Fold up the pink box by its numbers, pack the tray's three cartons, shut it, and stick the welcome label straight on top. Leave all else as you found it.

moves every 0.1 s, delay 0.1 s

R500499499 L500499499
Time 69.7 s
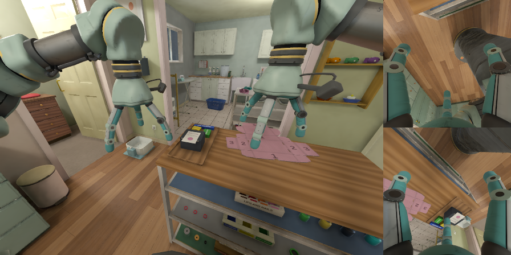C527 R548539324500600500402500517142t500418647i571541647m429541647e598506282 L465545329500600500598500483142t500582647i571459647m429459647e404511305 E510527

E499510
E497533
E494559
E492573
E493563
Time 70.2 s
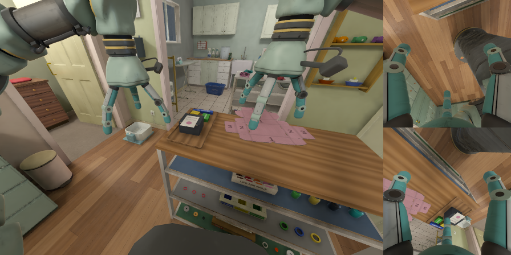C536 R547535325500600500401500516142t500418647i571541647m429541647e597503284 L464542330500600500599500484142t500582647i571459647m429459647e403508304 E509536

hold
hold
hold
hold
hold
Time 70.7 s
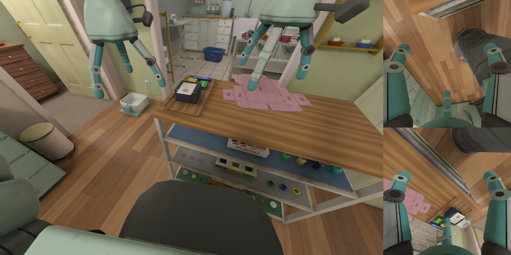C546 R545532328500600500401500514142t500418647i571541647m429541647e596499288 L462538331500600500599500486142t500582647i571459647m429459647e402504304 E508546

hold
R501499498
R501497498 L501497498
R501493498e499495501 L501492498e502494501
R500485499e499487502 L501485498e502486501
R500476499e499478501 L500476499e501478501
R500469498e498472500 L500469499e502472501
R500466498e497470500 L500466499e503470500
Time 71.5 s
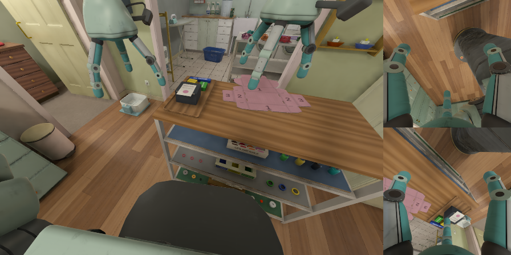C546 R545531328500600500401500514142t500418647i571541647m429541647e596499288 L462538331500600500599500486142t500582647i571459647m429459647e402504304 E508546

R500469498e498471500 L501468498e503471500
R501472499e498474501 L501471498e502473501
R501474499e499475502 L501474499e501475502
R501473499e499475502 L500473499e501475502
R500473499e499475502 L500473499e501475502
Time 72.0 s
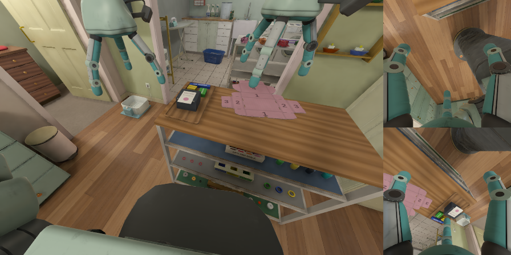C546 R545530328500600500401500514142t500418647i571541647m429541647e596498287 L462536331500600500599500486142t500582647i571459647m429459647e402503304 E508546

R500473498e499475502 L500473498e501475501
R500474498e499476502 L500474498e501475502
R500477498e501478503 L500477498e500477503
R500484499e502484504 L500484499e500483504
R501492499
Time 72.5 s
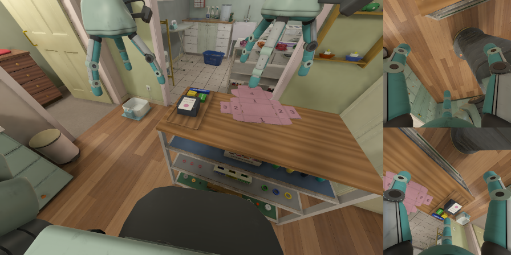C546 R545531328500600500401500514142t500418647i571541647m429541647e596498288 L462537331500600500599500486142t500582647i571459647m429459647e402503304 E508546

L501497499
hold
hold
hold
hold
hold
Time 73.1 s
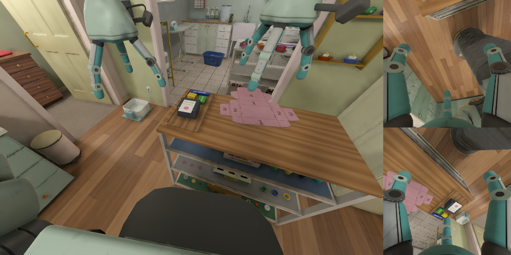C546 R545532328500600500401500514142t500418647i571541647m429541647e597499288 L462538331500600500599500486142t500582647i571459647m429459647e402504304 E508546

B504494499
B511484498
B519473496
B526463494
B532455493
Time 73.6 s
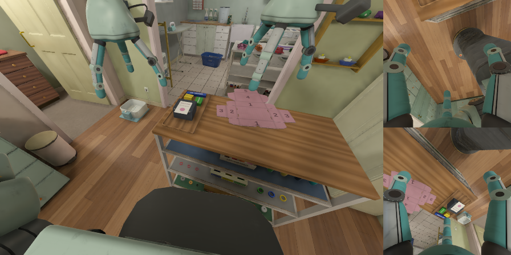C546 R546531328501600500401501514142t500418647i571541647m429541647e597500288 L463538331501600500599499486142t500582647i571459647m429459647e403504305 E508546

B535451493
B535449493
B534450493
B532454493
B528461494
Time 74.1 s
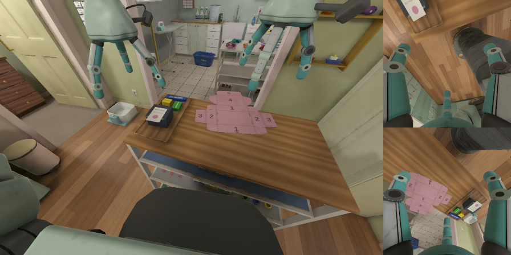C546 R545532328500600499401500514142t500418647i571541647m429541647e593499286 L462538330500600500599500486142t500582647i571459647m429459647e398504302 E508546

B522469495
B515479497
B507490498
hold
hold
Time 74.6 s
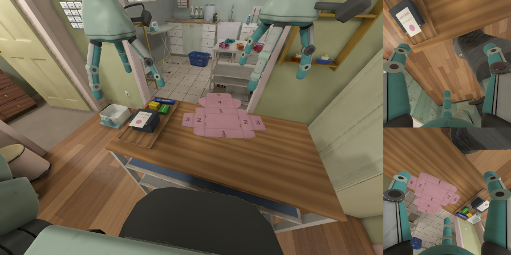C546 R544532327499600499401499514142t500418647i571541647m429541647e594499287 L461538330500600500599500486142t500582647i571459647m429459647e399504303 E508546

hold
hold
hold
hold
hold
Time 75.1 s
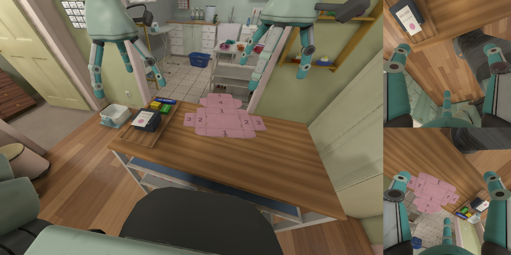C546 R545532328500600499401500514142t500418647i571541647m429541647e596499288 L462538331500600500599500486142t500582647i571459647m429459647e402504304 E508546

hold
hold
hold
hold
hold
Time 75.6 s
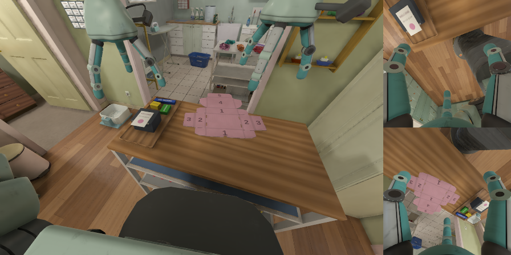C546 R545532328500600500401500514142t500418647i571541647m429541647e597499288 L462538331500600500599500486142t500582647i571459647m429459647e402504304 E508546

R507511506502492499500t500502500i498499500m502499500 L507508509499496498500t500497500i498501500m502501500
R514525512504484498500t500511500i491495500m509495500 L513517520499491495500t500489500i490506500m510506500
R522541521507474497500t500512500i490494500m510494500 L520529535498485492500t500488500i490506500m510506500
R528553528509467496500t500510499i491495499m509495499 L525537545497481489500t500490500i491505500m509505500
R532559531510463495500t500507499i491495499m509495499 L528542551497478488500t500493500i491505500m509505500
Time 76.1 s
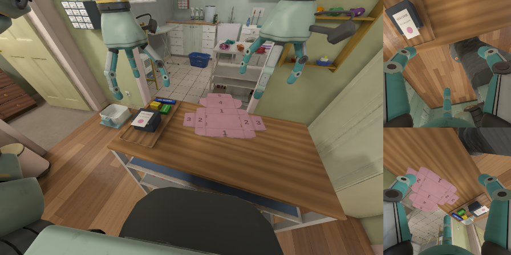C546 R551543334502600506401503490123t500431647i560535647m440535647e603506290 L468546340508600498600492500123t500569647i560465647m440465647e405512311 E508546

R533561532510461495500t500505500i490494500m510494500 L530544552497477487500t500495500i490506500m510506500
R533561531510461495500t500505500i489494500m511494500 L530544551497477487500t500495500i491505500m509505500
R533562531511461495500t500506500i489494500m511494500 L529544551498477487500t500494500i490505500m510505500
R533562531511461497500t500508500i490494500m510494500 L529545551498478487500t500493500i490506500m510506500
R533562532511461499500t500508500i490494500m510494500 L529545552498477487500t500492500i490506500m510506500
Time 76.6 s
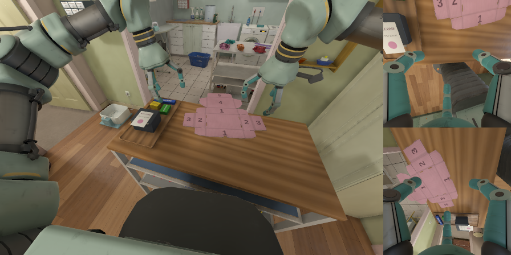C546 R563567347502598520418513444095t500439646i546527646m454527646e613520289 L479563360525597498593477529097t500561647i547472647m453472647e410526320 E508546

R533562532511461501500t500509500i490494500m510494500 L530545552499477487500t500492500i490506500m510506500
R534562533511461503500t500509500i490494500m510494500 L529545551501477487500t500492500i490506500m510506500
R533563532511460504500t500509500i490494500m510494500 L529545551503478488500t500492500i489506500m511506500
R532564531511460505500t500512500i496497500m504497500 L529544550505478488500t500490500i489506500m511506500
R530566528512461505500t500512500i496498500m504498500 L529545550506477488500t500488500i489507500m511507500
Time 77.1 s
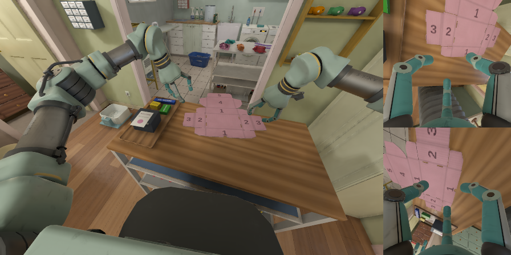C546 R576593361484594531460522411063t500454646i531518647m469518647e624541285 L492582382541591508573462556065t500548647i532482647m468482647e418544328 E508546

R528566526511462505500t500511500 L529546549507477488500t500488500i495503500m505503500
R523558521510467504500t500505499i489494497m511494497 L528548548507477488500t500487500i495503500m505503500
R517546516508474503500t500502500i499500500m501500500 L527550546507477488500t500490499i498501499m502501499
R509527509506484502500t500506499i494497498m506497498 L525554543507477488500t500493498i489506496m511506496e535550500
Rt500502500i504502501m496502501 L523555539507478489500t500497500i499501500m501501500e538550497
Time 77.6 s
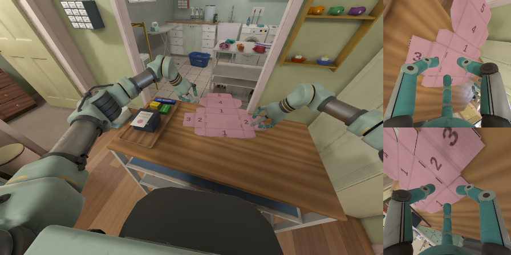C546 R586617371463588529503533406046t500466646i525515646m475515646e625560284 L504602403549582530544447572038t500529647i522487646m478487646e429561331 E508546

R500502500 L519549532507481490500t500495499i495503498m505503498e535543496
Rt500498501 L514539523506485492500t500488496i489507494m511507494
L508523514504490495500t500499500i503498501m497498501
L503510506t500503502
hold
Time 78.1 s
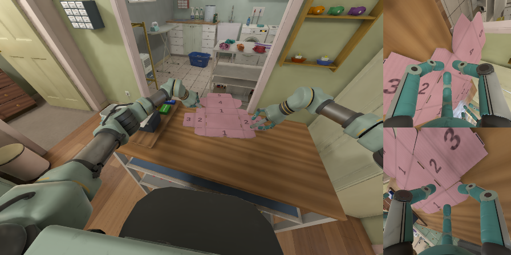C546 R586619371461587530507535406049t500467647i528516646m472516646e624562284 L511619415549573546520438576023t500522645i516491644m484491644e440577329 E508546

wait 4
R498498498
R497497498 L498496497
hold
hold
hold
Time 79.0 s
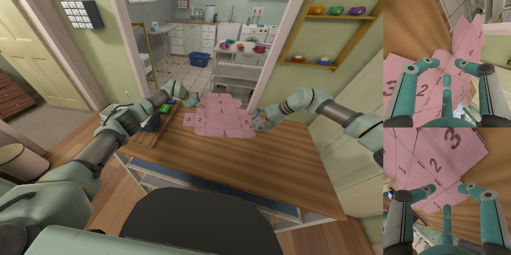C546 R586619371461587530507535406049t500467647i528516646m472516646e624562284 L511619416549573547520438576034t500525647i522488646m478488646e441578329 E508546

hold
R500511498 L499512498
R500523498 L499524498
R499526499 L499527497499500500500
R498519500 L500518497
R498509500 L500508497
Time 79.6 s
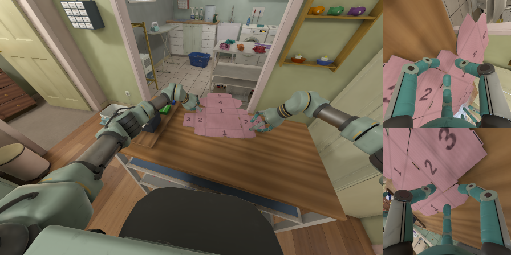C546 R586625371461587529507535406049t500467647i528516646m472516646e624565285 L511625415549573547520438576034t500525647i522488646m478488646e442581329 E508546

hold
R498499499
hold
Ri501501501
hold
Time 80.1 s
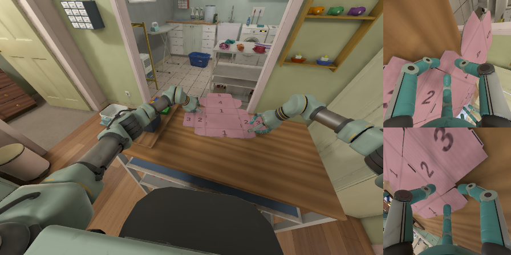C546 R586627372461587530507535406049t500467647i528516646m472516646e623566285 L511628415549574547520438576034t500525647i521488646m478488646e443582328 E508546

Li501498501
hold
Ri502502501
B500499500
B500498500
B499497500
Li502497501 B499496500
Ri503502501 B499495500
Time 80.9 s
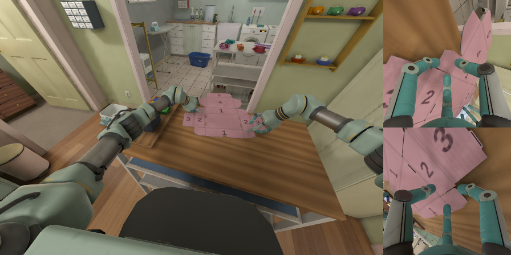C546 R586627372461587530507535406049t500467647i527516646m472516646e623566285 L511628415549574547520438576034t500525647i522489646m478488646e443582328 E508546

B499494500
Ri504502501 B499494500
B499494500
Ri504503501 Li500496500 B499493500
Ri505503501 B499492500
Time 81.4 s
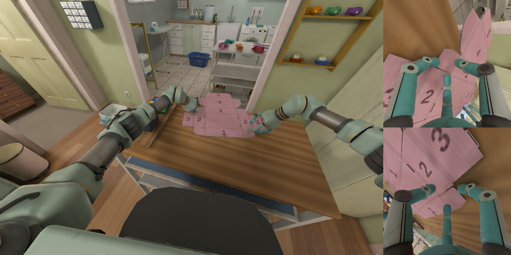C546 R586627372461587530507535406049t500467647i527516647m472516646e623566285 L511627415549574547520438576035t500525647i523488647m478488646e442582329 E508546

B499491500
B499491500
Li499496501 B499491500
Ri505503501 L500500498 B498490500
B498490500
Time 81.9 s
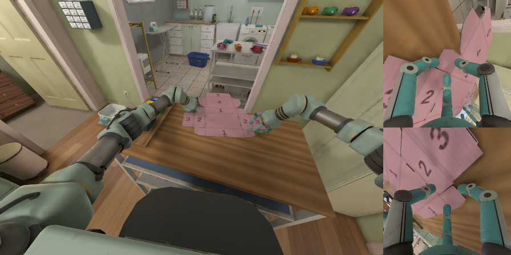C546 R586627372461587530507535406049t500467647i528516646m472516646e623566285 L511627415549574547520438576035t500525647i522487646m478488646e442582329 E508546

B498490500
Ri505503501 B499489499
B499489500
Li500497501 B498489500
B498489500
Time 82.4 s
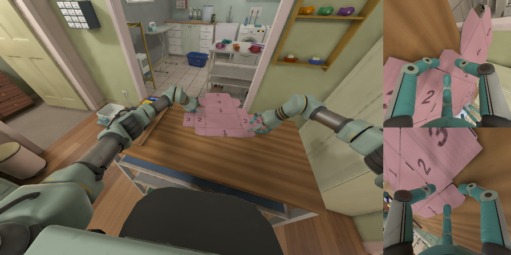C546 R586627372461587530507535406050t500467647i528516646m472516646e623566285 L511627415549574547520438576034t500525647i521487646m478488646e443582328 E508546

B498489500
Li501497501 B499490500
B499490500
B498490500
Ri505503502 B498490500
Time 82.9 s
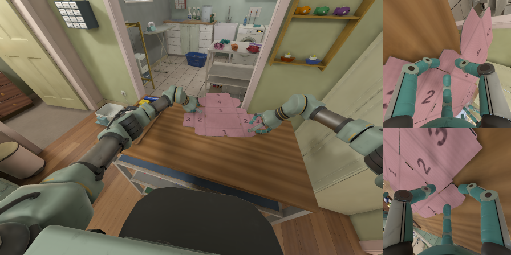C546 R586627372461587530507535406050t500467647i528516646m472516646e623566285 L511627415549574547520438576034t500525647i522488647m478488646e443582328 E508546

Li501496501 B499491500
B499491500
Li501496501 B498492500
B499492500
B499493500
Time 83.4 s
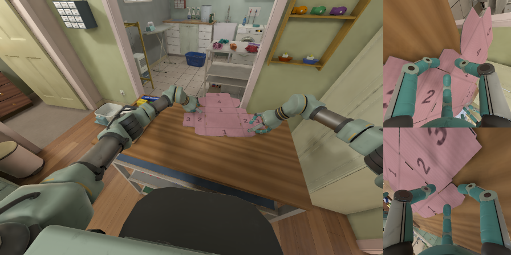C546 R586627372461587530507535406049t500467647i528516647m472516646e623566285 L511627415549574547520438576035t500525647i522488647m478488646e442582329 E508546

Ri506504501 B499493500
B499494500
B499495500
B499496500
B500497500
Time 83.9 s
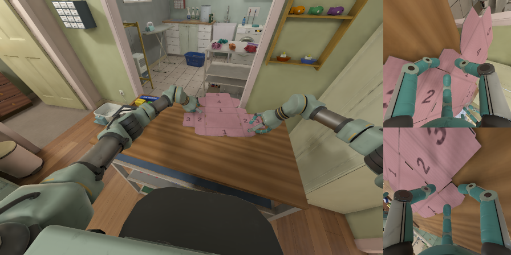C546 R586627372461587530507535406050t500467647i528516646m472516646e623566285 L511627415549574547520438576035t500525647i522488647m478488646e442582329 E508546

B500498500
Li500495500 B500498500
hold
B499497500
B498489500
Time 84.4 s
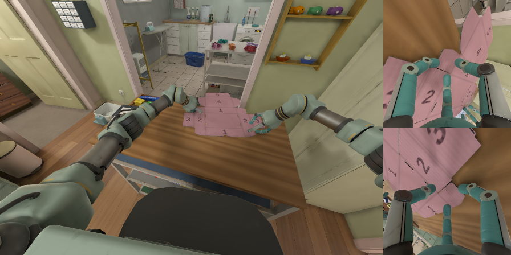C546 R586627372461587530507535406050t500467647i528517646m472516646e623566285 L511627415549574547520438576035t500525647i522487646m478488646e443582329 E508546

B497478500
B495467500
B493457500
B492449500
Ri504503502 Li501495502 B491443500
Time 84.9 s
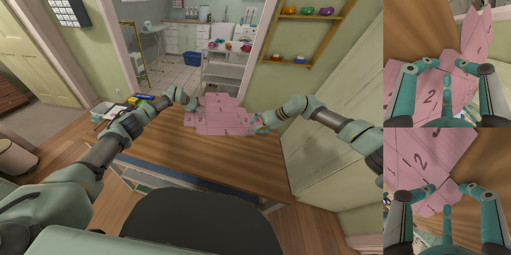C546 R587627371461587530507535406050t500467647i529517647m472516646e622566285 L512627415549574547520438576035t500525647i522487646m478488646e441581329 E508546

B491440500
Li501496501 B491440500
Li501497501 B491443500
B492447500
Ri501500500 B493453499
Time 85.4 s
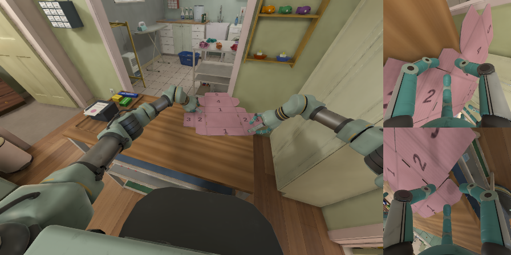C546 R586628372461587530507535406052t500467647i532519648m472516646e620566286 L511627415549574547520438576035t500525647i523487647m478488646e439582330 E508546

Ri497498499 B494462499
Ri496497498 Li500496501 B496472500
B498483501
hold
hold
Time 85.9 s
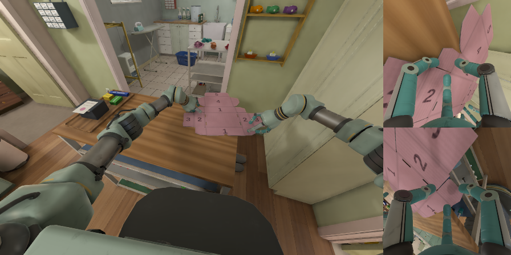C546 R584627372461587530506535406050t500467647i529517647m472516646e621566286 L510627416549574547520438576035t500525647i523487647m478488646e440582329 E508546

Li500497500
L499500498500500500500
hold
R501499498500500500500 Li504496501
hold
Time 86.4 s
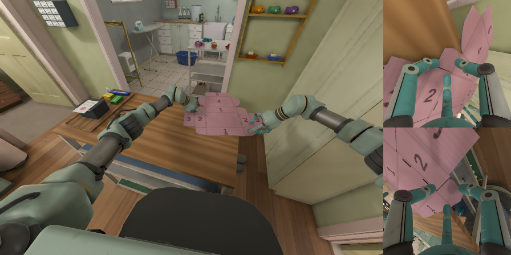C546 R586627372461587530507535406050t500467647i529517646m472516646e623566285 L511627415549574547520438576034t500525647i521487646m478488646e443582328 E508546

hold
hold
hold
hold
R495500491498499500500 L500499490498501501500i502496502
R490502482496499500500 L500499482496501501500
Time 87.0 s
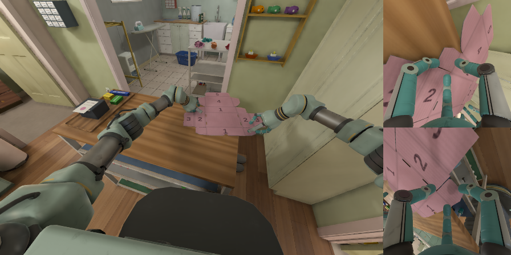C546 R586627372461587529507535406050t500467647i529516646m472516646e623566285 L511627415549574547520438576035t500525647i522487646m478488646e442581329 E508546

R486502465493498500500 L499499471494502502500
R484501452491497500500 L497499462491503502500
R483499442489496501500 L497499456490503503500
R483499438489495501500 L496499454489504503500i499495500
R483499437488495502500i497499500 L497500454488504503500
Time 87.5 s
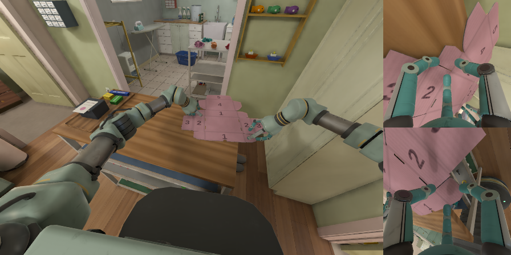C546 R580628355460590518510524403051t500467647i531517647m472516646e629565277 L510627403547580538525447581036t500525647i524488648m478488646e434581328 E508546

R483500437488495502500 L497500454488504503500i498495500
R483500437487494502500i496498500 L497500454488504503500i498495500
R483500437487494502500 L497500454489504503500
R483500437486494502500 L497500454489503502500i498495500
R483500439487494503500i497497499 L497500455490503502500i498495500
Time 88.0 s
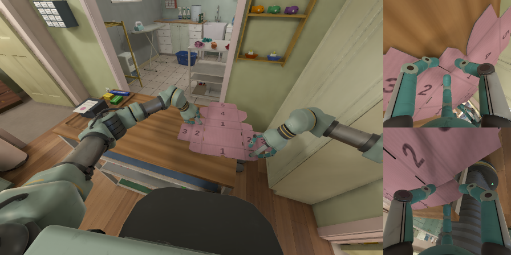C546 R574629332458591502516510402051t500467647i529518647m472516646e634564270 L509628386545586524531460586036t500525647i523487647m478488646e428580327 E508546

R485499447490495502500 L498499461492502501500i498496500
R488497458494497502500 L498497469494502501500t500504500i502494500m496498500
R494489473i498497499 L497488481t500513500i511489500m489493500
R500479487500499501500 L498478488498502501500t500520500i520484499m482490500
R508471503512495502500 L507474485499506505500t500517500i522485498m484491500
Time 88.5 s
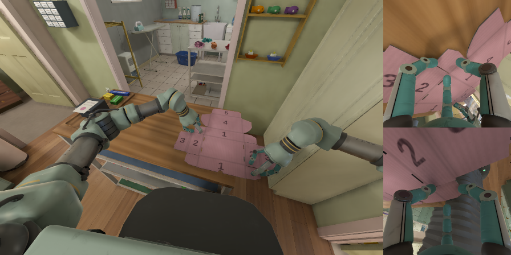C546 R569628311456589488522498402049t500467647i528516647m472516646e638564263 L509627371544589513535470589045t500531647i526482647m474485646e423579326 E508546

R514469516525491504500i501501500 L520477475500512510500i511497500
R518478530537487506500 L533487465500517515500i502504500
R521489539542485507500 L540495460500519518500
R521498545545484508500e507509474 L542501457500520519500
R521502548545484508500e504512481 L542504457500521519500
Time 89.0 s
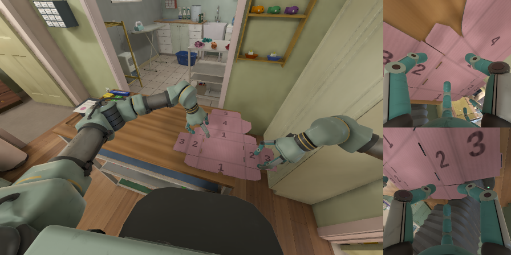C546 R575619322449584517535538414049t500467647i528516646m472516646e642562251 L519620359530595505556478580080t500547647i542475646m459476646e438567332 E508546

R520503548545485508500 L541505458500521519500
R519503547544486507500 L539504459500520518500
R519503545542487506500e493539499 L533503465500517515500
R518503544541487506500e487553504 L525502472500513512500
R518504543540487506500e478567510 L517501480500509508500
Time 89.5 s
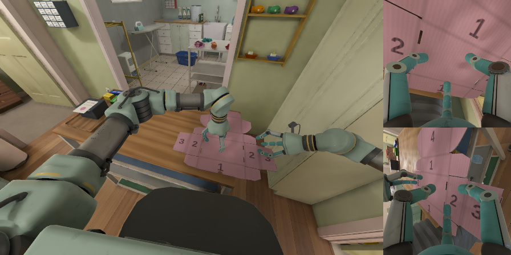C546 R582619340435560546542579456049t500467647i528516646m472516646e642569247 L533622344507600501578494563080t500547647i542476646m459476646e459560332 E508546

R517504543540487506500e467575519 L509500488500505505500
R517504541539488506500e460570530
R516504536535489506500
R512502528529491505500
R506500517
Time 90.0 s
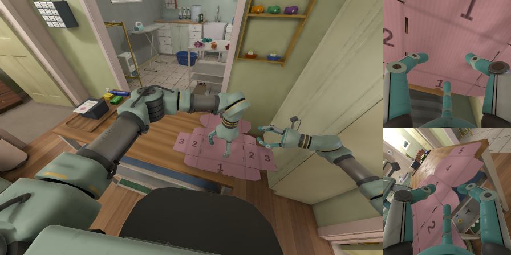C546 R590621360420522556536592516049t500467647i528516646m472516646e627598259 L537623339499600500583500556080t500547647i542476646m459476646e467558331 E508546

R502499508510498501500
hold
R499498499
hold
hold
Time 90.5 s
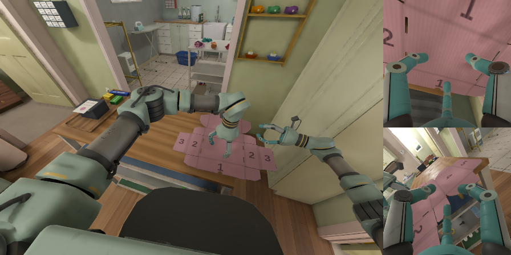C546 R591621363418513555534590528049t500467647i528516646m472516646e624600262 L537623339499600500583500556080t500547647i542476646m459476646e467558331 E508546

hold
hold
L499500500
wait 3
R498501501 L498500500
R496514509499498499500 L498509503500497499500
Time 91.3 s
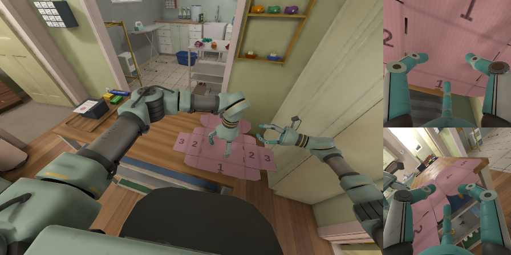C546 R591621363418514555534590528049t500467647i528516646m472516646e624600262 L537624339499600500583500556080t500547647i542476646m459476646e468558331 E508546

R493529518499496498500 L498519507500494499500
R482530519499493498500 L498525507500494499500
R468518514500490499500 L498524505
R453505508500488499500 L498517501
R442499505500487498500 L498513499t500501500
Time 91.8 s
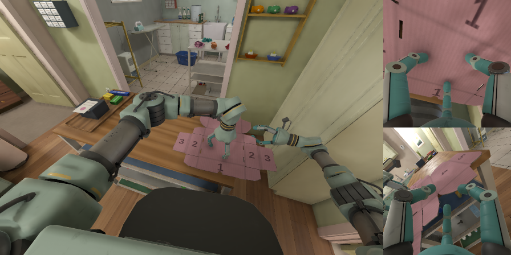C546 R585630369414515548533589530049t500467647i528516646m472516646e614600277 L537630341500600500579500561081t500547647i542475646m458475646e468563330 E508546

R450491504503487497500 Li499501501
R467483502507488498500 Li499501502
R484474498511490498500 Lm500501502
R492471494513493498500i501501500 Lt500501500
R494473495500497502500 Li499502502
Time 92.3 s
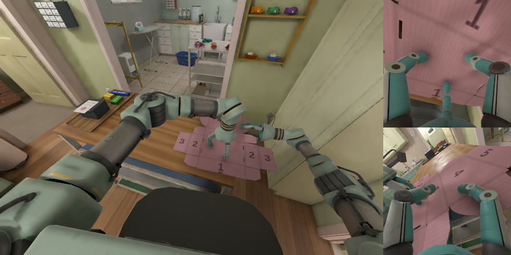C546 R571627370408516535530586541052t500467647i528516646m470520647e611599283 L538630342500600500579500561081t500547646i542475645m458475645e468563331 E508546

R498481497481501508500m502494500 Lm500502502
R499488500467504512500m504492500
R500492501463505513500m505490499 Lt500502500i499502502m500502502
R500494500470504511500m505485499
R499494499i498503501m504480499 Lt500502501i498503503m500502503
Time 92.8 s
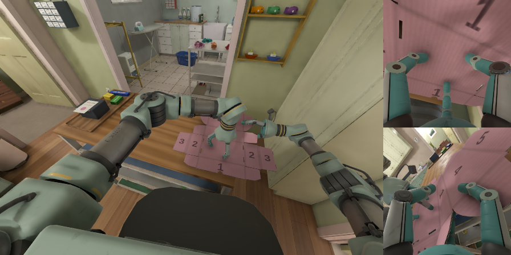C546 R570621369407515532522595522057t500467647i530514646m472532647e613597282 L537630342500600500579501561081t500547646i542475646m458475646e468563331 E508546

Rm503475498 Lt500502501
R496493499495501503500m502472498 Lm500503502
Ri497505500m502471497 Lm500504502
Ri497506500m501470497 Lm500504501
Ri496506500m501469497 Li499504501
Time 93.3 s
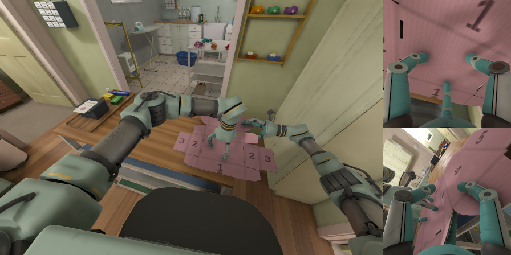C546 R570621369406515532518598509055t500467647i530513647m476531646e612597282 L537629342499600500579501561081t500548647i541475647m458475647e468562331 E508546

Ri496507500m500468497
Ri496507500m500468497 Li500504501m500505500
R496491500i497508500m499468496
Rm499468496
Ri498507499m498468495
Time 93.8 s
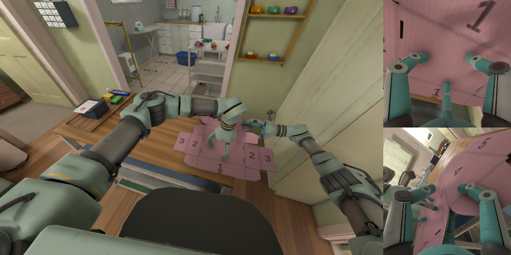C546 R570621369406515532519598509050t500467647i528515647m476525646e612596282 L537629342500600500579500561081t500548647i541475647m458475647e468562331 E508546

Ri499506499 Li500504501m500505501
Ri500506500m497470495
Ri502507501m496470495 Lm500506501
Rm495470495
Ri503507501m495469495 Lm501506501
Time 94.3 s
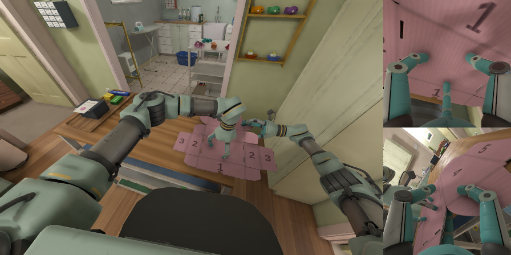C546 R570621369406515532519598509047t500467647i525516646m475520646e612596282 L537629342500600500579500561081t500548647i541475647m458475647e468562331 E508546

Ri504507501m494469495
Rm494468494 Li501505501
Ri504507501m493468494
Rm493467494 Lm501507500
R496492499498501502500i504507501m492467493
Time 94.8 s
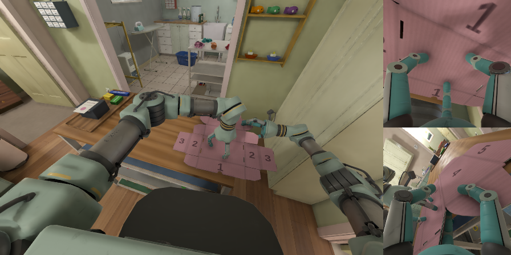C546 R570621369406515532519598509049t500467647i527516646m474519646e612596282 L537629342500600500579500561081t500548647i541476647m458475647e467562331 E508546

R498494499507500499500
R500497498517499495500i503507501 Lm501507501
R502502498523498493500i502507501
R506507498523499492500i501506501m496477494
R523510497516505494500m498483495 Li501504501m502507501
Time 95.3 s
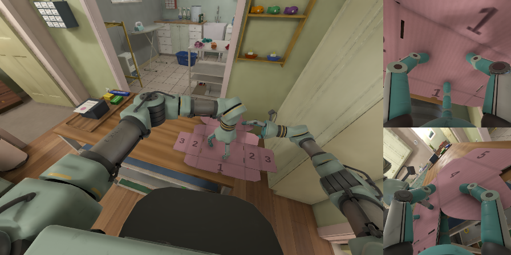C546 R571622369407514533523594527052t500467647i530519647m468505645e613597282 L537630341500600500579500561081t500549647i541477646m458475646e468563331 E508546

R545512495506512497500i500504500m499488496 Lm502507501
R567510492493519502500i498502500m499493498 Lt500499500i502503501
R576506491484521506500m500496499
R559503493484517506500i497498500m501501500 Li502502501
Ri498495499m502510502 Lt500498500m503507501
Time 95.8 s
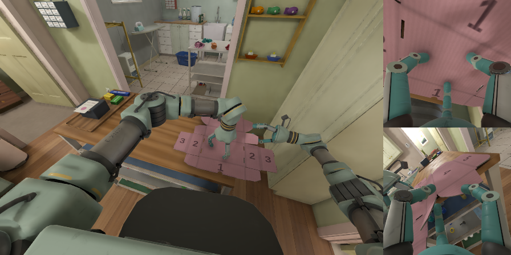C546 R592626368415515551531592525054t500467647i530522647m466494643e620598274 L537630342500600500579500561081t500549647i541477646m458476646e469563331 E508546

Rm504518503
Rm504518503 Lm503507502
Lt500498500i502502502
R500499500i500499500m501506501
R498499496493501502500 Lt500497500
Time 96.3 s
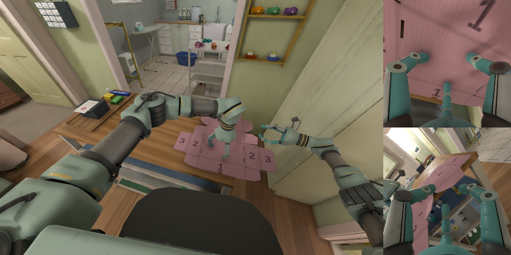C546 R598626368418516555530594518050t500467647i529517647m471514647e621598273 L538630342500600499579501561081t500549647i541477646m458476647e469563331 E508546

R495500488481502506500m500501500
R491500481469503511500 Li502501502
R490501476462503513500 Lm503508501
R489501475460503514500
R489501475459503514500
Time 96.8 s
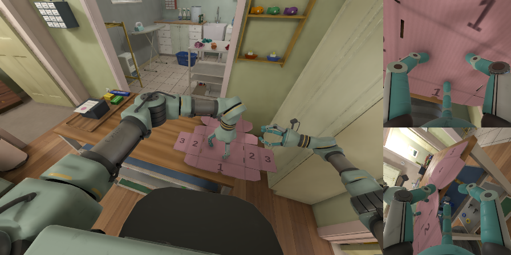C546 R596626363417523551521597490050t500467647i529517647m472516647e625596267 L538630342500600499579501561080t500548647i542477647m458476647e469563331 E508546

R489501476458504515500 Lm503508500
R489501476458504514500 Li503501501
R480500483466503512500
R463500496478502507500 Li503500501
R459495503490501504500
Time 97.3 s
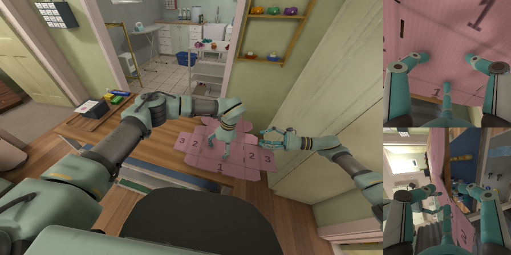C546 R591627353414532540500578438050t500467647i529517647m472516647e630592262 L538630342499600499579501561080t500548647i542477646m458476647e469563332 E508546

R470486501497500503500
R485477496501500504500
R491471492502500505500
R488470492503500506500 Lt500499500i503500502
R483473495503500506500
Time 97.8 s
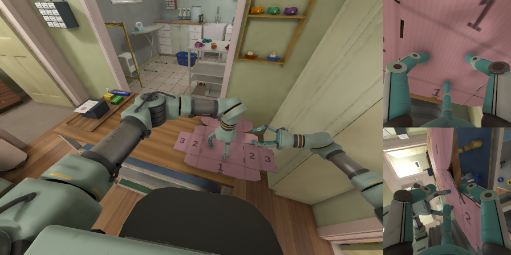C546 R580622352412530538495573432051t500467647i529517647m472516647e631592260 L538630342500600499579501561080t500547647i542476646m458476646e469563331 E508546

R479478499502500505500
R475483503502500504500i497499500 Lt500500499
R472490506501500503500i497498499
R472496509501499503500i497498499 Li503499502
R473502511501500503500 Lt500501501
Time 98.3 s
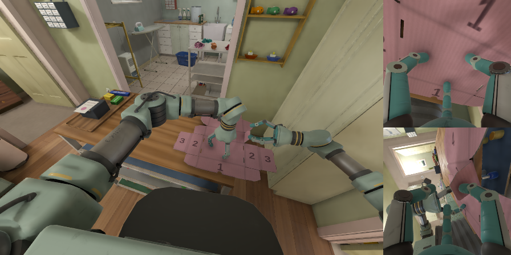C546 R571613351411523539490575434051t500467647i530517647m472516647e631592259 L537630342499600499579501561080t500547646i542477646m458476646e469563332 E508546

R476508512
R479512511501500502500i499499500
R482515510501500502500
R486516508501500502500
R489515506i501500501 Li503498502
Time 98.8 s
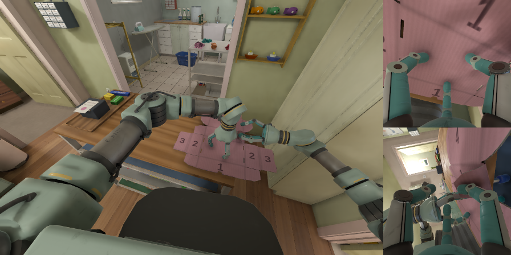C546 R562616356410519539488575435049t500467647i527515646m472516647e626597264 L538630342499600500580501561080t500547647i542477646m458476646e469563332 E508546

R497505501i501501501
R509489494499500499500i502502501
R524479487499500497500
R538479482498500496500i503502500
R545487481500499495500i502501500 Lt500502500m503509501
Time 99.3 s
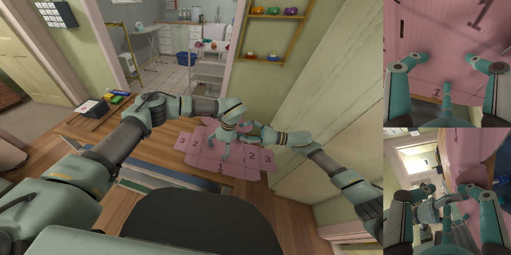C546 R563616355410519539488575435049t500467647i527516647m472516647e627597263 L538630342499600500580501560080t500547647i542476647m458476646e469563331 E508546

R548494482504497495500 L498513501
R544498480513494492500
R536502472523489488500
R523504462531485485500 Li503497502
R511505455535483483500
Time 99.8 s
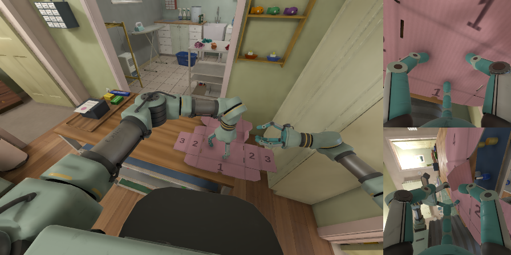C546 R581613346410524536499583444050t500467647i529517647m472516647e633590255 L538630342499600499580501560080t500548647i542476647m458476647e469563331 E508546

R501505452536482482500
R496505450537482481500
R493506450537482481500e514482465
R493506450537481481500
R492509452537481481500 Li503497501
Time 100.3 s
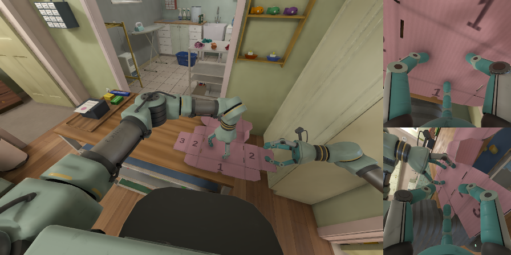C546 R583616327409531528531595495050t500467647i529517647m472516647e639586241 L538630342499600499580501560081t500548647i542476647m458476647e469563332 E508546

R489516456537481482500
R489517466531484485500
R492512480
R496505491509495496500
R499501498 Li503496502
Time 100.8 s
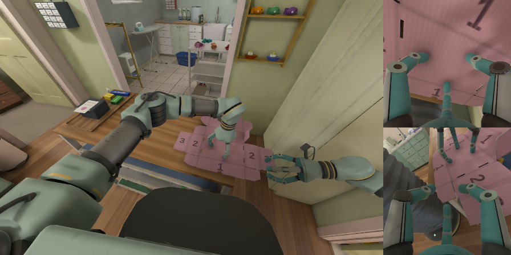C546 R579622310412540524547576545050t500467647i529517647m472516647e642579230 L538630342499600499580501560081t500548646i542476646m458476647e469563332 E508546

Lt500500501
hold
R498502500500500499500
R493515501503499498500 Lt500501500
R486527502506497497500
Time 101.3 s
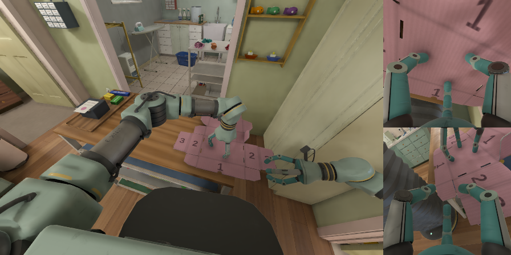C546 R579623309412541524547574548050t500467647i529517647m472516647e642579229 L538630342500600500580501560079t500547647i542475647m458478647e469563332 E508546

R473526505506497497500 Li503497501m503505500
R464514508
R470495507 Lm503503501
R483480505 Lt500502500m503502501
R492471503 Li502498501m503501501
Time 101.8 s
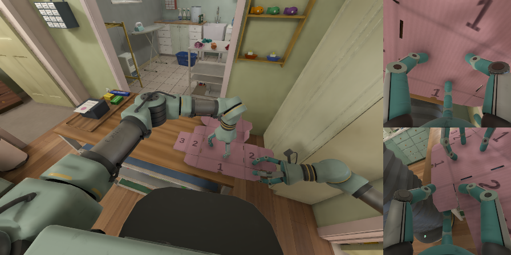C546 R568628312412542524548569554051t500467647i529517647m471516647e640586233 L538630342500600500579500561079t500547647i542475646m459480646e469563332 E508546

R493467503
R487469504 Lm502500502
R481473505 Lt500502500m502499502
R476479506m502498499 Li502499502
R473485506 Lm502498502
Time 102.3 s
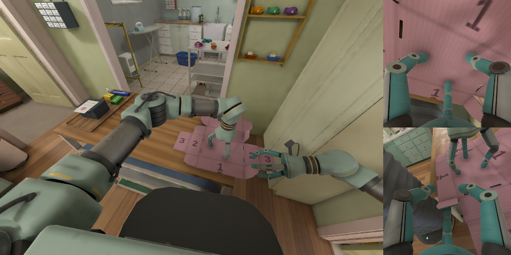C546 R564617313413542524548569554052t500467647i529517647m470518647e641583234 L538630342500600500579501561080t500548647i542475646m459479646e469563332 E508546

R471492507m503498499
R470498507m503498499 Lm502497501
R472504507m502498499 Lt500499500i502500502
R475508506 Lm501496501
R478512506
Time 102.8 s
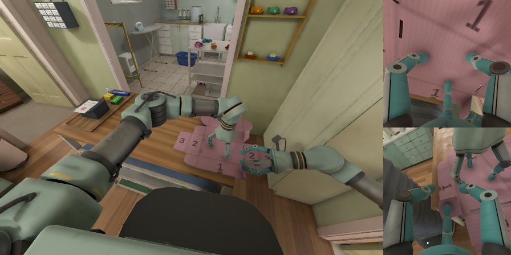C546 R553615316412542523548569554050t500467647i529517647m472516646e638587240 L538630342499600500579501561081t500549647i542475646m459479646e469563331 E508546

R482515505 Lt500499500i502501502m501495502
R485516504m500500501 Lt500499500
R491513502 Lm501494502
R503498498m499500501 Li502501502
R518482495m499501501 Lm501493502
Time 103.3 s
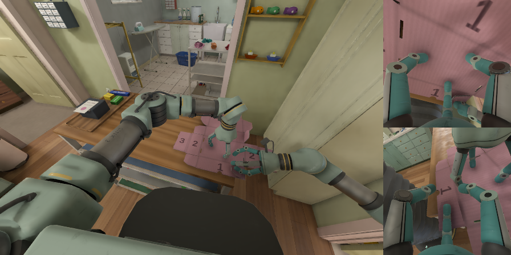C546 R547621317412542524548569554049t500467647i529517647m473515646e635593244 L538630342499600500579501561080t500548647i542475647m459478646e469563331 E508546

R534477491m498501501 Li502502501
R544483489 Lm501493501
R545492488m499501500 Lm501492501
R539498491 L496511499i501503501
R526500498496502502500 L497501498m501491501
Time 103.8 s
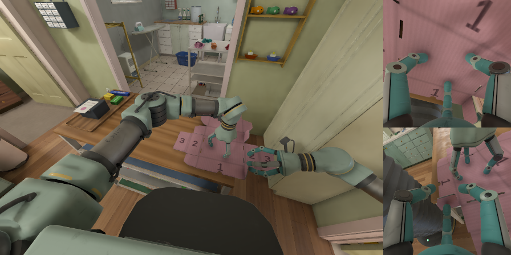C546 R562615313413542524548569554050t500467647i529517647m471516647e640584236 L538630342499600500579501562080t500548647i542475646m459478646e469563331 E508546

R514499507492504504500 L497491498t500496500i498504501m505497501
R507498514487506506500 L500489497t500495500i496503500m505501500
R505496519483507508500 L504489497t500495500i496502500m503505500
R505496520481508509500 L508492495501501499500t500495500i495502500m503505500
R506496522480508509500 L511494495501505498500t500495500i495502500m504504500
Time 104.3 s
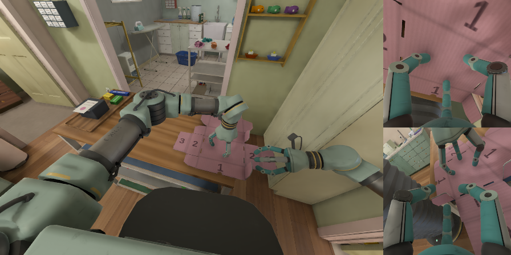C546 R568615317411539523546580539051t500467647i529517647m471516647e640583235 L538627341500600500579500561071t500543647i539478647m463478647e468561330 E508546

R506496523480509509500 L511495496502517495500t500495500i495502500m504503500e504503499
R506497523480509509500 L511496496503530491500t500495500i495503500m505503500e496505501
R505497523480509509500e493506521 L511496496504540488500t500495500i495503500m505503500e489507502
R505496522481508509500 L510497496504544487500t500495500i495503500m505503500
R504496519483507508500 L511496496505546486500t500495500i495503500m505503500
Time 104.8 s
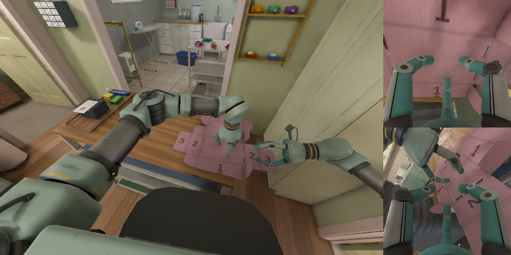C546 R571614328409533524536593505051t500467647i529517647m471516647e637587244 L544626339512599501596488525053t500534647i531482647m471483647e467562331 E508546

R503497514487506506500 L511497496505546486500t500495500i495503500m505503500
R502498508492504504500 L511498496505546486500t500495500i495503500m505503500
R500498504 L510500497505544487500t500495500i495503500m505503500
L507502498504538489500t500495500i495503500m505503500
L503504499504530491500t500495500i495503500m505503500
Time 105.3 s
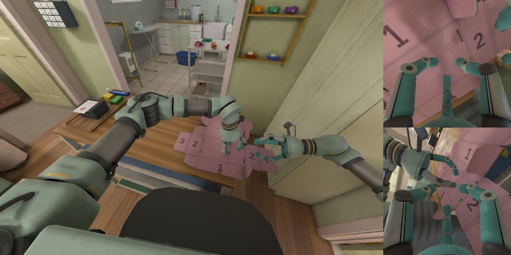C546 R572613332408531525530595492051t500467647i529517647m471516647e636588247 L549626338528596495590472467038t500527647i524486647m477487647e463564331 E508546

L501503499502519494500t500495500i495503500m505503500
Lt500495500i495503500m505503500
L499499499t500495500i495503500m505503500
Lt500495500i494503500m505503500
Lt500495500i494503499m505503499
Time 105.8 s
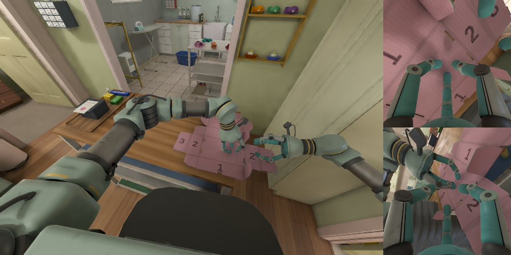C546 R572614332408531525530595492051t500467647i529517647m471516647e636588247 L550627338533594490579467448021t500519647i517491647m485491647e461566331 E508546

Lt500495500i494503499m505503499
Lt500495500i495503500m505503500
Lt500495500i496503500
Lt500495500i496503500m504503500
Lt500495500i495503500m505503500
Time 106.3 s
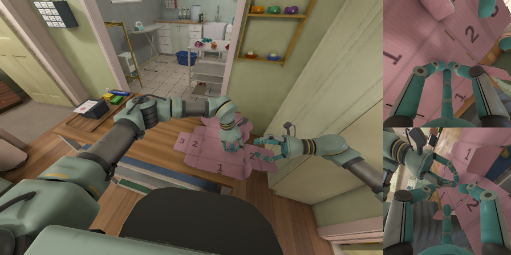C546 R572614332408531525530595492051t500467647i529517647m471516647e636588247 L550627338533594490579467448005t500511647i509495647m491495647e461566331 E508546

Lt500495500i495503500m505503500
Rt500492502i507504502m493504502 Lt500498499i497501498m503501498
Rt500468502i527516502m472516502 Lt500495497i493504496m507504496
Rt500444493i550529493m450529493 Lt500494497
Rt500441482i552530483m448531483
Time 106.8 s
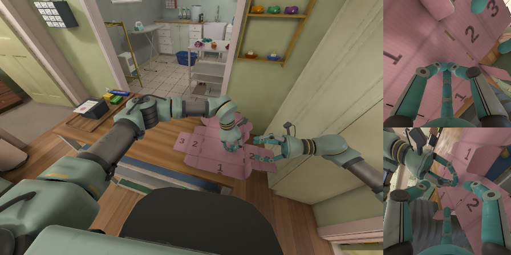C546 R572614332408531525530595492091t500445650i546526650m454526650e636588247 L550627338533594490579467448000t500508647i507496647m494496647e461566331 E508546

Rt500459480i540523479m460523479 Lt500495498
Rt500479486
Rt500491493
hold
Rt500499498
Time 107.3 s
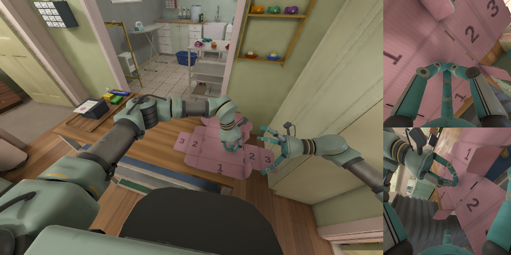C546 R572614332408531525530595492142t500391628i594554630m406554630e636588247 L550627338533594490579467448000t500507647i507496647m494496647e461566331 E508546

Rt500502500i498499501m502499501
R493507500t500505504i495497504m505497504 L499503499
R484519503i495497504m505497504 L499508499
R477528505t500505505i496498503m504498503 L498513499
R474529506500500501500t500502501i499499501m502499501 L498516499i494503497
R472522506501500503500t500506504i493496505m507496505 L498518499m506503497
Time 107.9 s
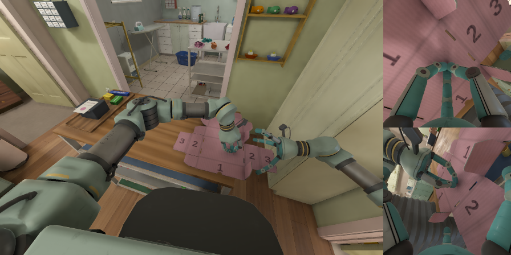C546 R569619333408531525529595492142t500396632i589551634m411551634e634592249 L550629338533594490579467448000t500507647i507497647m494497647e461568331 E508546

R471514506502500506500t500502501i501500499m499500499 L499523499
R479503505503500511500t500505503i496498502m503498502 L500525498t500495497m505500498
R491492504504500517500t500499499i502501498m498501498 L502524497
R500485501505500521500t500498499m499500499 L504523496
R504479500506500523500 L506522494t500493497i496498500
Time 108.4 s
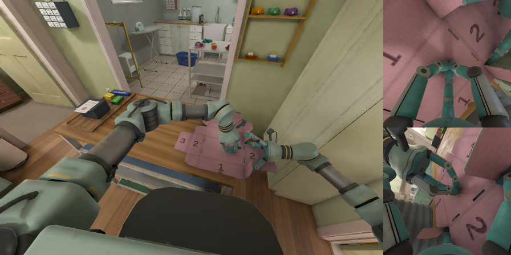C546 R560624336405520526520598495142t500401635i587551634m413552634e629601253 L551631340535593492579466448000t500511648i506501644m494501644e462570332 E508546

R505474499506501522500t500499500m500496501 Lt500491497i494498500m506498500
R504470500505501519500m500495502 L504521494t500481490i482505491m518505491
R501466500504500514500i499495501m500491502 Lt500472482i472511479m528511479
R499464501t500502502i503493501m496490502 L500521494t500469479i468513474m531513474
R497467501t500511508i504492501m496491501
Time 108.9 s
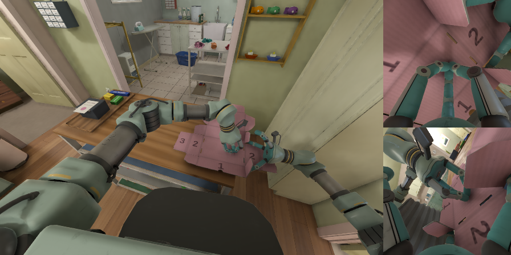C546 R562618335404494527494600502142t500399634i587560631m412562630e624607250 L552631339535593491578466448000t500510647i505502644m495502643e462569331 E508546

Rt500513509i504492501m496491501 Lm531514475
Rt500513508i503494501m497494501
Rt500501500i500495502m500495502
Rt500500499i494493507m506493506
hold
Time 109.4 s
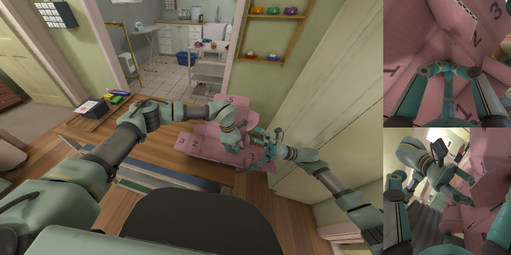C546 R562612335404491526492600503142t500413643i596559627m403558626e625606250 L552631339536593491578465448000t500510647i505502644m496502643e462570332 E508546

Rm506494507
hold
Rm505495506
hold
hold
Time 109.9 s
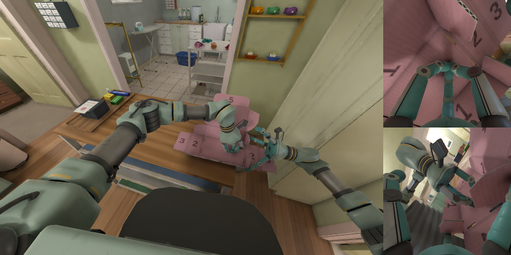C546 R562612335404491526492600502142t500412642i596559627m403558627e625606251 L552631339536593491578465448000t500510647i505502644m496502643e462570331 E508546

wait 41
R495494500
hold
R495495500
hold
hold
R495495500
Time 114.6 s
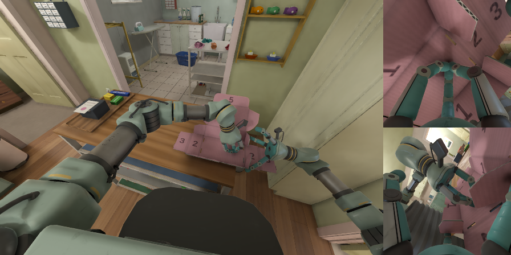C546 R562612335404491527492600502142t500412642i596558627m403558626e625606250 L552631339536593491578465448000t500510647i505502644m496502643e462570331 E508546

R495496500i493493507
hold
hold
hold
Ri494495506
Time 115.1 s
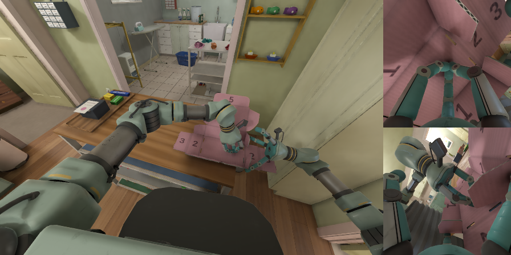C546 R562612335404491527492600502142t500412642i595556628m403557627e625606250 L552631339536593491578465448000t500510647i505502644m496502643e462570332 E508546

hold
R496493500t500498499m508495507
R496491500t500491495i495495505
R497490500t500486491m507495506
Rt500488491i495495504
Ri494494505m506494505
Ri494493505
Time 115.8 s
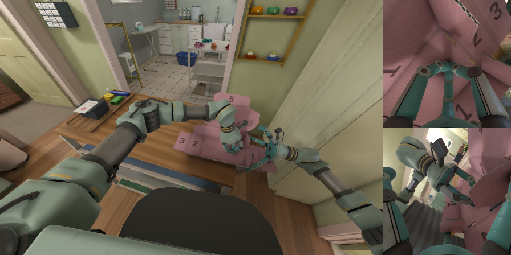C546 R563612335404491526492600502142t500398633i593556629m406556629e625606250 L552631339536593491578465448000t500510647i505502644m496502643e462570331 E508546

Ri495493504m506493504
Ri495494504m505493504
Ri496495503
Rt500505504i499498501m501499501
Rt500511509i500499500m499500500
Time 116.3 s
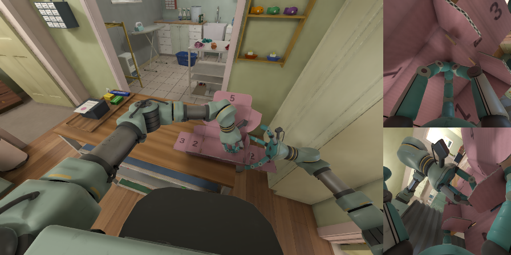C546 R563611335404491526491600503142t500397632i590552632m410551633e625606250 L552631339536593491578465448000t500510647i505502644m496502643e462570332 E508546

R496495501t500511509i501500500m500501500
Rt500511507m501500500
Rt500511507i499500500m501500500
R497496501500500501500t500502500i494496505m505497504
Rt500508502i483490512m515491511
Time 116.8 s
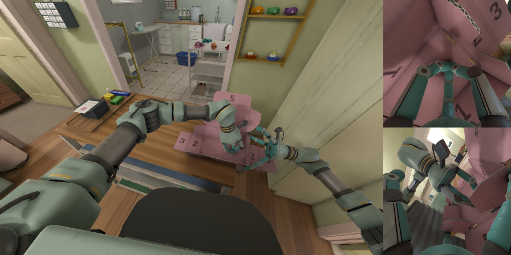C546 R563611335404491526491600503142t500412643i594554630m408554631e625606251 L552631339536593491578465448000t500510647i505502644m496502643e462570332 E508546

Rt500518504i471483517m528483516
Rt500524506i464479518m536479518
Rt500518504i466481516m534481516
Rt500517503i465481508m534481508
Rt500517501i466483507m533483507
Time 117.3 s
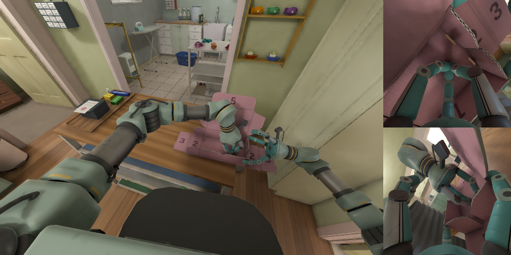C546 R562611335404491526491600502136t500436649i572539644m428539644e625606251 L552631339536593491578465448000t500510647i505502644m496502643e462570332 E508546

R498496500t500481497i503505500m496506500 Lt500469480
Rt500470496i501505502m499505502
R497496500i499505502m500505502
R497499500i495502503m505502502
Rt500498499i492500504m508501503
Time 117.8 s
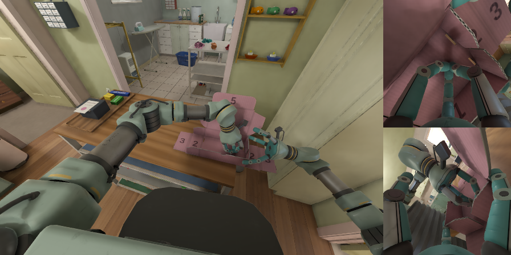C546 R562610335404490526490600503142t500420647i578543643m422542644e625606251 L552631340536593491578465448000t500510647i505502644m496502643e462570332 E508546

R497501500i490499505m510500504
Ri488498505m510500504
Ri487498505m510500504
R496501501i487498505m510500504
Ri487498505m511500504
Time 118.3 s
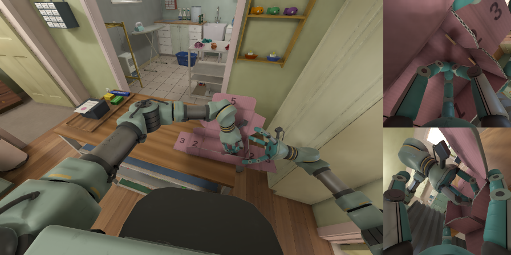C546 R563611335404490527491600503142t500418646i576543645m424543645e625606251 L552631340536593491578465448000t500510647i505502644m496502643e462570332 E508546

R496501500i486498505m512499504
Rm513499504
Ri485498505m513499504
Ri485498505m514500504
Ri484498504m514500504
Ri484498504m514500504
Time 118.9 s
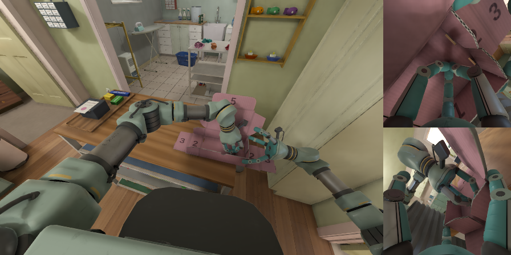C546 R563611336404490527491600503142t500418646i575541645m426541645e625606251 L552631340536593491578465448000t500510647i505502644m496502643e462570332 E508546

Ri483499505m514500504
R497500500500500499500m515501504 L496515495500501503500
R496499500499500496500i483500505 L494508495t500471481i469514474
R496498500498500494500m515501504 L493498495t500477485i476510482m523510482
R496498500498500492500i483500505m516501505 L493488496499501502500t500500495i499497497m500496497
R496497499498500491500i483500505 L481475501498500501500t500520499i523483502m477483502
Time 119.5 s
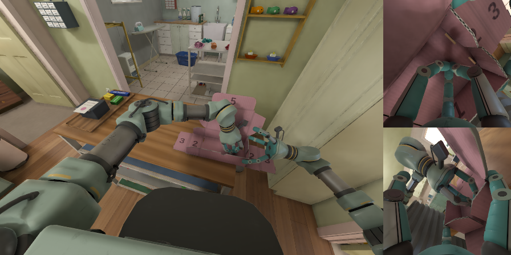C546 R562611335404494527494600502142t500418646i573541645m426541645e626605250 L551631339535593491578466448000t500510648i506503644m496502644e462569331 E508546

R497497498498500491500i483500505m518501505 L463461508498498499500t500526500i524482503m473481503e463483506
R497497498499500493500 L444457512496494496500t500524501i524483503m475483503
Rm519500506 L434458511494491494500t500512500i513490501m486491501
Ri482499506m519499506 L428468502492489492500
Ri481498506 L425481491491488492500
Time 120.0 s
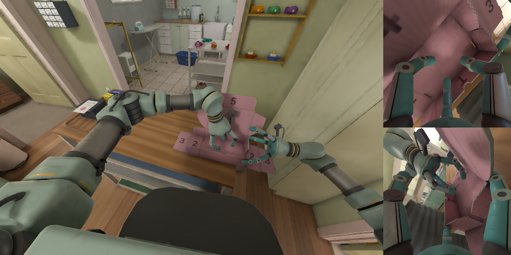C546 R561610335404505527504600499142t500418646i573542645m426543645e629601249 L536618341537592489580462453058t500538646i532483647m469482646e445564333 E508546

Rm520498506 L423492482491487491500
Ri480497506 L422497477491487491500
Ri480497506m521497506 L422500475492490493500
Rm522497506 L423504475494493496500m497498501
Ri480496506 L440520482
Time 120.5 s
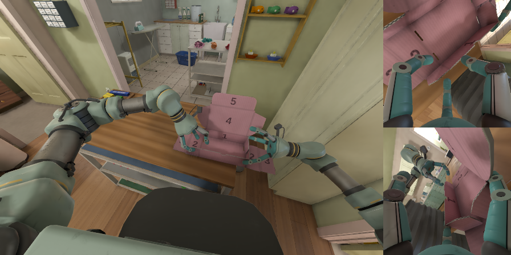C546 R561610335404505527505600499142t500418646i573543645m426543645e629601249 L506613336551585486581448473061t500539646i534481647m467481646e408568323 E508546

Ri479496506m522497506 L461542491
Rm522496506 L482545505
L494530519500500502500
Ri478496506m523496506 L503511527501500504500
L510500528502500507500
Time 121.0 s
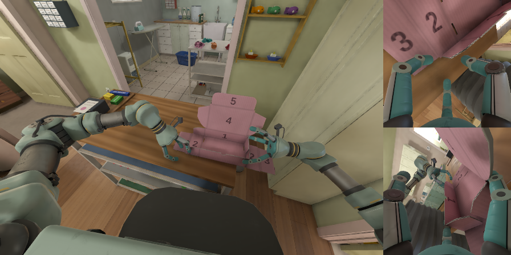C546 R561611335404505527505600499142t500418646i573542646m427541645e629601250 L490626335552584485581446477062t500539646i534481647m466480647e396574315 E508546

Rm523497506 L516497525503500508500
L522495520503500509500
R499498498500500500500i477496507 L526495514503500509500
Ri476495507 L529495508503500509500
L530496501503500509500t500503501
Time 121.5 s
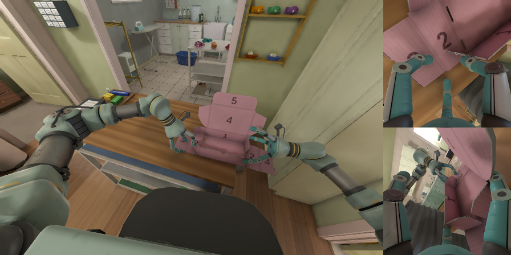C546 R562611335404505528505600499142t500418646i574542645m428541646e630601249 L496625344543589487586455475061t500537646i534481647m466480647e406571322 E508546

Ri475494508m522498506 L531496494503500508500t500507502
Ri474494508 L528498488502500506500t500511503
Ri472493508 L527499483t500516504
Ri471493509 L522500479t500519504
Ri471493509m522496507 L517500477500500501500t500520503
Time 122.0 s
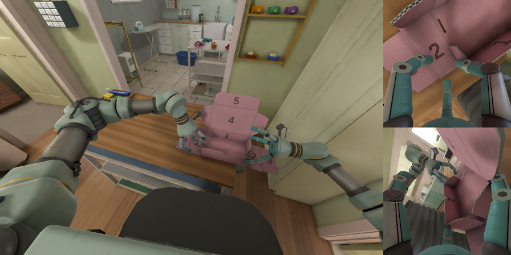C546 R563611335404507528506600499142t500418646i574543645m428543646e630600249 L507624342534594490590465474056t500529645i534481647m466480647e420567328 E508546

Ri471493508m523495507 L511500478t500520503
L506499482t500515501
Rm527494508 L500489494t500506500
Rm528494508 L496476507t500501500
Ri475496506 L485471520500500498500t500497500
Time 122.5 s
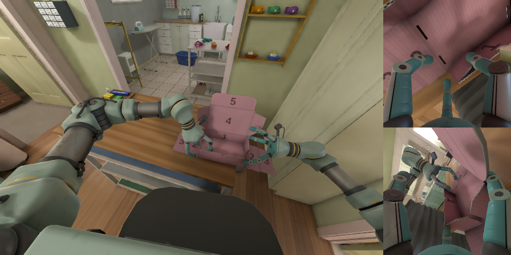C546 R561610335404505527505600499142t500418646i570540647m425543645e629600249 L511624336533594490590465474070t500550648i534481647m466480647e422567329 E508546

Ri476496505m529494508 L472476528499500496500t500493499
Rm530494508 L463489537498500495500t500491499
Ri476497505m530494508 L461500546498500493500t500492499
Rm530494508 L469505541499500494500
Rm530494508 L481505526
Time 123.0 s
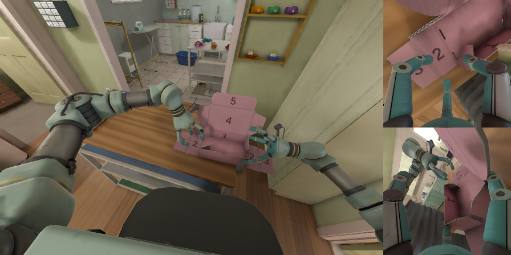C546 R561610335404505527505600499142t500418646i571540646m426541646e629601249 L500617351539591489588459475064t500541647i534481647m466480647e413564326 E508546

R500499499i475497506m530495507
Ri475498506m530495507
Rm531495507
hold
L499499500
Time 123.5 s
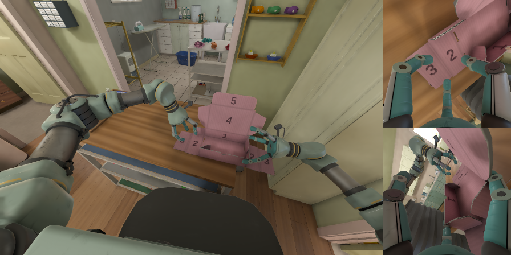C546 R561610335404505527505600499142t500418646i572541646m428540646e629601249 L497618355541591488587458475063t500540647i534481647m466480647e412564326 E508546

Rm531496506 L490503515499500498500
Ri474498507 L480507534499500495500
Ri473498507 L477514550498500493500
Rm529497506 L484520556498500492500
Ri471497508m529498506 L508520542498500492500
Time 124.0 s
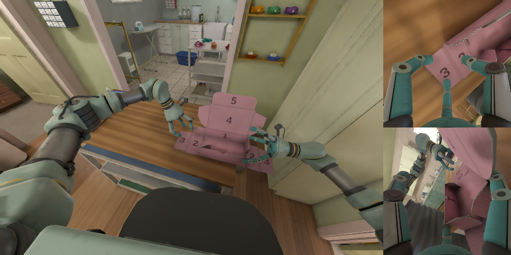C546 R561610335404505527505600499142t500418646i574542645m430539647e629601249 L492621367545588487585453476063t500540647i534481647m466480647e412566326 E508546

Ri470496508 L532516520499500493500
Rm528499506 L532508497
Ri469496508 L515503481502500499500
Ri469496507 L499499473510499501500
Ri468496507m529498506 L495497469519499501500
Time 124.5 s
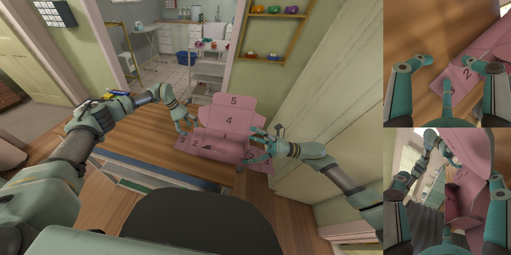C546 R561611334404505527505600499142t500418646i574542646m428541646e629601249 L499627371551585486581447476063t500540647i534481647m466480647e421571328 E508546

L501496468526498501500
Rm530498506 L508495468529498501500
L517495470527498501500
L523495474523498501500
Ri470496506 L527496480519498502500
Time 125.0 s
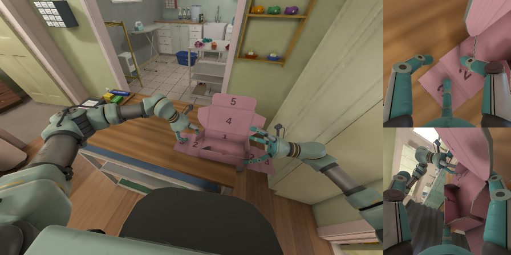C546 R562611335404505527505600498142t500418646i571542646m426542645e630600249 L502625360549585521584462461060t500535646i534481647m466480647e408572322 E508546

Rm532497507 L529497485517498502500
Ri471495506 L531498491516498501500t500509502
Rm534496508 L533500497515499500500t500515504
Ri472494507m534495508 L532501502513500499500t500522506
Rm534494508 L527502506511500499500t500524505
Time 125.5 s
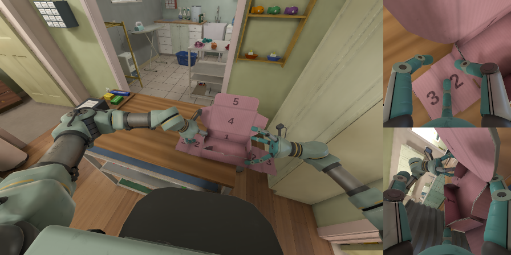C546 R563610335404507528507600498142t500418646i571543645m427544645e630599249 L511623359548578540585470457052t500524643i534481647m466480647e413574324 E508546

Ri471493508m534494508 L523502507508501499500t500529505
Ri469492509 L520502506506501499500t500534506
Ri468491509m532494507 L507490501506500500500t500526502
L491476493506499499500t500513499i499500500m501501500
Ri466492508 L474471489503501498500t500485497i487507496m513508496
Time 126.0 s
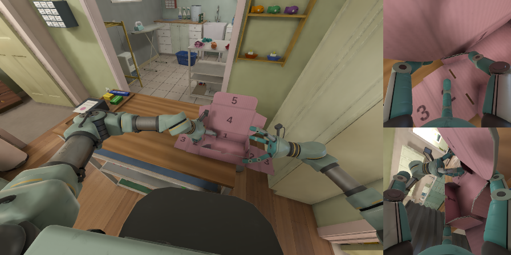C546 R561611335404505527505600499142t500418646i574541645m429541646e629600249 L517621360550572548584474453075t500558648i534480647m466480647e417576325 E508546

Rm531495507 L460476490498502498500t500475497
Ri466493508 L454488492491504497500t500477497i489507496m511506496
L456497494485504495500t500502501i513493503m487492503
Ri466494507m532495507 L453503494479505492500e454505471
Ri466495507 L448506494473506489500m486492503e456516466
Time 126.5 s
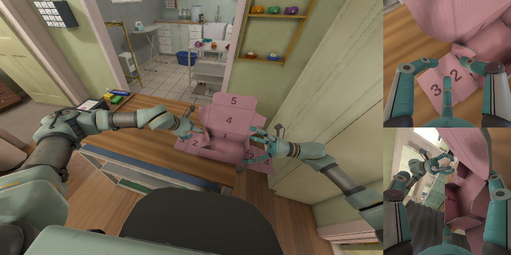C546 R561610335404505527505600499142t500418646i572540646m428542646e629601249 L503616357554574539581466453054t500539646i529483645m471483645e403572320 E508546

L442508493470507487500e458516464
Rm533495507 L440509493468507486500e466513468
Ri466496507 L441512497468507486500
L444517501467507486500
L453518504471507487500
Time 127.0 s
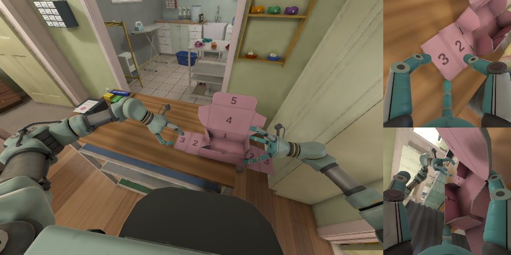C546 R562610335404505527505600499142t500418646i572540646m428541646e630601249 L479621355568573501569435468071t500544647i537479647m462478647e387576307 E508546

L464516505477506488500
Ri466497507m534495507 L478511504486504492500
hold
Rm534495506
hold
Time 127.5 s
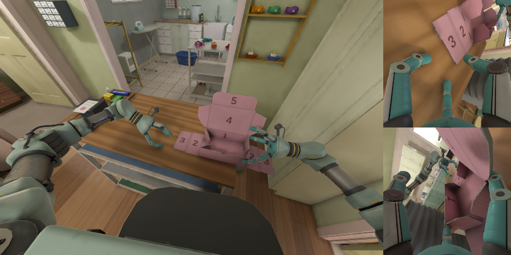C546 R561610335404505527505600499142t500418646i572541646m428541646e630601249 L467627356576561479559421483071t500544647i537479647m462479647e389580307 E508546

Ri465497507m534495506
hold
hold
Rm534496506 Lm500499500
Lm500498500
R500499499i464496506 L501499498i501499500
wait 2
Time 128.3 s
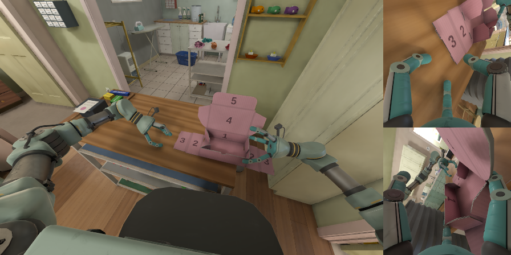C546 R562610335404505527505600499142t500418646i572541646m428541646e630601249 L468627356576561479559421483071t500544647i538479647m462479647e389580307 E508546

L500499499
Lm499498500
Rm535496507
R499499499i465497507
R497499500
R496499499500500501500m535496507
R501501498502500506500 Lm499498500
R506502497503500510500
R510504496504500513500m536496507
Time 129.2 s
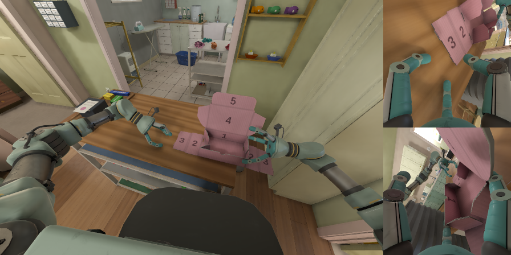C546 R561610335404503527503600499142t500418646i572542646m428541646e629601249 L468627356576561479559421483072t500544647i538478647m462478647e389580307 E508546

R510505496504500514500
R509506496504500513500
R507505497503500511500
R504503498
Rm537497507 Lm498498500
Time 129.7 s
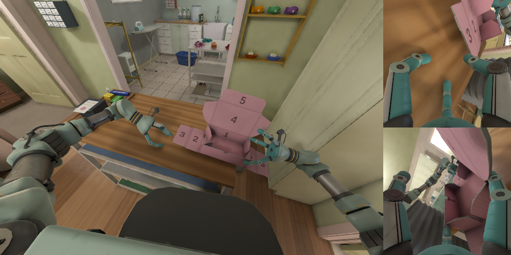C546 R565612334405485527485599505142t500418646i572541646m428541646e624608249 L468627356576561479559421483072t500544647i538478647m462478646e389580307 E508546

hold
hold
L498502502500500499500
L499505503499501498500
Rm538496507 L508506500499501497500
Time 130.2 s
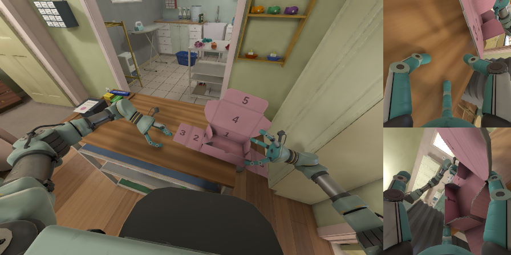C546 R566612334405482527483598505142t500418646i572541646m427541646e624609249 L468627356576561479559421483072t500544647i538479647m461478646e389580307 E508546

L520505496499501497500i501498500m500496501
L532505491499500496500m501495501
Rm538497507 L537504489499500495500i502496500m501494501
L536504488498500493500i502495501m500492501
R498500500500500499500m539497507 L532503489497500491500i503494501
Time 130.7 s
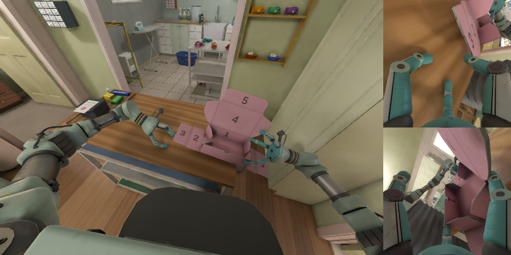C546 R566612334405482527483598505142t500418646i572541646m428541646e624609249 L476627355579556477554417484069t500544647i537481646m462482646e393584309 E508546

R492497501498500493500 L522503492m499491501
R485493503496500487500e512482505 L511502495499500495500i502493501
R480490505495500484500 L501501497i502493501m499491502
R476489506496500484500m539496507 L493499499m499491501
R472491507497500488500i465497506 L485496502i502494500m498491501
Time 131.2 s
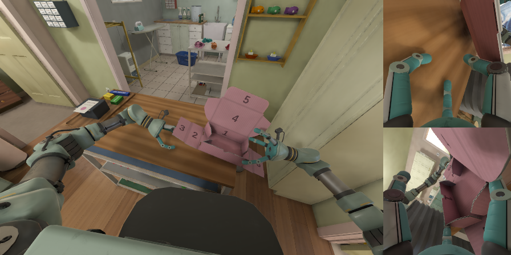C546 R562611335404494527494600502142t500418646i572541646m428542646e627605250 L483627353583550476548413486071t500544647i538479647m463480646e395587309 E508546

R469494508 L478493505i502494500
R467497508499500496500m540495507 L473490506t500500499i501495500m497492500
R467499508 L471488506
R470501507 L474488506i499502500
R474503506i464498507 L480488505t500501500i499504500m500504500
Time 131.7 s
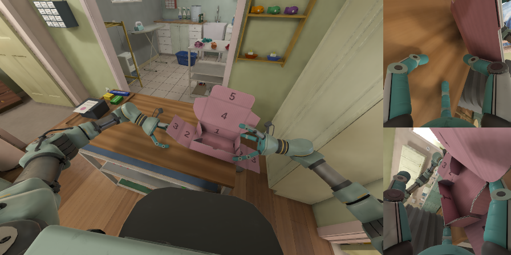C546 R549610339404506527506600499142t500418646i572541646m428542646e626603256 L473624355584549476547413486077t500543646i539473647m461471647e391584307 E508546

R483505503m540495507 L495484501i499504500m501507500
R491505501i464498507 L510480496
R496504499 L527477491t500502501
L537477488
Ri462498507m540496507 L543482487
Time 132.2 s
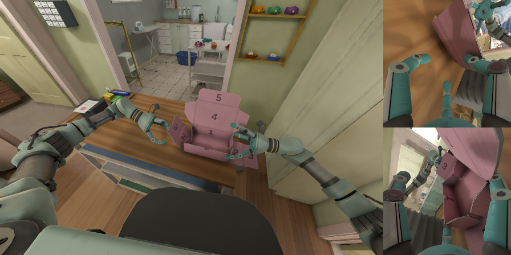C546 R544611340404506527506600499142t500418646i573541645m428541646e624605258 L475618355583549476547413486073t500543646i539477647m461477647e391581308 E508546

L543488487t500502501
R501500498i461498507m540496506 L537495488
R501499498t500496498i465500506m537498506 L531499490t500502500
R499497499t500492495i470503505m531501504 L523503492
R496496500i471503504m529502503 L517504494
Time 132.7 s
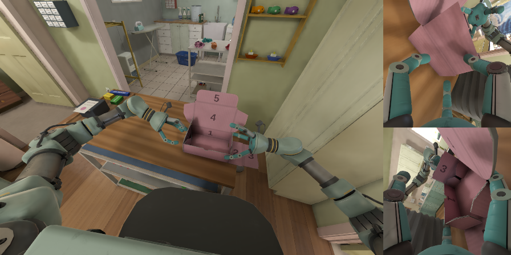C546 R543611340404506527506600499142t500417646i573542645m428541646e624605258 L489614351583550476547413486073t500544647i539477647m461477647e395583310 E508546

R496496500i472503504m528502503 L510503496
Ri474501504m526501504
Ri475500505m524500505
Ri476500505m523500505
Ri477500506m522500505
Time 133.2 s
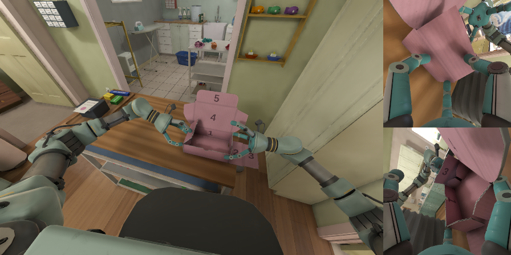C546 R542610340404506527506600499142t500410641i573547643m428546643e624605258 L493615350584549476547413486073t500545647i538477647m463478646e397584311 E508546

Ri478500506m520500505 Lm501501499
Ri479499506m519500505
Ri480499506m518500505 Li499501499
Ri481499506m517500505
Rt500499500i482499506m515500505 L501499498500500501500t500499501i498502500m501501501
Ri484499505m514499504 L503497497503500511500t500495500i496503500m504502500
Ri485499505m513499504 L505494497507500526500
Ri486498505m513499504 L508495496510500537500t500494499i496502500m504503500
Ri487498505m511499504 L509499496512500543500t500493499i492505499m508505499
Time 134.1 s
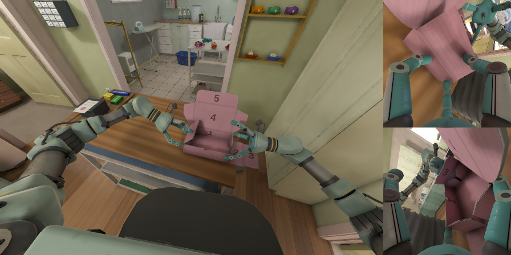C546 R543610340404506527506600499142t500409641i573547643m427547643e624604258 L494615349578558477556419484068t500543647i536478646m465479646e397580313 E508546

Ri488498504m510498504 L509505497513500544500t500482495i479513493m521513493
Ri489498504m509498503 L508509498513500544500t500475492i470518487m529518487
Ri490497504m508498503 L507513498512500541500t500482495i479514492m520513492
Ri491497504m507498503 L507516497511500537500t500495500i495506499m505506499
Ri492497503m506498503 L505521498509500531500t500501501i503502502m497502502
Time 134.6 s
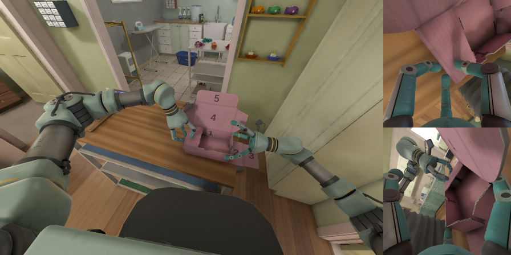C546 R543610340404506527506600499142t500409641i574547643m426546643e624604258 L495618349531595490591467473024t500524642i513488640m487488640e413560326 E508546

Ri493497503m505498503 L503525498507500524500t500506504i509498505m491498505
Ri493497503m505498502 L500525499505500516500t500509504i514495506m486496505
Ri495498503m504498502 L498520500t500504503i510498505m490498504
L496514500t500501502i508500503m492500503
Ri496499502m503499502 L495510499t500499500i501503500m499502501
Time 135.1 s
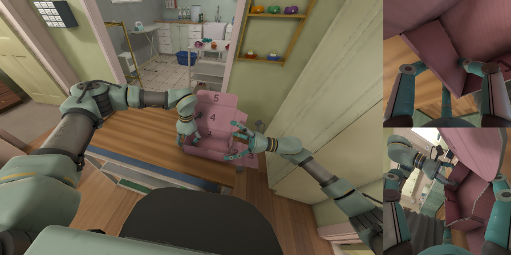C546 R542610340404506527506600498142t500409641i574545643m425545643e623605258 L495627349500600500596500472043t500531646i523483646m476484645e428554331 E508546

Ri497499501m502500501 L496506499t500492497i489508496m511507496
L497504500t500484494i479513490m521513490
Ri498499501m502500501 L498502500t500476489i472517483m528517483
Ri499499500m502500500 L498500500500500499500t500479490i478515485
Rm502500500 L499498499t500482492i485512490m516512491
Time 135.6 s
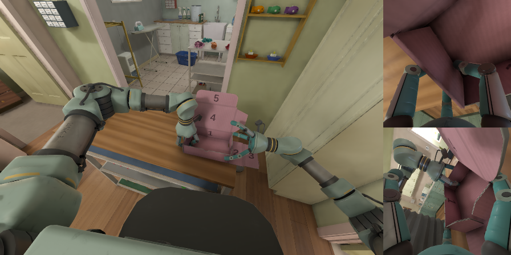C546 R542610340404506527505600498142t500409641i576545643m423545642e623605258 L494630349499600500596501472010t500517642i508493639m491493639e428556331 E508546

Ri499500501 L499497499i488511493m516511490
Rm501500501 L498497499500500499500t500484493i484512489m517511489
Ri500500501m500500501 L496497500t500482490i481513486m519513486
L497498500500500500500t500479489i479514485m521514485
Ri499499500m500499500 L498499500500500501500t500479489i480514485m520513485
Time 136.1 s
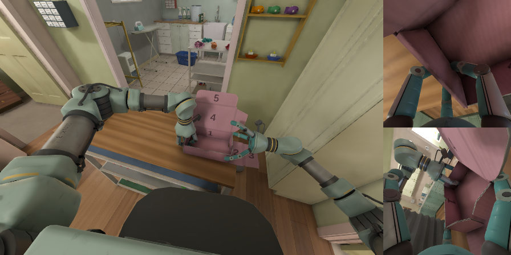C546 R542610340404506527505600498142t500409641i578546642m422546642e623605258 L494630349500600500596500472004t500515643i505495640m494495640e427556331 E508546

L499500499501500502500t500480490i481513486m519513486
L499502499501500503500t500482490i483512487m517512487
Lt500484491i485511489m515510489
Rm499500500 Lt500485492i487510490m514510490
Ri500501500
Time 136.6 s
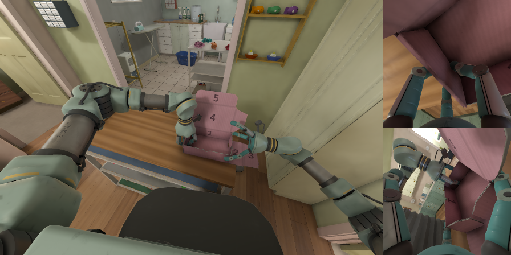C546 R542610340404505527505600499142t500409641i578545642m422545642e623605258 L494629349498600501596502472004t500514644i505495642m494495642e428555332 E508546

Li486510490
Ri501501500
hold
Lt500490495i491507494m510507494
L500502499500500499500t500498499i498502499m502502499
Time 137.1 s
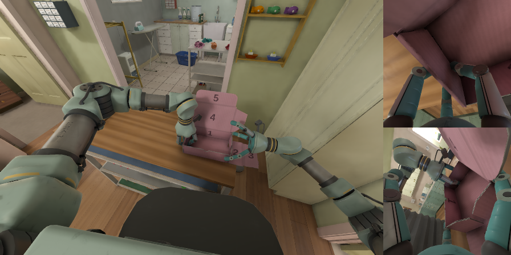C546 R542610340404505527505600499142t500409641i579546641m421545642e623605258 L494629350497600501596503472004t500514644i505495642m494495642e428555332 E508546

L501500498499500498500t500501500i501500500m499500500
Ri499499500m500501500 L501498498t500502500i502499500m498499500
L500494498499500497500t500503500i503499500m497499500
Rm502500500 L500488499t500506500i507498500m494498500
Ri497500501 L499484499500500497500t500502501i507500503m494500503
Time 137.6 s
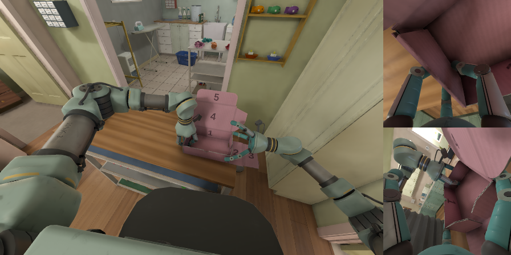C546 R542610340404506527505600498142t500409641i581546640m419546641e623605258 L494629349499600500596500472011t500518645i507492643m492492643e428556331 E508546

Rm503500501 L498485499t500489496i492508496m508507496
Rm503500501 L497489499t500477490i478515486m522514486
Ri496500502m504500502 L497495500t500474485i472518477m528517477
L498499500t500480488i479515482m521515482
L499501499
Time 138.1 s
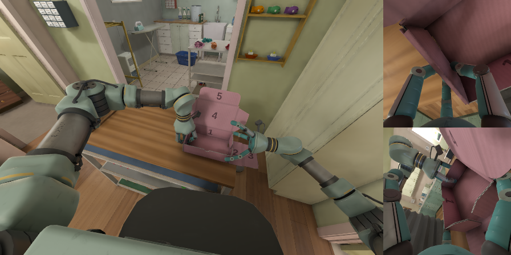C546 R542610340404506527505600498142t500409641i580546640m420546640e623605258 L494625349502600500596498472004t500514644i505494642m495494642e426553331 E508546

Ri495500502m504500502 L499503499t500480489i480514483m520514483
Rm505500502 L500505498i480514484m520514484
Ri495499503 L500506499t500481489
Rm505500503 L500507499500500501500i481514484m519514484
Ri495499503m505500503 L500506499t500482490i482513485m518513485
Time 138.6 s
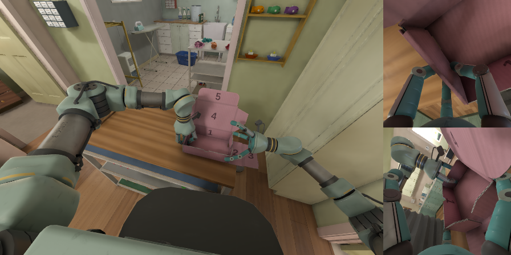C546 R542610340404506527505600498142t500409641i580546640m420546640e623605258 L494627349502600500596498472004t500514644i505494642m495495642e426555331 E508546

Rm506499503 Lt500483491i483513486m518512486
Ri494499503 L500500499t500484491m517512486
L499495499i484512487m517512487
Rm506499503 L499492499m516512487
Ri493499503m507499503 L499492499t500485492
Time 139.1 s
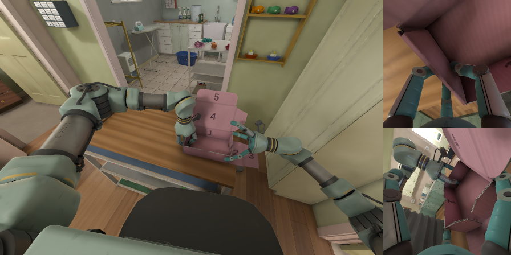C546 R542610340404506527505600498142t500409641i580546641m420546641e623605258 L494628349501600500596499472004t500514644i505494642m495494642e427555331 E508546

Li484512488m516512488
Li485512488
Ri493499503 Lm516511488
Lt500485492i485511488m515511488
Lt500487493i487510490m514510490
Ri492499503 L500503498t500494497i494505496m506505496
Rt500499499i494499503m506499503 L500508498t500501500i501500500m499500500
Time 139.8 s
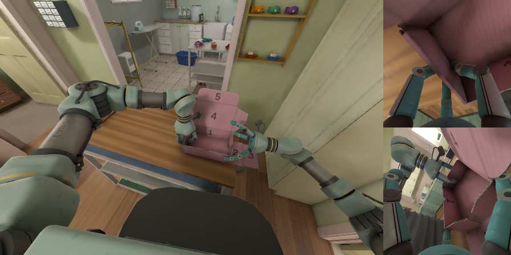C546 R542610340404506527506600498142t500409641i580546641m420546641e623605258 L494627349501600500596499472004t500514644i505494642m494494643e426554331 E508546

L500510498503500497500t500502500i501499500m499499500
R498498499t500499499i495500502m506500502 L498506498507500492500i501499500m499499500
R501498498t500496497i498502500m503501500 L496502497511501488500
R505497497i499502499m501502499 L495499497513501485500
R517493494i500502498m500502498 L495498497514502485500i500501499m500501499
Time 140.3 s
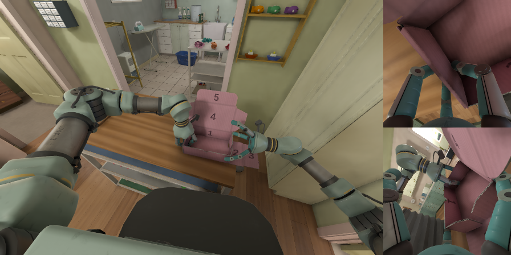C546 R542610340404505527505600499142t500406639i580547640m421546640e623605258 L494630349510599508595493471010t500518645i507492643m492493643e422558330 E508546

R530486491t500502502i498500501m500501500 L495498497514502485500t500503501i506500503m494500503
R531483489t500506504i502500499m497500499 L497498498511501488500t500501501i504501502m496501502
R523485489t500506504i503500498m496500498 Lt500497499i499503500m501503500
R515487489t500506503i504500498 Lt500492497i493506496m507505496
R512486489t500504503 L500498499t500492497m508505496
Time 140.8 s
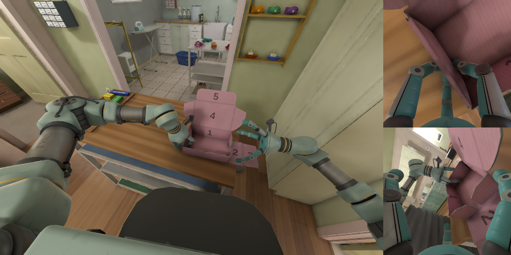C546 R552605337404506527505600498142t500410642i581548638m418548638e628601253 L493629349526594522593482468013t500520646i510493645m490493645e409563325 E508546

R510485489i502501499 Lt500493497
R509484488498500500500t500502501m499501499 Lt500494498m504503498
R503483491490503500500t500503501 Li496504498m504504498
R495484496478506500500m499501499
R486486502468509500500t500501501 L499499499t500494497i495504497m505504497
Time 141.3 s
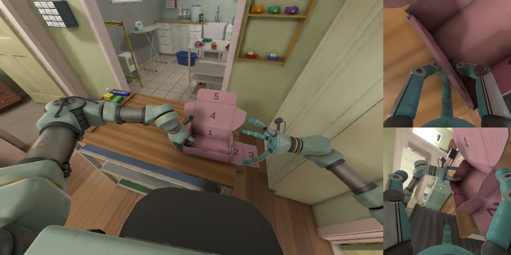C546 R556600333404507528505600492142t500415645i584548637m416549636e632596249 L493629349526594522593482467007t500517645i507495644m493495643e409563324 E508546

R482490505463510500500m499500499 Lt500493497
R480493508461510500500
R479495509461510500500t500501500m499501499
R479496509461511499500m498501499
R480496509461511499500
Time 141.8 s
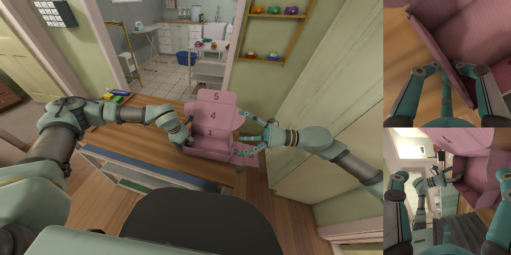C546 R548597337409526533500579438142t500416645i584548637m414550635e636584255 L493629349526594522593482467007t500517645i507495644m493495644e409563324 E508546

R480496510461511499500t500499500
R480497510460511500500e492473536
R479497510460511500500e489476537
R479498510460511499500t500499499i496497503m504498503e486478538
R479498511461511500500t500497498i499499500m501500500e484482536
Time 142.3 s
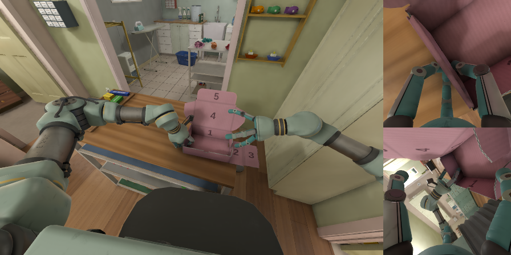C546 R540597341414543526488534407142t500415645i583548638m414550635e633573269 L493629349526594522593482467007t500517645i507495644m493495644e409563324 E508546

R480499510462512501500t500501501i496498504m505497504
R480499510463515504500t500501501
R480500509464518506500t500502501i496498503m503498503
R480501509465520507500t500502501i494496504m503498503
R480501509466520507500i494496504m503498503
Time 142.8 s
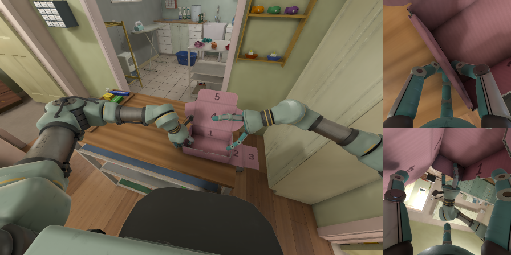C546 R532598345416550519468481407142t500416646i578545642m419547639e627569280 L493629349526594522593482467007t500517645i507495644m494495644e409563324 E508546

R480501510466520508500m504498503
R479502510466520508500t500501500i496498503m505497503
R480503509466521508500t500501500i495498502m505497503
R480504509466521507500i495497502m504498503
R481505509466520507500t500501500i495497501
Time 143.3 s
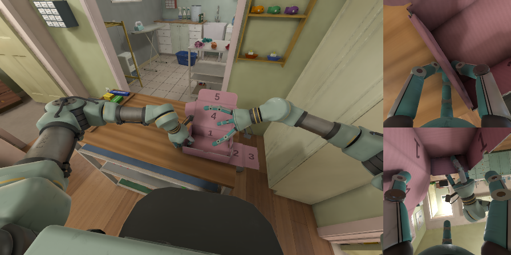C546 R525599349416550519451441436142t500419647i571541646m425543643e623568285 L493629349526594522593482467006t500517645i507495644m494495643e409563324 E508546

R481506509466520508500t500501500i495497500m503498502
R481506508472517507500t500502500m505497502
R481506508481512504500t500503500i496498500
R480506507490506502500t500504500i496498500
R481507508t500504500i496498500m505497501
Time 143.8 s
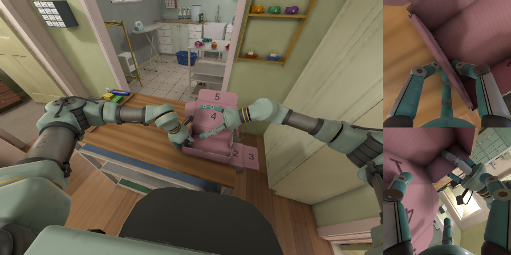C546 R517602353416550519446419477139t500422647i564537647m430540646e617567291 L493629349526594522593482467006t500517645i507495644m494495643e409563324 E508546

R481507507t500503500i496498500
R481507507t500503500i496498500m505497500
R481506507t500503500i496498500m504498500
R480506506t500503500i496497500m503498500
R480506506t500503500i496497500m504498500
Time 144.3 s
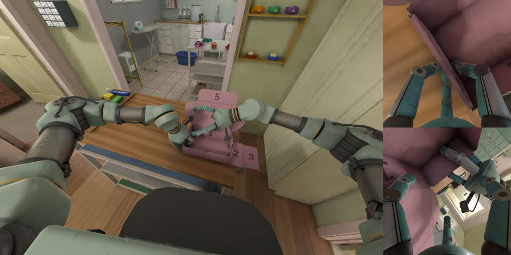C546 R509605357416550519447418479125t500428647i558534647m437536647e611569297 L493629349526594522593482467006t500517645i507495644m494495643e409563324 E508546

R480506505t500503500i496497500
R480506505t500503500i496498500m503498500
R480506504t500503500i496498500m503498500
R482506504t500503500i496498500m503498500
R485504503t500504500i496498500m504498500
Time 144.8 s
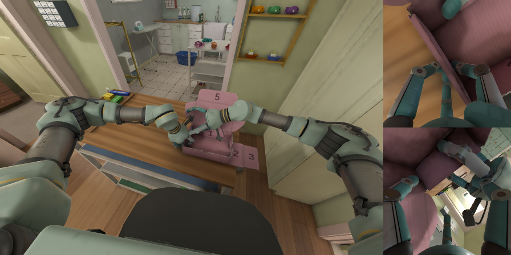C546 R501608360416550519447418479113t500433647i552530647m442534647e604571301 L493629349526594522593482467006t500517645i507495644m494495643e409563324 E508546

R489502501t500504500i496498500m504498500
Rt500504500i496498500m504498500
Rt500504500i496498500m504498500
R499499498t500504500i495498500m504498500
Rt500504500i495498500m504498500
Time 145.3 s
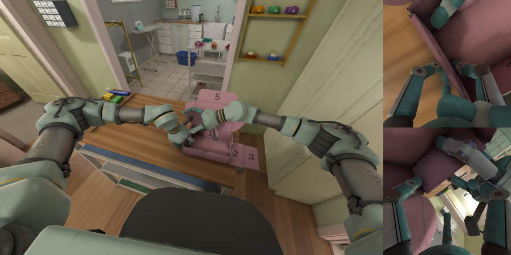C546 R498609360416550519447418479098t500440647i545525647m448530647e601572303 L493629349527594522593481467006t500517645i507495644m494495643e409563324 E508546

Rt500504500i495498500m504498500
Rt500504500i495498500m504498500
Rt500504500i495498500m504498500
Rt500504500i495498500m504497500
Rt500504500i495498500m504497500
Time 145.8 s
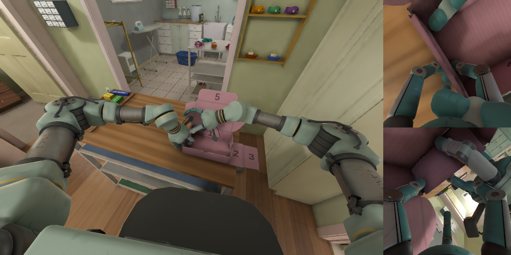C546 R498610360416550519447418479087t500446647i539522647m453528647e601572303 L493629349526594522593482467006t500517645i507495644m494495643e409563324 E508546

Rt500504500i495498500m504497500
Rt500504500i495498500m504498500
Rt500505500i495498500m504498500
Rt500505500i495498500m504498500
Rt500505500i495497500m504498500
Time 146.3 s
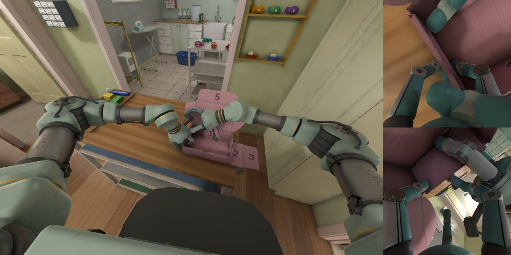C546 R498610360416550519447418479073t500452647i534519647m459524647e601572303 L493629349526594522593482467006t500517645i507495644m494495643e409563324 E508546

Rt500505500i495497500m504497500
Rt500505500i495497500m504497500
Rt500505500i495498500m504497500
Rt500506500i495498500m505498500
Rt500506500i495497500m505498500
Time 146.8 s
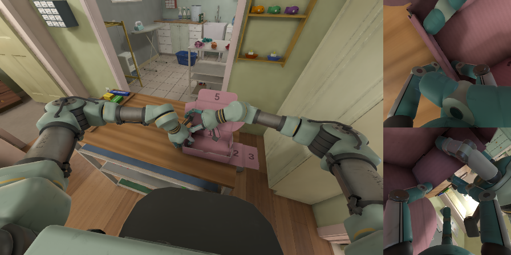C546 R498610360416550519447418479058t500460647i526515647m464520647e601572303 L493629349526594522593482467006t500517645i507495643m494495643e409563324 E508546

Rt500506500i495497500m505498500
Rt500506500i495497500m505497500 Li495505497
Rt500506500i495497500m505497500
Rt500506500i495497500m505497500
Rt500506500i495497500m505497500
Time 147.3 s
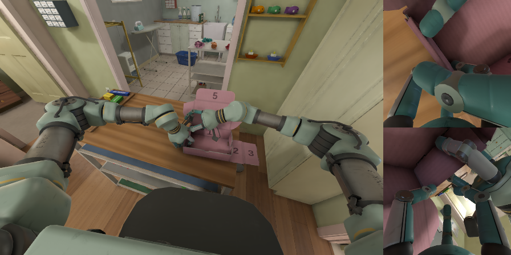C546 R498610360416550519446418479040t500469647i518511647m473516647e601572303 L493629349526594522593482468006t500517645i506494643m493495644e409563324 E508546

Rt500507500i495497500m505497500
Rt500507500i495497500m505497500
Rt500507500i495497500m505497500
Rt500507499i495497499m505497499
Rt500507499i495497499m505497499
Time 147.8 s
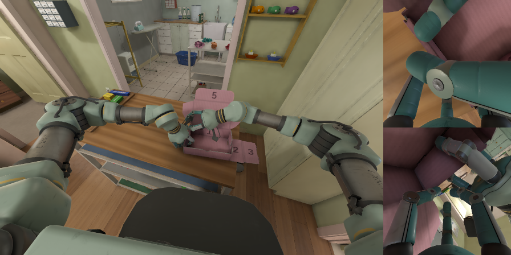C546 R498609360416550519446418479023t500479647i512507647m479512647e601572303 L493629349526594522593482468006t500517645i506494643m493495644e409563324 E508546

Rt500506500i495497500m504497500
Rt500505500i496498500m504498500
Rt500505500i496498500m504498500
Rt500505500i496498500m504498500
Rt500505500m504498500
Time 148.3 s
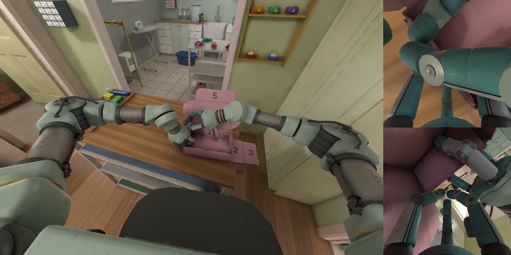C546 R498610360416550519447418479008t500488647i506503647m485509646e601572303 L493629349526594522593482468006t500517645i506494643m493495644e409563324 E508546

Rt500505500m504497500
Rt500506499m504497500
Rt500505499m504497500
Ri499498499m505497500
Rm505497500
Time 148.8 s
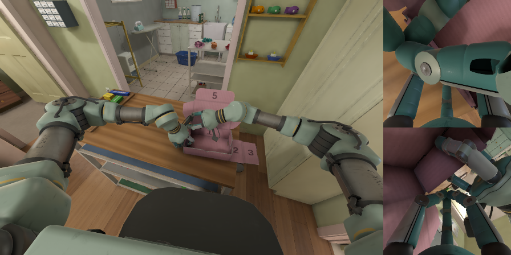C546 R498610360416550519447418479000t500493648i505505648m491505647e601572303 L493629349526594522593482468006t500517645i506494643m493495643e409563324 E508546

Rm506497499
R498500499t500505497i494495496m505497496
R493504501t500506497m505497496
R489509502
R491512501
R495514500
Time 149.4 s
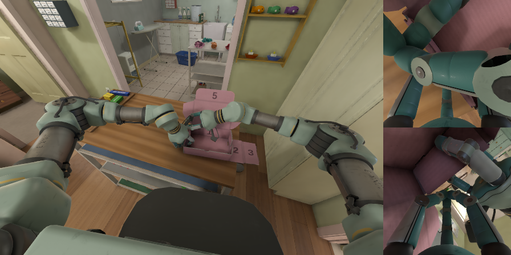C546 R496611361416550519447418479000t500493647i505504648m492504647e599573304 L493629349526594522593482468006t500517645i506494643m493495643e409563324 E508546

R498515499
R500517498t500506497i492493495m508496496
R500520498t500514491i480485484m520488486
R500522498t500520485i470478471m530481473
Rt500519484i468476467m532479470
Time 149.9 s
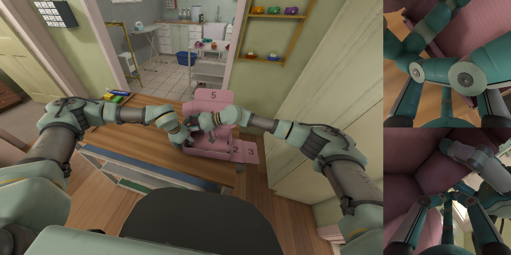C546 R495615362415549520447418478000t500500644i504509648m492507647e597576305 L493629349526594522593482468006t500516645i506494644m494495644e409564325 E508546

R500518497t500516486i469475468
Rt500514487i470475468
Rt500513487m530478470
Ri471476469m530478471
Rt500512488m529478471
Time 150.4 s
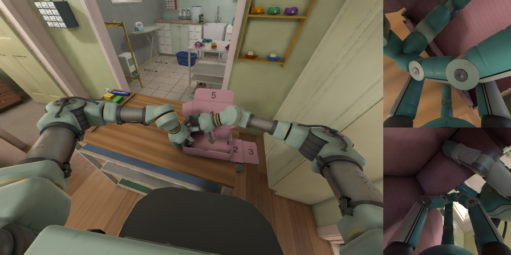C546 R495616363415549520447418477002t500504640i502511647m493509647e597577305 L493629349526594522593482468006t500516645i506494644m494495644e409564325 E508546

R499519497t500511489i472477471
R499522497i472478471m528478472
R499523497t500510490i473478472
Rt500508491i475477473m529480473
R499516495t500501499i479470476m522490481
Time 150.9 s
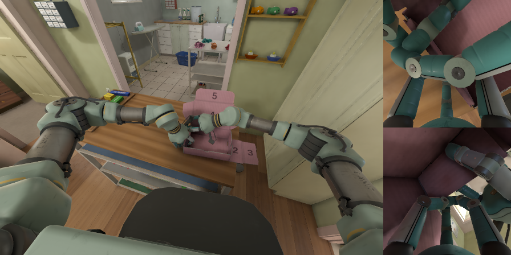C546 R495618363416550520447419478007t500513630i495519642m498498640e596578305 L493629349526594522593482467007t500516645i506494644m494495644e409564325 E508546

Rt500499503m520489482
Rt500498505m521488480
Rt500498506i480464476m523485477
R499516494t500499506 Lt500494498
R499519494t500500506i479463475m524484477
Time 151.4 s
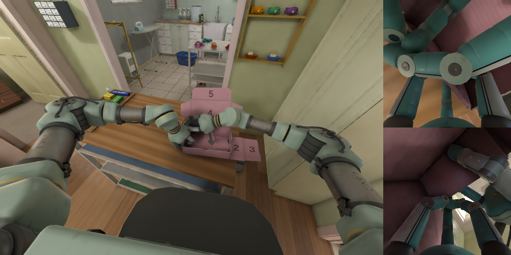C546 R495618363415549520447418477011t500514629i493522642m499503643e597578304 L493629349526594522593482468006t500516645i506493644m493495644e409564325 E508546

R499521494t500501504i478462473m525483476
Rt500501504i477461472
Rt500501503m526482474 Li494507496m506505496
Rt500502503i475459470
Ri475459470
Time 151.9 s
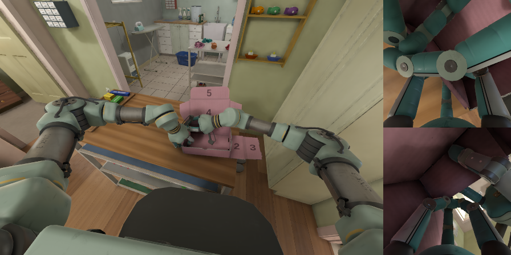C546 R495618364415549521447418477014t500517631i494524645m499504644e596579305 L493629349526594522593482468006t500515645i506493644m493494644e409564325 E508546

Rt500503501i474458468m527481473
Lt500495498i495506497m505505497
R501521493 Lt500498499i498502499m502502499
R501523493 Lt500501500i501500500m499500500
R501524493 Lt500502500i502499500m499499500
Rt500502500i473457466 Lt500502501i506501502m495500502
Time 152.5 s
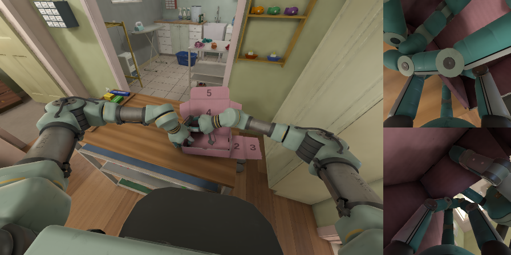C546 R495619364415548521448418477016t500518632i495525646m500505644e596580304 L493629349526594522593482467009t500516646i506492645m492493645e409564325 E508546

Rt500502500m527480473 Lt500498500i500505500m500503500
R501522494 Lt500492497i493508496m507506496
Rm528479471 Lt500488494i486511491m514509491
Lt500491495i489510492m511507493
Lt500492497i493508495m507506496
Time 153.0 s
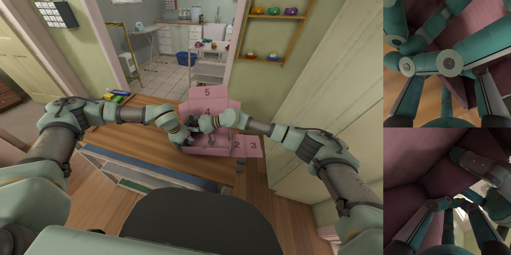C546 R495619364415549521448418477017t500518633i495525647m499505646e596580305 L493629350526594522593482467006t500514645i505493645m493495644e410564325 E508546

Lt500494497i495507496
Lt500494498m506505497
Lt500495498i496507497m505505497
Li497506498m503504498
Lt500496498i499506498m502504498
R501523494t500503499 Lt500497499i500505499m501503499
R501525494 Lt500498499m500503499
R501527494m528479471 Li501505499
hold
Lt500497499m500503500
Lt500496499i500505499m501503500
Lm501504499
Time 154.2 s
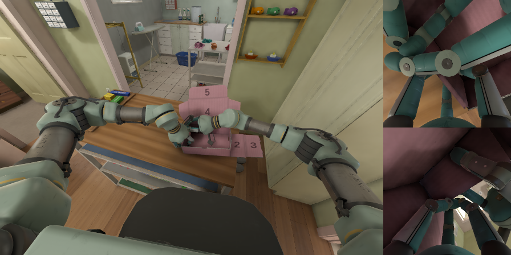C546 R494619364415548521448418477018t500519632i495525647m500505645e596580305 L493629350526594522593482467007t500516646i506493645m492494645e410564326 E508546

hold
Lt500498499i502504500m499502500
R504525493 Lt500499499m498502500
R506525493 Li503503501m498501501
R507525492 L501501500
R508525492 L501502500t500497499i502504500m500502499
R509526491 L502504500m501502499
R509526491 L501505500t500498499
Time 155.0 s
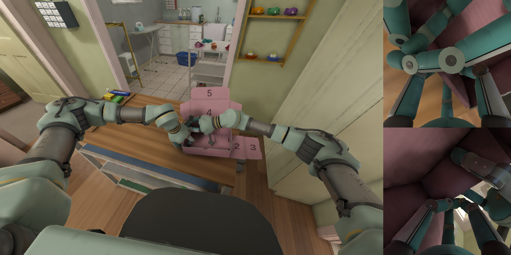C546 R496619364415548521448418477018t500519632i495525647m500506645e597580305 L494629350527594522593482467009t500516646i507493646m490494646e410564326 E508546

L501506500t500497499i500503500
L501506500i499503499m501502499
Lt500495498i499504499
Lt500496499
Lm500502500
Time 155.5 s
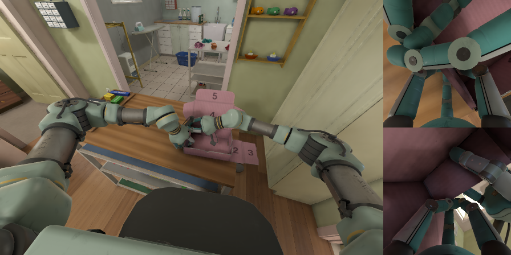C546 R497619363415548521448418477018t500519632i495525647m500506646e598581304 L494631350526594523593482467008t500516646i507493646m492495645e410565326 E508546

R501525493
Li500503500m499502501
Lt500498499i501503500m498501501
L500500500i502503500m498500501
L499494501t500499499i502502500m497500501
L499489501t500493497i496505497m503503498
Lt500485492i485512489m514510490
L499493501t500476486i475517479m525516480
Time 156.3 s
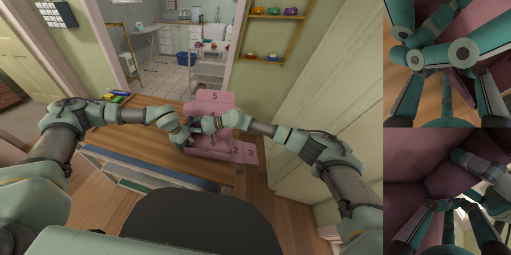C546 R497619363415548521448418477019t500520632i495525647m500506646e598581303 L494629350526594522593482467009t500517647i508493646m491494646e410564326 E508546

Lt500473483i473518475m528517476
Lt500472483
Lm527516476
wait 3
L499499500
L499501500
L499503500
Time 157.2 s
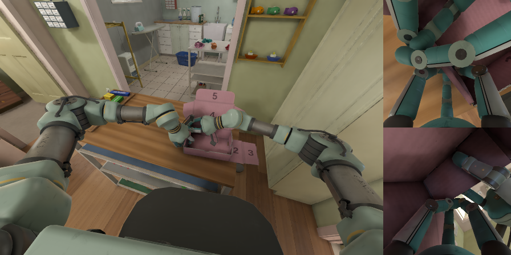C546 R497619363415548521448418477018t500519632i495525647m500506646e598580303 L494629350526594523593482467004t500516646i504495644m494496644e410563326 E508546

L499504500
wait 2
L500506500
L500508500
L500510500
L500512500
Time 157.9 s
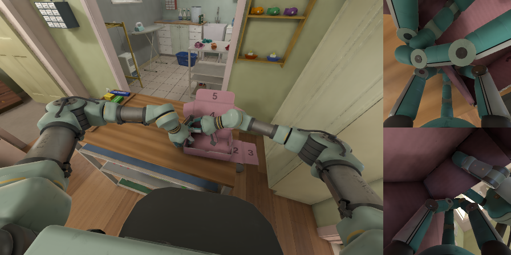C546 R498619364415548521448418477018t500519632i495525647m500506646e598581304 L494629350526594523593482467004t500516646i503495644m494496644e410564326 E508546

L499514500t500473483
L499515500
Lt500474484
L499513500
hold
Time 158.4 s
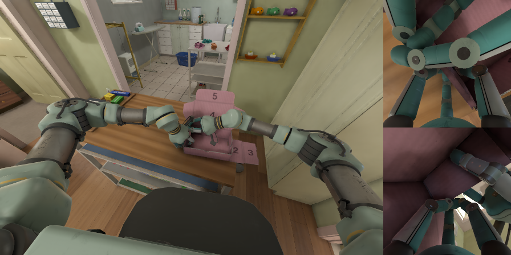C546 R498620364415548521448418477018t500519632i495525647m500506646e598581304 L494630350527593524593482467004t500515646i503495644m494495644e410565326 E508546

hold
hold
hold
R502528493
R503530493
R503532493
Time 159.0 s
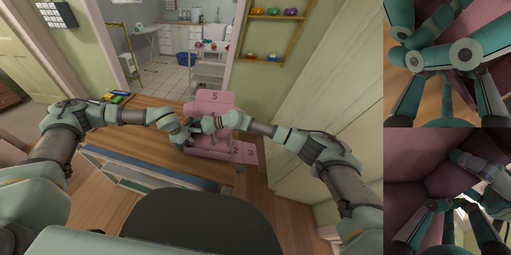C546 R497620364415548521448418477019t500519632i495525647m500506646e598581304 L494631350527593523593481467004t500515646i503494644m494496644e410565326 E508546

R503533493
R503533493
R503533492
hold
hold
L498507499t500480489i481514484m521513484
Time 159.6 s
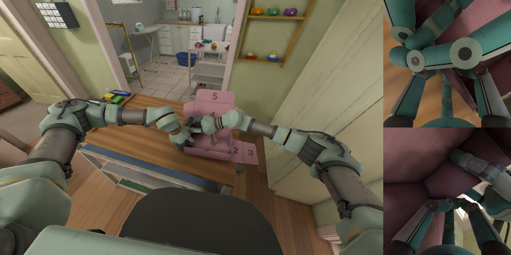C546 R498620364414547521448418476020t500520632i496526647m500507646e598582304 L494631351527593523593481467004t500515646i503494644m494496644e410565326 E508546

L498503499t500493497i493505496m508505496
L498497499t500501500i501500500m499500500
L499492500t500502501i503502503m496498503
L499491500i501503502m497498502
R500500500500500500500 L500502501500500500500i499503501
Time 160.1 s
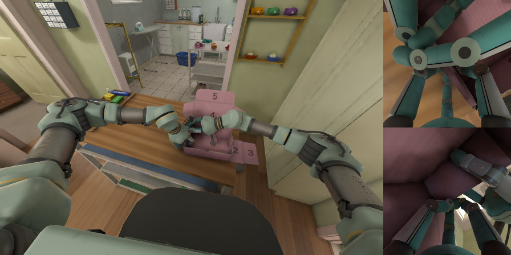C546 R498620364415548521448418477020t500521631i496526647m500507646e598581304 L494630350526594523593482467009t500519647i506494646m490495646e410564326 E508546

Lt500497499i500502500m501500500
L501506500t500494498i497503498m504502498
hold
Lm503502499
R501504500 Lt500490496i491507494m510506495
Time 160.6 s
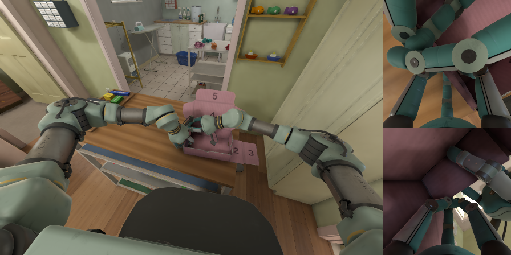C546 R497618363414547520449417476015t500518633i495525647m499504646e598580303 L494630350527594523593482467007t500517647i505495646m492495646e410564325 E508546

R501495500 Lt500493497i496505496m506503497
R501485500 Lt500497498i504500498m498499499
R501476500m529481470 Lt500500499i509497501m493496501
R505471499 Li509497501m492496501
R522472493t500480512i510478500m497502501 Li509497501m492496502
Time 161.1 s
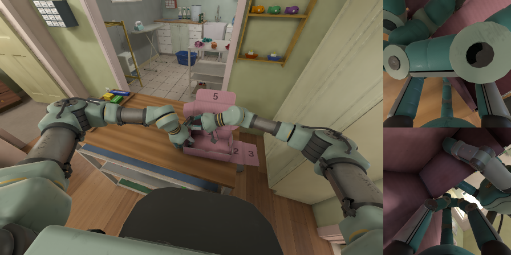C546 R497614362415548521448417477011t500516634i494524646m500499645e599577302 L494630349527594522593481467011t500517646i510493646m491494645e410564324 E508546

R540476489t500481512i509481500m497503502 Li505499500m492496502
R546482485t500475513i513486501m490509503 Li502500500m492496503
R542487481501499500500t500464510i523500500m478516502 Lm492496503
R539489477505496499500t500454506i531509498m477520499 Li499500500m492496504
R541489473511493498500t500470501i528511498m477518498 Lt500500501m491496504
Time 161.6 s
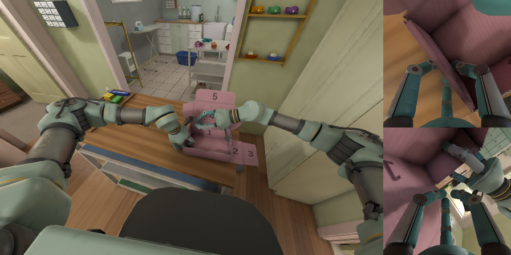C546 R513605357415548521448418475034t500474648i520515648m477510648e613572294 L494630349526594523593482467018t500517646i516491646m488492645e409564324 E508546

R545488470521486495500t500481499 Lt500498500i497502499m497500502
R547489469530481493500t500493499i509503499 Lt500496498i496503498m500501500
R549490470537477492500t500496499 Lt500499499i499501499m498499501
R550493472539475492500 L501499499t500505499i505498500m493496501
R551495473540474491500 L502497499t500509500i509496501m489495502
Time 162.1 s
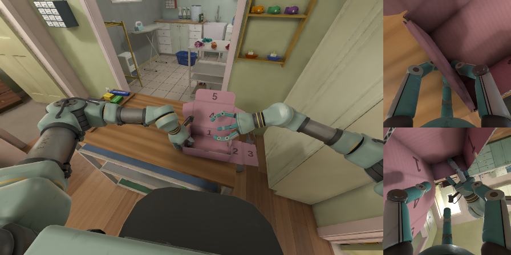C546 R533602345414547518454442433071t500456647i538522647m462522647e627572279 L494630349526594523593482467017t500518646i514491645m488492644e409564324 E508546

R551496475541474491500 L502493499i509496501m489494502
R552497476541474491500 L501485498496498503500t500505501i505497501m489495503
R552499477541474491500 L500475498491497507500i502499500m491495502
R553502479540474489500 L501467498487495510500m496498501
R553505481540474487500 L501464497485495511500m501500500
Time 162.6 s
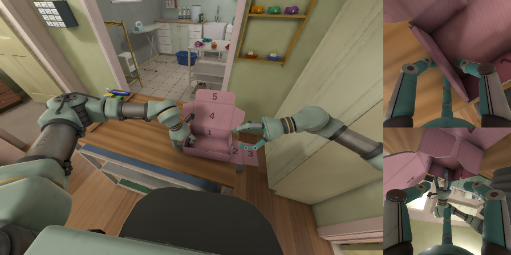C546 R555601335414550515481496402072t500456647i538522647m462522647e637571263 L494624349520597516595485471038t500526647i522487646m475486647e413558327 E508546

R553509483539475485500 L501463496485495511500m502501500
R552511484539475484500 L504464496486495510500t500495500i497502500m504502500
R552514486539476483500 L519471494489496505500i496502500m505503500
R551517487539476482500 L535480492493498499500t500495500i496502500m505503500
R551519489539476482500 L548490491496500495500t500495500i496502500m505503500
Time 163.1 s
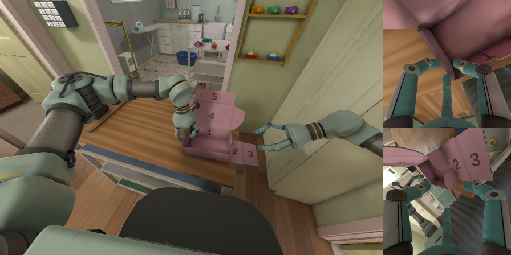C546 R575606330421559516515545412072t500456647i538522647m462522647e641569253 L497612347509600500597491479030t500522647i520489646m480488647e422548330 E508546

R550521489539476482500 L551498491498500493500t500495500i496502500m505503500
R547526489539476482500 L543515492499500492500t500495500i496502500m505503500
R542532489538477483500 L530533494499500492500t500495500i496502500m505503500
R529540490531482486500 L517548495499500492500t500495500i496503500m505503500
R517546492522487490500 L508552497499500493500t500495500i496503500m505503500
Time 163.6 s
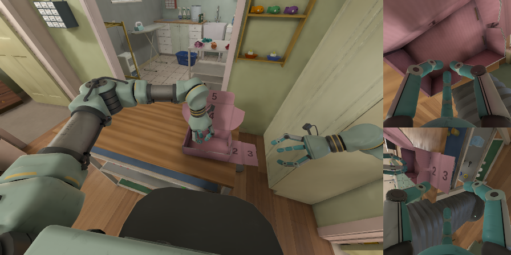C546 R596619326430566527555574462072t500456647i538522647m462522647e643568240 L515619344519598496596481479013t500513647i514492647m487493647e434556333 E508546

R507544493 L503545498499500494500t500495500i496503500m505503500
R502536495 L501532499t500495500i496502500m505503500
R500522496502499499500 L500518499t500495500i496502500m506503499
Lt500495499i496502500m504502500
Lt500496499i497501501
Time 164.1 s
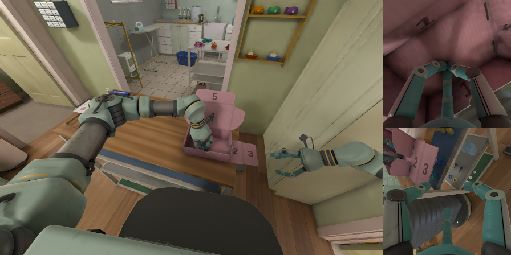C546 R599633324431566530561575473072t500456647i538522647m462522647e643572240 L517630344524597496595475480000t500508648i508496646m494498646e434565332 E508546

Li497501501
Li496501501
L500510498499500501500t500495497i498500499m503500499
L500510497t500493497i496501498m505500498
hold
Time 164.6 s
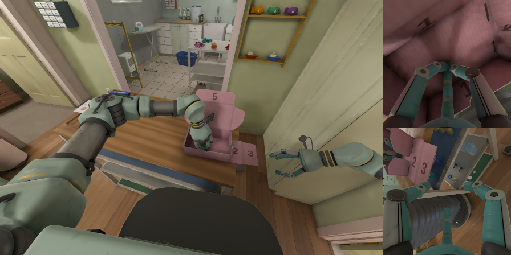C546 R599633324431566530561575473072t500456647i538522647m462522647e643572240 L517630344524597496595476480000t500508648i507497646m494498646e435565332 E508546

hold
R499499501 L499509498t500494497
Li497501499
R499499501 Lt500495497
Lm504500499
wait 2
R495515499 Lt500495497m504499499
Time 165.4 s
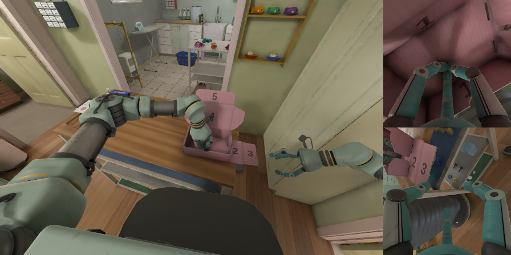C546 R599633325431566530561575473072t500456647i538522647m462522647e643572240 L517630344524597496595476480000t500508648i507497645m494498645e434565332 E508546

R490531498500501499500e496512507
R486544497e494518509
R483545497500502499500 Lm504499499
R475533501 Lt500496498
R468518504 Lm504499499
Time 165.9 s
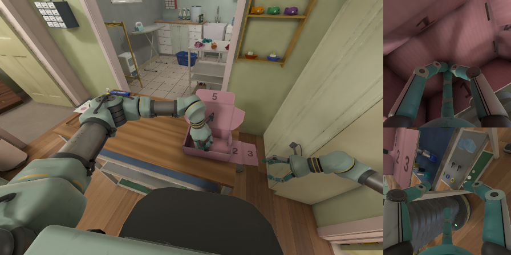C546 R594647324432567530561574472072t500456647i538522647m462522647e642577242 L517630344524597496595476480000t500508647i506497645m494498645e434565332 E508546

R469503506
R475493504
R483479503501500503500
R487465503502500506500 Lm504498500
R484454504503500508500
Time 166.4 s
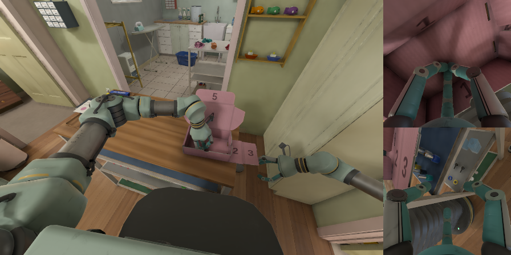C546 R584646326432566531560575472071t500457646i538522647m462522647e640580245 L517630344524597496595476480000t500508647i506497645m493498645e434565332 E508546

R477450505504500509500
R471451506504500509500
R467453507504499509500
R467456508504497508500t500498500
R467459509503495507500 Lt500496498
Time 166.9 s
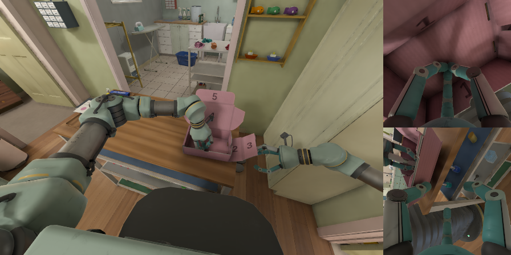C546 R574627329424555534550583477071t500457646i538522647m462522647e642576244 L517630344524597496595476480000t500508647i506497645m493498645e434565332 E508546

R464465510502494505500
R460471511501493502500 Lm503498500
R458481511500493501500e489503534 Li498501500
R458489511500493500500 Lt500497498
R462496510500493500500t500498501
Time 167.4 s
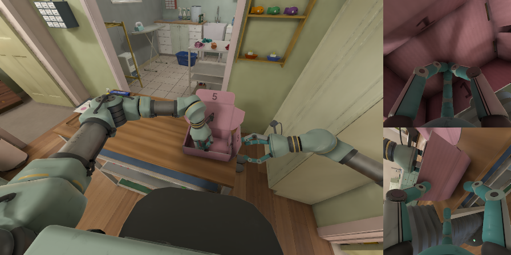C546 R559615333418550528547586483072t500456646i538522647m462522647e639577253 L517630344524597496595476480000t500508647i506497645m493498645e434565332 E508546

R468500509500493500500
R476503507500493500500
R482503505500493498500t500503500i496498500m504498500
R486500503496494485500t500505500i496497500m504497500 Lm503497500
R488496502493497470500t500505500i496497500m504497500
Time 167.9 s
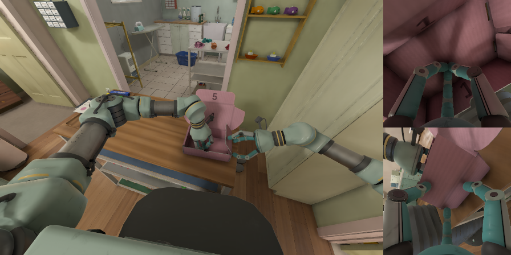C546 R548615336416551520550586488069t500457647i536521647m464521647e634580264 L517630344524597496595476480000t500509647i506498645m493498645e434565332 E508546

R488497502491499459500t500508498i492495498m508495498
R488502502491500455500t500516496i481488494m519488494
R490507503491501455500t500520494i475485491m524485491
R491510503491501457500t500512497i484489495m515489495
R491513503492501460500t500501500i497495499m503495499
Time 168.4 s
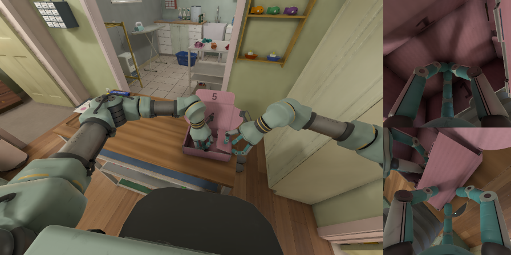C546 R545617336461592508590540480030t500476643i517514642m483514642e622560288 L517630344524597496595476480000t500509647i506497645m493498645e434565332 E508546

R492517503493500464500t500496502i504499502m496499502
R494521502495500470500t500494502i507501503m493500503
R497526501496500477500t500493504i509501504m492501504
R499523500497500486500t500495503i509501503m492501503
R501518499t500497502i504499502m496499502
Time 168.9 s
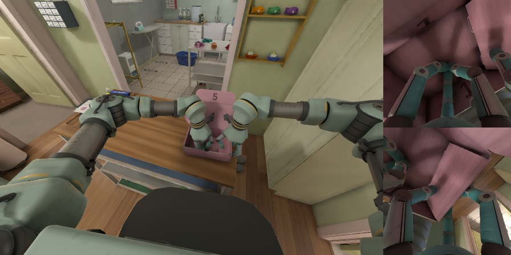C546 R545624337498600500598502478044t500468646i524517645m476517645e607551302 L517630344524597496595476480000t500509647i506498644m493498644e435566332 E508546

R503514498t500506499i493494498m506494498 Lt500496498
R503511498t500514495i482489493m517489493
R503507498t500522491i473485486m527485486
R501504499t500523489i475485484m526484484 Li499500500
R501502499500500501500t500524489i482484487m519484487 Lm502497500
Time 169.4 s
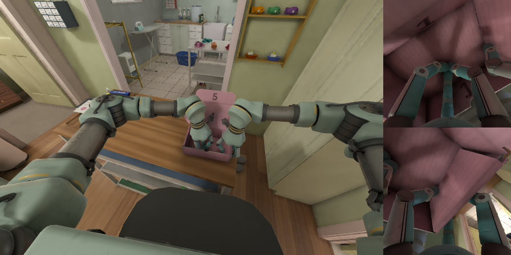C546 R545629336502600499598498478020t500475644i509512640m491512640e604553304 L517630344524597496595476480000t500509647i506498644m493498644e435566332 E508546

R501501499501500501500t500525489i489484492m511484492
R501500499i490484492m510484492
R501499499t500520490i488484491m512484491
R500498500500500501500t500515493i485486490m514485490
R501498499i485486489m515486489
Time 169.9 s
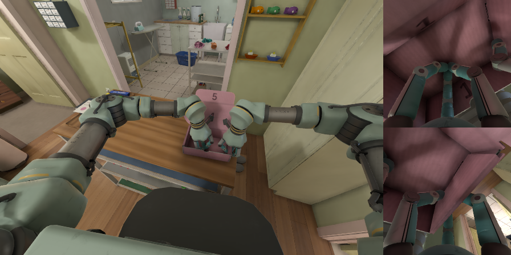C546 R546630336501600500598499478005t500486641i506506640m494506640e605554303 L517630344524597496595476480000t500509646i506498644m493498644e434566332 E508546

R500499500500500500500t500518490i484486488m516486488
R500501500500500498500t500519489i480486484m520486484 Lt500497498
R499502500499500497500t500520489
R499503500499500497500
hold
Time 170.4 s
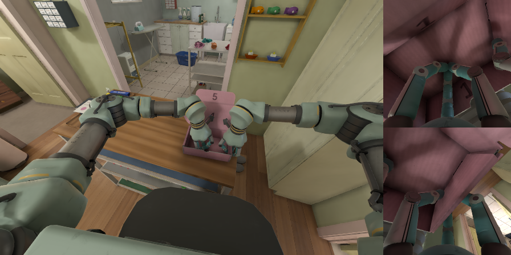C546 R547629336502600499598498478004t500486643i505506641m495506641e605553303 L517630344524597496595476480000t500509646i506498644m493498644e435566332 E508546

hold
hold
R500502499500500501500t500510495i489492493m511492493
R500501499502500503500t500499500i499500500m501500500
R500501499507500505500i500499500m500499500
R501500498512499507500i499499499m500499499
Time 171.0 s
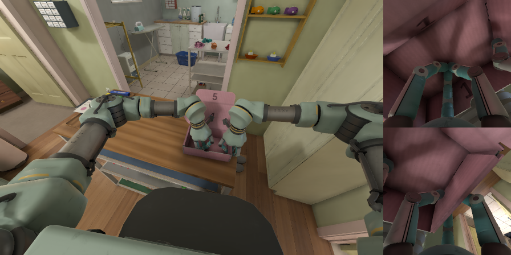C546 R547629336501600500598499478007t500486643i506507642m494508642e606554303 L517630344524597496595476480000t500509646i506498644m493498644e435566332 E508546

R501499497517498507500t500501500i499499499 L499502498
R502498496519498507500 L499497498
R502498496519498507500t500502499 L498490498m503497500
R502498496518499507500t500494503i506500505m491502505 L497483498
R500498496513499505500t500497501i506500503m494500503 L497476499
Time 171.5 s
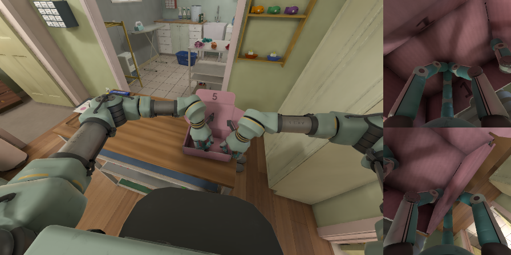C546 R547629335493597521598512481008t500484644i507507642m493507642e614557296 L517630343523597495595476480000t500509646i507497645m493496645e434565332 E508546

Rt500502500i501497500m500498500 L497473499499499499500
R499498498t500508497i493495496m508495496 L497474499494493497500t500500501i499500501m498497502
L496475500487486495500
L495476501479476492500i498501501m499498501
Ri496496498m504496498 L495476502473469489500t500498499i497501500m501501500
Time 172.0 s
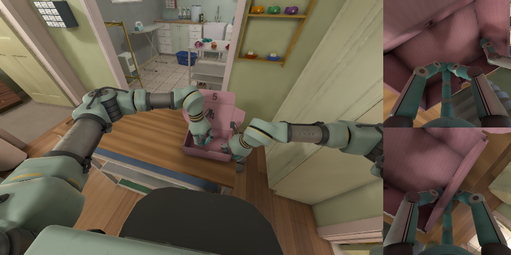C546 R547629335488594532597518484008t500484645i507506643m492506643e618559292 L516620343526596491595473488003t500509647i507496646m492493646e432561332 E508546

Rt500506498 L496476502469465488500t500498499
L498476502467463487500i498501499m500501500
L500477501467463487500t500499498i496503497m502502498
L503478502467463487500i495503497m503502498
L508482503467463487500t500498498
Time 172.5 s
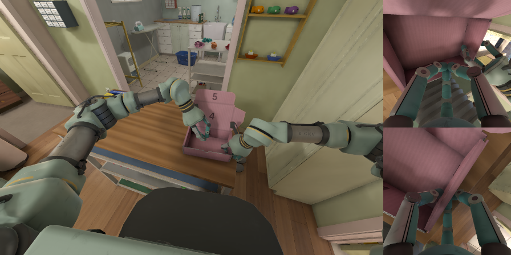C546 R547629335488594532597518484007t500484645i507506643m493506643e618559292 L516610344551581471582465546001t500509647i506497647m492494647e423569329 E508546

L513485504467463487500
L517491505466463488500e494544484
L519495505465464490500t500499501i499501500m502501501
L521499505463466497500
L522500504461469504500t500498500m503501500
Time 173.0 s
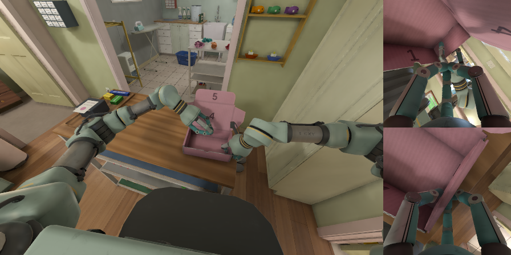C546 R547629335488594532597518484007t500484645i507506643m493506643e618559292 L522604346578556473539489591001t500510646i506498647m493495646e419584323 E508546

L523501504459472509500t500500499i498501499m502500499
L523502504457473511500t500497497i493504496m506503496
L523503503457474512500t500497498i494503497m505502497
L523503502457474512500
L523504501457474512500
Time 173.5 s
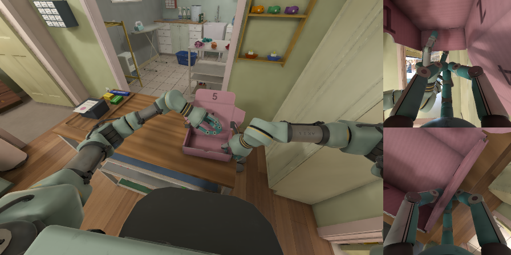C546 R547629335488594532597518484007t500484645i507506643m493506643e618559292 L532605348583550476498546589000t500510646i506498647m494496646e425589323 E508546

L523504500458475512500
L523505498467480509500
L523505497478486506500
L523506495489493503500
L521506495i495502497
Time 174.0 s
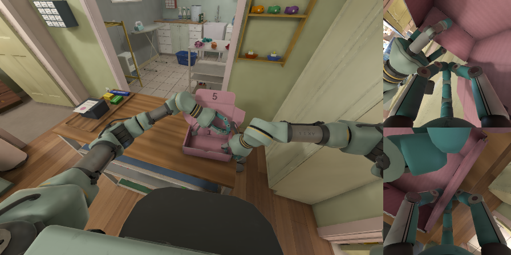C546 R547629335488594532597518484007t500484645i507506643m493506643e618559292 L541607348583550476466580549000t500510646i506498647m494496646e434590324 E508546

L518505495t500498499
L514503495m504501498
L508501497500500500500
hold
hold
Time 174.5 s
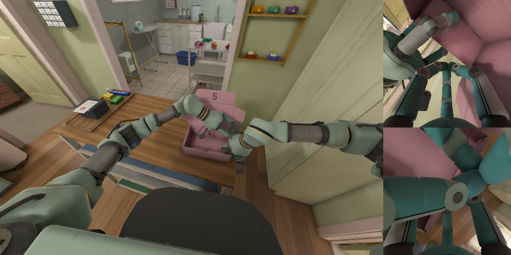C546 R547629335488594532597518484007t500484645i507506643m493506643e618559292 L549610347583550476464582545000t500510646i506498647m494495646e440591325 E508546

hold
Lm503501498
hold
L499498498
R499499498
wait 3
Rt500509496i492494495m507494496 L503503498
Rt500517491i483489487m516489488 L506507497500499500500
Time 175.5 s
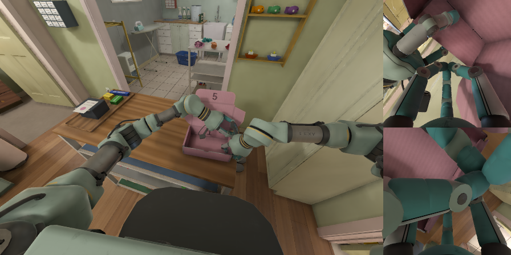C546 R547629335488594532597518484007t500484645i507506643m493506643e618559292 L549610347583550476464582545000t500510646i506498647m494495646e440591325 E508546

Rt500524486i476484479m524485480 L505512497i496502498
L501514499
Rt500524485i477484479m523484479 L498515500
L496516500t500495497i491506494m509505495
Rm523484480 L495520499t500488492i479513483m520512484
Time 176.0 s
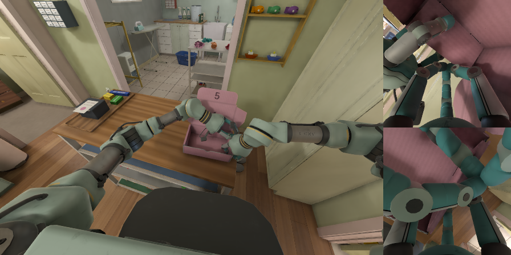C546 R547629335489594532597518483004t500485645i505506643m495506643e618559292 L550614347584550477464582545000t500505644i506496647m494494646e441593324 E508546

L495524499t500482486i469520470m530519472
L495527498i469521469m529519471
L496529497t500488489i470521470m528520472
L496528497i471522470m527521472
Lt500492492m526522472
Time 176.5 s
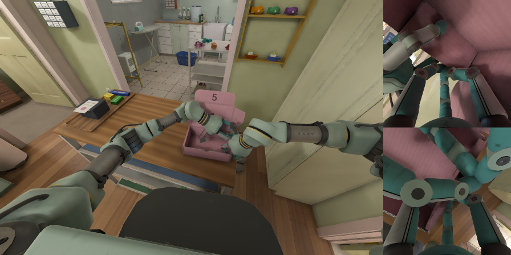C546 R547629335489594532597517483004t500485645i505505643m495505642e618559293 L550617349584549478465582546003t500495636i506490647m496489645e441595324 E508546

Lt500495495i471525469
Lt500499501
Lt500499502i470523470m524527474
Lt500499503m524529475
hold
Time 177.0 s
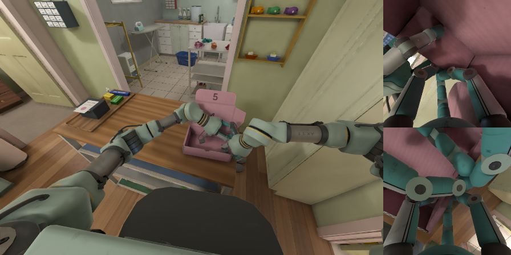C546 R547629335489594532597517483004t500485645i505505643m495505642e618559293 L549618349584549478464582545010t500490630i504490646m499482644e441596323 E508546

L499511495t500499505i470526470m526532474
L499501495t500499505i469527470
L499490496t500498504m528533472
L499480497t500503508i479520482m519528484
L498474498t500510512i492510494m504520496
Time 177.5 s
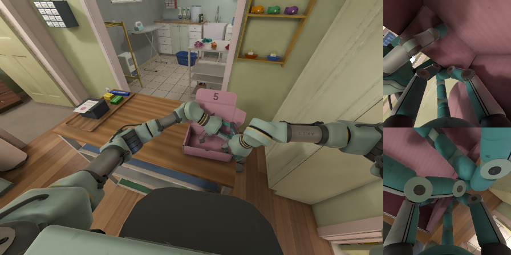C546 R547629335489594532597517484004t500485645i505505643m495505642e618559292 L549617348584550477463582544007t500491633i505495647m501483645e440595323 E508546

L498472498t500513513i499502500m495515501
L487473500i496500498m497514499
L468477504
L458481507504503499500t500509505i495499498m501505498
L463487504512508496500t500518505i504493499m492499499
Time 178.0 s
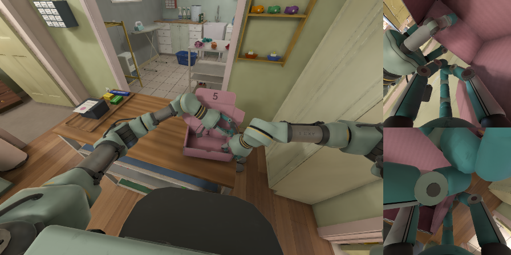C546 R547629335488594532597518484003t500485645i506505643m496505642e618559292 L541607349583550477463581545001t500499643i512500649m494490649e433589325 E508546

L474490500522514494500t500528504i514488498m482494498
L481492497532519491500t500528501i517486498m479493498
R500498499498500500500t500520489i480487484m518487485 L482492496538523490500t500518499i513489499
R500498499493500498500t500518491i483488487m516488488 L482492495541525489500
R499499500489501496500t500516492i485490489m514490490 L480491496542525489500
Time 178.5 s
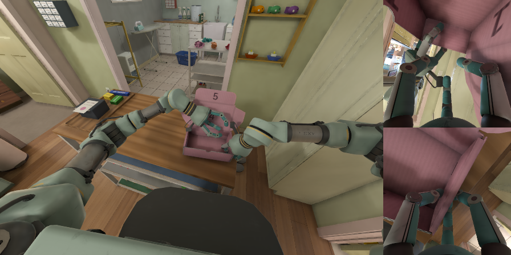C546 R547629335489595530597517483004t500485645i506505643m495505642e617558293 L532603348583550477489557582048t500532646i527484647m473484646e425587324 E508546

R498499501487501495500t500515492i486491490m512491491 L480491496543526488500t500502500
R498499501486501495500t500514493i488492492m510492492 L480492496543526489500t500501500
R499499501486501495500t500513494i489493493m509492493 L481493495542527490500
R499499500486501495500t500512494i490493494m508493494 L481493495539530494500t500499500
R499499500486501495500t500511495i491494495m507493495 L482493495536534501500
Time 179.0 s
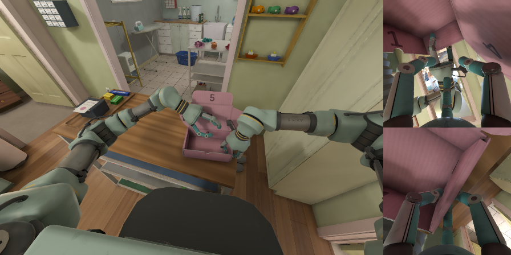C546 R547629335496599513598507480004t500485646i506505643m495505643e613555297 L525601347582551476524505597050t500534646i528483647m472484646e420585323 E508546

R500499500488501496500t500510495i492494495m507494495 L482493496533536508500
Rm506494495 L483493495532537513500
Ri493494495 L482495495532537514500
R500500499499500499500t500509496m506494496 L482496494531538515500
Ri493495496 L482498493531538515500
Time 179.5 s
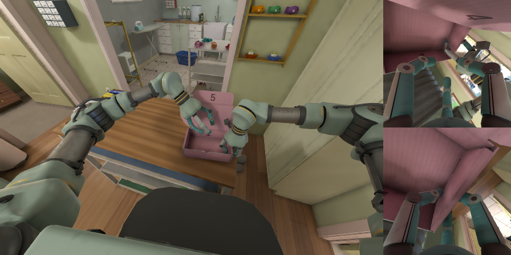C546 R547629335500600500598500479005t500485646i506505643m494506643e607553301 L516600345557576469574470560050t500533646i528483647m472484646e422566328 E508546

L483500493531538515500
Ri494495496 L482501493532538515500
Rt500508496m505495496 L482502493532538515500
L484502492529534514500
L487502493523528511500
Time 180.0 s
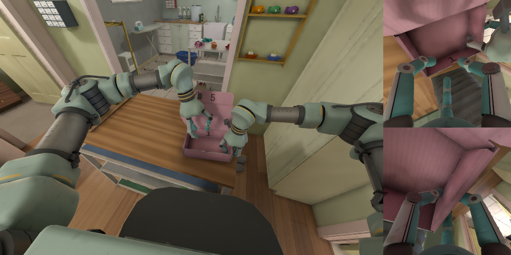C546 R547629335500600500598500479005t500485645i506505644m494506643e607553302 L508601343525596486597474499050t500533646i528483647m472484646e426549330 E508546

L491501495516520508500
Rt500509496m506494496
Ri493494495 L497499498504505502500
hold
hold
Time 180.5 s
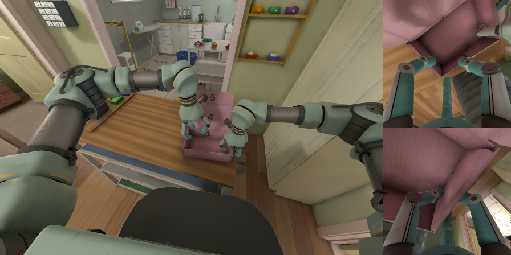C546 R547629335500600500598500479005t500485645i506505643m494506643e607553302 L505602342517599497596483478050t500533646i528483647m472484646e426544330 E508546

L500499499
hold
hold
hold
L501500499
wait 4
B500504498
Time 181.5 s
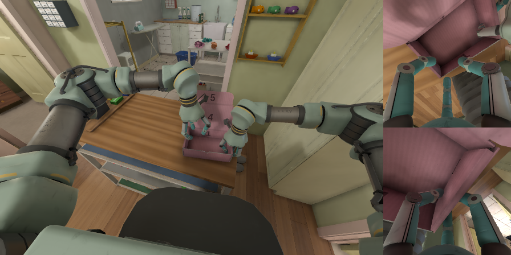C546 R547629335500600500598500479005t500485645i506505643m494506643e607553302 L505602343517598497596483479050t500533646i528483647m472484646e427545330 E508546

B499510494
R499499499 B498517490
B497524487
Rt500509496 B497531483
B496537479
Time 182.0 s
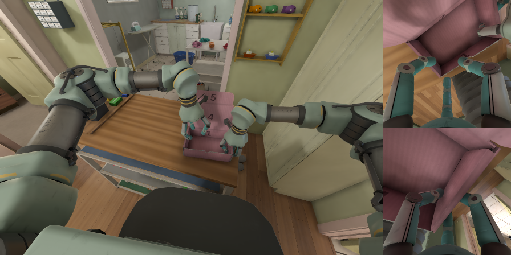C546 R546629335500600500598500478005t500485645i506506644m494506643e605553302 L505602342517599497596483479050t500533646i528483647m472484646e425545330 E508546

B496543476
B495549473
B495554470
Ri494494496 B495558467
Rt500508496 B495562465
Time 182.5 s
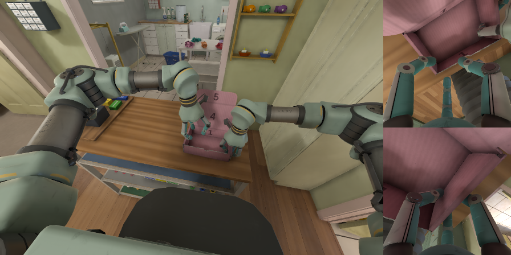C546 R547629335500600500598500479005t500485645i506506643m494506644e606553302 L505602343517599497596483479050t500533646i528483647m472484646e426545330 E508546

B494565463
B494567462
B495569461
B495571460
L499499500 B494571459
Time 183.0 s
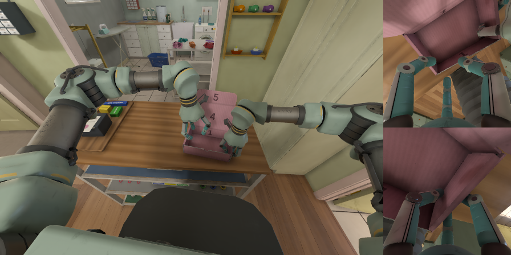C546 R547629335500600500598500479005t500485645i506506644m494506644e606553302 L505602343517599497596483479050t500533646i528483647m472484646e426545331 E508546

B494571460
B494570461
B495568462
B495565463
B495562465
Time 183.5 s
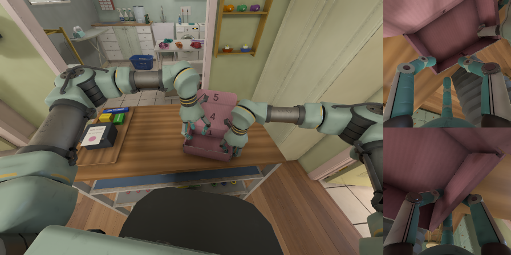C546 R547629335500600500598500479005t500485645i506506644m494506644e607553302 L506602343517598497596483479050t500533646i528483647m472484646e427545331 E508546

B495558467
B495554469
B495549472
B496543475
B496537479
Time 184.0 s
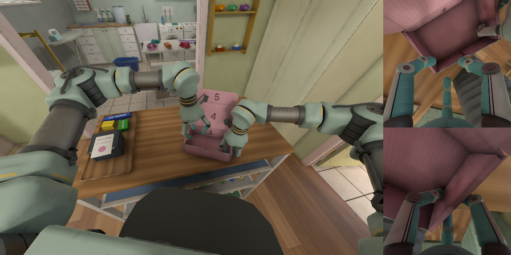C546 R547629335500600500598500479005t500485645i506506644m494506644e607553302 L506602343517598497596483479050t500533646i528483647m472484646e427545330 E508546

B497531482
B497525486
B498518490
B499511494
hold
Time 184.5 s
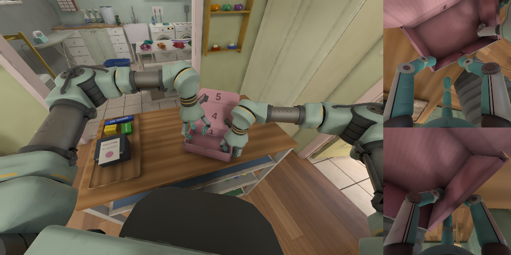C546 R548629335500600500598500478005t500485645i505506644m494505644e607553301 L506602343517598497596482479050t500533646i528483647m472484646e427545330 E508546

hold
hold
hold
hold
hold
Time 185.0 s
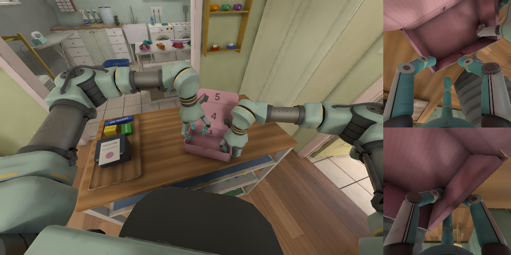C546 R547629335500600500598500479005t500485645i505506643m494505644e606553302 L505602342517599497596483479050t500533646i528483647m472484646e426545330 E508546

R497499499 L484499504t500505500i505498499m496497500
R496499500 L469499509501499501500t500512500i511495499m490494500
R494498500500499500500 L449499516i510495500
R493498500 L435499519502498502500
R493498500 L427500522
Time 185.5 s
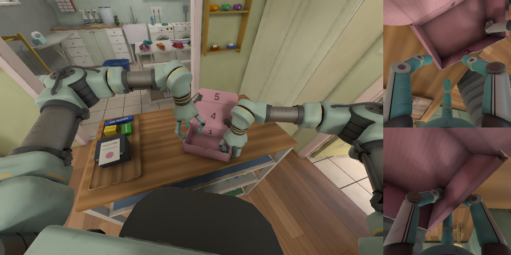C546 R546629335500600500598500479005t500485645i505506644m494505644e606553302 L497602345516599497596484479068t500542646i536479646m464479646e419544328 E508546

R494499500500499500500 L424500523502498502500
R495499500 L424500523502498502500
R495499500t500507497i496495497m505496497 L424499523
R496498500t500502499i498498499m502499499 L425499524502498502500
R497497500t500499500i501500500m499500500 L425499524502498503500
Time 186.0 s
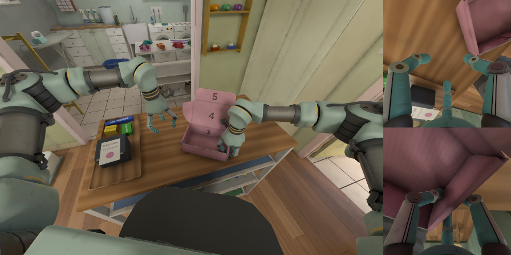C546 R544629335500600500598500480005t500485645i505506644m493505644e604553303 L467602355514599500597486481073t500544646i539478647m462478646e398543318 E508546

R498495500t500498500i502501500m498501500 L424500524502498503500
R499493500t500501500i500500499m500500499 L424500523502498503500
R500490499t500500499i501500500m499500500 L424499523
R500486498t500494500i508504501m493504501 L425500523502498502500
R500480498t500482500i521510502m482509502 L427505523
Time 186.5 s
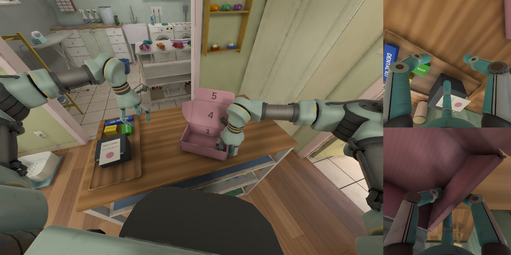C546 R543627336500600500598500480009t500483646i507507644m492506644e604552304 L435603366511599503598489484073t500544646i539478647m462478646e386543308 E508546

R500476497t500474500i527513502m476513502 L432511521
R500473497t500474500i527514501m474514501 L451521514
R501472497t500486501i518509501m481510501 L473527507
R502471498 L490523502
R504471498499501501500t500499500
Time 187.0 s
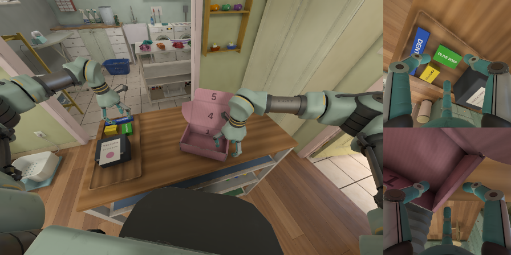C546 R543618335500600500598500480075t500452646i538523646m463522646e604546303 L411609374511599504598490485073t500544646i539478647m462478646e382546305 E508546

R508472500495508507500m498501500
R513475501490516514500
R519479503484525522500
R524484504481531527500
R528488505478534530500
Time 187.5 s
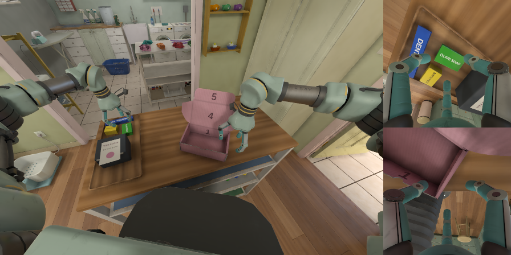C546 R546607336487599492593509466081t500451646i542524647m458524647e611544299 L410613375510599504598490485073t500544646i539478647m462478646e382548305 E508546

R530490505478535531500
R530491505478535531500
R529492505478535531500
R528492506478535531500
R527493508478535531500
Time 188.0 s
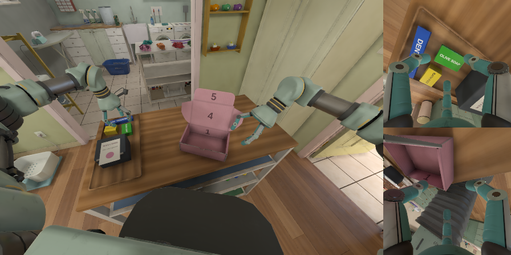C546 R555603338440578481556525421081t500451646i542524647m458524647e624558286 L410613375510599504598491485073t500544646i539478647m462478646e382548305 E508546

R522494513477535531500
R516496517478534530500
R509497521482529525500
R503498523487521518500
R499498521492512511500
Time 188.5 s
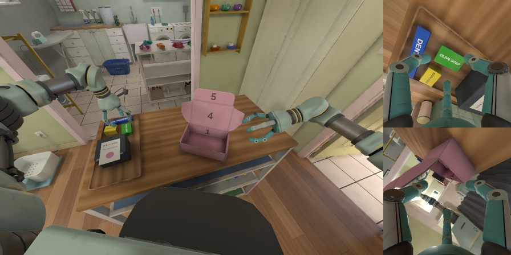C546 R563600344409541501503509400081t500451646i542524647m458524647e630572274 L410612375510599504598491485073t500544646i539478647m462478646e381548305 E508546

R497498517496506505500
hold
R499498504
hold
hold
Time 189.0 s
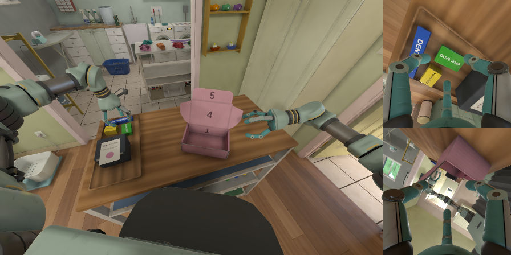C546 R563599351406533508491501400081t500451646i542524647m458524647e629575276 L410613375510599504598491485073t500544646i539478647m462478646e382548305 E508546

hold
hold
L501513498
L502527498
L502536498
L502534499
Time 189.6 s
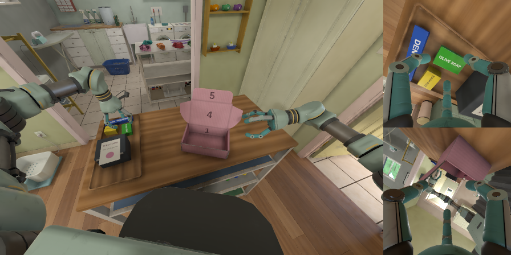C546 R562599351406533509491501400081t500451646i542524647m458524647e628575276 L410618375510599504598491485073t500544646i539478647m462478646e382549305 E508546

L501526499
L500517499
L500509498
hold
hold
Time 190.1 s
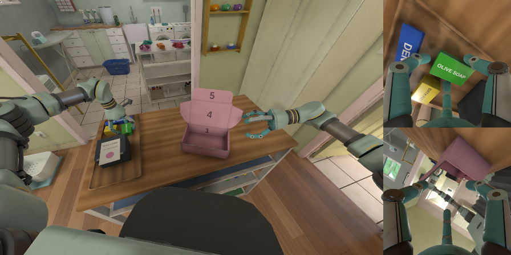C546 R562599351406533509491501400081t500451646i542524647m458524647e628575276 L411627374510599504598491485073t500544646i539478647m462478646e382555306 E508546

Lt500496500i496502500m503502500
Lt500488500i489506500m510506500
Lt500488500m510506500
Lt500498500i497502500m503502500
Lt500498499i496502498m504503498
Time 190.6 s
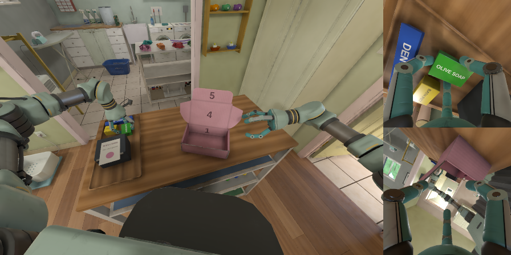C546 R563599351406533509491501400081t500451646i542524647m458524647e628575276 L411627374510599504598491485057t500536647i531482647m468482647e382555306 E508546

Lt500495498i491505497m509505497
Lt500493498i491505497m509505497
Lt500490497i490506497m510506497
Lt500490498m510507498
Lt500491498
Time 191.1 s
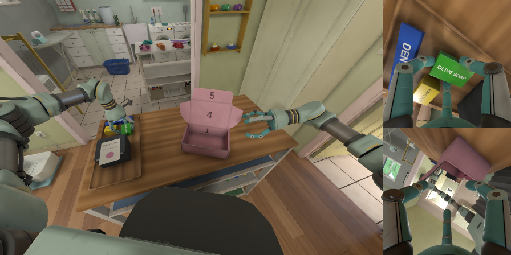C546 R562599351406533508491501400081t500451646i542524647m458524647e628575276 L411628374510599504598491485053t500535646i529483646m470482646e382555306 E508546

hold
Lm509508497
hold
L500495499
L500488499
L500476499
L500463499
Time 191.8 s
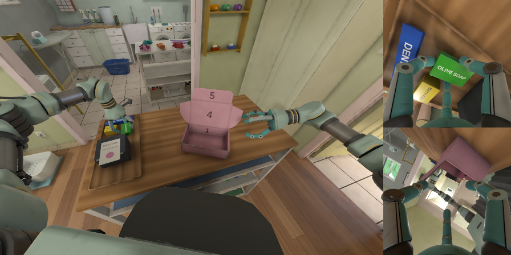C546 R563599351406533508491501400081t500451646i542524647m458524647e629575276 L410625374510599504598491485053t500535646i529483646m470482646e382553305 E508546

L506450498
L515439496
L533443492500498500500i492505498m509509497
L554460487499494500500
L571480483499489500500
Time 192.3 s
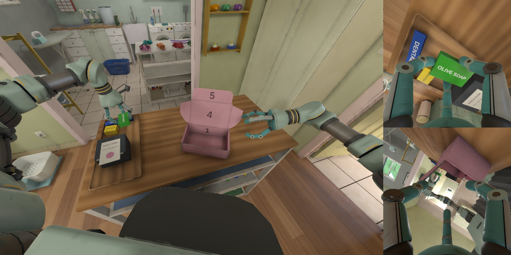C546 R563599351406533509491501400081t500451646i542524647m458524647e629575276 L417606373510599505599491486053t500535646i529484646m470482646e382546305 E508546

L580492481499484500500
L582497480500480500500
L582498480500478500500
L582498480500477500500
L582499480500477500500
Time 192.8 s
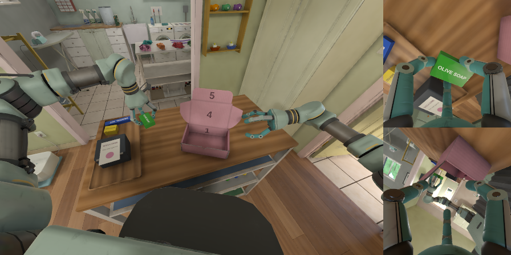C546 R562599351406533508492501400081t500451646i542524647m458524647e628575276 L449603366508599506599491510053t500535646i528484646m469483646e391544313 E508546

L583498481500477500500
L583498481500477499500i494505498m509509496
L583498481500477499500
L582499480500477499500
L582498480500477499500
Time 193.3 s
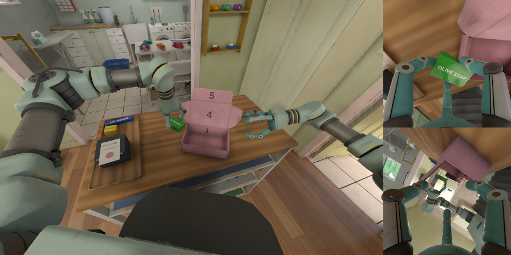C546 R562600351406533508492501400081t500451646i542524647m458524647e628575276 L483603359506599508591491542053t500535646i529484646m469483646e412544325 E508546

L581498480500477500500
L581499480500477500500
L581499481500477499500
L571505483500481499500
L552513487500488499500
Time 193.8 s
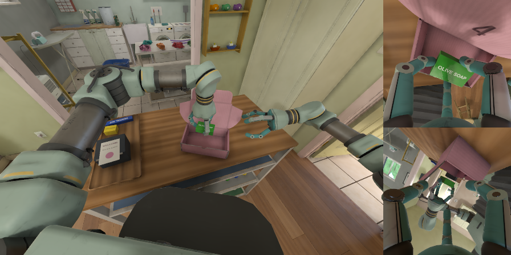C546 R562600351406533508492501400081t500451646i542524647m458524647e628575276 L517603351503600509572492568053t500535646i529484646m469483646e443545333 E508546

L530516491
hold
hold
hold
hold
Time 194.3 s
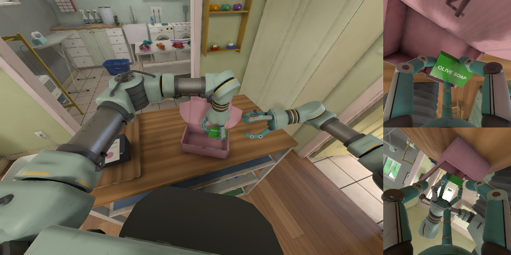C546 R562599351406533508492501400081t500451646i542524647m458524647e628575276 L528608348502600510567491574053t500535646i529484646m469483646e456549333 E508546

Li495505499m509510497
hold
hold
hold
L497498499
hold
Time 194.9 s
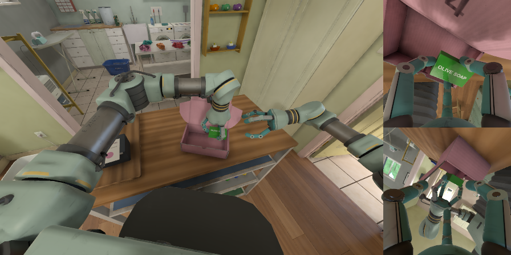C546 R562600351406533509491501400081t500451646i542524647m458524647e628575276 L528608348502600510567491574053t500536646i529484646m469483646e456549333 E508546

hold
hold
L499505499
L498513499
L498523499
L498529499
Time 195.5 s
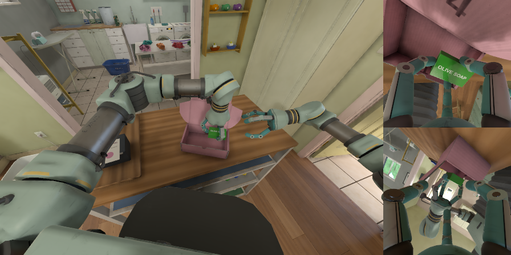C546 R562599351406533509491501400081t500451646i542524647m458524647e628575276 L527610348502600510567491574053t500536646i529484646m469483646e456550333 E508546

L499532499
L499533499i496504498
L499528499
L499522499
L499515499
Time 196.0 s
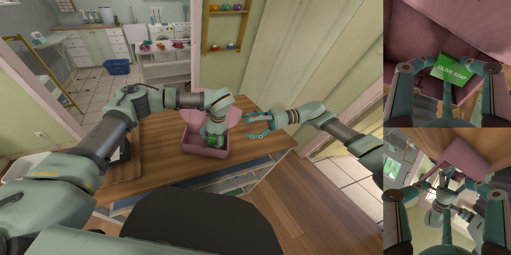C546 R562600351406533509491501400081t500451646i542524647m458524647e628575276 L527623348502600509567491574053t500536646i529484646m469483646e456558333 E508546

L499511499
hold
hold
hold
hold
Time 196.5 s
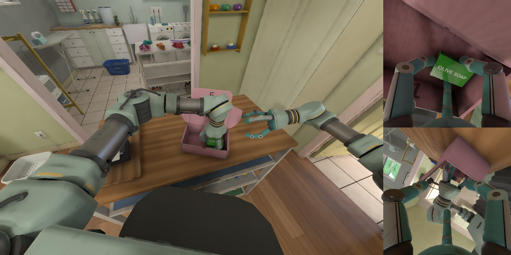C546 R562599351406533508492501400081t500451646i542524647m458524647e628575276 L527628349502600510567491574053t500536646i529484646m469483646e456562332 E508546

Lt500493498i497503499m507507497
Lt500498500i499501500m503503500
Lt500501500i501500500m499500500
Lt500502500i502499500m498499500
Lt500503500i503498500m497498500
L499499499t500504500i504498500m496498500
Li505497500m497498500
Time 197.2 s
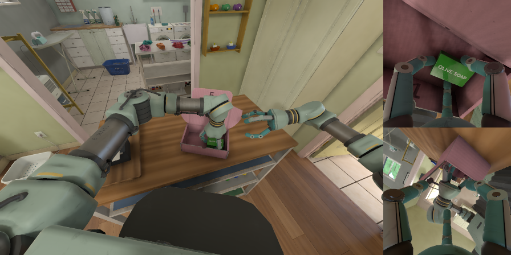C546 R562600351406533509491501400081t500451646i542524647m458524647e628575276 L527628349502600510567491574059t500539647i531483646m467482647e456562332 E508546

Lt500501500
L498498498i502498500m499499500
L498493498
L498485499
L499472499
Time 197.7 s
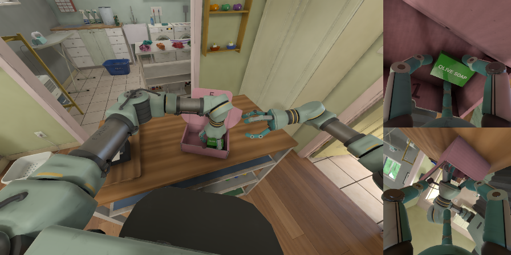C546 R562600351406533509491501400081t500451646i542524647m458524647e628575276 L527627348502600510567491574066t500541647i535480646m464480647e456562332 E508546

L499461499t500501500i501499500m499499500
L499452499501498501500
L495450500501496502500e503470500
L477454502501495503500
L455462505502493503500
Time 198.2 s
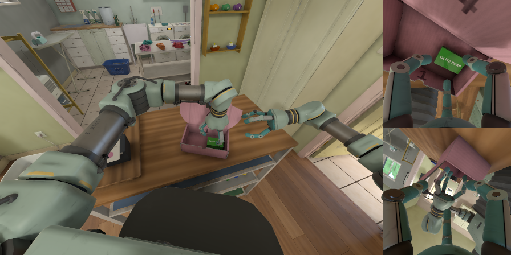C546 R562600351406533508492501400081t500451646i542524647m458524647e628575276 L527613349501599510566491575068t500542647i536479646m464479646e456551333 E508546

L434475509502492504500
L422487511502492504500
L416495511502492504500
L415498511502492504500
L416499511502491504500
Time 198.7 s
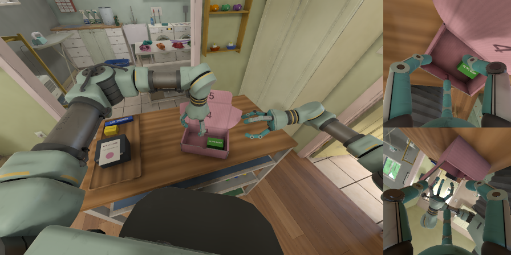C546 R562600351406533508492501400081t500451646i542524647m458524647e628575276 L502603353495599513558492581068t500542647i536479646m464479646e436544332 E508546

L416498511501491504500
L416499511501492505500
L415499511501492505500
L415499511501492505500
L416499512501491504500
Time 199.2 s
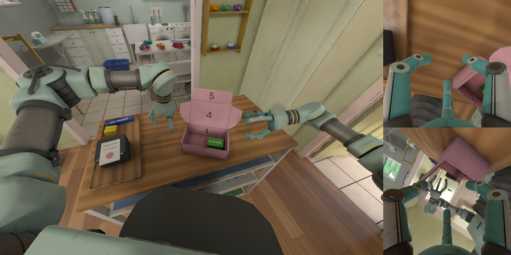C546 R562600351406533509491501400081t500451646i542524647m458524647e628575276 L468603358488598514548493587068t500542647i536479646m464479646e409542324 E508546

L416499512501491504500
L416499512502492505500
L416499511502492505500
L416499511501492505500
L416499512501493504500
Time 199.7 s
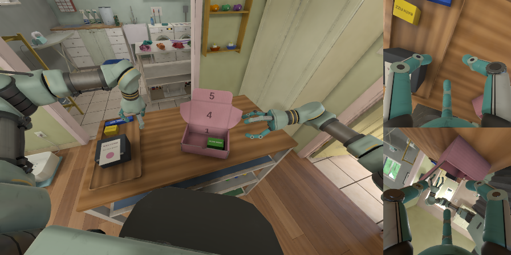C546 R562600351406533509491501400081t500451646i542524647m458524647e628575276 L433603364480597514538494592068t500542647i536479646m464479646e389541311 E508546

L416499512
L417503511
L422508510
L443519506
R500499499 L467527503
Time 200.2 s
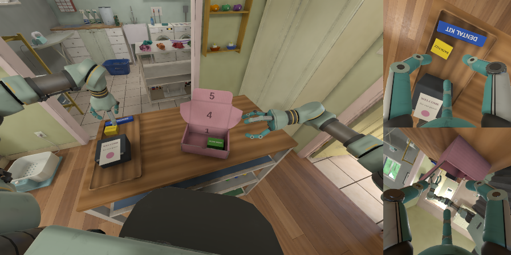C546 R562600351406533509491501400081t500451646i542524647m458524647e628575276 L398605369477596513532495594068t500542647i536479646m464479646e377543300 E508546

L487522501
hold
L500503499
hold
hold
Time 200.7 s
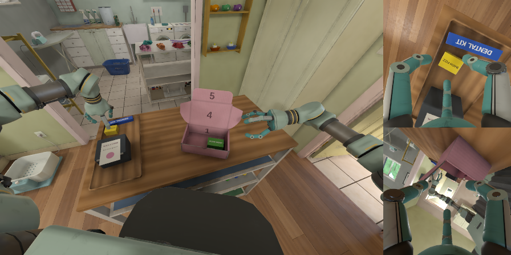C546 R563600351406533508491501400081t500451646i542524647m458524647e628575276 L390612371476596513532495594068t500542647i536479646m464479646e376547298 E508546

hold
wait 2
L502498499
hold
L502498499
hold
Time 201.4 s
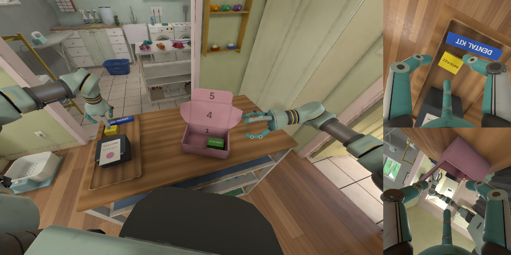C546 R563600351406533509491501400081t500451646i542524647m458524647e628575276 L390612370476596514532495594068t500542647i536479646m464479646e376547298 E508546

hold
hold
L500513499
L500527499
L500536498
L500534498
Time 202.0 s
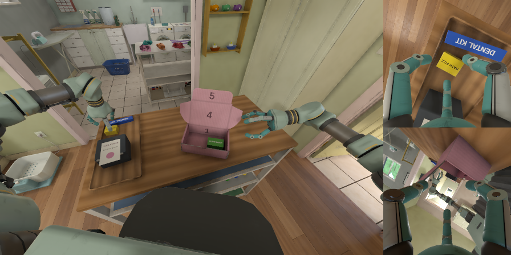C546 R562600351406533509491501400081t500451646i542524647m458524647e628575276 L390618371476596513532495594068t500542647i536479646m464479646e376549298 E508546

L501526498
L501518499
L501509499
hold
hold
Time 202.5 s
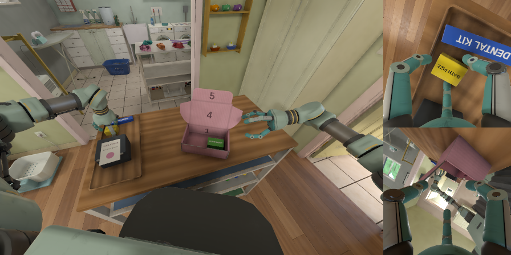C546 R562600351406533509491501400081t500451646i542524647m458524647e628575276 L391627371476596514532495594068t500542647i536479646m464479646e376554299 E508546

Lt500496500i497502500m503502500
Lt500488500i490506500m510506500
Lt500488500
Lt500498500i498501500m502501500
Lt500497498i496502498m504503498
Lt500494497i492504497m509506497
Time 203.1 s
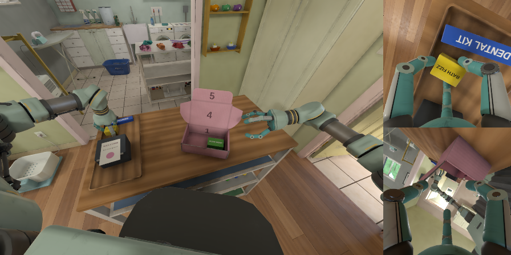C546 R562600351406533508492501400081t500451646i542524647m458524647e628575276 L391627370476596514532495594052t500534647i529483646m470482647e376554299 E508546

Lt500492497i491505497
Lt500492498i491505498m510507497
hold
hold
hold
L500491499
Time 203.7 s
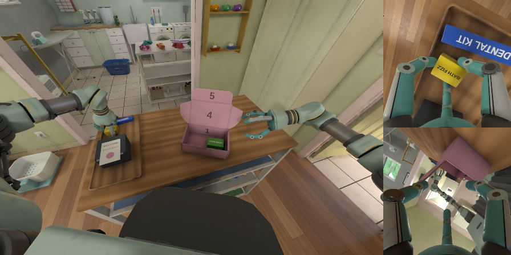C546 R563600351406533508492501400081t500451646i542524647m458524647e628575276 L390627370476596514532495594047t500532646i527485646m472483646e376554299 E508546

L500482499
L500469499
L502457498
L512445497
L526440495
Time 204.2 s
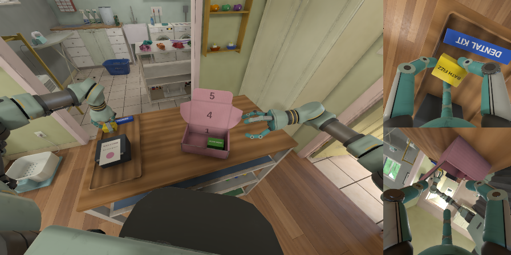C546 R563600351406533508491501400081t500451646i542524647m458524647e628575276 L390620370476596514532495594046t500532646i525485646m472483646e376550298 E508546

L548453493500501500500t500492498i494504498m509508497
L566472490500503500500
L579488488500506500500
L583496487500508500500
L585498487500510500500
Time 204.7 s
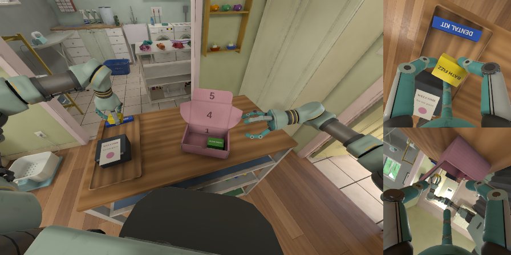C546 R563600351406533508491501400081t500451646i542524647m458524647e628575276 L410603368477596515535494593046t500532646i526485646m473484646e380543303 E508546

L584499487499510500500
L585498487499510500500
L584499486500510500500m508509497
L585498486500510500500
L584499486500510499500
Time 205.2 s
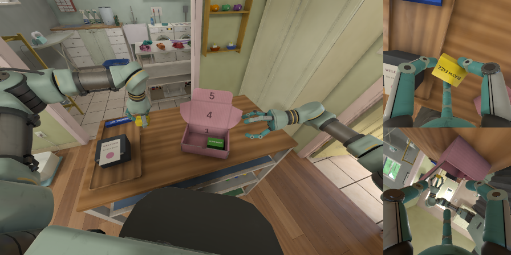C546 R562600351406533508492501400081t500451646i542524647m458524647e628575276 L445603363478596518548495588046t500532646i525485646m472484646e397541317 E508546

L584499486500510499500
L584499487500510499500
L584498487500510500500
L584498487500510500500
L584499487500510499500
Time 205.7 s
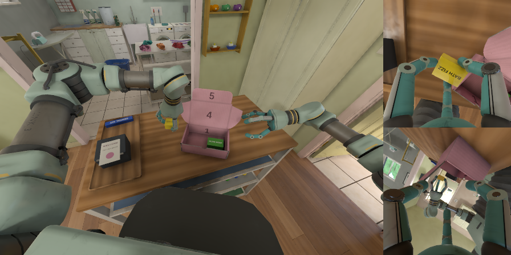C546 R562600351406533508492501400081t500451646i542524647m458524647e628575276 L480603358481596520560495580046t500532646i525485645m472484646e423540329 E508546

L580501487500509499500
L563509489500507499500
L542516492
L521515496i496504498
hold
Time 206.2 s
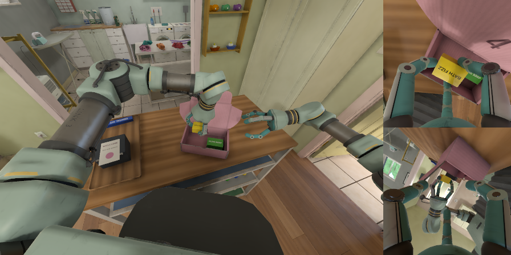C546 R562600351406533509491501400081t500451646i542524647m458524647e627575276 L509606353483596522569495572046t500532646i525485645m472484646e449541332 E508546

hold
hold
hold
hold
hold
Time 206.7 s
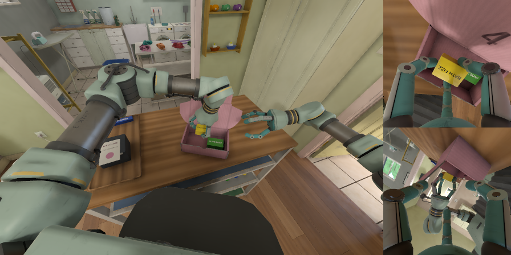C546 R562600351406533508492501400081t500451646i542524647m458524647e628575276 L512608353484596522569495572046t500532646i525486645m472485646e452543333 E508546

hold
L497498499
hold
L497498499
Li497503499m509509496
hold
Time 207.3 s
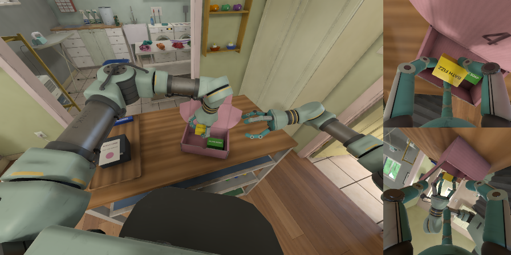C546 R562600351406533509491501400081t500451646i542524647m458524647e628575276 L512608353484596522569495572046t500532646i525486645m472485646e451543333 E508546

hold
L499505499
L499513499
L499523499
L499528499
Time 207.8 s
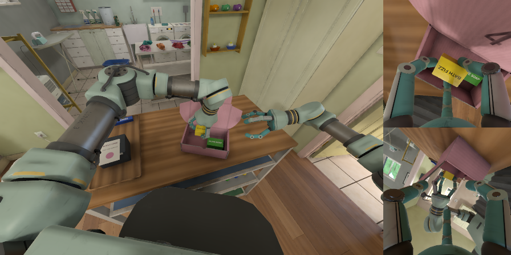C546 R562600351406533509491501400081t500451646i542524647m458524647e628575276 L512611353484596522569495572046t500532646i526486645m472485646e451544333 E508546

L498532499
L498532499e502527501
L498528499e502526500
L499522498
L499514499
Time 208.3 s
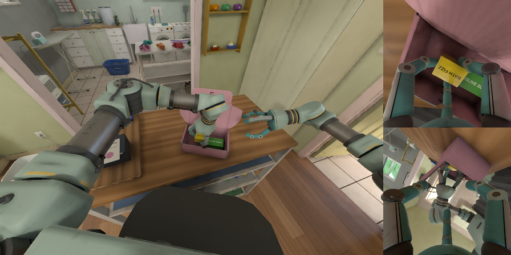C546 R562600351406533509491501400081t500451646i542524647m458524647e628575276 L511625353484596522569495572046t500532646i526486645m472485646e452555333 E508546

L499511499
L499506499
hold
hold
hold
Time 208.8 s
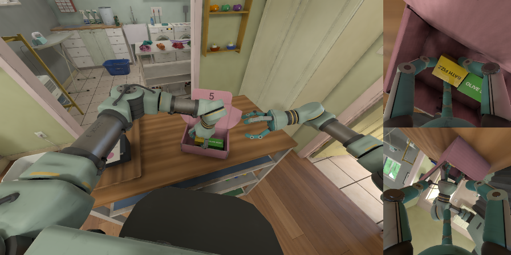C546 R562600351406533508491501400081t500451646i542524647m458524647e628575276 L511628353484596522569495572046t500532646i526486646m473485646e452557333 E508546

Lt500496499i499501500m504505499
Lt500499500i499500500m500500501
Lt500501500i501499500m499499500
Lt500502500i502498500m498499500
Lt500503500i503498500m497499500
L499499499t500503500i504498500m496499500
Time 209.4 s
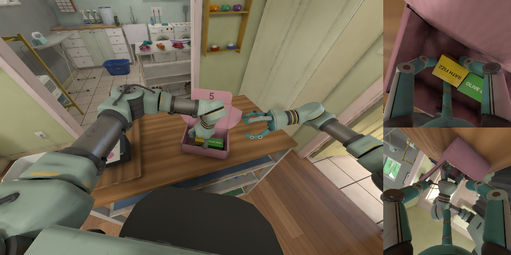C546 R562600351406533508491501400081t500451646i542524647m458524647e628575276 L511628353484596522569495572051t500535647i528485646m471483646e452557333 E508546

hold
Li503498500m498499500
Lm499499500
Li502498500
L499496499m499499500
L499490499
L499479499t500501500
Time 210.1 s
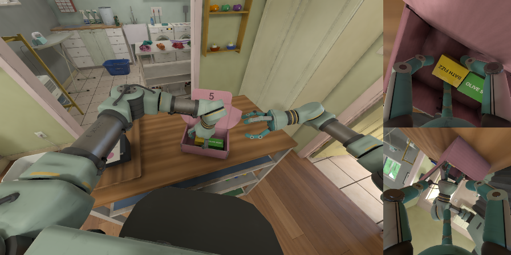C546 R562600351406533508491501400081t500451646i542524647m458524647e628575276 L511628353484596522569495572060t500538647i533481646m467482646e452557333 E508546

L499467499
L499458499500498499500t500499500i499500501m501500501
L498453499500493498500t500499500
L487454502500488497500
L469457506499483496500
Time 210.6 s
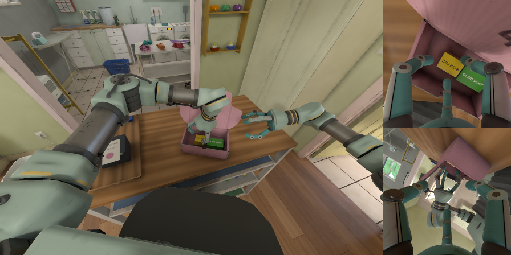C546 R562600351406533508492501400081t500451646i542524647m458524647e628575276 L511614353484596522566494575059t500538647i533481647m468481647e450546333 E508546

L449467512499480495500
L433480515498478495500
L424491517498478495500
L421497517498478495500e433510487
L421499517499478495500
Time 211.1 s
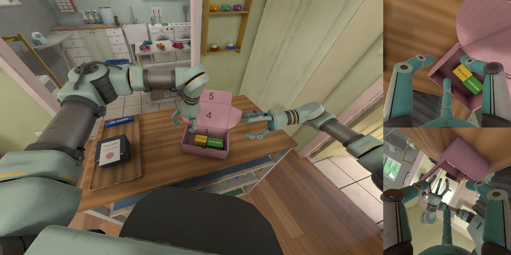C546 R562600351406533509491501400081t500451646i542524647m458524647e628575276 L492604358485598516544492589059t500538647i532481647m468481647e432542331 E508546

L421499517499478495500
L421498517500478495500
L421498517501478495500
L420499517501477495500
L420499517502477495500
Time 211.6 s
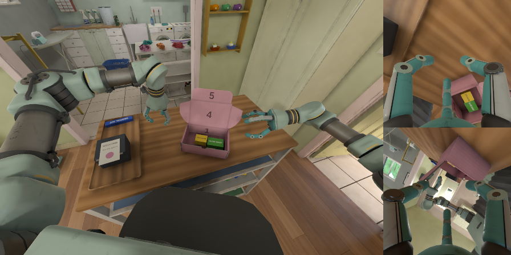C546 R562600351406533509491501400081t500451646i542524647m458524647e628575276 L460603366489599511513491599059t500538647i532481647m468481647e406545323 E508546

L420499517502478495500
L421499517502478495500
L421499517502478495500
L422499517502478495500
L422499517502480496500
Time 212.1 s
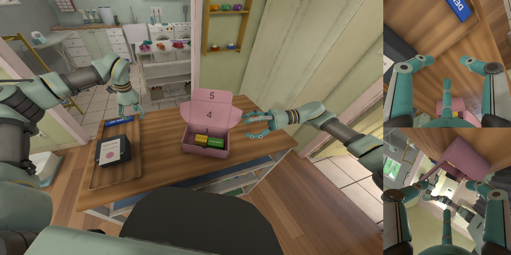C546 R562600351406533509491501400081t500451646i542524647m458524647e628575276 L427603374493599510480489597059t500538647i532481647m468481647e388548311 E508546

L422499517502485497500
L423503516
L425509515501496500500
L440519512
L463528507
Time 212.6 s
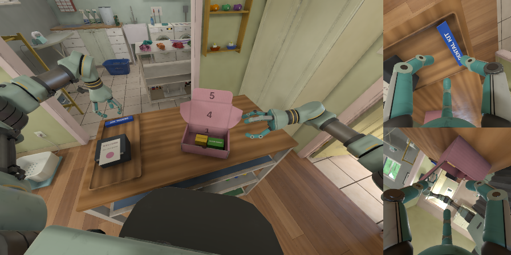C546 R563600351406533509491501400081t500451646i542524647m458524647e628575276 L395604382496599511461489592059t500538647i532481647m468481647e382549306 E508546

L484527503
L496518500
hold
hold
hold
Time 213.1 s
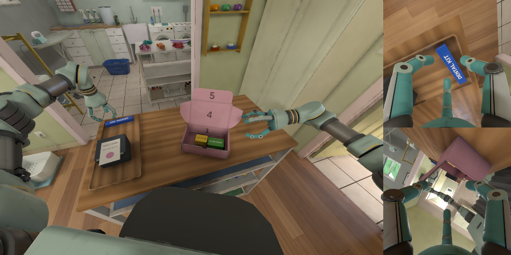C546 R562600351406533508491501400081t500451646i542524647m458524647e628575276 L386613384495599511461488591059t500538647i532481647m468481647e383554306 E508546

hold
hold
L502498498
L503498498
hold
hold
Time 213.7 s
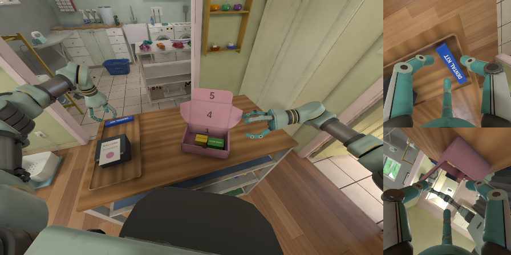C546 R563600351406533509491501400081t500451646i542524647m458524647e628575276 L386613384495599511461488591059t500538647i532481647m468481647e383554306 E508546

hold
L500513498
L500527498
L500536498
L501534499
L501526499
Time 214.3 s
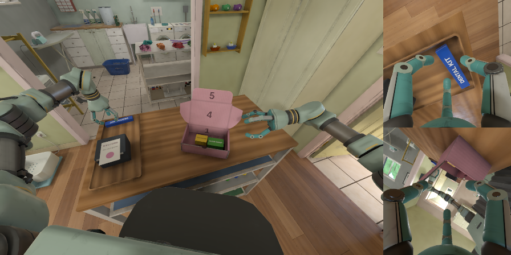C546 R562600351406533509491501400081t500451646i542524647m458524647e628575276 L386620384495599511461488591059t500538647i532481647m468481647e383557306 E508546

L501518499
hold
hold
hold
L500499498t500495500i496503500m504502500
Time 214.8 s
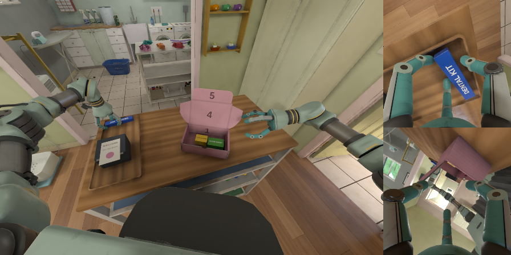C546 R562600351406533508492501400081t500451646i542524647m458524647e628575276 L387628384495599511461488591059t500538647i532481647m468481647e384561307 E508546

Lt500488500i489506500m511506500
Lt500488500i490506500
Lt500496499i494503498m506503498
Lt500494497i492505496m508505496
Lt500491496i490507495m510507495
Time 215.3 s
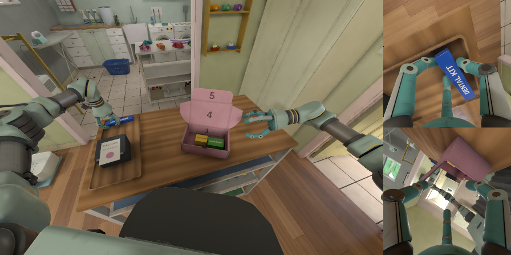C546 R563600351406533509491501400081t500451646i542524647m458524647e628575276 L386628384495599511461488591040t500529647i523485647m477485647e384561307 E508546

hold
Lt500491497i493506497
Li496505498
Li496505498
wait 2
L501491499
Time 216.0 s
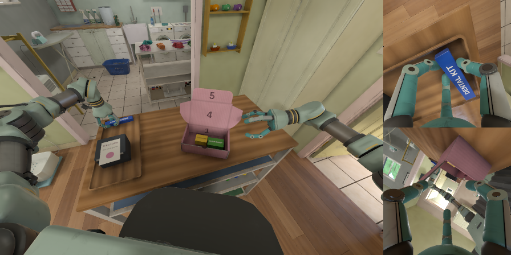C546 R563600351406533508491501400081t500451646i542524647m458524647e628575276 L386628383495599511461488591031t500528646i517487644m483487644e384561307 E508546

L501482499
L501469499
L502458498
L507445497
L516438494
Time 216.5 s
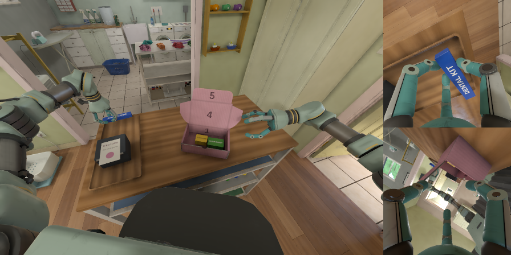C546 R563600351406533508492501400081t500451646i542524647m458524647e629575276 L387619384495599511461488591031t500528646i516487644m483487644e383557306 E508546

L536449489500501500500
L555467484500503500500
L569485479499507500500
L576493478500510500500
L578497477500512499500
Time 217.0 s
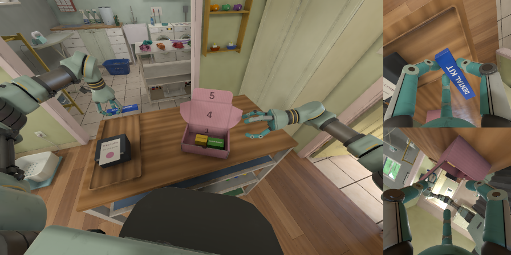C546 R563600351406533508492501400081t500451646i542524647m458524647e628575276 L408603378496599511467488594031t500528646i516487644m483487644e383549306 E508546

L578498477500513499500
L578499477499513499500
L578499477499513500500
L578499477499513500500
L578499478500513499500
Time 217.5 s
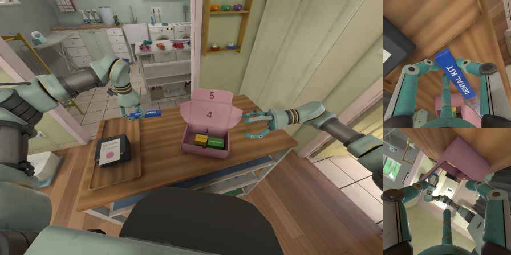C546 R562600351406533508492501400081t500451646i542524647m458524647e628575276 L437603370498599512483488598031t500528646i516487644m483487644e388549311 E508546

L578499478500513499500
L578498478500513499500
L577498477500513500500
L577498477500513500500
L577499477500513500500
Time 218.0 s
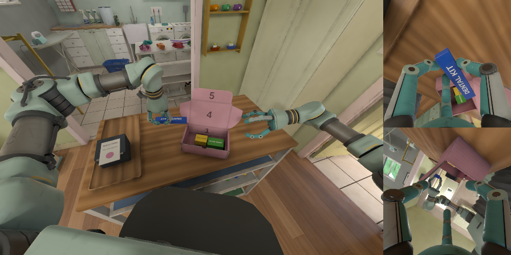C546 R562600351406533508492501400081t500451646i542524647m458524647e628575276 L470603361500599512501488599031t500528646i516487644m483487644e404549322 E508546

L577499478500512499500
L577500478500512499500
L574501479500512499500
L558509482
L539516487
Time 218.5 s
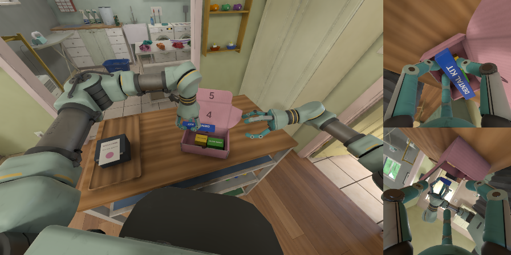C546 R562600351406533508492501400081t500451646i542524647m458524647e628575276 L501603352502599512519488598031t500528646i516487644m483487644e428549331 E508546

L519515493
hold
hold
hold
hold
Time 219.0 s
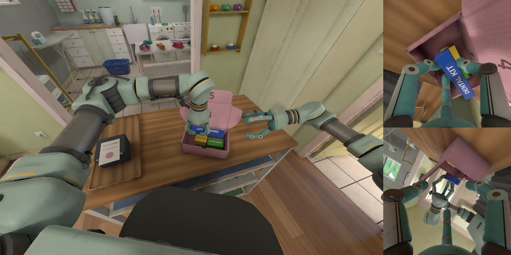C546 R562600351406533508492501400081t500451646i542524647m458524647e628575276 L509608350503599511520488597031t500528646i516487644m483487644e438552333 E508546

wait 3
L497499500
hold
L497499499
hold
hold
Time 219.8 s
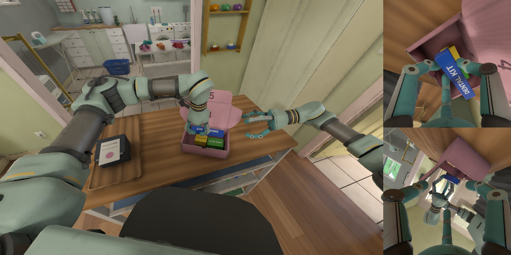C546 R562600351406533509491501400081t500451646i542524647m458524647e628575276 L508608350503599511520488597031t500528646i516487644m483487644e437552333 E508546

hold
L499511499
L500523499
L499533499
L499534499
L499527498e503523499
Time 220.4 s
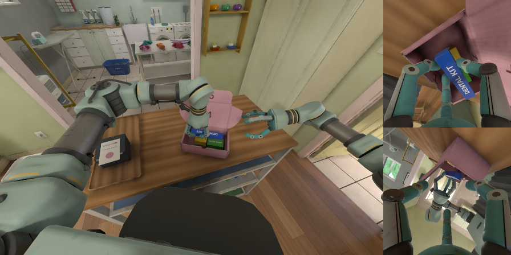C546 R562600351406533509491501400081t500451646i542524647m458524647e628575276 L509614350503599511520488597031t500528646i516487644m483487644e437556333 E508546

L499518498
hold
hold
hold
hold
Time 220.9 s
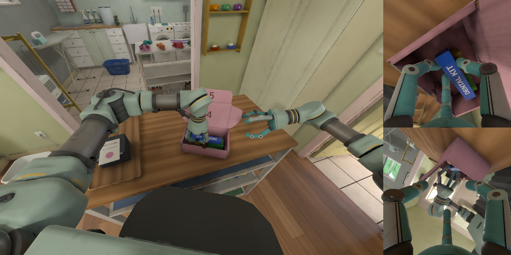C546 R562599351406533509491501400081t500451646i542524647m458524647e628575276 L509622350503599512520488597031t500528646i516487644m484487644e437562332 E508546

Lt500495499i498503499m502503499
Lt500499500i500500501m500500501
Lt500501500i501499500m499499500
Lt500503500i503499500m497499500
Lt500504500i504498500m496498500
Lt500504500i508497501m492497501
Lt500502500i508498502m492498502
Li507499502m493498502
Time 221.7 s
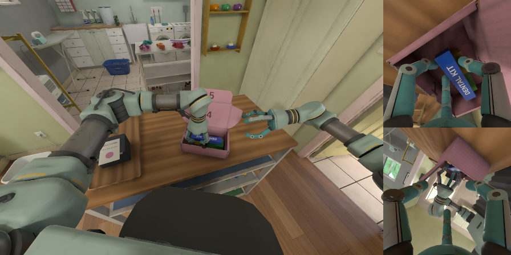C546 R562599351406533509491501400081t500451646i542524647m458524647e628575276 L509622350503599511520488597043t500534647i522484645m478484645e437562332 E508546

Li505499501m495499501
hold
L499496499
L499490499i501500500
L499485499
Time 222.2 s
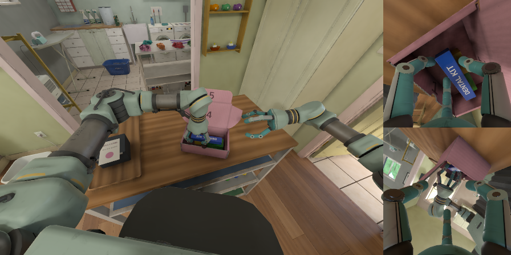C546 R562599351406533508492501400081t500451646i542524647m458524647e628575276 L509621350503599511520488597051t500534647i528483646m472483646e437561332 E508546

L499484499
L499481499t500508500i508496500m492496500
L499475499t500515500i514492500m486492500
L492468501499500497500
L479464503497501491500
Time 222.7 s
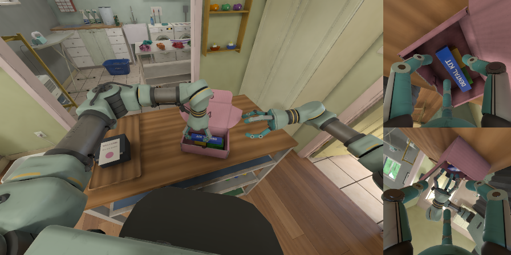C546 R562599351406533509491501400081t500451646i542524647m458524647e628575276 L509614350503599512520488597072t500545647i538478647m462478646e437557333 E508546

L464465507494502481500
L451472510490503469500
L444480512486504459500
L440485513485504454500
L440487516485504452500
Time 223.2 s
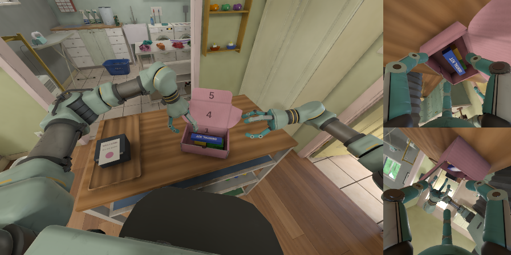C546 R562599351406533509491501400081t500451646i542524647m458524647e628575276 L494602353538592498521494598082t500549647i542476646m458475646e413561326 E508546

L442489520486504452500
L453493526487504454500
L471498532488503458500
L488503537489503463500
L500505535493502474500
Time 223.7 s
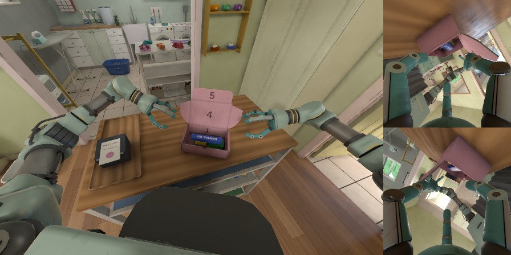C546 R563599351406533509491501400081t500451646i542524647m458524647e629575276 L476598363585549479524500597082t500549647i542475646m458475646e395578312 E508546

L507505530
L507502518
L505500508
hold
hold
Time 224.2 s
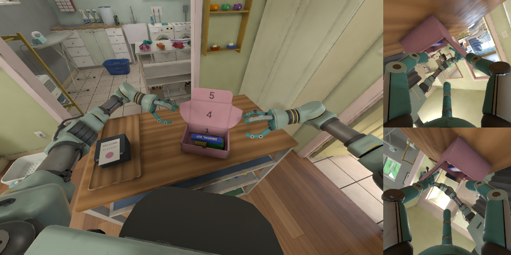C546 R562599351406533509491501400081t500451646i542524647m458524647e628575276 L478600373592532476526500597082t500549647i542475646m458475646e406581318 E508546

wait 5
L500499498
hold
hold
hold
L501498498e503494505
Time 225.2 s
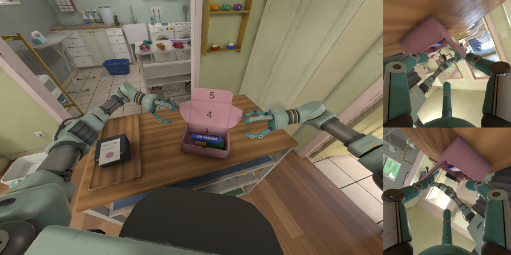C546 R562599351406533508492501400081t500451646i542524647m458524647e628575276 L478600373591532476525500597082t500549647i542475646m458475646e406581318 E508546

Le500489504
L500498498e499486505
Le498483505
hold
L499499498500500500500e501488505
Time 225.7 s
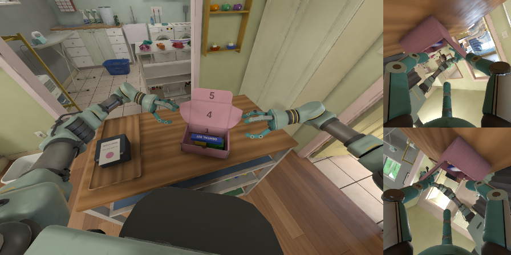C546 R562600351406533509491501400081t500451646i542524647m458524647e628575276 L478600373591532476526500597082t500549647i542475646m458475646e404578319 E508546

L499499498
hold
hold
hold
R504499506499503500500
R504501512498506500500 L504499498
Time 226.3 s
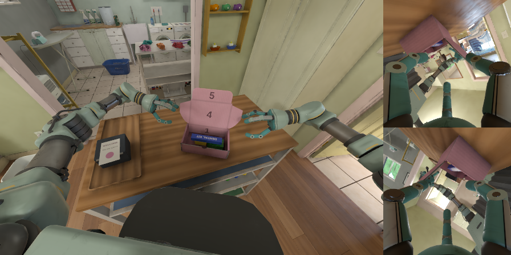C546 R562600351406533509491501400081t500451646i542524647m458524647e628575276 L478600373591532476526500597082t500549647i542475646m458475646e404575319 E508546

R485504516498506501500 L523502494
R461507515 L544505490
R444508512501501500500 L557507487
R442507510 L558507486501500499500
R454506506504500499500 L545506488503500499500
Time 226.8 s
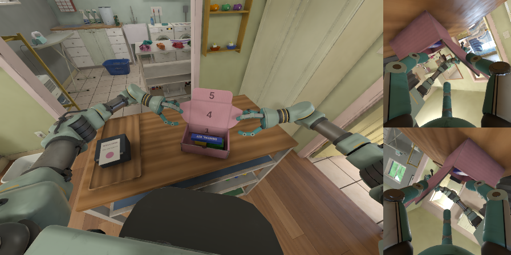C546 R554602357406532513486499401081t500451646i542524647m458524647e624577280 L489602370591533475526500597082t500549647i542475646m458475646e407577320 E508546

R469505502507500499500 L530505489506501498500
R483502494518499499500 L513502488517501495500
R491499487531498498500 L503499484529503490500
R496498480541495497500i501500500 L496498480539505487500
R496499478547493496500 L495499478545507485500
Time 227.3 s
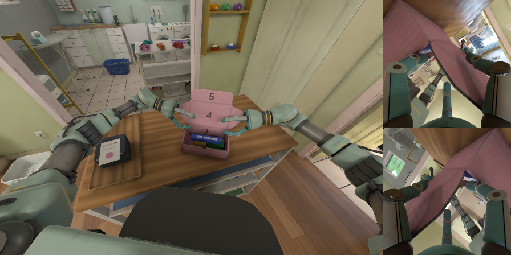C546 R541603357407531519488523403081t500451646i540525647m458524647e623583279 L501603365593531480527478594081t500549647i540475646m458475646e405584317 E508546

R496502478550490496500i504499500 L495503478548509484500i503501501
R497506478552488495500 L495506479550512484500i505501501
R497510479554486494500i506499500 L495510479553514485500i506502501
R498513480555485492500i508499500 L495513480555516487500i508501501
R498516481556484489500i509501500e498519487 L495516481556517489500i509499500
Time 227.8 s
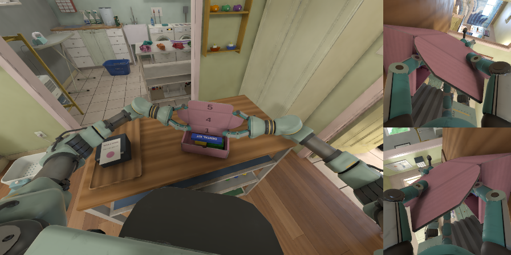C546 R541604350406524524503576435078t500451646i537523646m458524647e626590272 L499604358596524485528424558079t500549647i537477647m458475646e400591311 E508546

R499516483552485487500t500500501i509503500 L495516484552515492500i509497500
R499508491527492493500i508505500 L497508491527508496500i508496500
R500496499498500501500i506505500 L500497499497500500500i506495500
R500487506475506508500t500501500i505505500 L502488505474494502500i503496500
R502483510464509511500t500501500i503504500 L502484510463490504500i501496499
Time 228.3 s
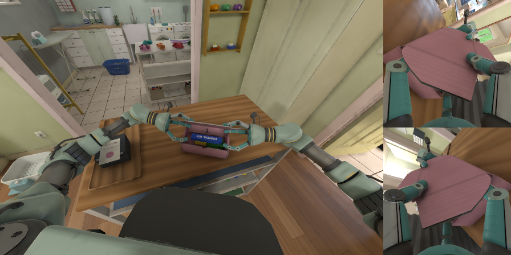C546 R540608344405523522520597484083t500450647i545523647m458524647e626594267 L497607353596523483525403507084t500550647i546478647m458475646e398595307 E508546

R514481512455512511500i500503500m501499500 L491481516454487507500m501501500
R529480512450514510500t500504499i492498500m506497499 L477480522450486510500t500495500i493500500m506504500
R549480506456512507500t500508499i487494499m510494499 L457480525456488510500t500491499i488505499m510506499
R559480499469510503500t500510498i485492498m513493498 L446480522470490509500t500493499i490505499
R548477492489513491500t500502500i498500500m502499500 L452477512493487512500t500490498i488506498m511506498
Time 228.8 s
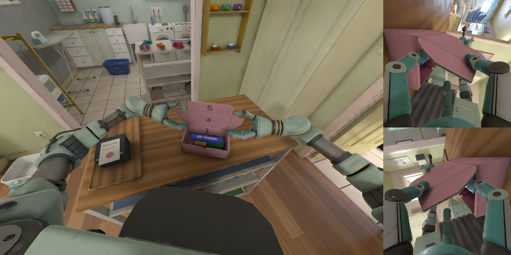C546 R550600349406524524499568426069t500456646i538521646m465520646e630584267 L489600361596524485528433568070t500543646i539478646m465480646e395586309 E508546

R529472489505517479500t500504501i497498501m503498501 L469472501513483517500t500499501i499501501m500500501
R510470489514518472500t500504501i497498501m502499501 L486470493524482520500t500497501i497502501m502501501
R500471490516517473500i496498500e518453482 L496471490526483519500t500497501i497502501
R495474493516516475500i498499500m501500500 L502474491525485518500t500495500e478464488
R491477496515514477500t500511497i487493496m513493496 L506477493523486516500t500498500m502501500e486465494
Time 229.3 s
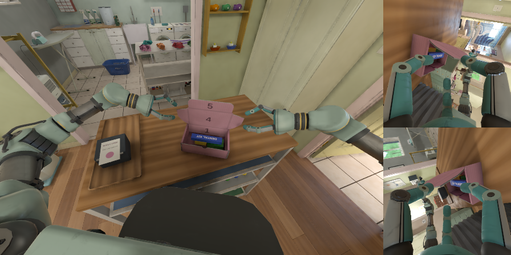C546 R561592347422545544502571430057t500463647i532518647m470517646e639570258 L479592363589544509529429564058t500538647i532481646m469482646e383575303 E508546

R488480498514514478500t500501500i499500500m501500500 L510480494521486515500m500500501
R486482500513513479500t500500501i501500501m498501501 L513482494520487514500t500498500i497501500m502501500
R486483501513513481500t500497501i504502502 L513484494519488513500t500499500i499500500m500501500
R491487501510510487500 L510487496513491509500m500501500
Lm499500500
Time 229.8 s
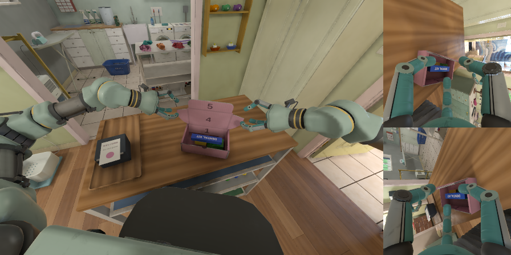C546 R557585346449555566514581443051t500466647i529517647m472517646e639560261 L482585362573555541535419546052t500534647i529483646m471483646e379563302 E508546

R499496500502502497500
hold
L500499499501500500500
hold
hold
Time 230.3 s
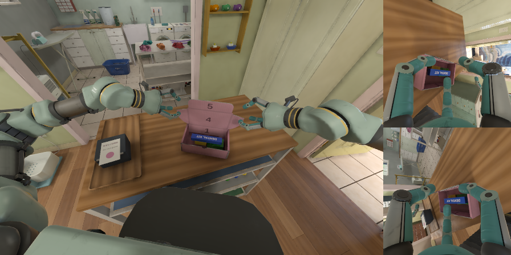C546 R556583347456555571517583446052t500466646i530517647m471517647e638559264 L483583362569555547537418543052t500534646i529483646m470483646e380562303 E508546

R500498500 L500498500500501500500i501500500m500499500
R501496507497497500500 L502496508497504502500
R500495515494494500500 L506495515495507503500
R493501520494494500500 L514501516495507503500
R485510520496497500500i499500500 L521510513496504502500
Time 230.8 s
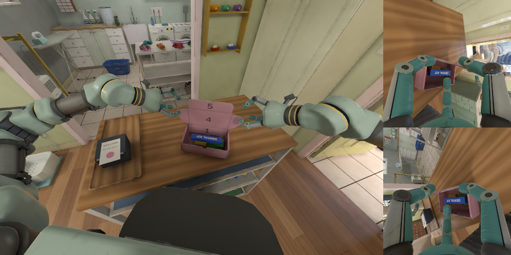C546 R556583349454557568519581445052t500466646i530517647m471517647e638558265 L484583364570557544539419543053t500534646i530483646m470483646e382561306 E508546

R481516517496503501500t500503500i495497499m505497499 L524516508496498500500t500496499i495502499m504503499
R482516513494509502500i497498500m503498500 L522517505494491500500t500497500i497501500m502502500
R488511506488519505500t500505500i497498500m503498500 L514511501487481499500t500496500i496502500m504502500
R494505500482527509500t500505499i494496498m506496498 L506506497480472499500t500500501i500501500m501500500
R498501497477533512500t500512496i485491494m515491494 L501501495474466499500t500496499i495503499m506503499
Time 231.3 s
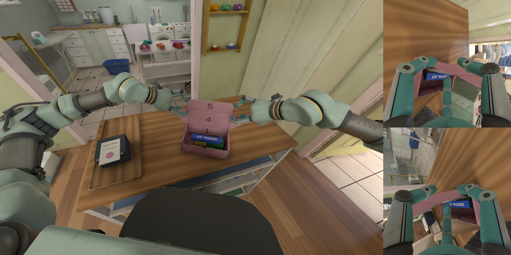C546 R550588356456562565513576436045t500469646i526515647m474515646e632560275 L492588368567562541538424553046t500531646i527484646m473484646e390563312 E508546

R499500496475534513500t500501500i498499500m501499500 L499500495471465498500t500499500i499500500m501500500e521484517
R499500496474530515500t500501500i497500500m503498500 L499500495470470497500t500496499i495502499m504503499e520487515
R499500496474523517500t500495502i505506503m495502502 L499500495469476494500t500493498i491504497m507505497
R498500495474518519500i504506502m495502502 L500500495469481492500t500492497i488504496m509507496
R498501495475515521500t500498501i504506502m495501502 L500500495468484490500t500496499i493501498m506505498
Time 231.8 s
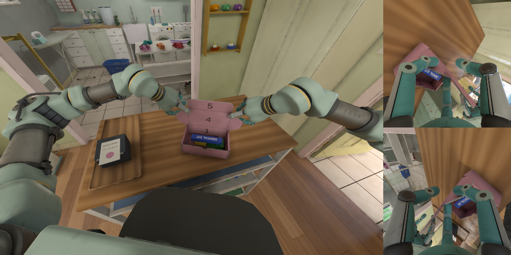C546 R550590355469577556469548418034t500474645i522510645m479513645e626557284 L492590366551577539504453588037t500526645i524489645m477485645e398558318 E508546

R497503495476509527500i502506501m496500501 L501502495467491485500t500505502i503495503m497500502
R497505495477504534500m498499501 L501503495466496478500t500506503i505493504m496499503
R497506496479500539500i500505501 L501505496466500472500i504493503m495499502
R497506498481498541500i499505501m499498500 L502506496467502469500i503493502
R496506499486492541500m499497500 L504507497471508467500i502493502m496501501
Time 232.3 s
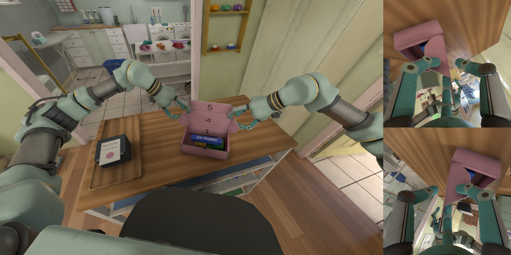C546 R548592352443575533449500414041t500472646i526513647m475516647e626566282 L492591364565575508487500599038t500527647i524490646m477485647e399565318 E508546

R495505500491487541500i499506501 L505507497476513465500i502492502m497502501
R494505500495484542500m499497499 L507506498480516464500m498502500
R493505500498484540500 L507506497483516464500i502493501
R493507497504487530500m500498499 L506507495492514471500i501495500
R494508493510491517500i499502500 L503508491503509480500i500497500m501500499
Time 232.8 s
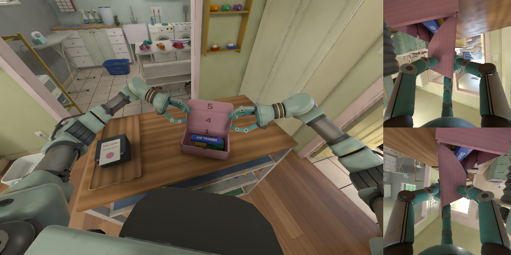C546 R546594352407535511476464410041t500472646i525516647m475513647e622585279 L495594362590534473514536592042t500527647i525484648m474486647e406582318 E508546

R494509486517495506500 L500509485514505488500i500499500m502500499
R494510482522498499500i500500499m501500500 L498510480521502492500i500501500
R494512480525499496500i501499500 L497512479525501494500
R495513481527500495500i501499500m502499500 L497513480526500495500i500502500m502500500
R496515482527500495500i502498500m503499499 L497515482526500495500i500503500
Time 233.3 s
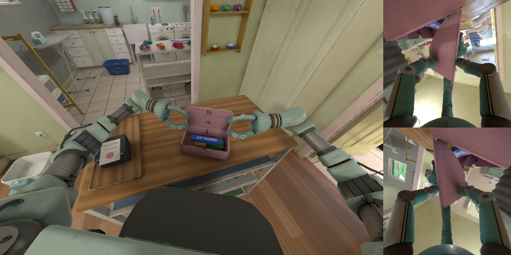C546 R543598347403521508488484402041t500472646i523518646m474514647e620594275 L495598357593520469528516595042t500527647i524482647m475486647e406590314 E508546

R496514483525500495500 L497515484525500495500i500504500
R497510488518500496500i502497500m504500499 L498511488518500496500i500504500
Ri502497500 L499505493510500498500i500504500m503501499
Ri501497501m504500499 Li500504500
R500500499i501497501m504499499 Li500504499m504501498
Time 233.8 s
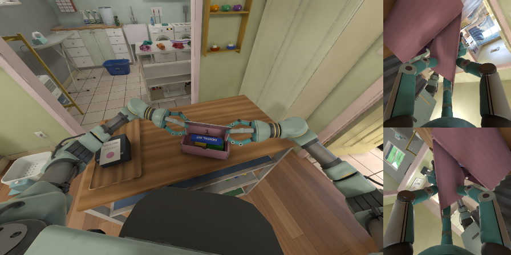C546 R542603342404524515488515402042t500472646i524516646m474514647e623598268 L494603352594523475528485595042t500528647i525484647m474485647e400595308 E508546

Lm504501499
Ri500497500m505499499 Li499503499
L499496498500500502500m504502499
L498490495498499506500t500499499
Ri499498500 L492487494498499508500i498500500m503502499
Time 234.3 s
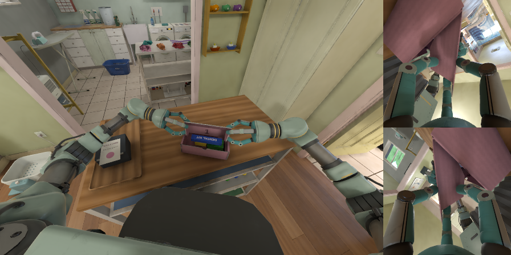C546 R542603342404524515489515402041t500472646i525514647m474514647e623598268 L494603352594525475529485595041t500528647i526487646m475485647e399594308 E508546

Rm506499498 L484487497500500507500
L478489501t500509500i506494500m492495500
Ri499499500 L474489504501500502500t500518500i516489500m484491500
Rt500501500m507499498 L478492505497499500500t500524500i521487500m478487500
L488497505492497499500t500522500i520488500m478488500
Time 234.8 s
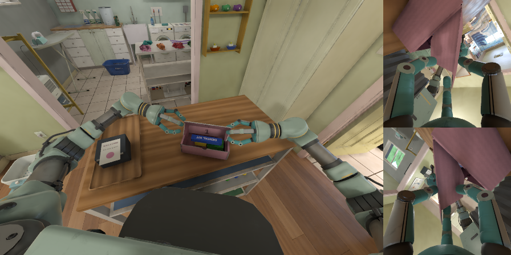C546 R542603342404524515488515402041t500472647i525513647m475514647e623598268 L487599352592531476529488595063t500541646i534480647m467481646e394589307 E508546

Ri498499499 L497503505487496498500
Ri498500499 L503506505484496498500t500507500
L505507504482495498500
Rm507498498 L506507504482495498500
Rt500501500 L505507504482495498500
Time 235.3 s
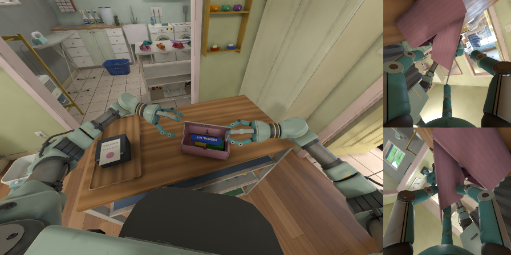C546 R542603342404524515488515402041t500472647i525514646m475515647e623598267 L485600354594525475524504597101t500559647i550471647m449471646e395590307 E508546

Ri497500500m507498497 L505507504483495498500
L505506504482495498500
Rm508497497 L505507504482495498500
L510506501485496498500
Rt500502500i497500500 L520506496491497499500
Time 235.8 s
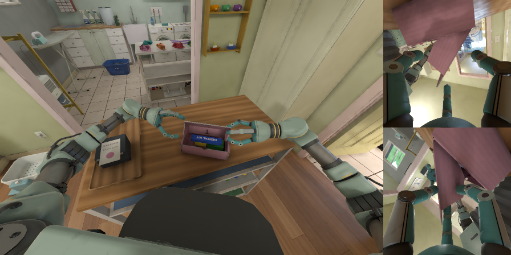C546 R542603342404524515488515402041t500472647i525514647m475515647e623598267 L487603356596516477518528594102t500559647i551471647m449471646e398594307 E508546

L527504492
L529503490498499500500
L524502491501500500500
Rt500501499i496500499m509496497 L515503493504500499500
R500496497499500499500 L507502495505500499500
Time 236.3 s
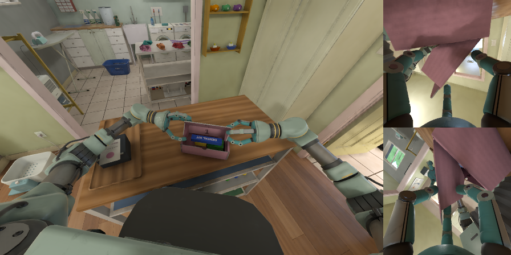C546 R542603342404524515488516402041t500472647i525514647m475515647e623598267 L497605354597514478516536592102t500559647i551471647m449471646e402598307 E508546

R500491494496500496500 L502501496504500499500
R505487492495500494500 Li502501500
R514487491497500494500 Li503501500
R524489491499500496500 Li504501500
R532489491t500503499m497500501 Li505501500
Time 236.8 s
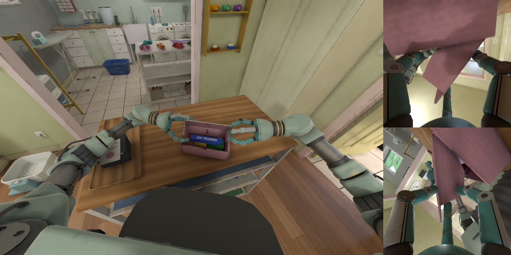C546 R544600340406530514489512401035t500471647i522514646m482512644e626594267 L499605353597514478516532593101t500559647i548470647m449471646e402599307 E508546

R533483495499501495500t500492500i509504500m487506502
R528471501497502488500t500483500i517508500m479511502 Li505501499m500499500
R513458507495502478500t500481500i519510500m480511501 Li506501499
R494446512493503469500
R471446514491504463500t500494500m493504500 L500501499
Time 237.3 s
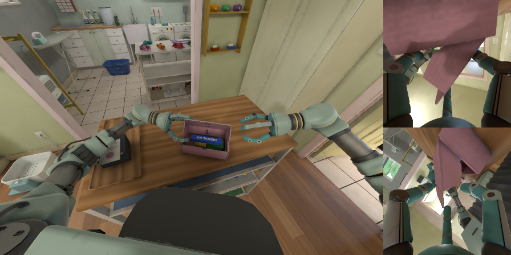C546 R555590340412546514489510401071t500456646i538522646m463522646e631578270 L498605353597514478516532593101t500559647i549470647m448471646e402599307 E508546

R448453513491506459500i502501500 Li506501500m501499501
R432464511491506458500 Li507502500m501498501
R424470510491506458500
R422481508491506458500 Li507502499
R422496506491506458500
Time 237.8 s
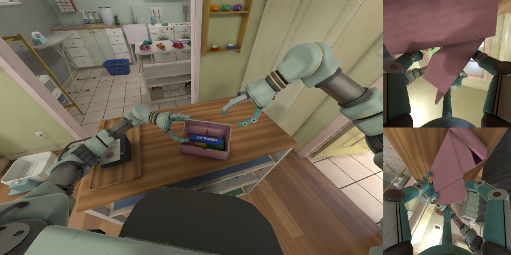C546 R533576345452587508487502401080t500452646i541524646m459524646e608546301 L499605353597514478516532593103t500559647i550470647m448470647e402599307 E508546

R430510503492506461500 Li507503499m502499500
R444518501494505468500
R463517499496503478500 Lm502500499
R481511498498501488500
hold
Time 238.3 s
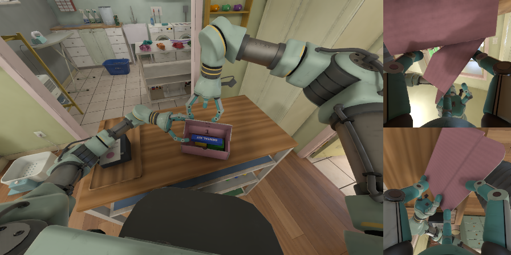C546 R512580346496600500480499402080t500452646i541524646m459524646e576530312 L499605353597513479516532593102t500559647i550470647m449470647e403599307 E508546

Li508503499
hold
Li508502498
hold
Rm499501501 Lm500499500
R501500499
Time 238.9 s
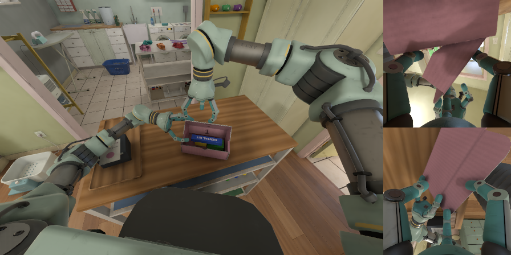C546 R510581347500600500480500402079t500452646i542524646m459523646e571529313 L499605353597514478516532593101t500559647i550471646m450470646e403599307 E508546

Li509502499m499500500
R502500499
hold
hold
Rm500502500 Li509502499
hold
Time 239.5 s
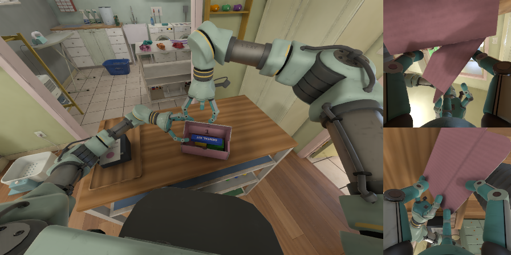C546 R510581347500600500480500402080t500452646i541524646m458524647e572530313 L499605353597513478516532593102t500559647i550471646m449470646e403599307 E508546

R500501497 L500502500500500500500t500503500i513500499m497498500
R499508490 L502503502496502502500t500505500i516498498m495497500
R498515483 L504504506492504503500t500503500i514499498m497499500
R497521479 L506506508488506504500t500508500i520495497m493496500
R497524480 L507508510486507504500t500502500i515498497m498499500
R498525485 L507510509484508504500t500506500i518497496m494497500
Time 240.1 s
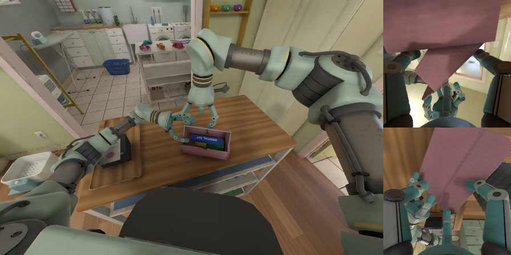C546 R509587342500600500480500402080t500452646i541524646m458524647e573534314 L500606355595514473519543588118t500566647i559466647m443467647e408597312 E508546

R499525490 L505512508483508504500i515498496
R500526495 L503510505487506503500i513500497m497498500
R501528500m500501500
R502529506503500499500 Li507504498
R503526512505500498500i501499501m501499500 Li505505499
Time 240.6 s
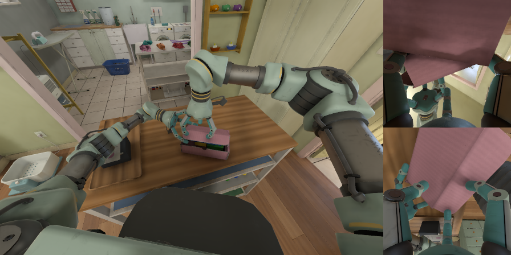C546 R508596339499600499480499402081t500452646i541525646m458526646e574540315 L502609357592511463524560577130t500571647i567461645m439465647e415595317 E508546

R504522516503500499500m501498500 Li504505499
R505517519499500500500m501497500 Lt500499500i502503500m501501500
R505512519i500497501 Lt500495501i493505502m506504501
R505508517499500501500i500496501m501496500 L499502500501501500500m507504501
R504502513i499495500m501495500 L496500502498506500500t500499500i499502500m501500500
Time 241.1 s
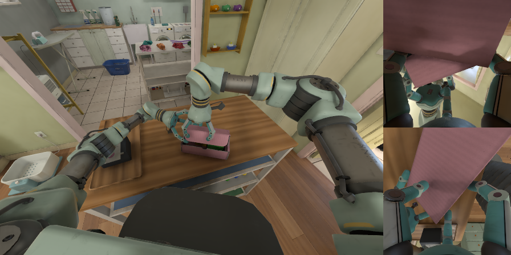C546 R509604344500600500480500402083t500452646i542527647m458527646e573545316 L502609358592511463524560576127t500571647i565461646m441466647e416595317 E508546

R503497509i499494500 L492497503495510500500t500501500i505499499m496497500
R502496504i499494500m501495500 L489495504495512501500t500503499i507498498m493496499
R501498500 L488494503497510501500t500504500i507498499m494497499
R500505495i498496500 L492494501
R500511492 Li501500500m498499500
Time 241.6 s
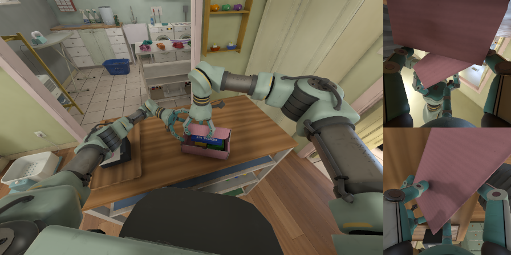C546 R510604347500600499480499402080t500452646i542524647m458523646e573545315 L499609359587509452532564570132t500573646i566461646m438464647e423590321 E508546

R499515490502500500500 Lm498499500
R499517489503500499500m500498501e503516500 Lm498499500
R499518488507500498500t500504501e503515500
R499517489509500498500t500499501i503500500m496501501e503514500
R500512491503500499500i504501500m495502500
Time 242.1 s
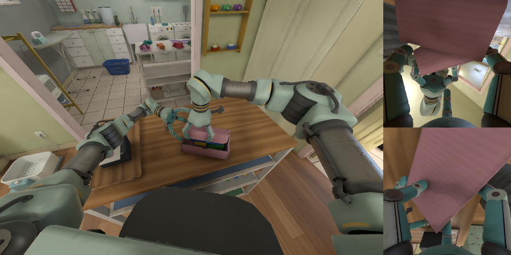C546 R509609344501600507480507402082t500449646i542523647m458523647e574548316 L498608359586510450533564569136t500575647i567461646m435462646e424588323 E508546

R500508494495500501500t500499501i505501500m495502500 L497498500
R501505495488500502500t500496501i508502500m492503499 L480496505501498501500
R500505494485500503500t500496500i507502499m493503499 L463491510501495501500t500496500i494503501m504502500
R500506494484500503500t500493500i508502499m492504499 L464481510496492499500t500488500i488507501m511506500
R500506495485500503500t500494500i506501499m494502499 L477472505490489495500i488507501m511506500
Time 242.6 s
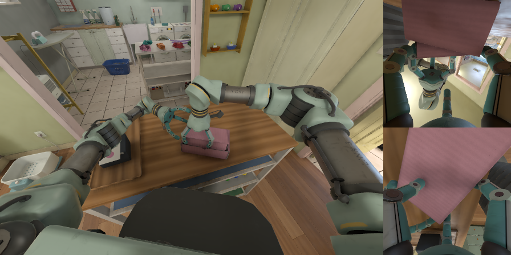C546 R508611341500600502480502402099t500444647i550529647m449529647e574550316 L492607361587510452531564570133t500574647i566462646m436463646e421587323 E508546

R501505496487500503500t500494500i503501499m499501499 L486467499486483494500t500493500i489506500m511506500
R501504498491500502500i499501500m502500500 L486464496484476495500t500496500i490506500m511506500
R502503499493500502500i497500500 L480465495483470496500t500496500i490506500m511506500e439524449
R501503499t500498500 L465472495481463495500t500495500i490506500m511506500
R501502499t500500501m502499500 L452481495479458494500t500492500i490506500m510506500
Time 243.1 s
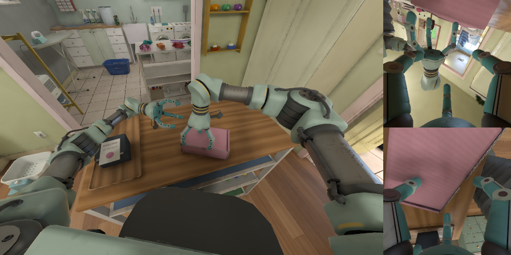C546 R508613340497599487480487403107t500438646i554530646m447530646e573552316 L484595362597499475517574565098t500561647i548472647m454473646e402592311 E508546

R501497497501500499500t500506501i493496501m508496501 L442489496477455494500t500491500i490506500m510506500
R501491495505500499500t500513500i485492500m515491500 L439494496476454494500t500491500i490506500m510506500
R500485494509500498500t500519499i479488499m521488499 L439496496476454494500t500492500i490506500m510506500
R503480493510500498500t500518498i479488497m520488497 L440497495477454495500t500489500i489506500m510506500
R512476490t500525495i472484491m528484491 L441497495477454495500t500488500i489506500m510506500
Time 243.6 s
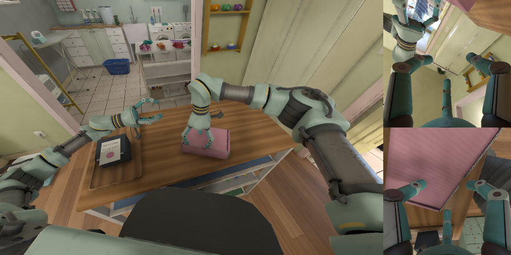C546 R509611339498600491480491402077t500451647i539522646m461522646e575551316 L461590363592494538490591539066t500548647i533481647m469482647e374593278 E508546

R523473487505496500500t500493501i499500501m501499501 L441498496477454495500t500488500i490506500m508505500
R537466486505483502500t500494502i500500503m501500503 L441498498477453495500t500487500i495503500m504503500
R549462486507468505500t500501502i497498504m503498504 L441498499477453496500t500487500i496502500m503502500
R557460491509457506500t500512500 L441497499477453496500t500496499i494504498m506503498e489457498
R562461495510453507500t500512500i492495501m505497501 L442497499478455496500t500490495i484509492m516509492e494467507
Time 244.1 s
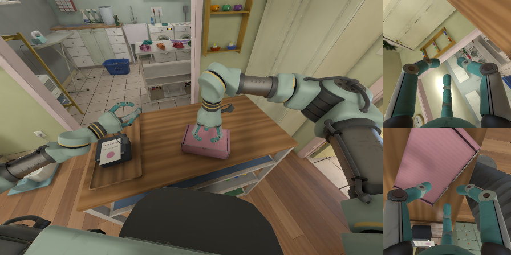C546 R521598335496600502502502400043t500462647i522513646m478512646e593540309 L433589365544513589485599493034t500526647i521488647m479488647e361573259 E508546

R564463500511451507500t500512500i496498500m504498500 L449498498481461496500t500496499i496502499m503502499e500484512
R564464503511451507500t500512500i497499500 L460499498485469498500t500490498i493504497m507504497
R564464505511451507500t500504499i494497498m507496498 L475500498490481499500t500502502i509495504m491495504
R564464505511451507500t500512494i481489490m519489490 Lt500503502
R564465505511451507500t500504500i501500500m500500501
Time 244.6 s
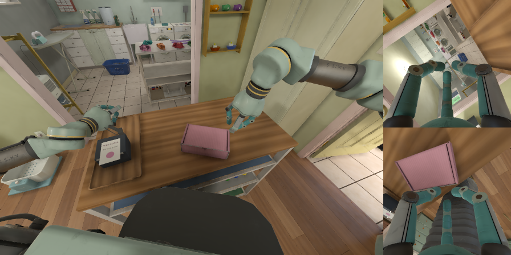C546 R543584336483598510558518421022t500478646i515509646m484509646e614535294 L415590365503532595498595468016t500519644i512493644m488493643e360569263 E508546

R562467505511453507500t500505499i497498498m504498498
R554471504509459506500t500496503i508505504m492505504
R542477503508468505500t500499502
R526485502505479503500
Ri503502501
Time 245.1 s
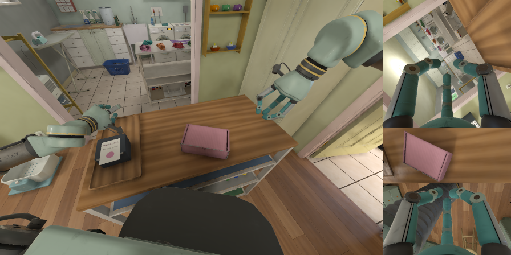C546 R568571338467594508591534475017t500482647i514508646m486508646e628532278 L414590365501534594499594466030t500523647i520489646m480489646e360569263 E508546

R504497499
hold
hold
hold
L500498498 B500497503
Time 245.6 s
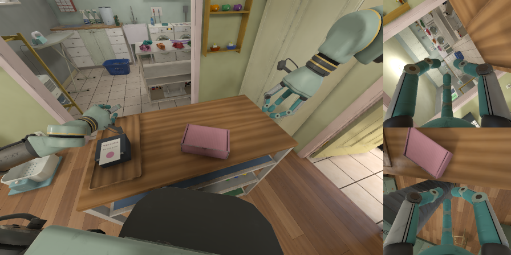C546 R570570338466594507592534481019t500482647i516509646m485509647e628532278 L414590365501534594499594466030t500523647i520489646m480489646e360569263 E508546

B500489511
B500478522
B500467533
B501457543
B502449552
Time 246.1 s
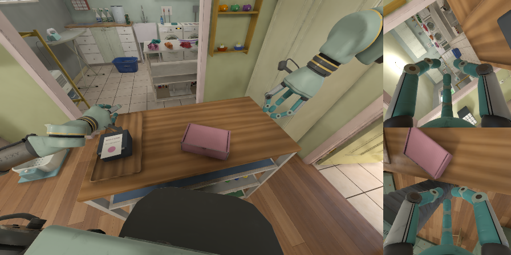C546 R571569338467594507592534481019t500482647i516509646m485509647e629532275 L415590365501534594500594466030t500523647i520489646m480488646e360570266 E508546

B502442559
B502437564
B503435566
B504435566
B503436565
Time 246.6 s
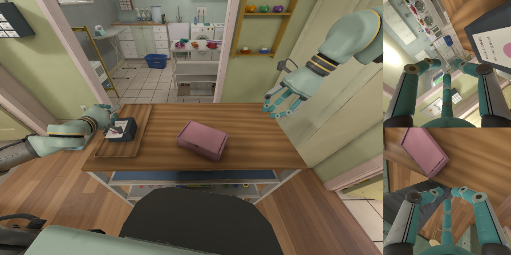C546 R570570338466594507592534481019t500482647i516509646m485509647e626532276 L414589365501534594499594466030t500523647i520489646m480488646e358570268 E508546

B502440562
B502446556
B502453548
B501462538
B500472528
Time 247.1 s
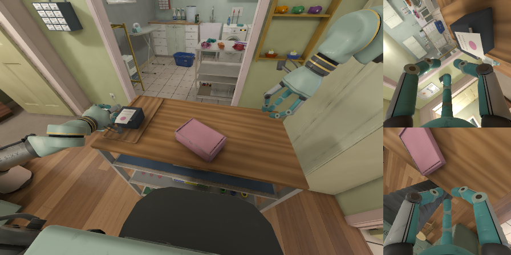C546 R569570338466594507592535481019t500482647i516509646m485509647e625532277 L413589365501534594499594466030t500523647i520489646m480488646e358569266 E508546

B500484517
hold
hold
hold
hold
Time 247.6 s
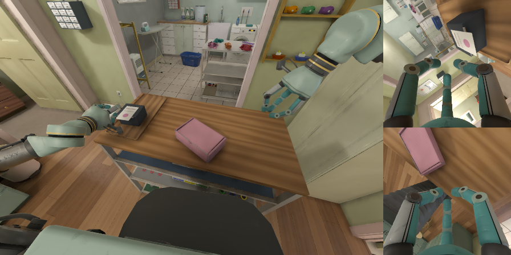C546 R569570338466594507592534481019t500482647i516509646m485509647e628532278 L413590365501534594500594466030t500523647i520489646m480488646e361569263 E508546

hold
hold
hold
hold
hold
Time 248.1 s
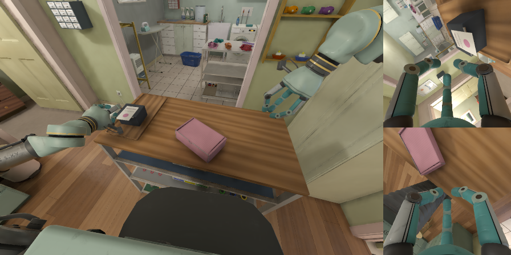C546 R570570338466594507592534481019t500482647i516509646m485509647e628532278 L413589365501534594499594466030t500523647i520489646m480488646e360569263 E508546

L495521503
L491543509500499500500
L488561512
L488563514500498500500
L493546517
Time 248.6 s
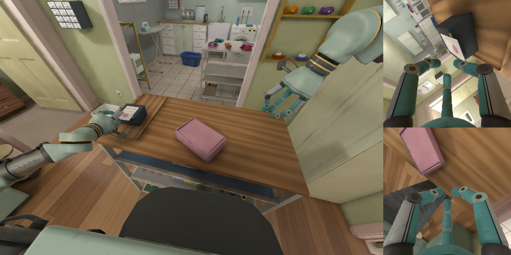C546 R570570338466594507592534481019t500482647i516509646m485509647e628532278 L411603369500534594500594466030t500523647i520489646m480488646e362578262 E508546

L499525520t500496500i497502500m503502500
L503507521t500495500i496502500m504502500
L504501518t500495500i496502500
L503499512t500495500i496502500m504502500
Lt500495500i496503500m504502500
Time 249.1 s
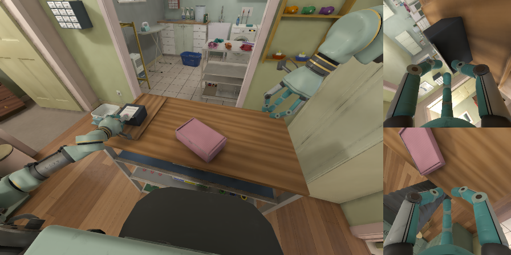C546 R570570338466594507592534481019t500482647i516509646m485509647e628532278 L410613377499534594500594466020t500517647i516491647m484491646e368592265 E508546

L500499501t500495500i496503500m504502500
Lt500495500i496503500m504502500
Lt500495500i495502500m504502500
Lt500495500i495502500m504503500
L501494500t500495500i495503500m504503500
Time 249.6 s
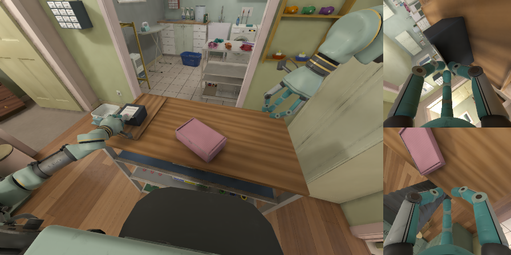C546 R570570338466594507592534481019t500482647i516509646m485509647e628532278 L410613378499534594500594466007t500510647i510493647m489493647e368592266 E508546

L501489501499500501500t500494500i495504500m504503500
L501483502499500502500t500498499i495504499m505504499e498488510
L501480504499501503500i499502499m506504499
L501478504499501503500t500494497i495504497m504504497
L501477504499500503500t500489495i492506494m506505495
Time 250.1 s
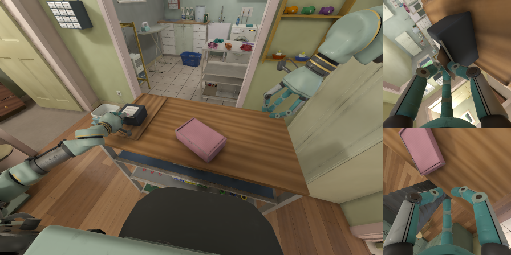C546 R570570338466594507592534481019t500482647i516509646m485509647e628532278 L411608379499535594498594465002t500509648i507495648m493494648e368589268 E508546

L502476504499500503500t500486494i487508492m509508493
L502475504499500502500t500488494i488509492
L501472503
L503470501499500501500
L513475498
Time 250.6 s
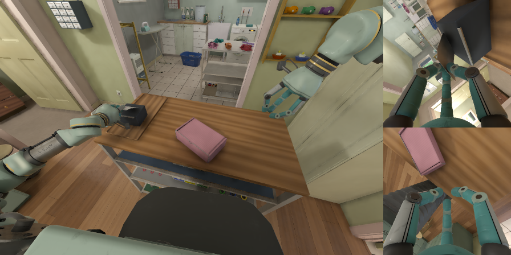C546 R570570338466594507592534481019t500482647i516509646m485509647e628532278 L411599381498537593495593463000t500507647i505495647m493495647e367585272 E508546

L526483495500501501500
L543489493499504501500
L554491492498509502500
L561490491494521505500
L562490491490534509500i490510492
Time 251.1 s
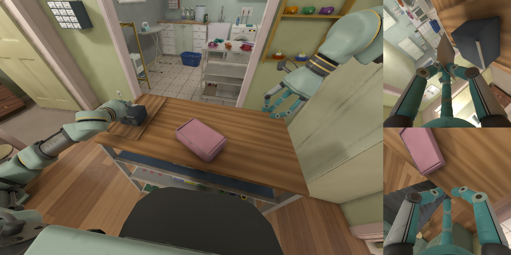C546 R570570338466594507592534481019t500482647i516509646m485509647e628532278 L425593379503539592491592462000t500507647i505495647m493495647e372588279 E508546

L561490490487542511500
L561490490486546512500
L561491490486548512500
L562492489486549511500
L563495488488549508500
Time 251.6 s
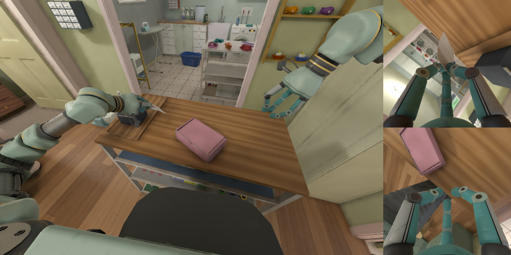C546 R570570338466594507592534481019t500482647i516509646m485509647e628532278 L452591375544558569453580462000t500507647i505495647m493495647e374579290 E508546

L563497486490549504500e538501545
L563500483493549496500
R499500498500501500500 L562503482495549489500i490511493
R490507496500505500500 L561506481496548484500
R478516495500510500500 L560508480496548481500
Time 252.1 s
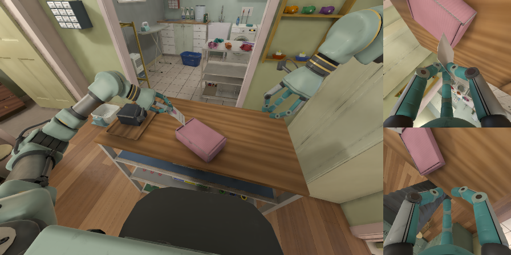C546 R569570338466594507592534480019t500482647i516509646m485509647e628532277 L481591367578561513438579497000t500507647i506496647m493495647e393581309 E508546

R465527493500515500500 L561509480496547480500
R455536492500519500500 L560509480496546481500
R449540491501522500500 L552508483497540483500
R446542490501524500500 L541505486498531487500
R445541489501524501500 L525503490499519492500
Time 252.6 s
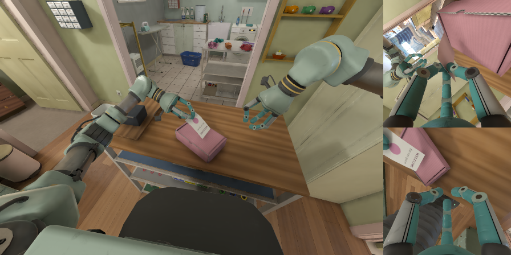C546 R551585335470594516584534457019t500482647i516509646m485509647e624539284 L504595358582540459467592522000t500507647i505496647m493495647e420587322 E508546

R445540489500524501500
R452534490500521501500
R462527492500516500500
R477516495500510500500
L500498499500500500500
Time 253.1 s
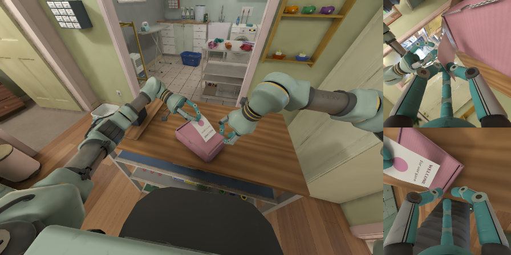C546 R535598333475594523570534437019t500482647i516509646m485509647e616545294 L507596357580537452472593524000t500507647i505496647m493495647e426586324 E508546

Li491512492m508508494
hold
hold
hold
hold
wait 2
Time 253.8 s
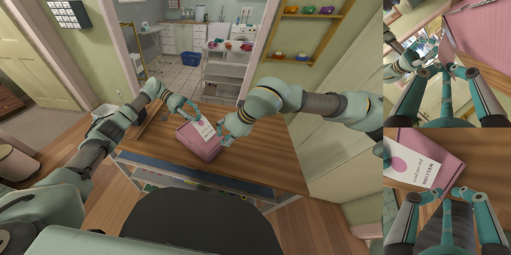C546 R533599332476594524568534435019t500482647i516509646m485509647e614547296 L507595357580537452472593524000t500507647i506496647m493495646e426586324 E508546

L500499498
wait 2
R492503507501500501500 L502507496
R484508515502500502500 L504515495501501501500m507507495
R477513521503500503500 L504521496507501507500
R475514523503500503500 L501521498514501514500
R475514523503500503500 L498520500521500521500
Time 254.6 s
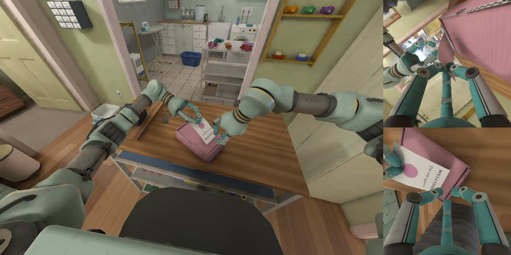C546 R529602337474593525567536435019t500482647i516509646m485509647e610549299 L508600356578539452470592526000t500507647i506496647m493495646e426588324 E508546

R475514521503500503500 L496519502526500527500
R478517519 L495518503530500531500
R481521516 L495516504530500531500
R487522512 L496510503523500523500
R492521507
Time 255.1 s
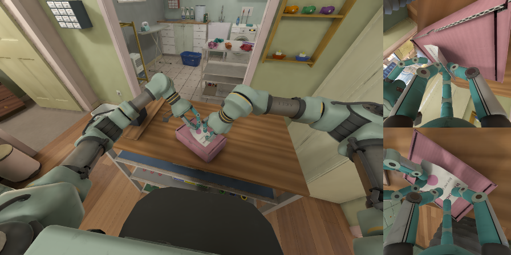C546 R519609346471592528566540437019t500482647i516509646m485509647e602555304 L506610357556578473442560554000t500507647i505496647m493495646e425582325 E508546

R496516503
R498512500 L499499499t500491496i493508495m505505497
L503497496t500497499i498503499m502502499
R500508499m498502501 L505495494t500501500i501500500m499500500
Ri501504503m498503502 L505496494t500502500i502499500m498499500
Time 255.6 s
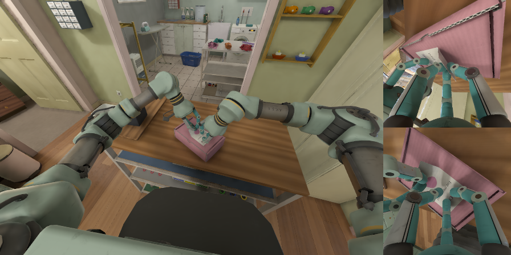C546 R517614348471591528566541437016t500482647i515506645m486506645e600559306 L505611358547587483436547560000t500508648i506496647m493495647e425580327 E508546

Ri502505503m497504502 Lt500503499i503498499m497498499
Ri503506504m497505503 Lt500504499i504498499m496498499
Ri504507504m497506503 L500499499t500510499i508495500m491496500
Ri505508505m496507504 Lt500510499i507496500m494498500
Ri505509505 Lt500508499i505498500m497499501
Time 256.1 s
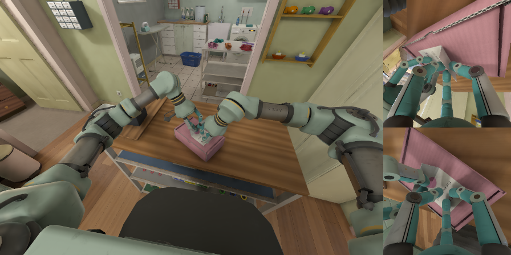C546 R517614348470591528566541437015t500482647i513505645m486506645e600559306 L507610357547586483436547560012t500514647i511493646m488492646e425580327 E508546

Ri506510505m496508504 Lt500504499
Ri507510505
Ri508511505m495508504 L498500499505495496500t500499500
Rm495508504 L498502497515487487500t500498500
Ri509511505m495509504 L497504495524480479500t500497500e462557462
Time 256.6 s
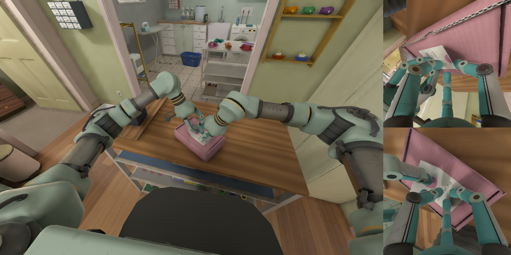C546 R517614349470591529566541437015t500482647i512506645m486507646e600559306 L507610357548586484436547560023t500522646i515491646m485491647e424580327 E508546

Ri510512505m494509504 L498505493529476474500t500498500e462572448
R500508498i510512505 L498505493525479477500t500498501e473566449
Ri511512505 L499504494516487485500
Rm493508504 L499503497
Ri512512505m492508504 L499503499
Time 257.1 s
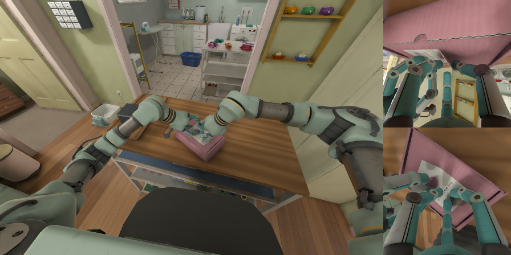C546 R517614349471591529566541437017t500482647i513508646m487509646e600559306 L507611357569567526433546558020t500518646i515491646m485491647e412603310 E508546

L498503501
Ri513512505m491509504 L497503502
Ri513513505 L496502503
Ri514513505 L496500503t500499500
Rm490509505 L496499503
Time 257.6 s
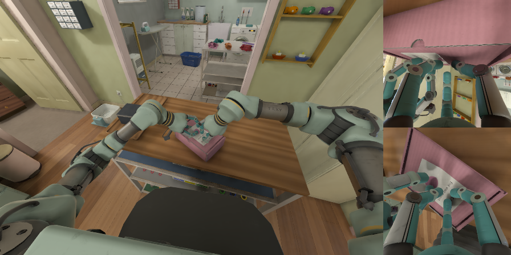C546 R517614349470591529566541437017t500482647i513508646m487509646e600559306 L505613358570565528433547558020t500518647i515491646m485491647e411605308 E508546

Ri515513506m489509505
hold
Ri515514506m488509505 Lt500502500
Ri516514506 Lt500503500
hold
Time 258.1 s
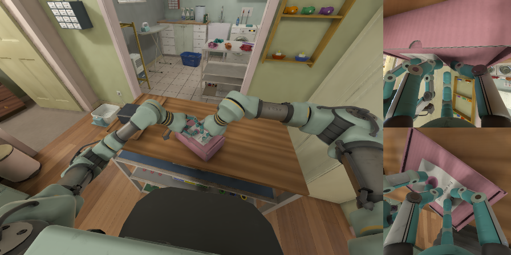C546 R517614349470591529566542437017t500482647i514508645m486509646e600559306 L505613359570565528433547558019t500516646i515491646m485491647e410605308 E508546

Ri517514506m487509505 L498498502t500503501
L495498505498499497500t500503501
Ri517515506m486510505 L492498507495500494500
Ri518515506 L489498511493500492500
L486497513492500492500
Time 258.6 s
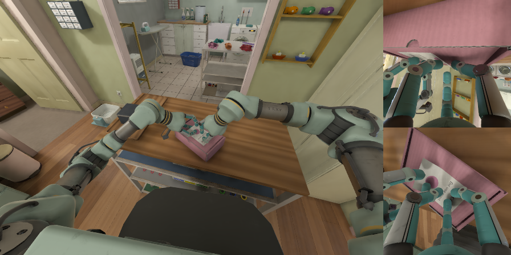C546 R517614349470591529566541437018t500482647i514508646m486509646e600559306 L503613360572564527434550556020t500518647i515491646m485491647e409605308 E508546

Rm486509506 L483496517492500491500
Ri519515507 L481494518492500492500
Rm485509506 L486495514494500494500t500499500
Rm485509505
Ri519514506 L498498502
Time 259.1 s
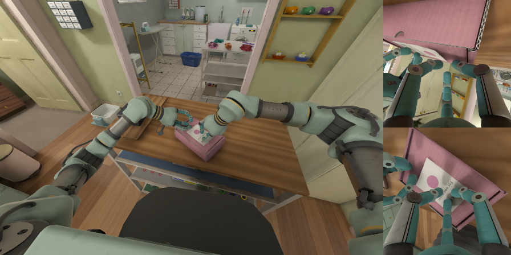C546 R517614349470591529566541437019t500482647i515509646m485509647e600559306 L497611366579558519441564550020t500519647i515491646m485491647e406603307 E508546

hold
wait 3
Ri519514506
L502500500
Rm487509504
Ri520514506
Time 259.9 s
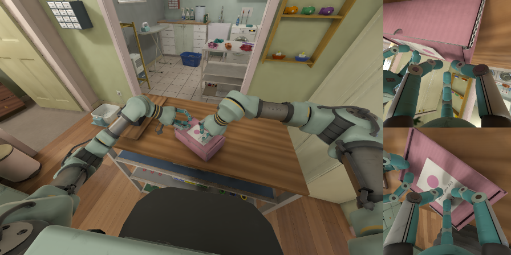C546 R517614349470591529566541437020t500482647i515509646m484509647e600559307 L496611367580557519442564549020t500518647i515491646m485491647e406603307 E508546

hold
Rm488509504 L501500500
Rm489509504
hold
R501506500496501497500t500492500i528519505m482514503 L498495503t500508500i507496500m493496500
R498500503492501492500t500490500i531521504m479516502 L492488508t500516500i514492500m485492500
R495494506488500488500i532521503m479516502 L484480516t500523500i520488500m479488500
R493490507486500485500i528519501m485512500 L476473523t500522500i520488500m480488500
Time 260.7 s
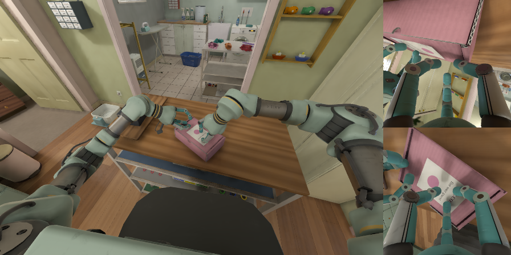C546 R516613349475593525567536435042t500474647i525514648m472517648e595555309 L495609369580558519442564549042t500530647i524486647m476486647e405601308 E508546

R492493507488500487500i521515500m493505499 L471467527
R491502508492500492500i508506500m508494499 L469463528
R492508506i486491499m513490499 L470462527
R495512503i479486499m512491499 L470461527
R496506502i478484498 L473465525
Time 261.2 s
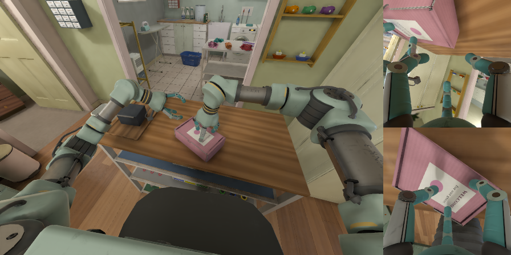C546 R514612352488599512571517432063t500472647i545529649m468519648e584549313 L484598378580558519442564549079t500548647i541476646m459476647e403591312 E508546

R493494504i479485497 L477472522
R490491507i483488496m502499499 L484481516
R487497509i484490496 L491489508
R490506507i499500500
R495512503i505504502
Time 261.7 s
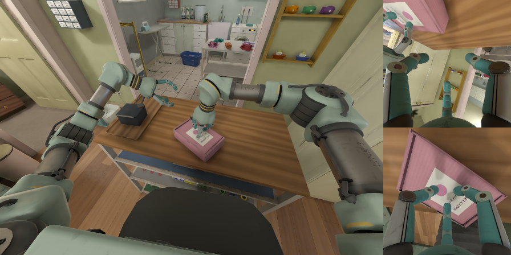C546 R511612354488599512571517432035t500472647i519510645m476514647e580549314 L475587387580557519442565549079t500548647i541476646m459476647e403582316 E508546

R497505503
R495489505i504503501
R492488508i505503501
R489495510
R491507508i501500500
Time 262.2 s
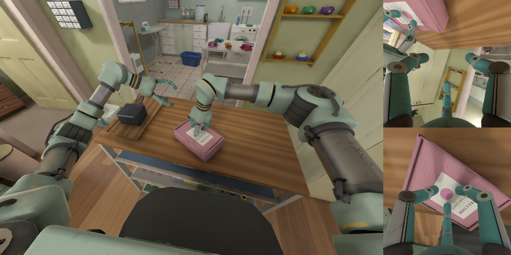C546 R508612357488599512571517432039t500472647i523514646m476514646e576549315 L475587387579558519441564549079t500548647i541476646m459476647e403582316 E508546

R494512504
R497504503 L501498498
R495490504
R492488507
R489496509
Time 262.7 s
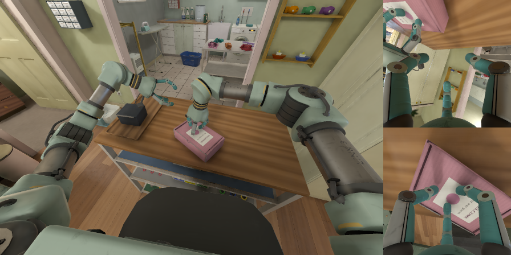C546 R504613361488599512571517432040t500472647i524514646m476514646e570549316 L475587387579558519441564549079t500548647i541476646m459476647e403582316 E508546

R491507507
R495513504
R499503501t500491499i507504500m493504500
R501487499501500502500t500490500i511505501m491505501
R505471495502500503500t500492500i513507502m491505501
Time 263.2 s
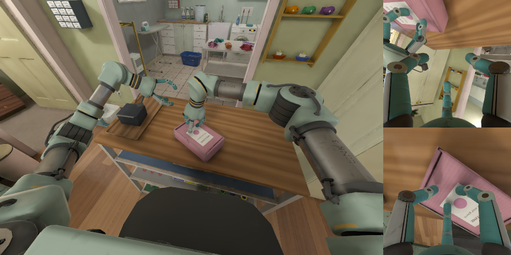C546 R502614363488599512571517432041t500470647i523514645m475515646e567550317 L475587387580558519442564549079t500548647i541476646m459476647e403582316 E508546

R512455488503500504500i508504501m495502500
R523451477504500504500i501501500m498500500
R534457466504500504500
R543466458504500504500
R547473455504500504500
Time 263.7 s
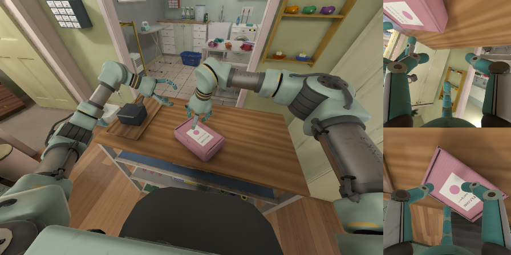C546 R507599357483597516570523433061t500462647i534520647m467519647e579542314 L475587387580557519442564549079t500548647i541476646m459476647e404582316 E508546

R548476453504500504500m501500500
R548477453504500504500
R544479457503500504500
R537482464502500503500
R526487474501500502500
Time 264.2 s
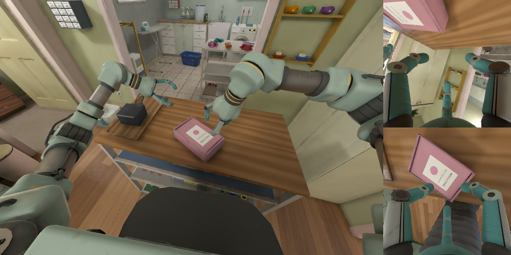C546 R526589340478595523568532434060t500462647i534519647m467519647e605538302 L475587387580558519442564549079t500548647i541476646m459476647e403582316 E508546

hold
hold
hold
hold
hold
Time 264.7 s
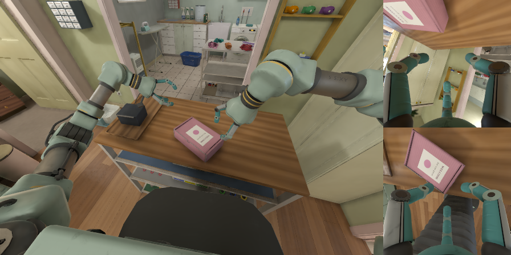C546 R532586334476594524568534435060t500462647i534519647m467519647e612537296 L475587387579558519441564549079t500548647i541476646m459476647e403582316 E508546

hold
hold
R501499498 L500498498
hold
L500498498
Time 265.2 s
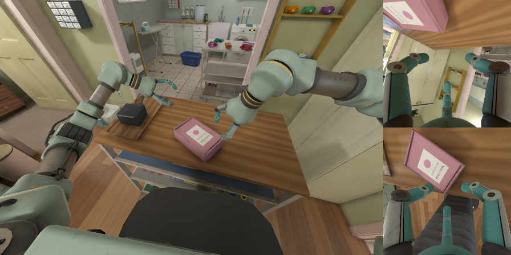C546 R532586333476594524568534435060t500462647i534519647m467519647e612537296 L475587387579558519441564549079t500548647i541476646m459476647e403582316 E508546

hold
hold
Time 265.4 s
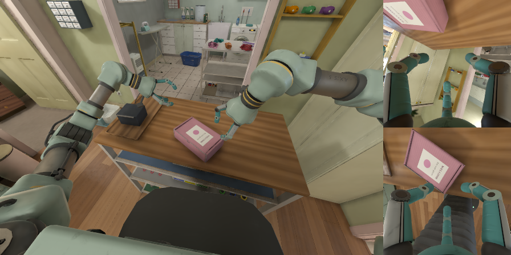C546 R532586333476594524568534435060t500462647i534519647m467519647e612537296 L475587387579558519441564549079t500548647i541476646m459476647e403582316 E508546

hold
R501498499
done
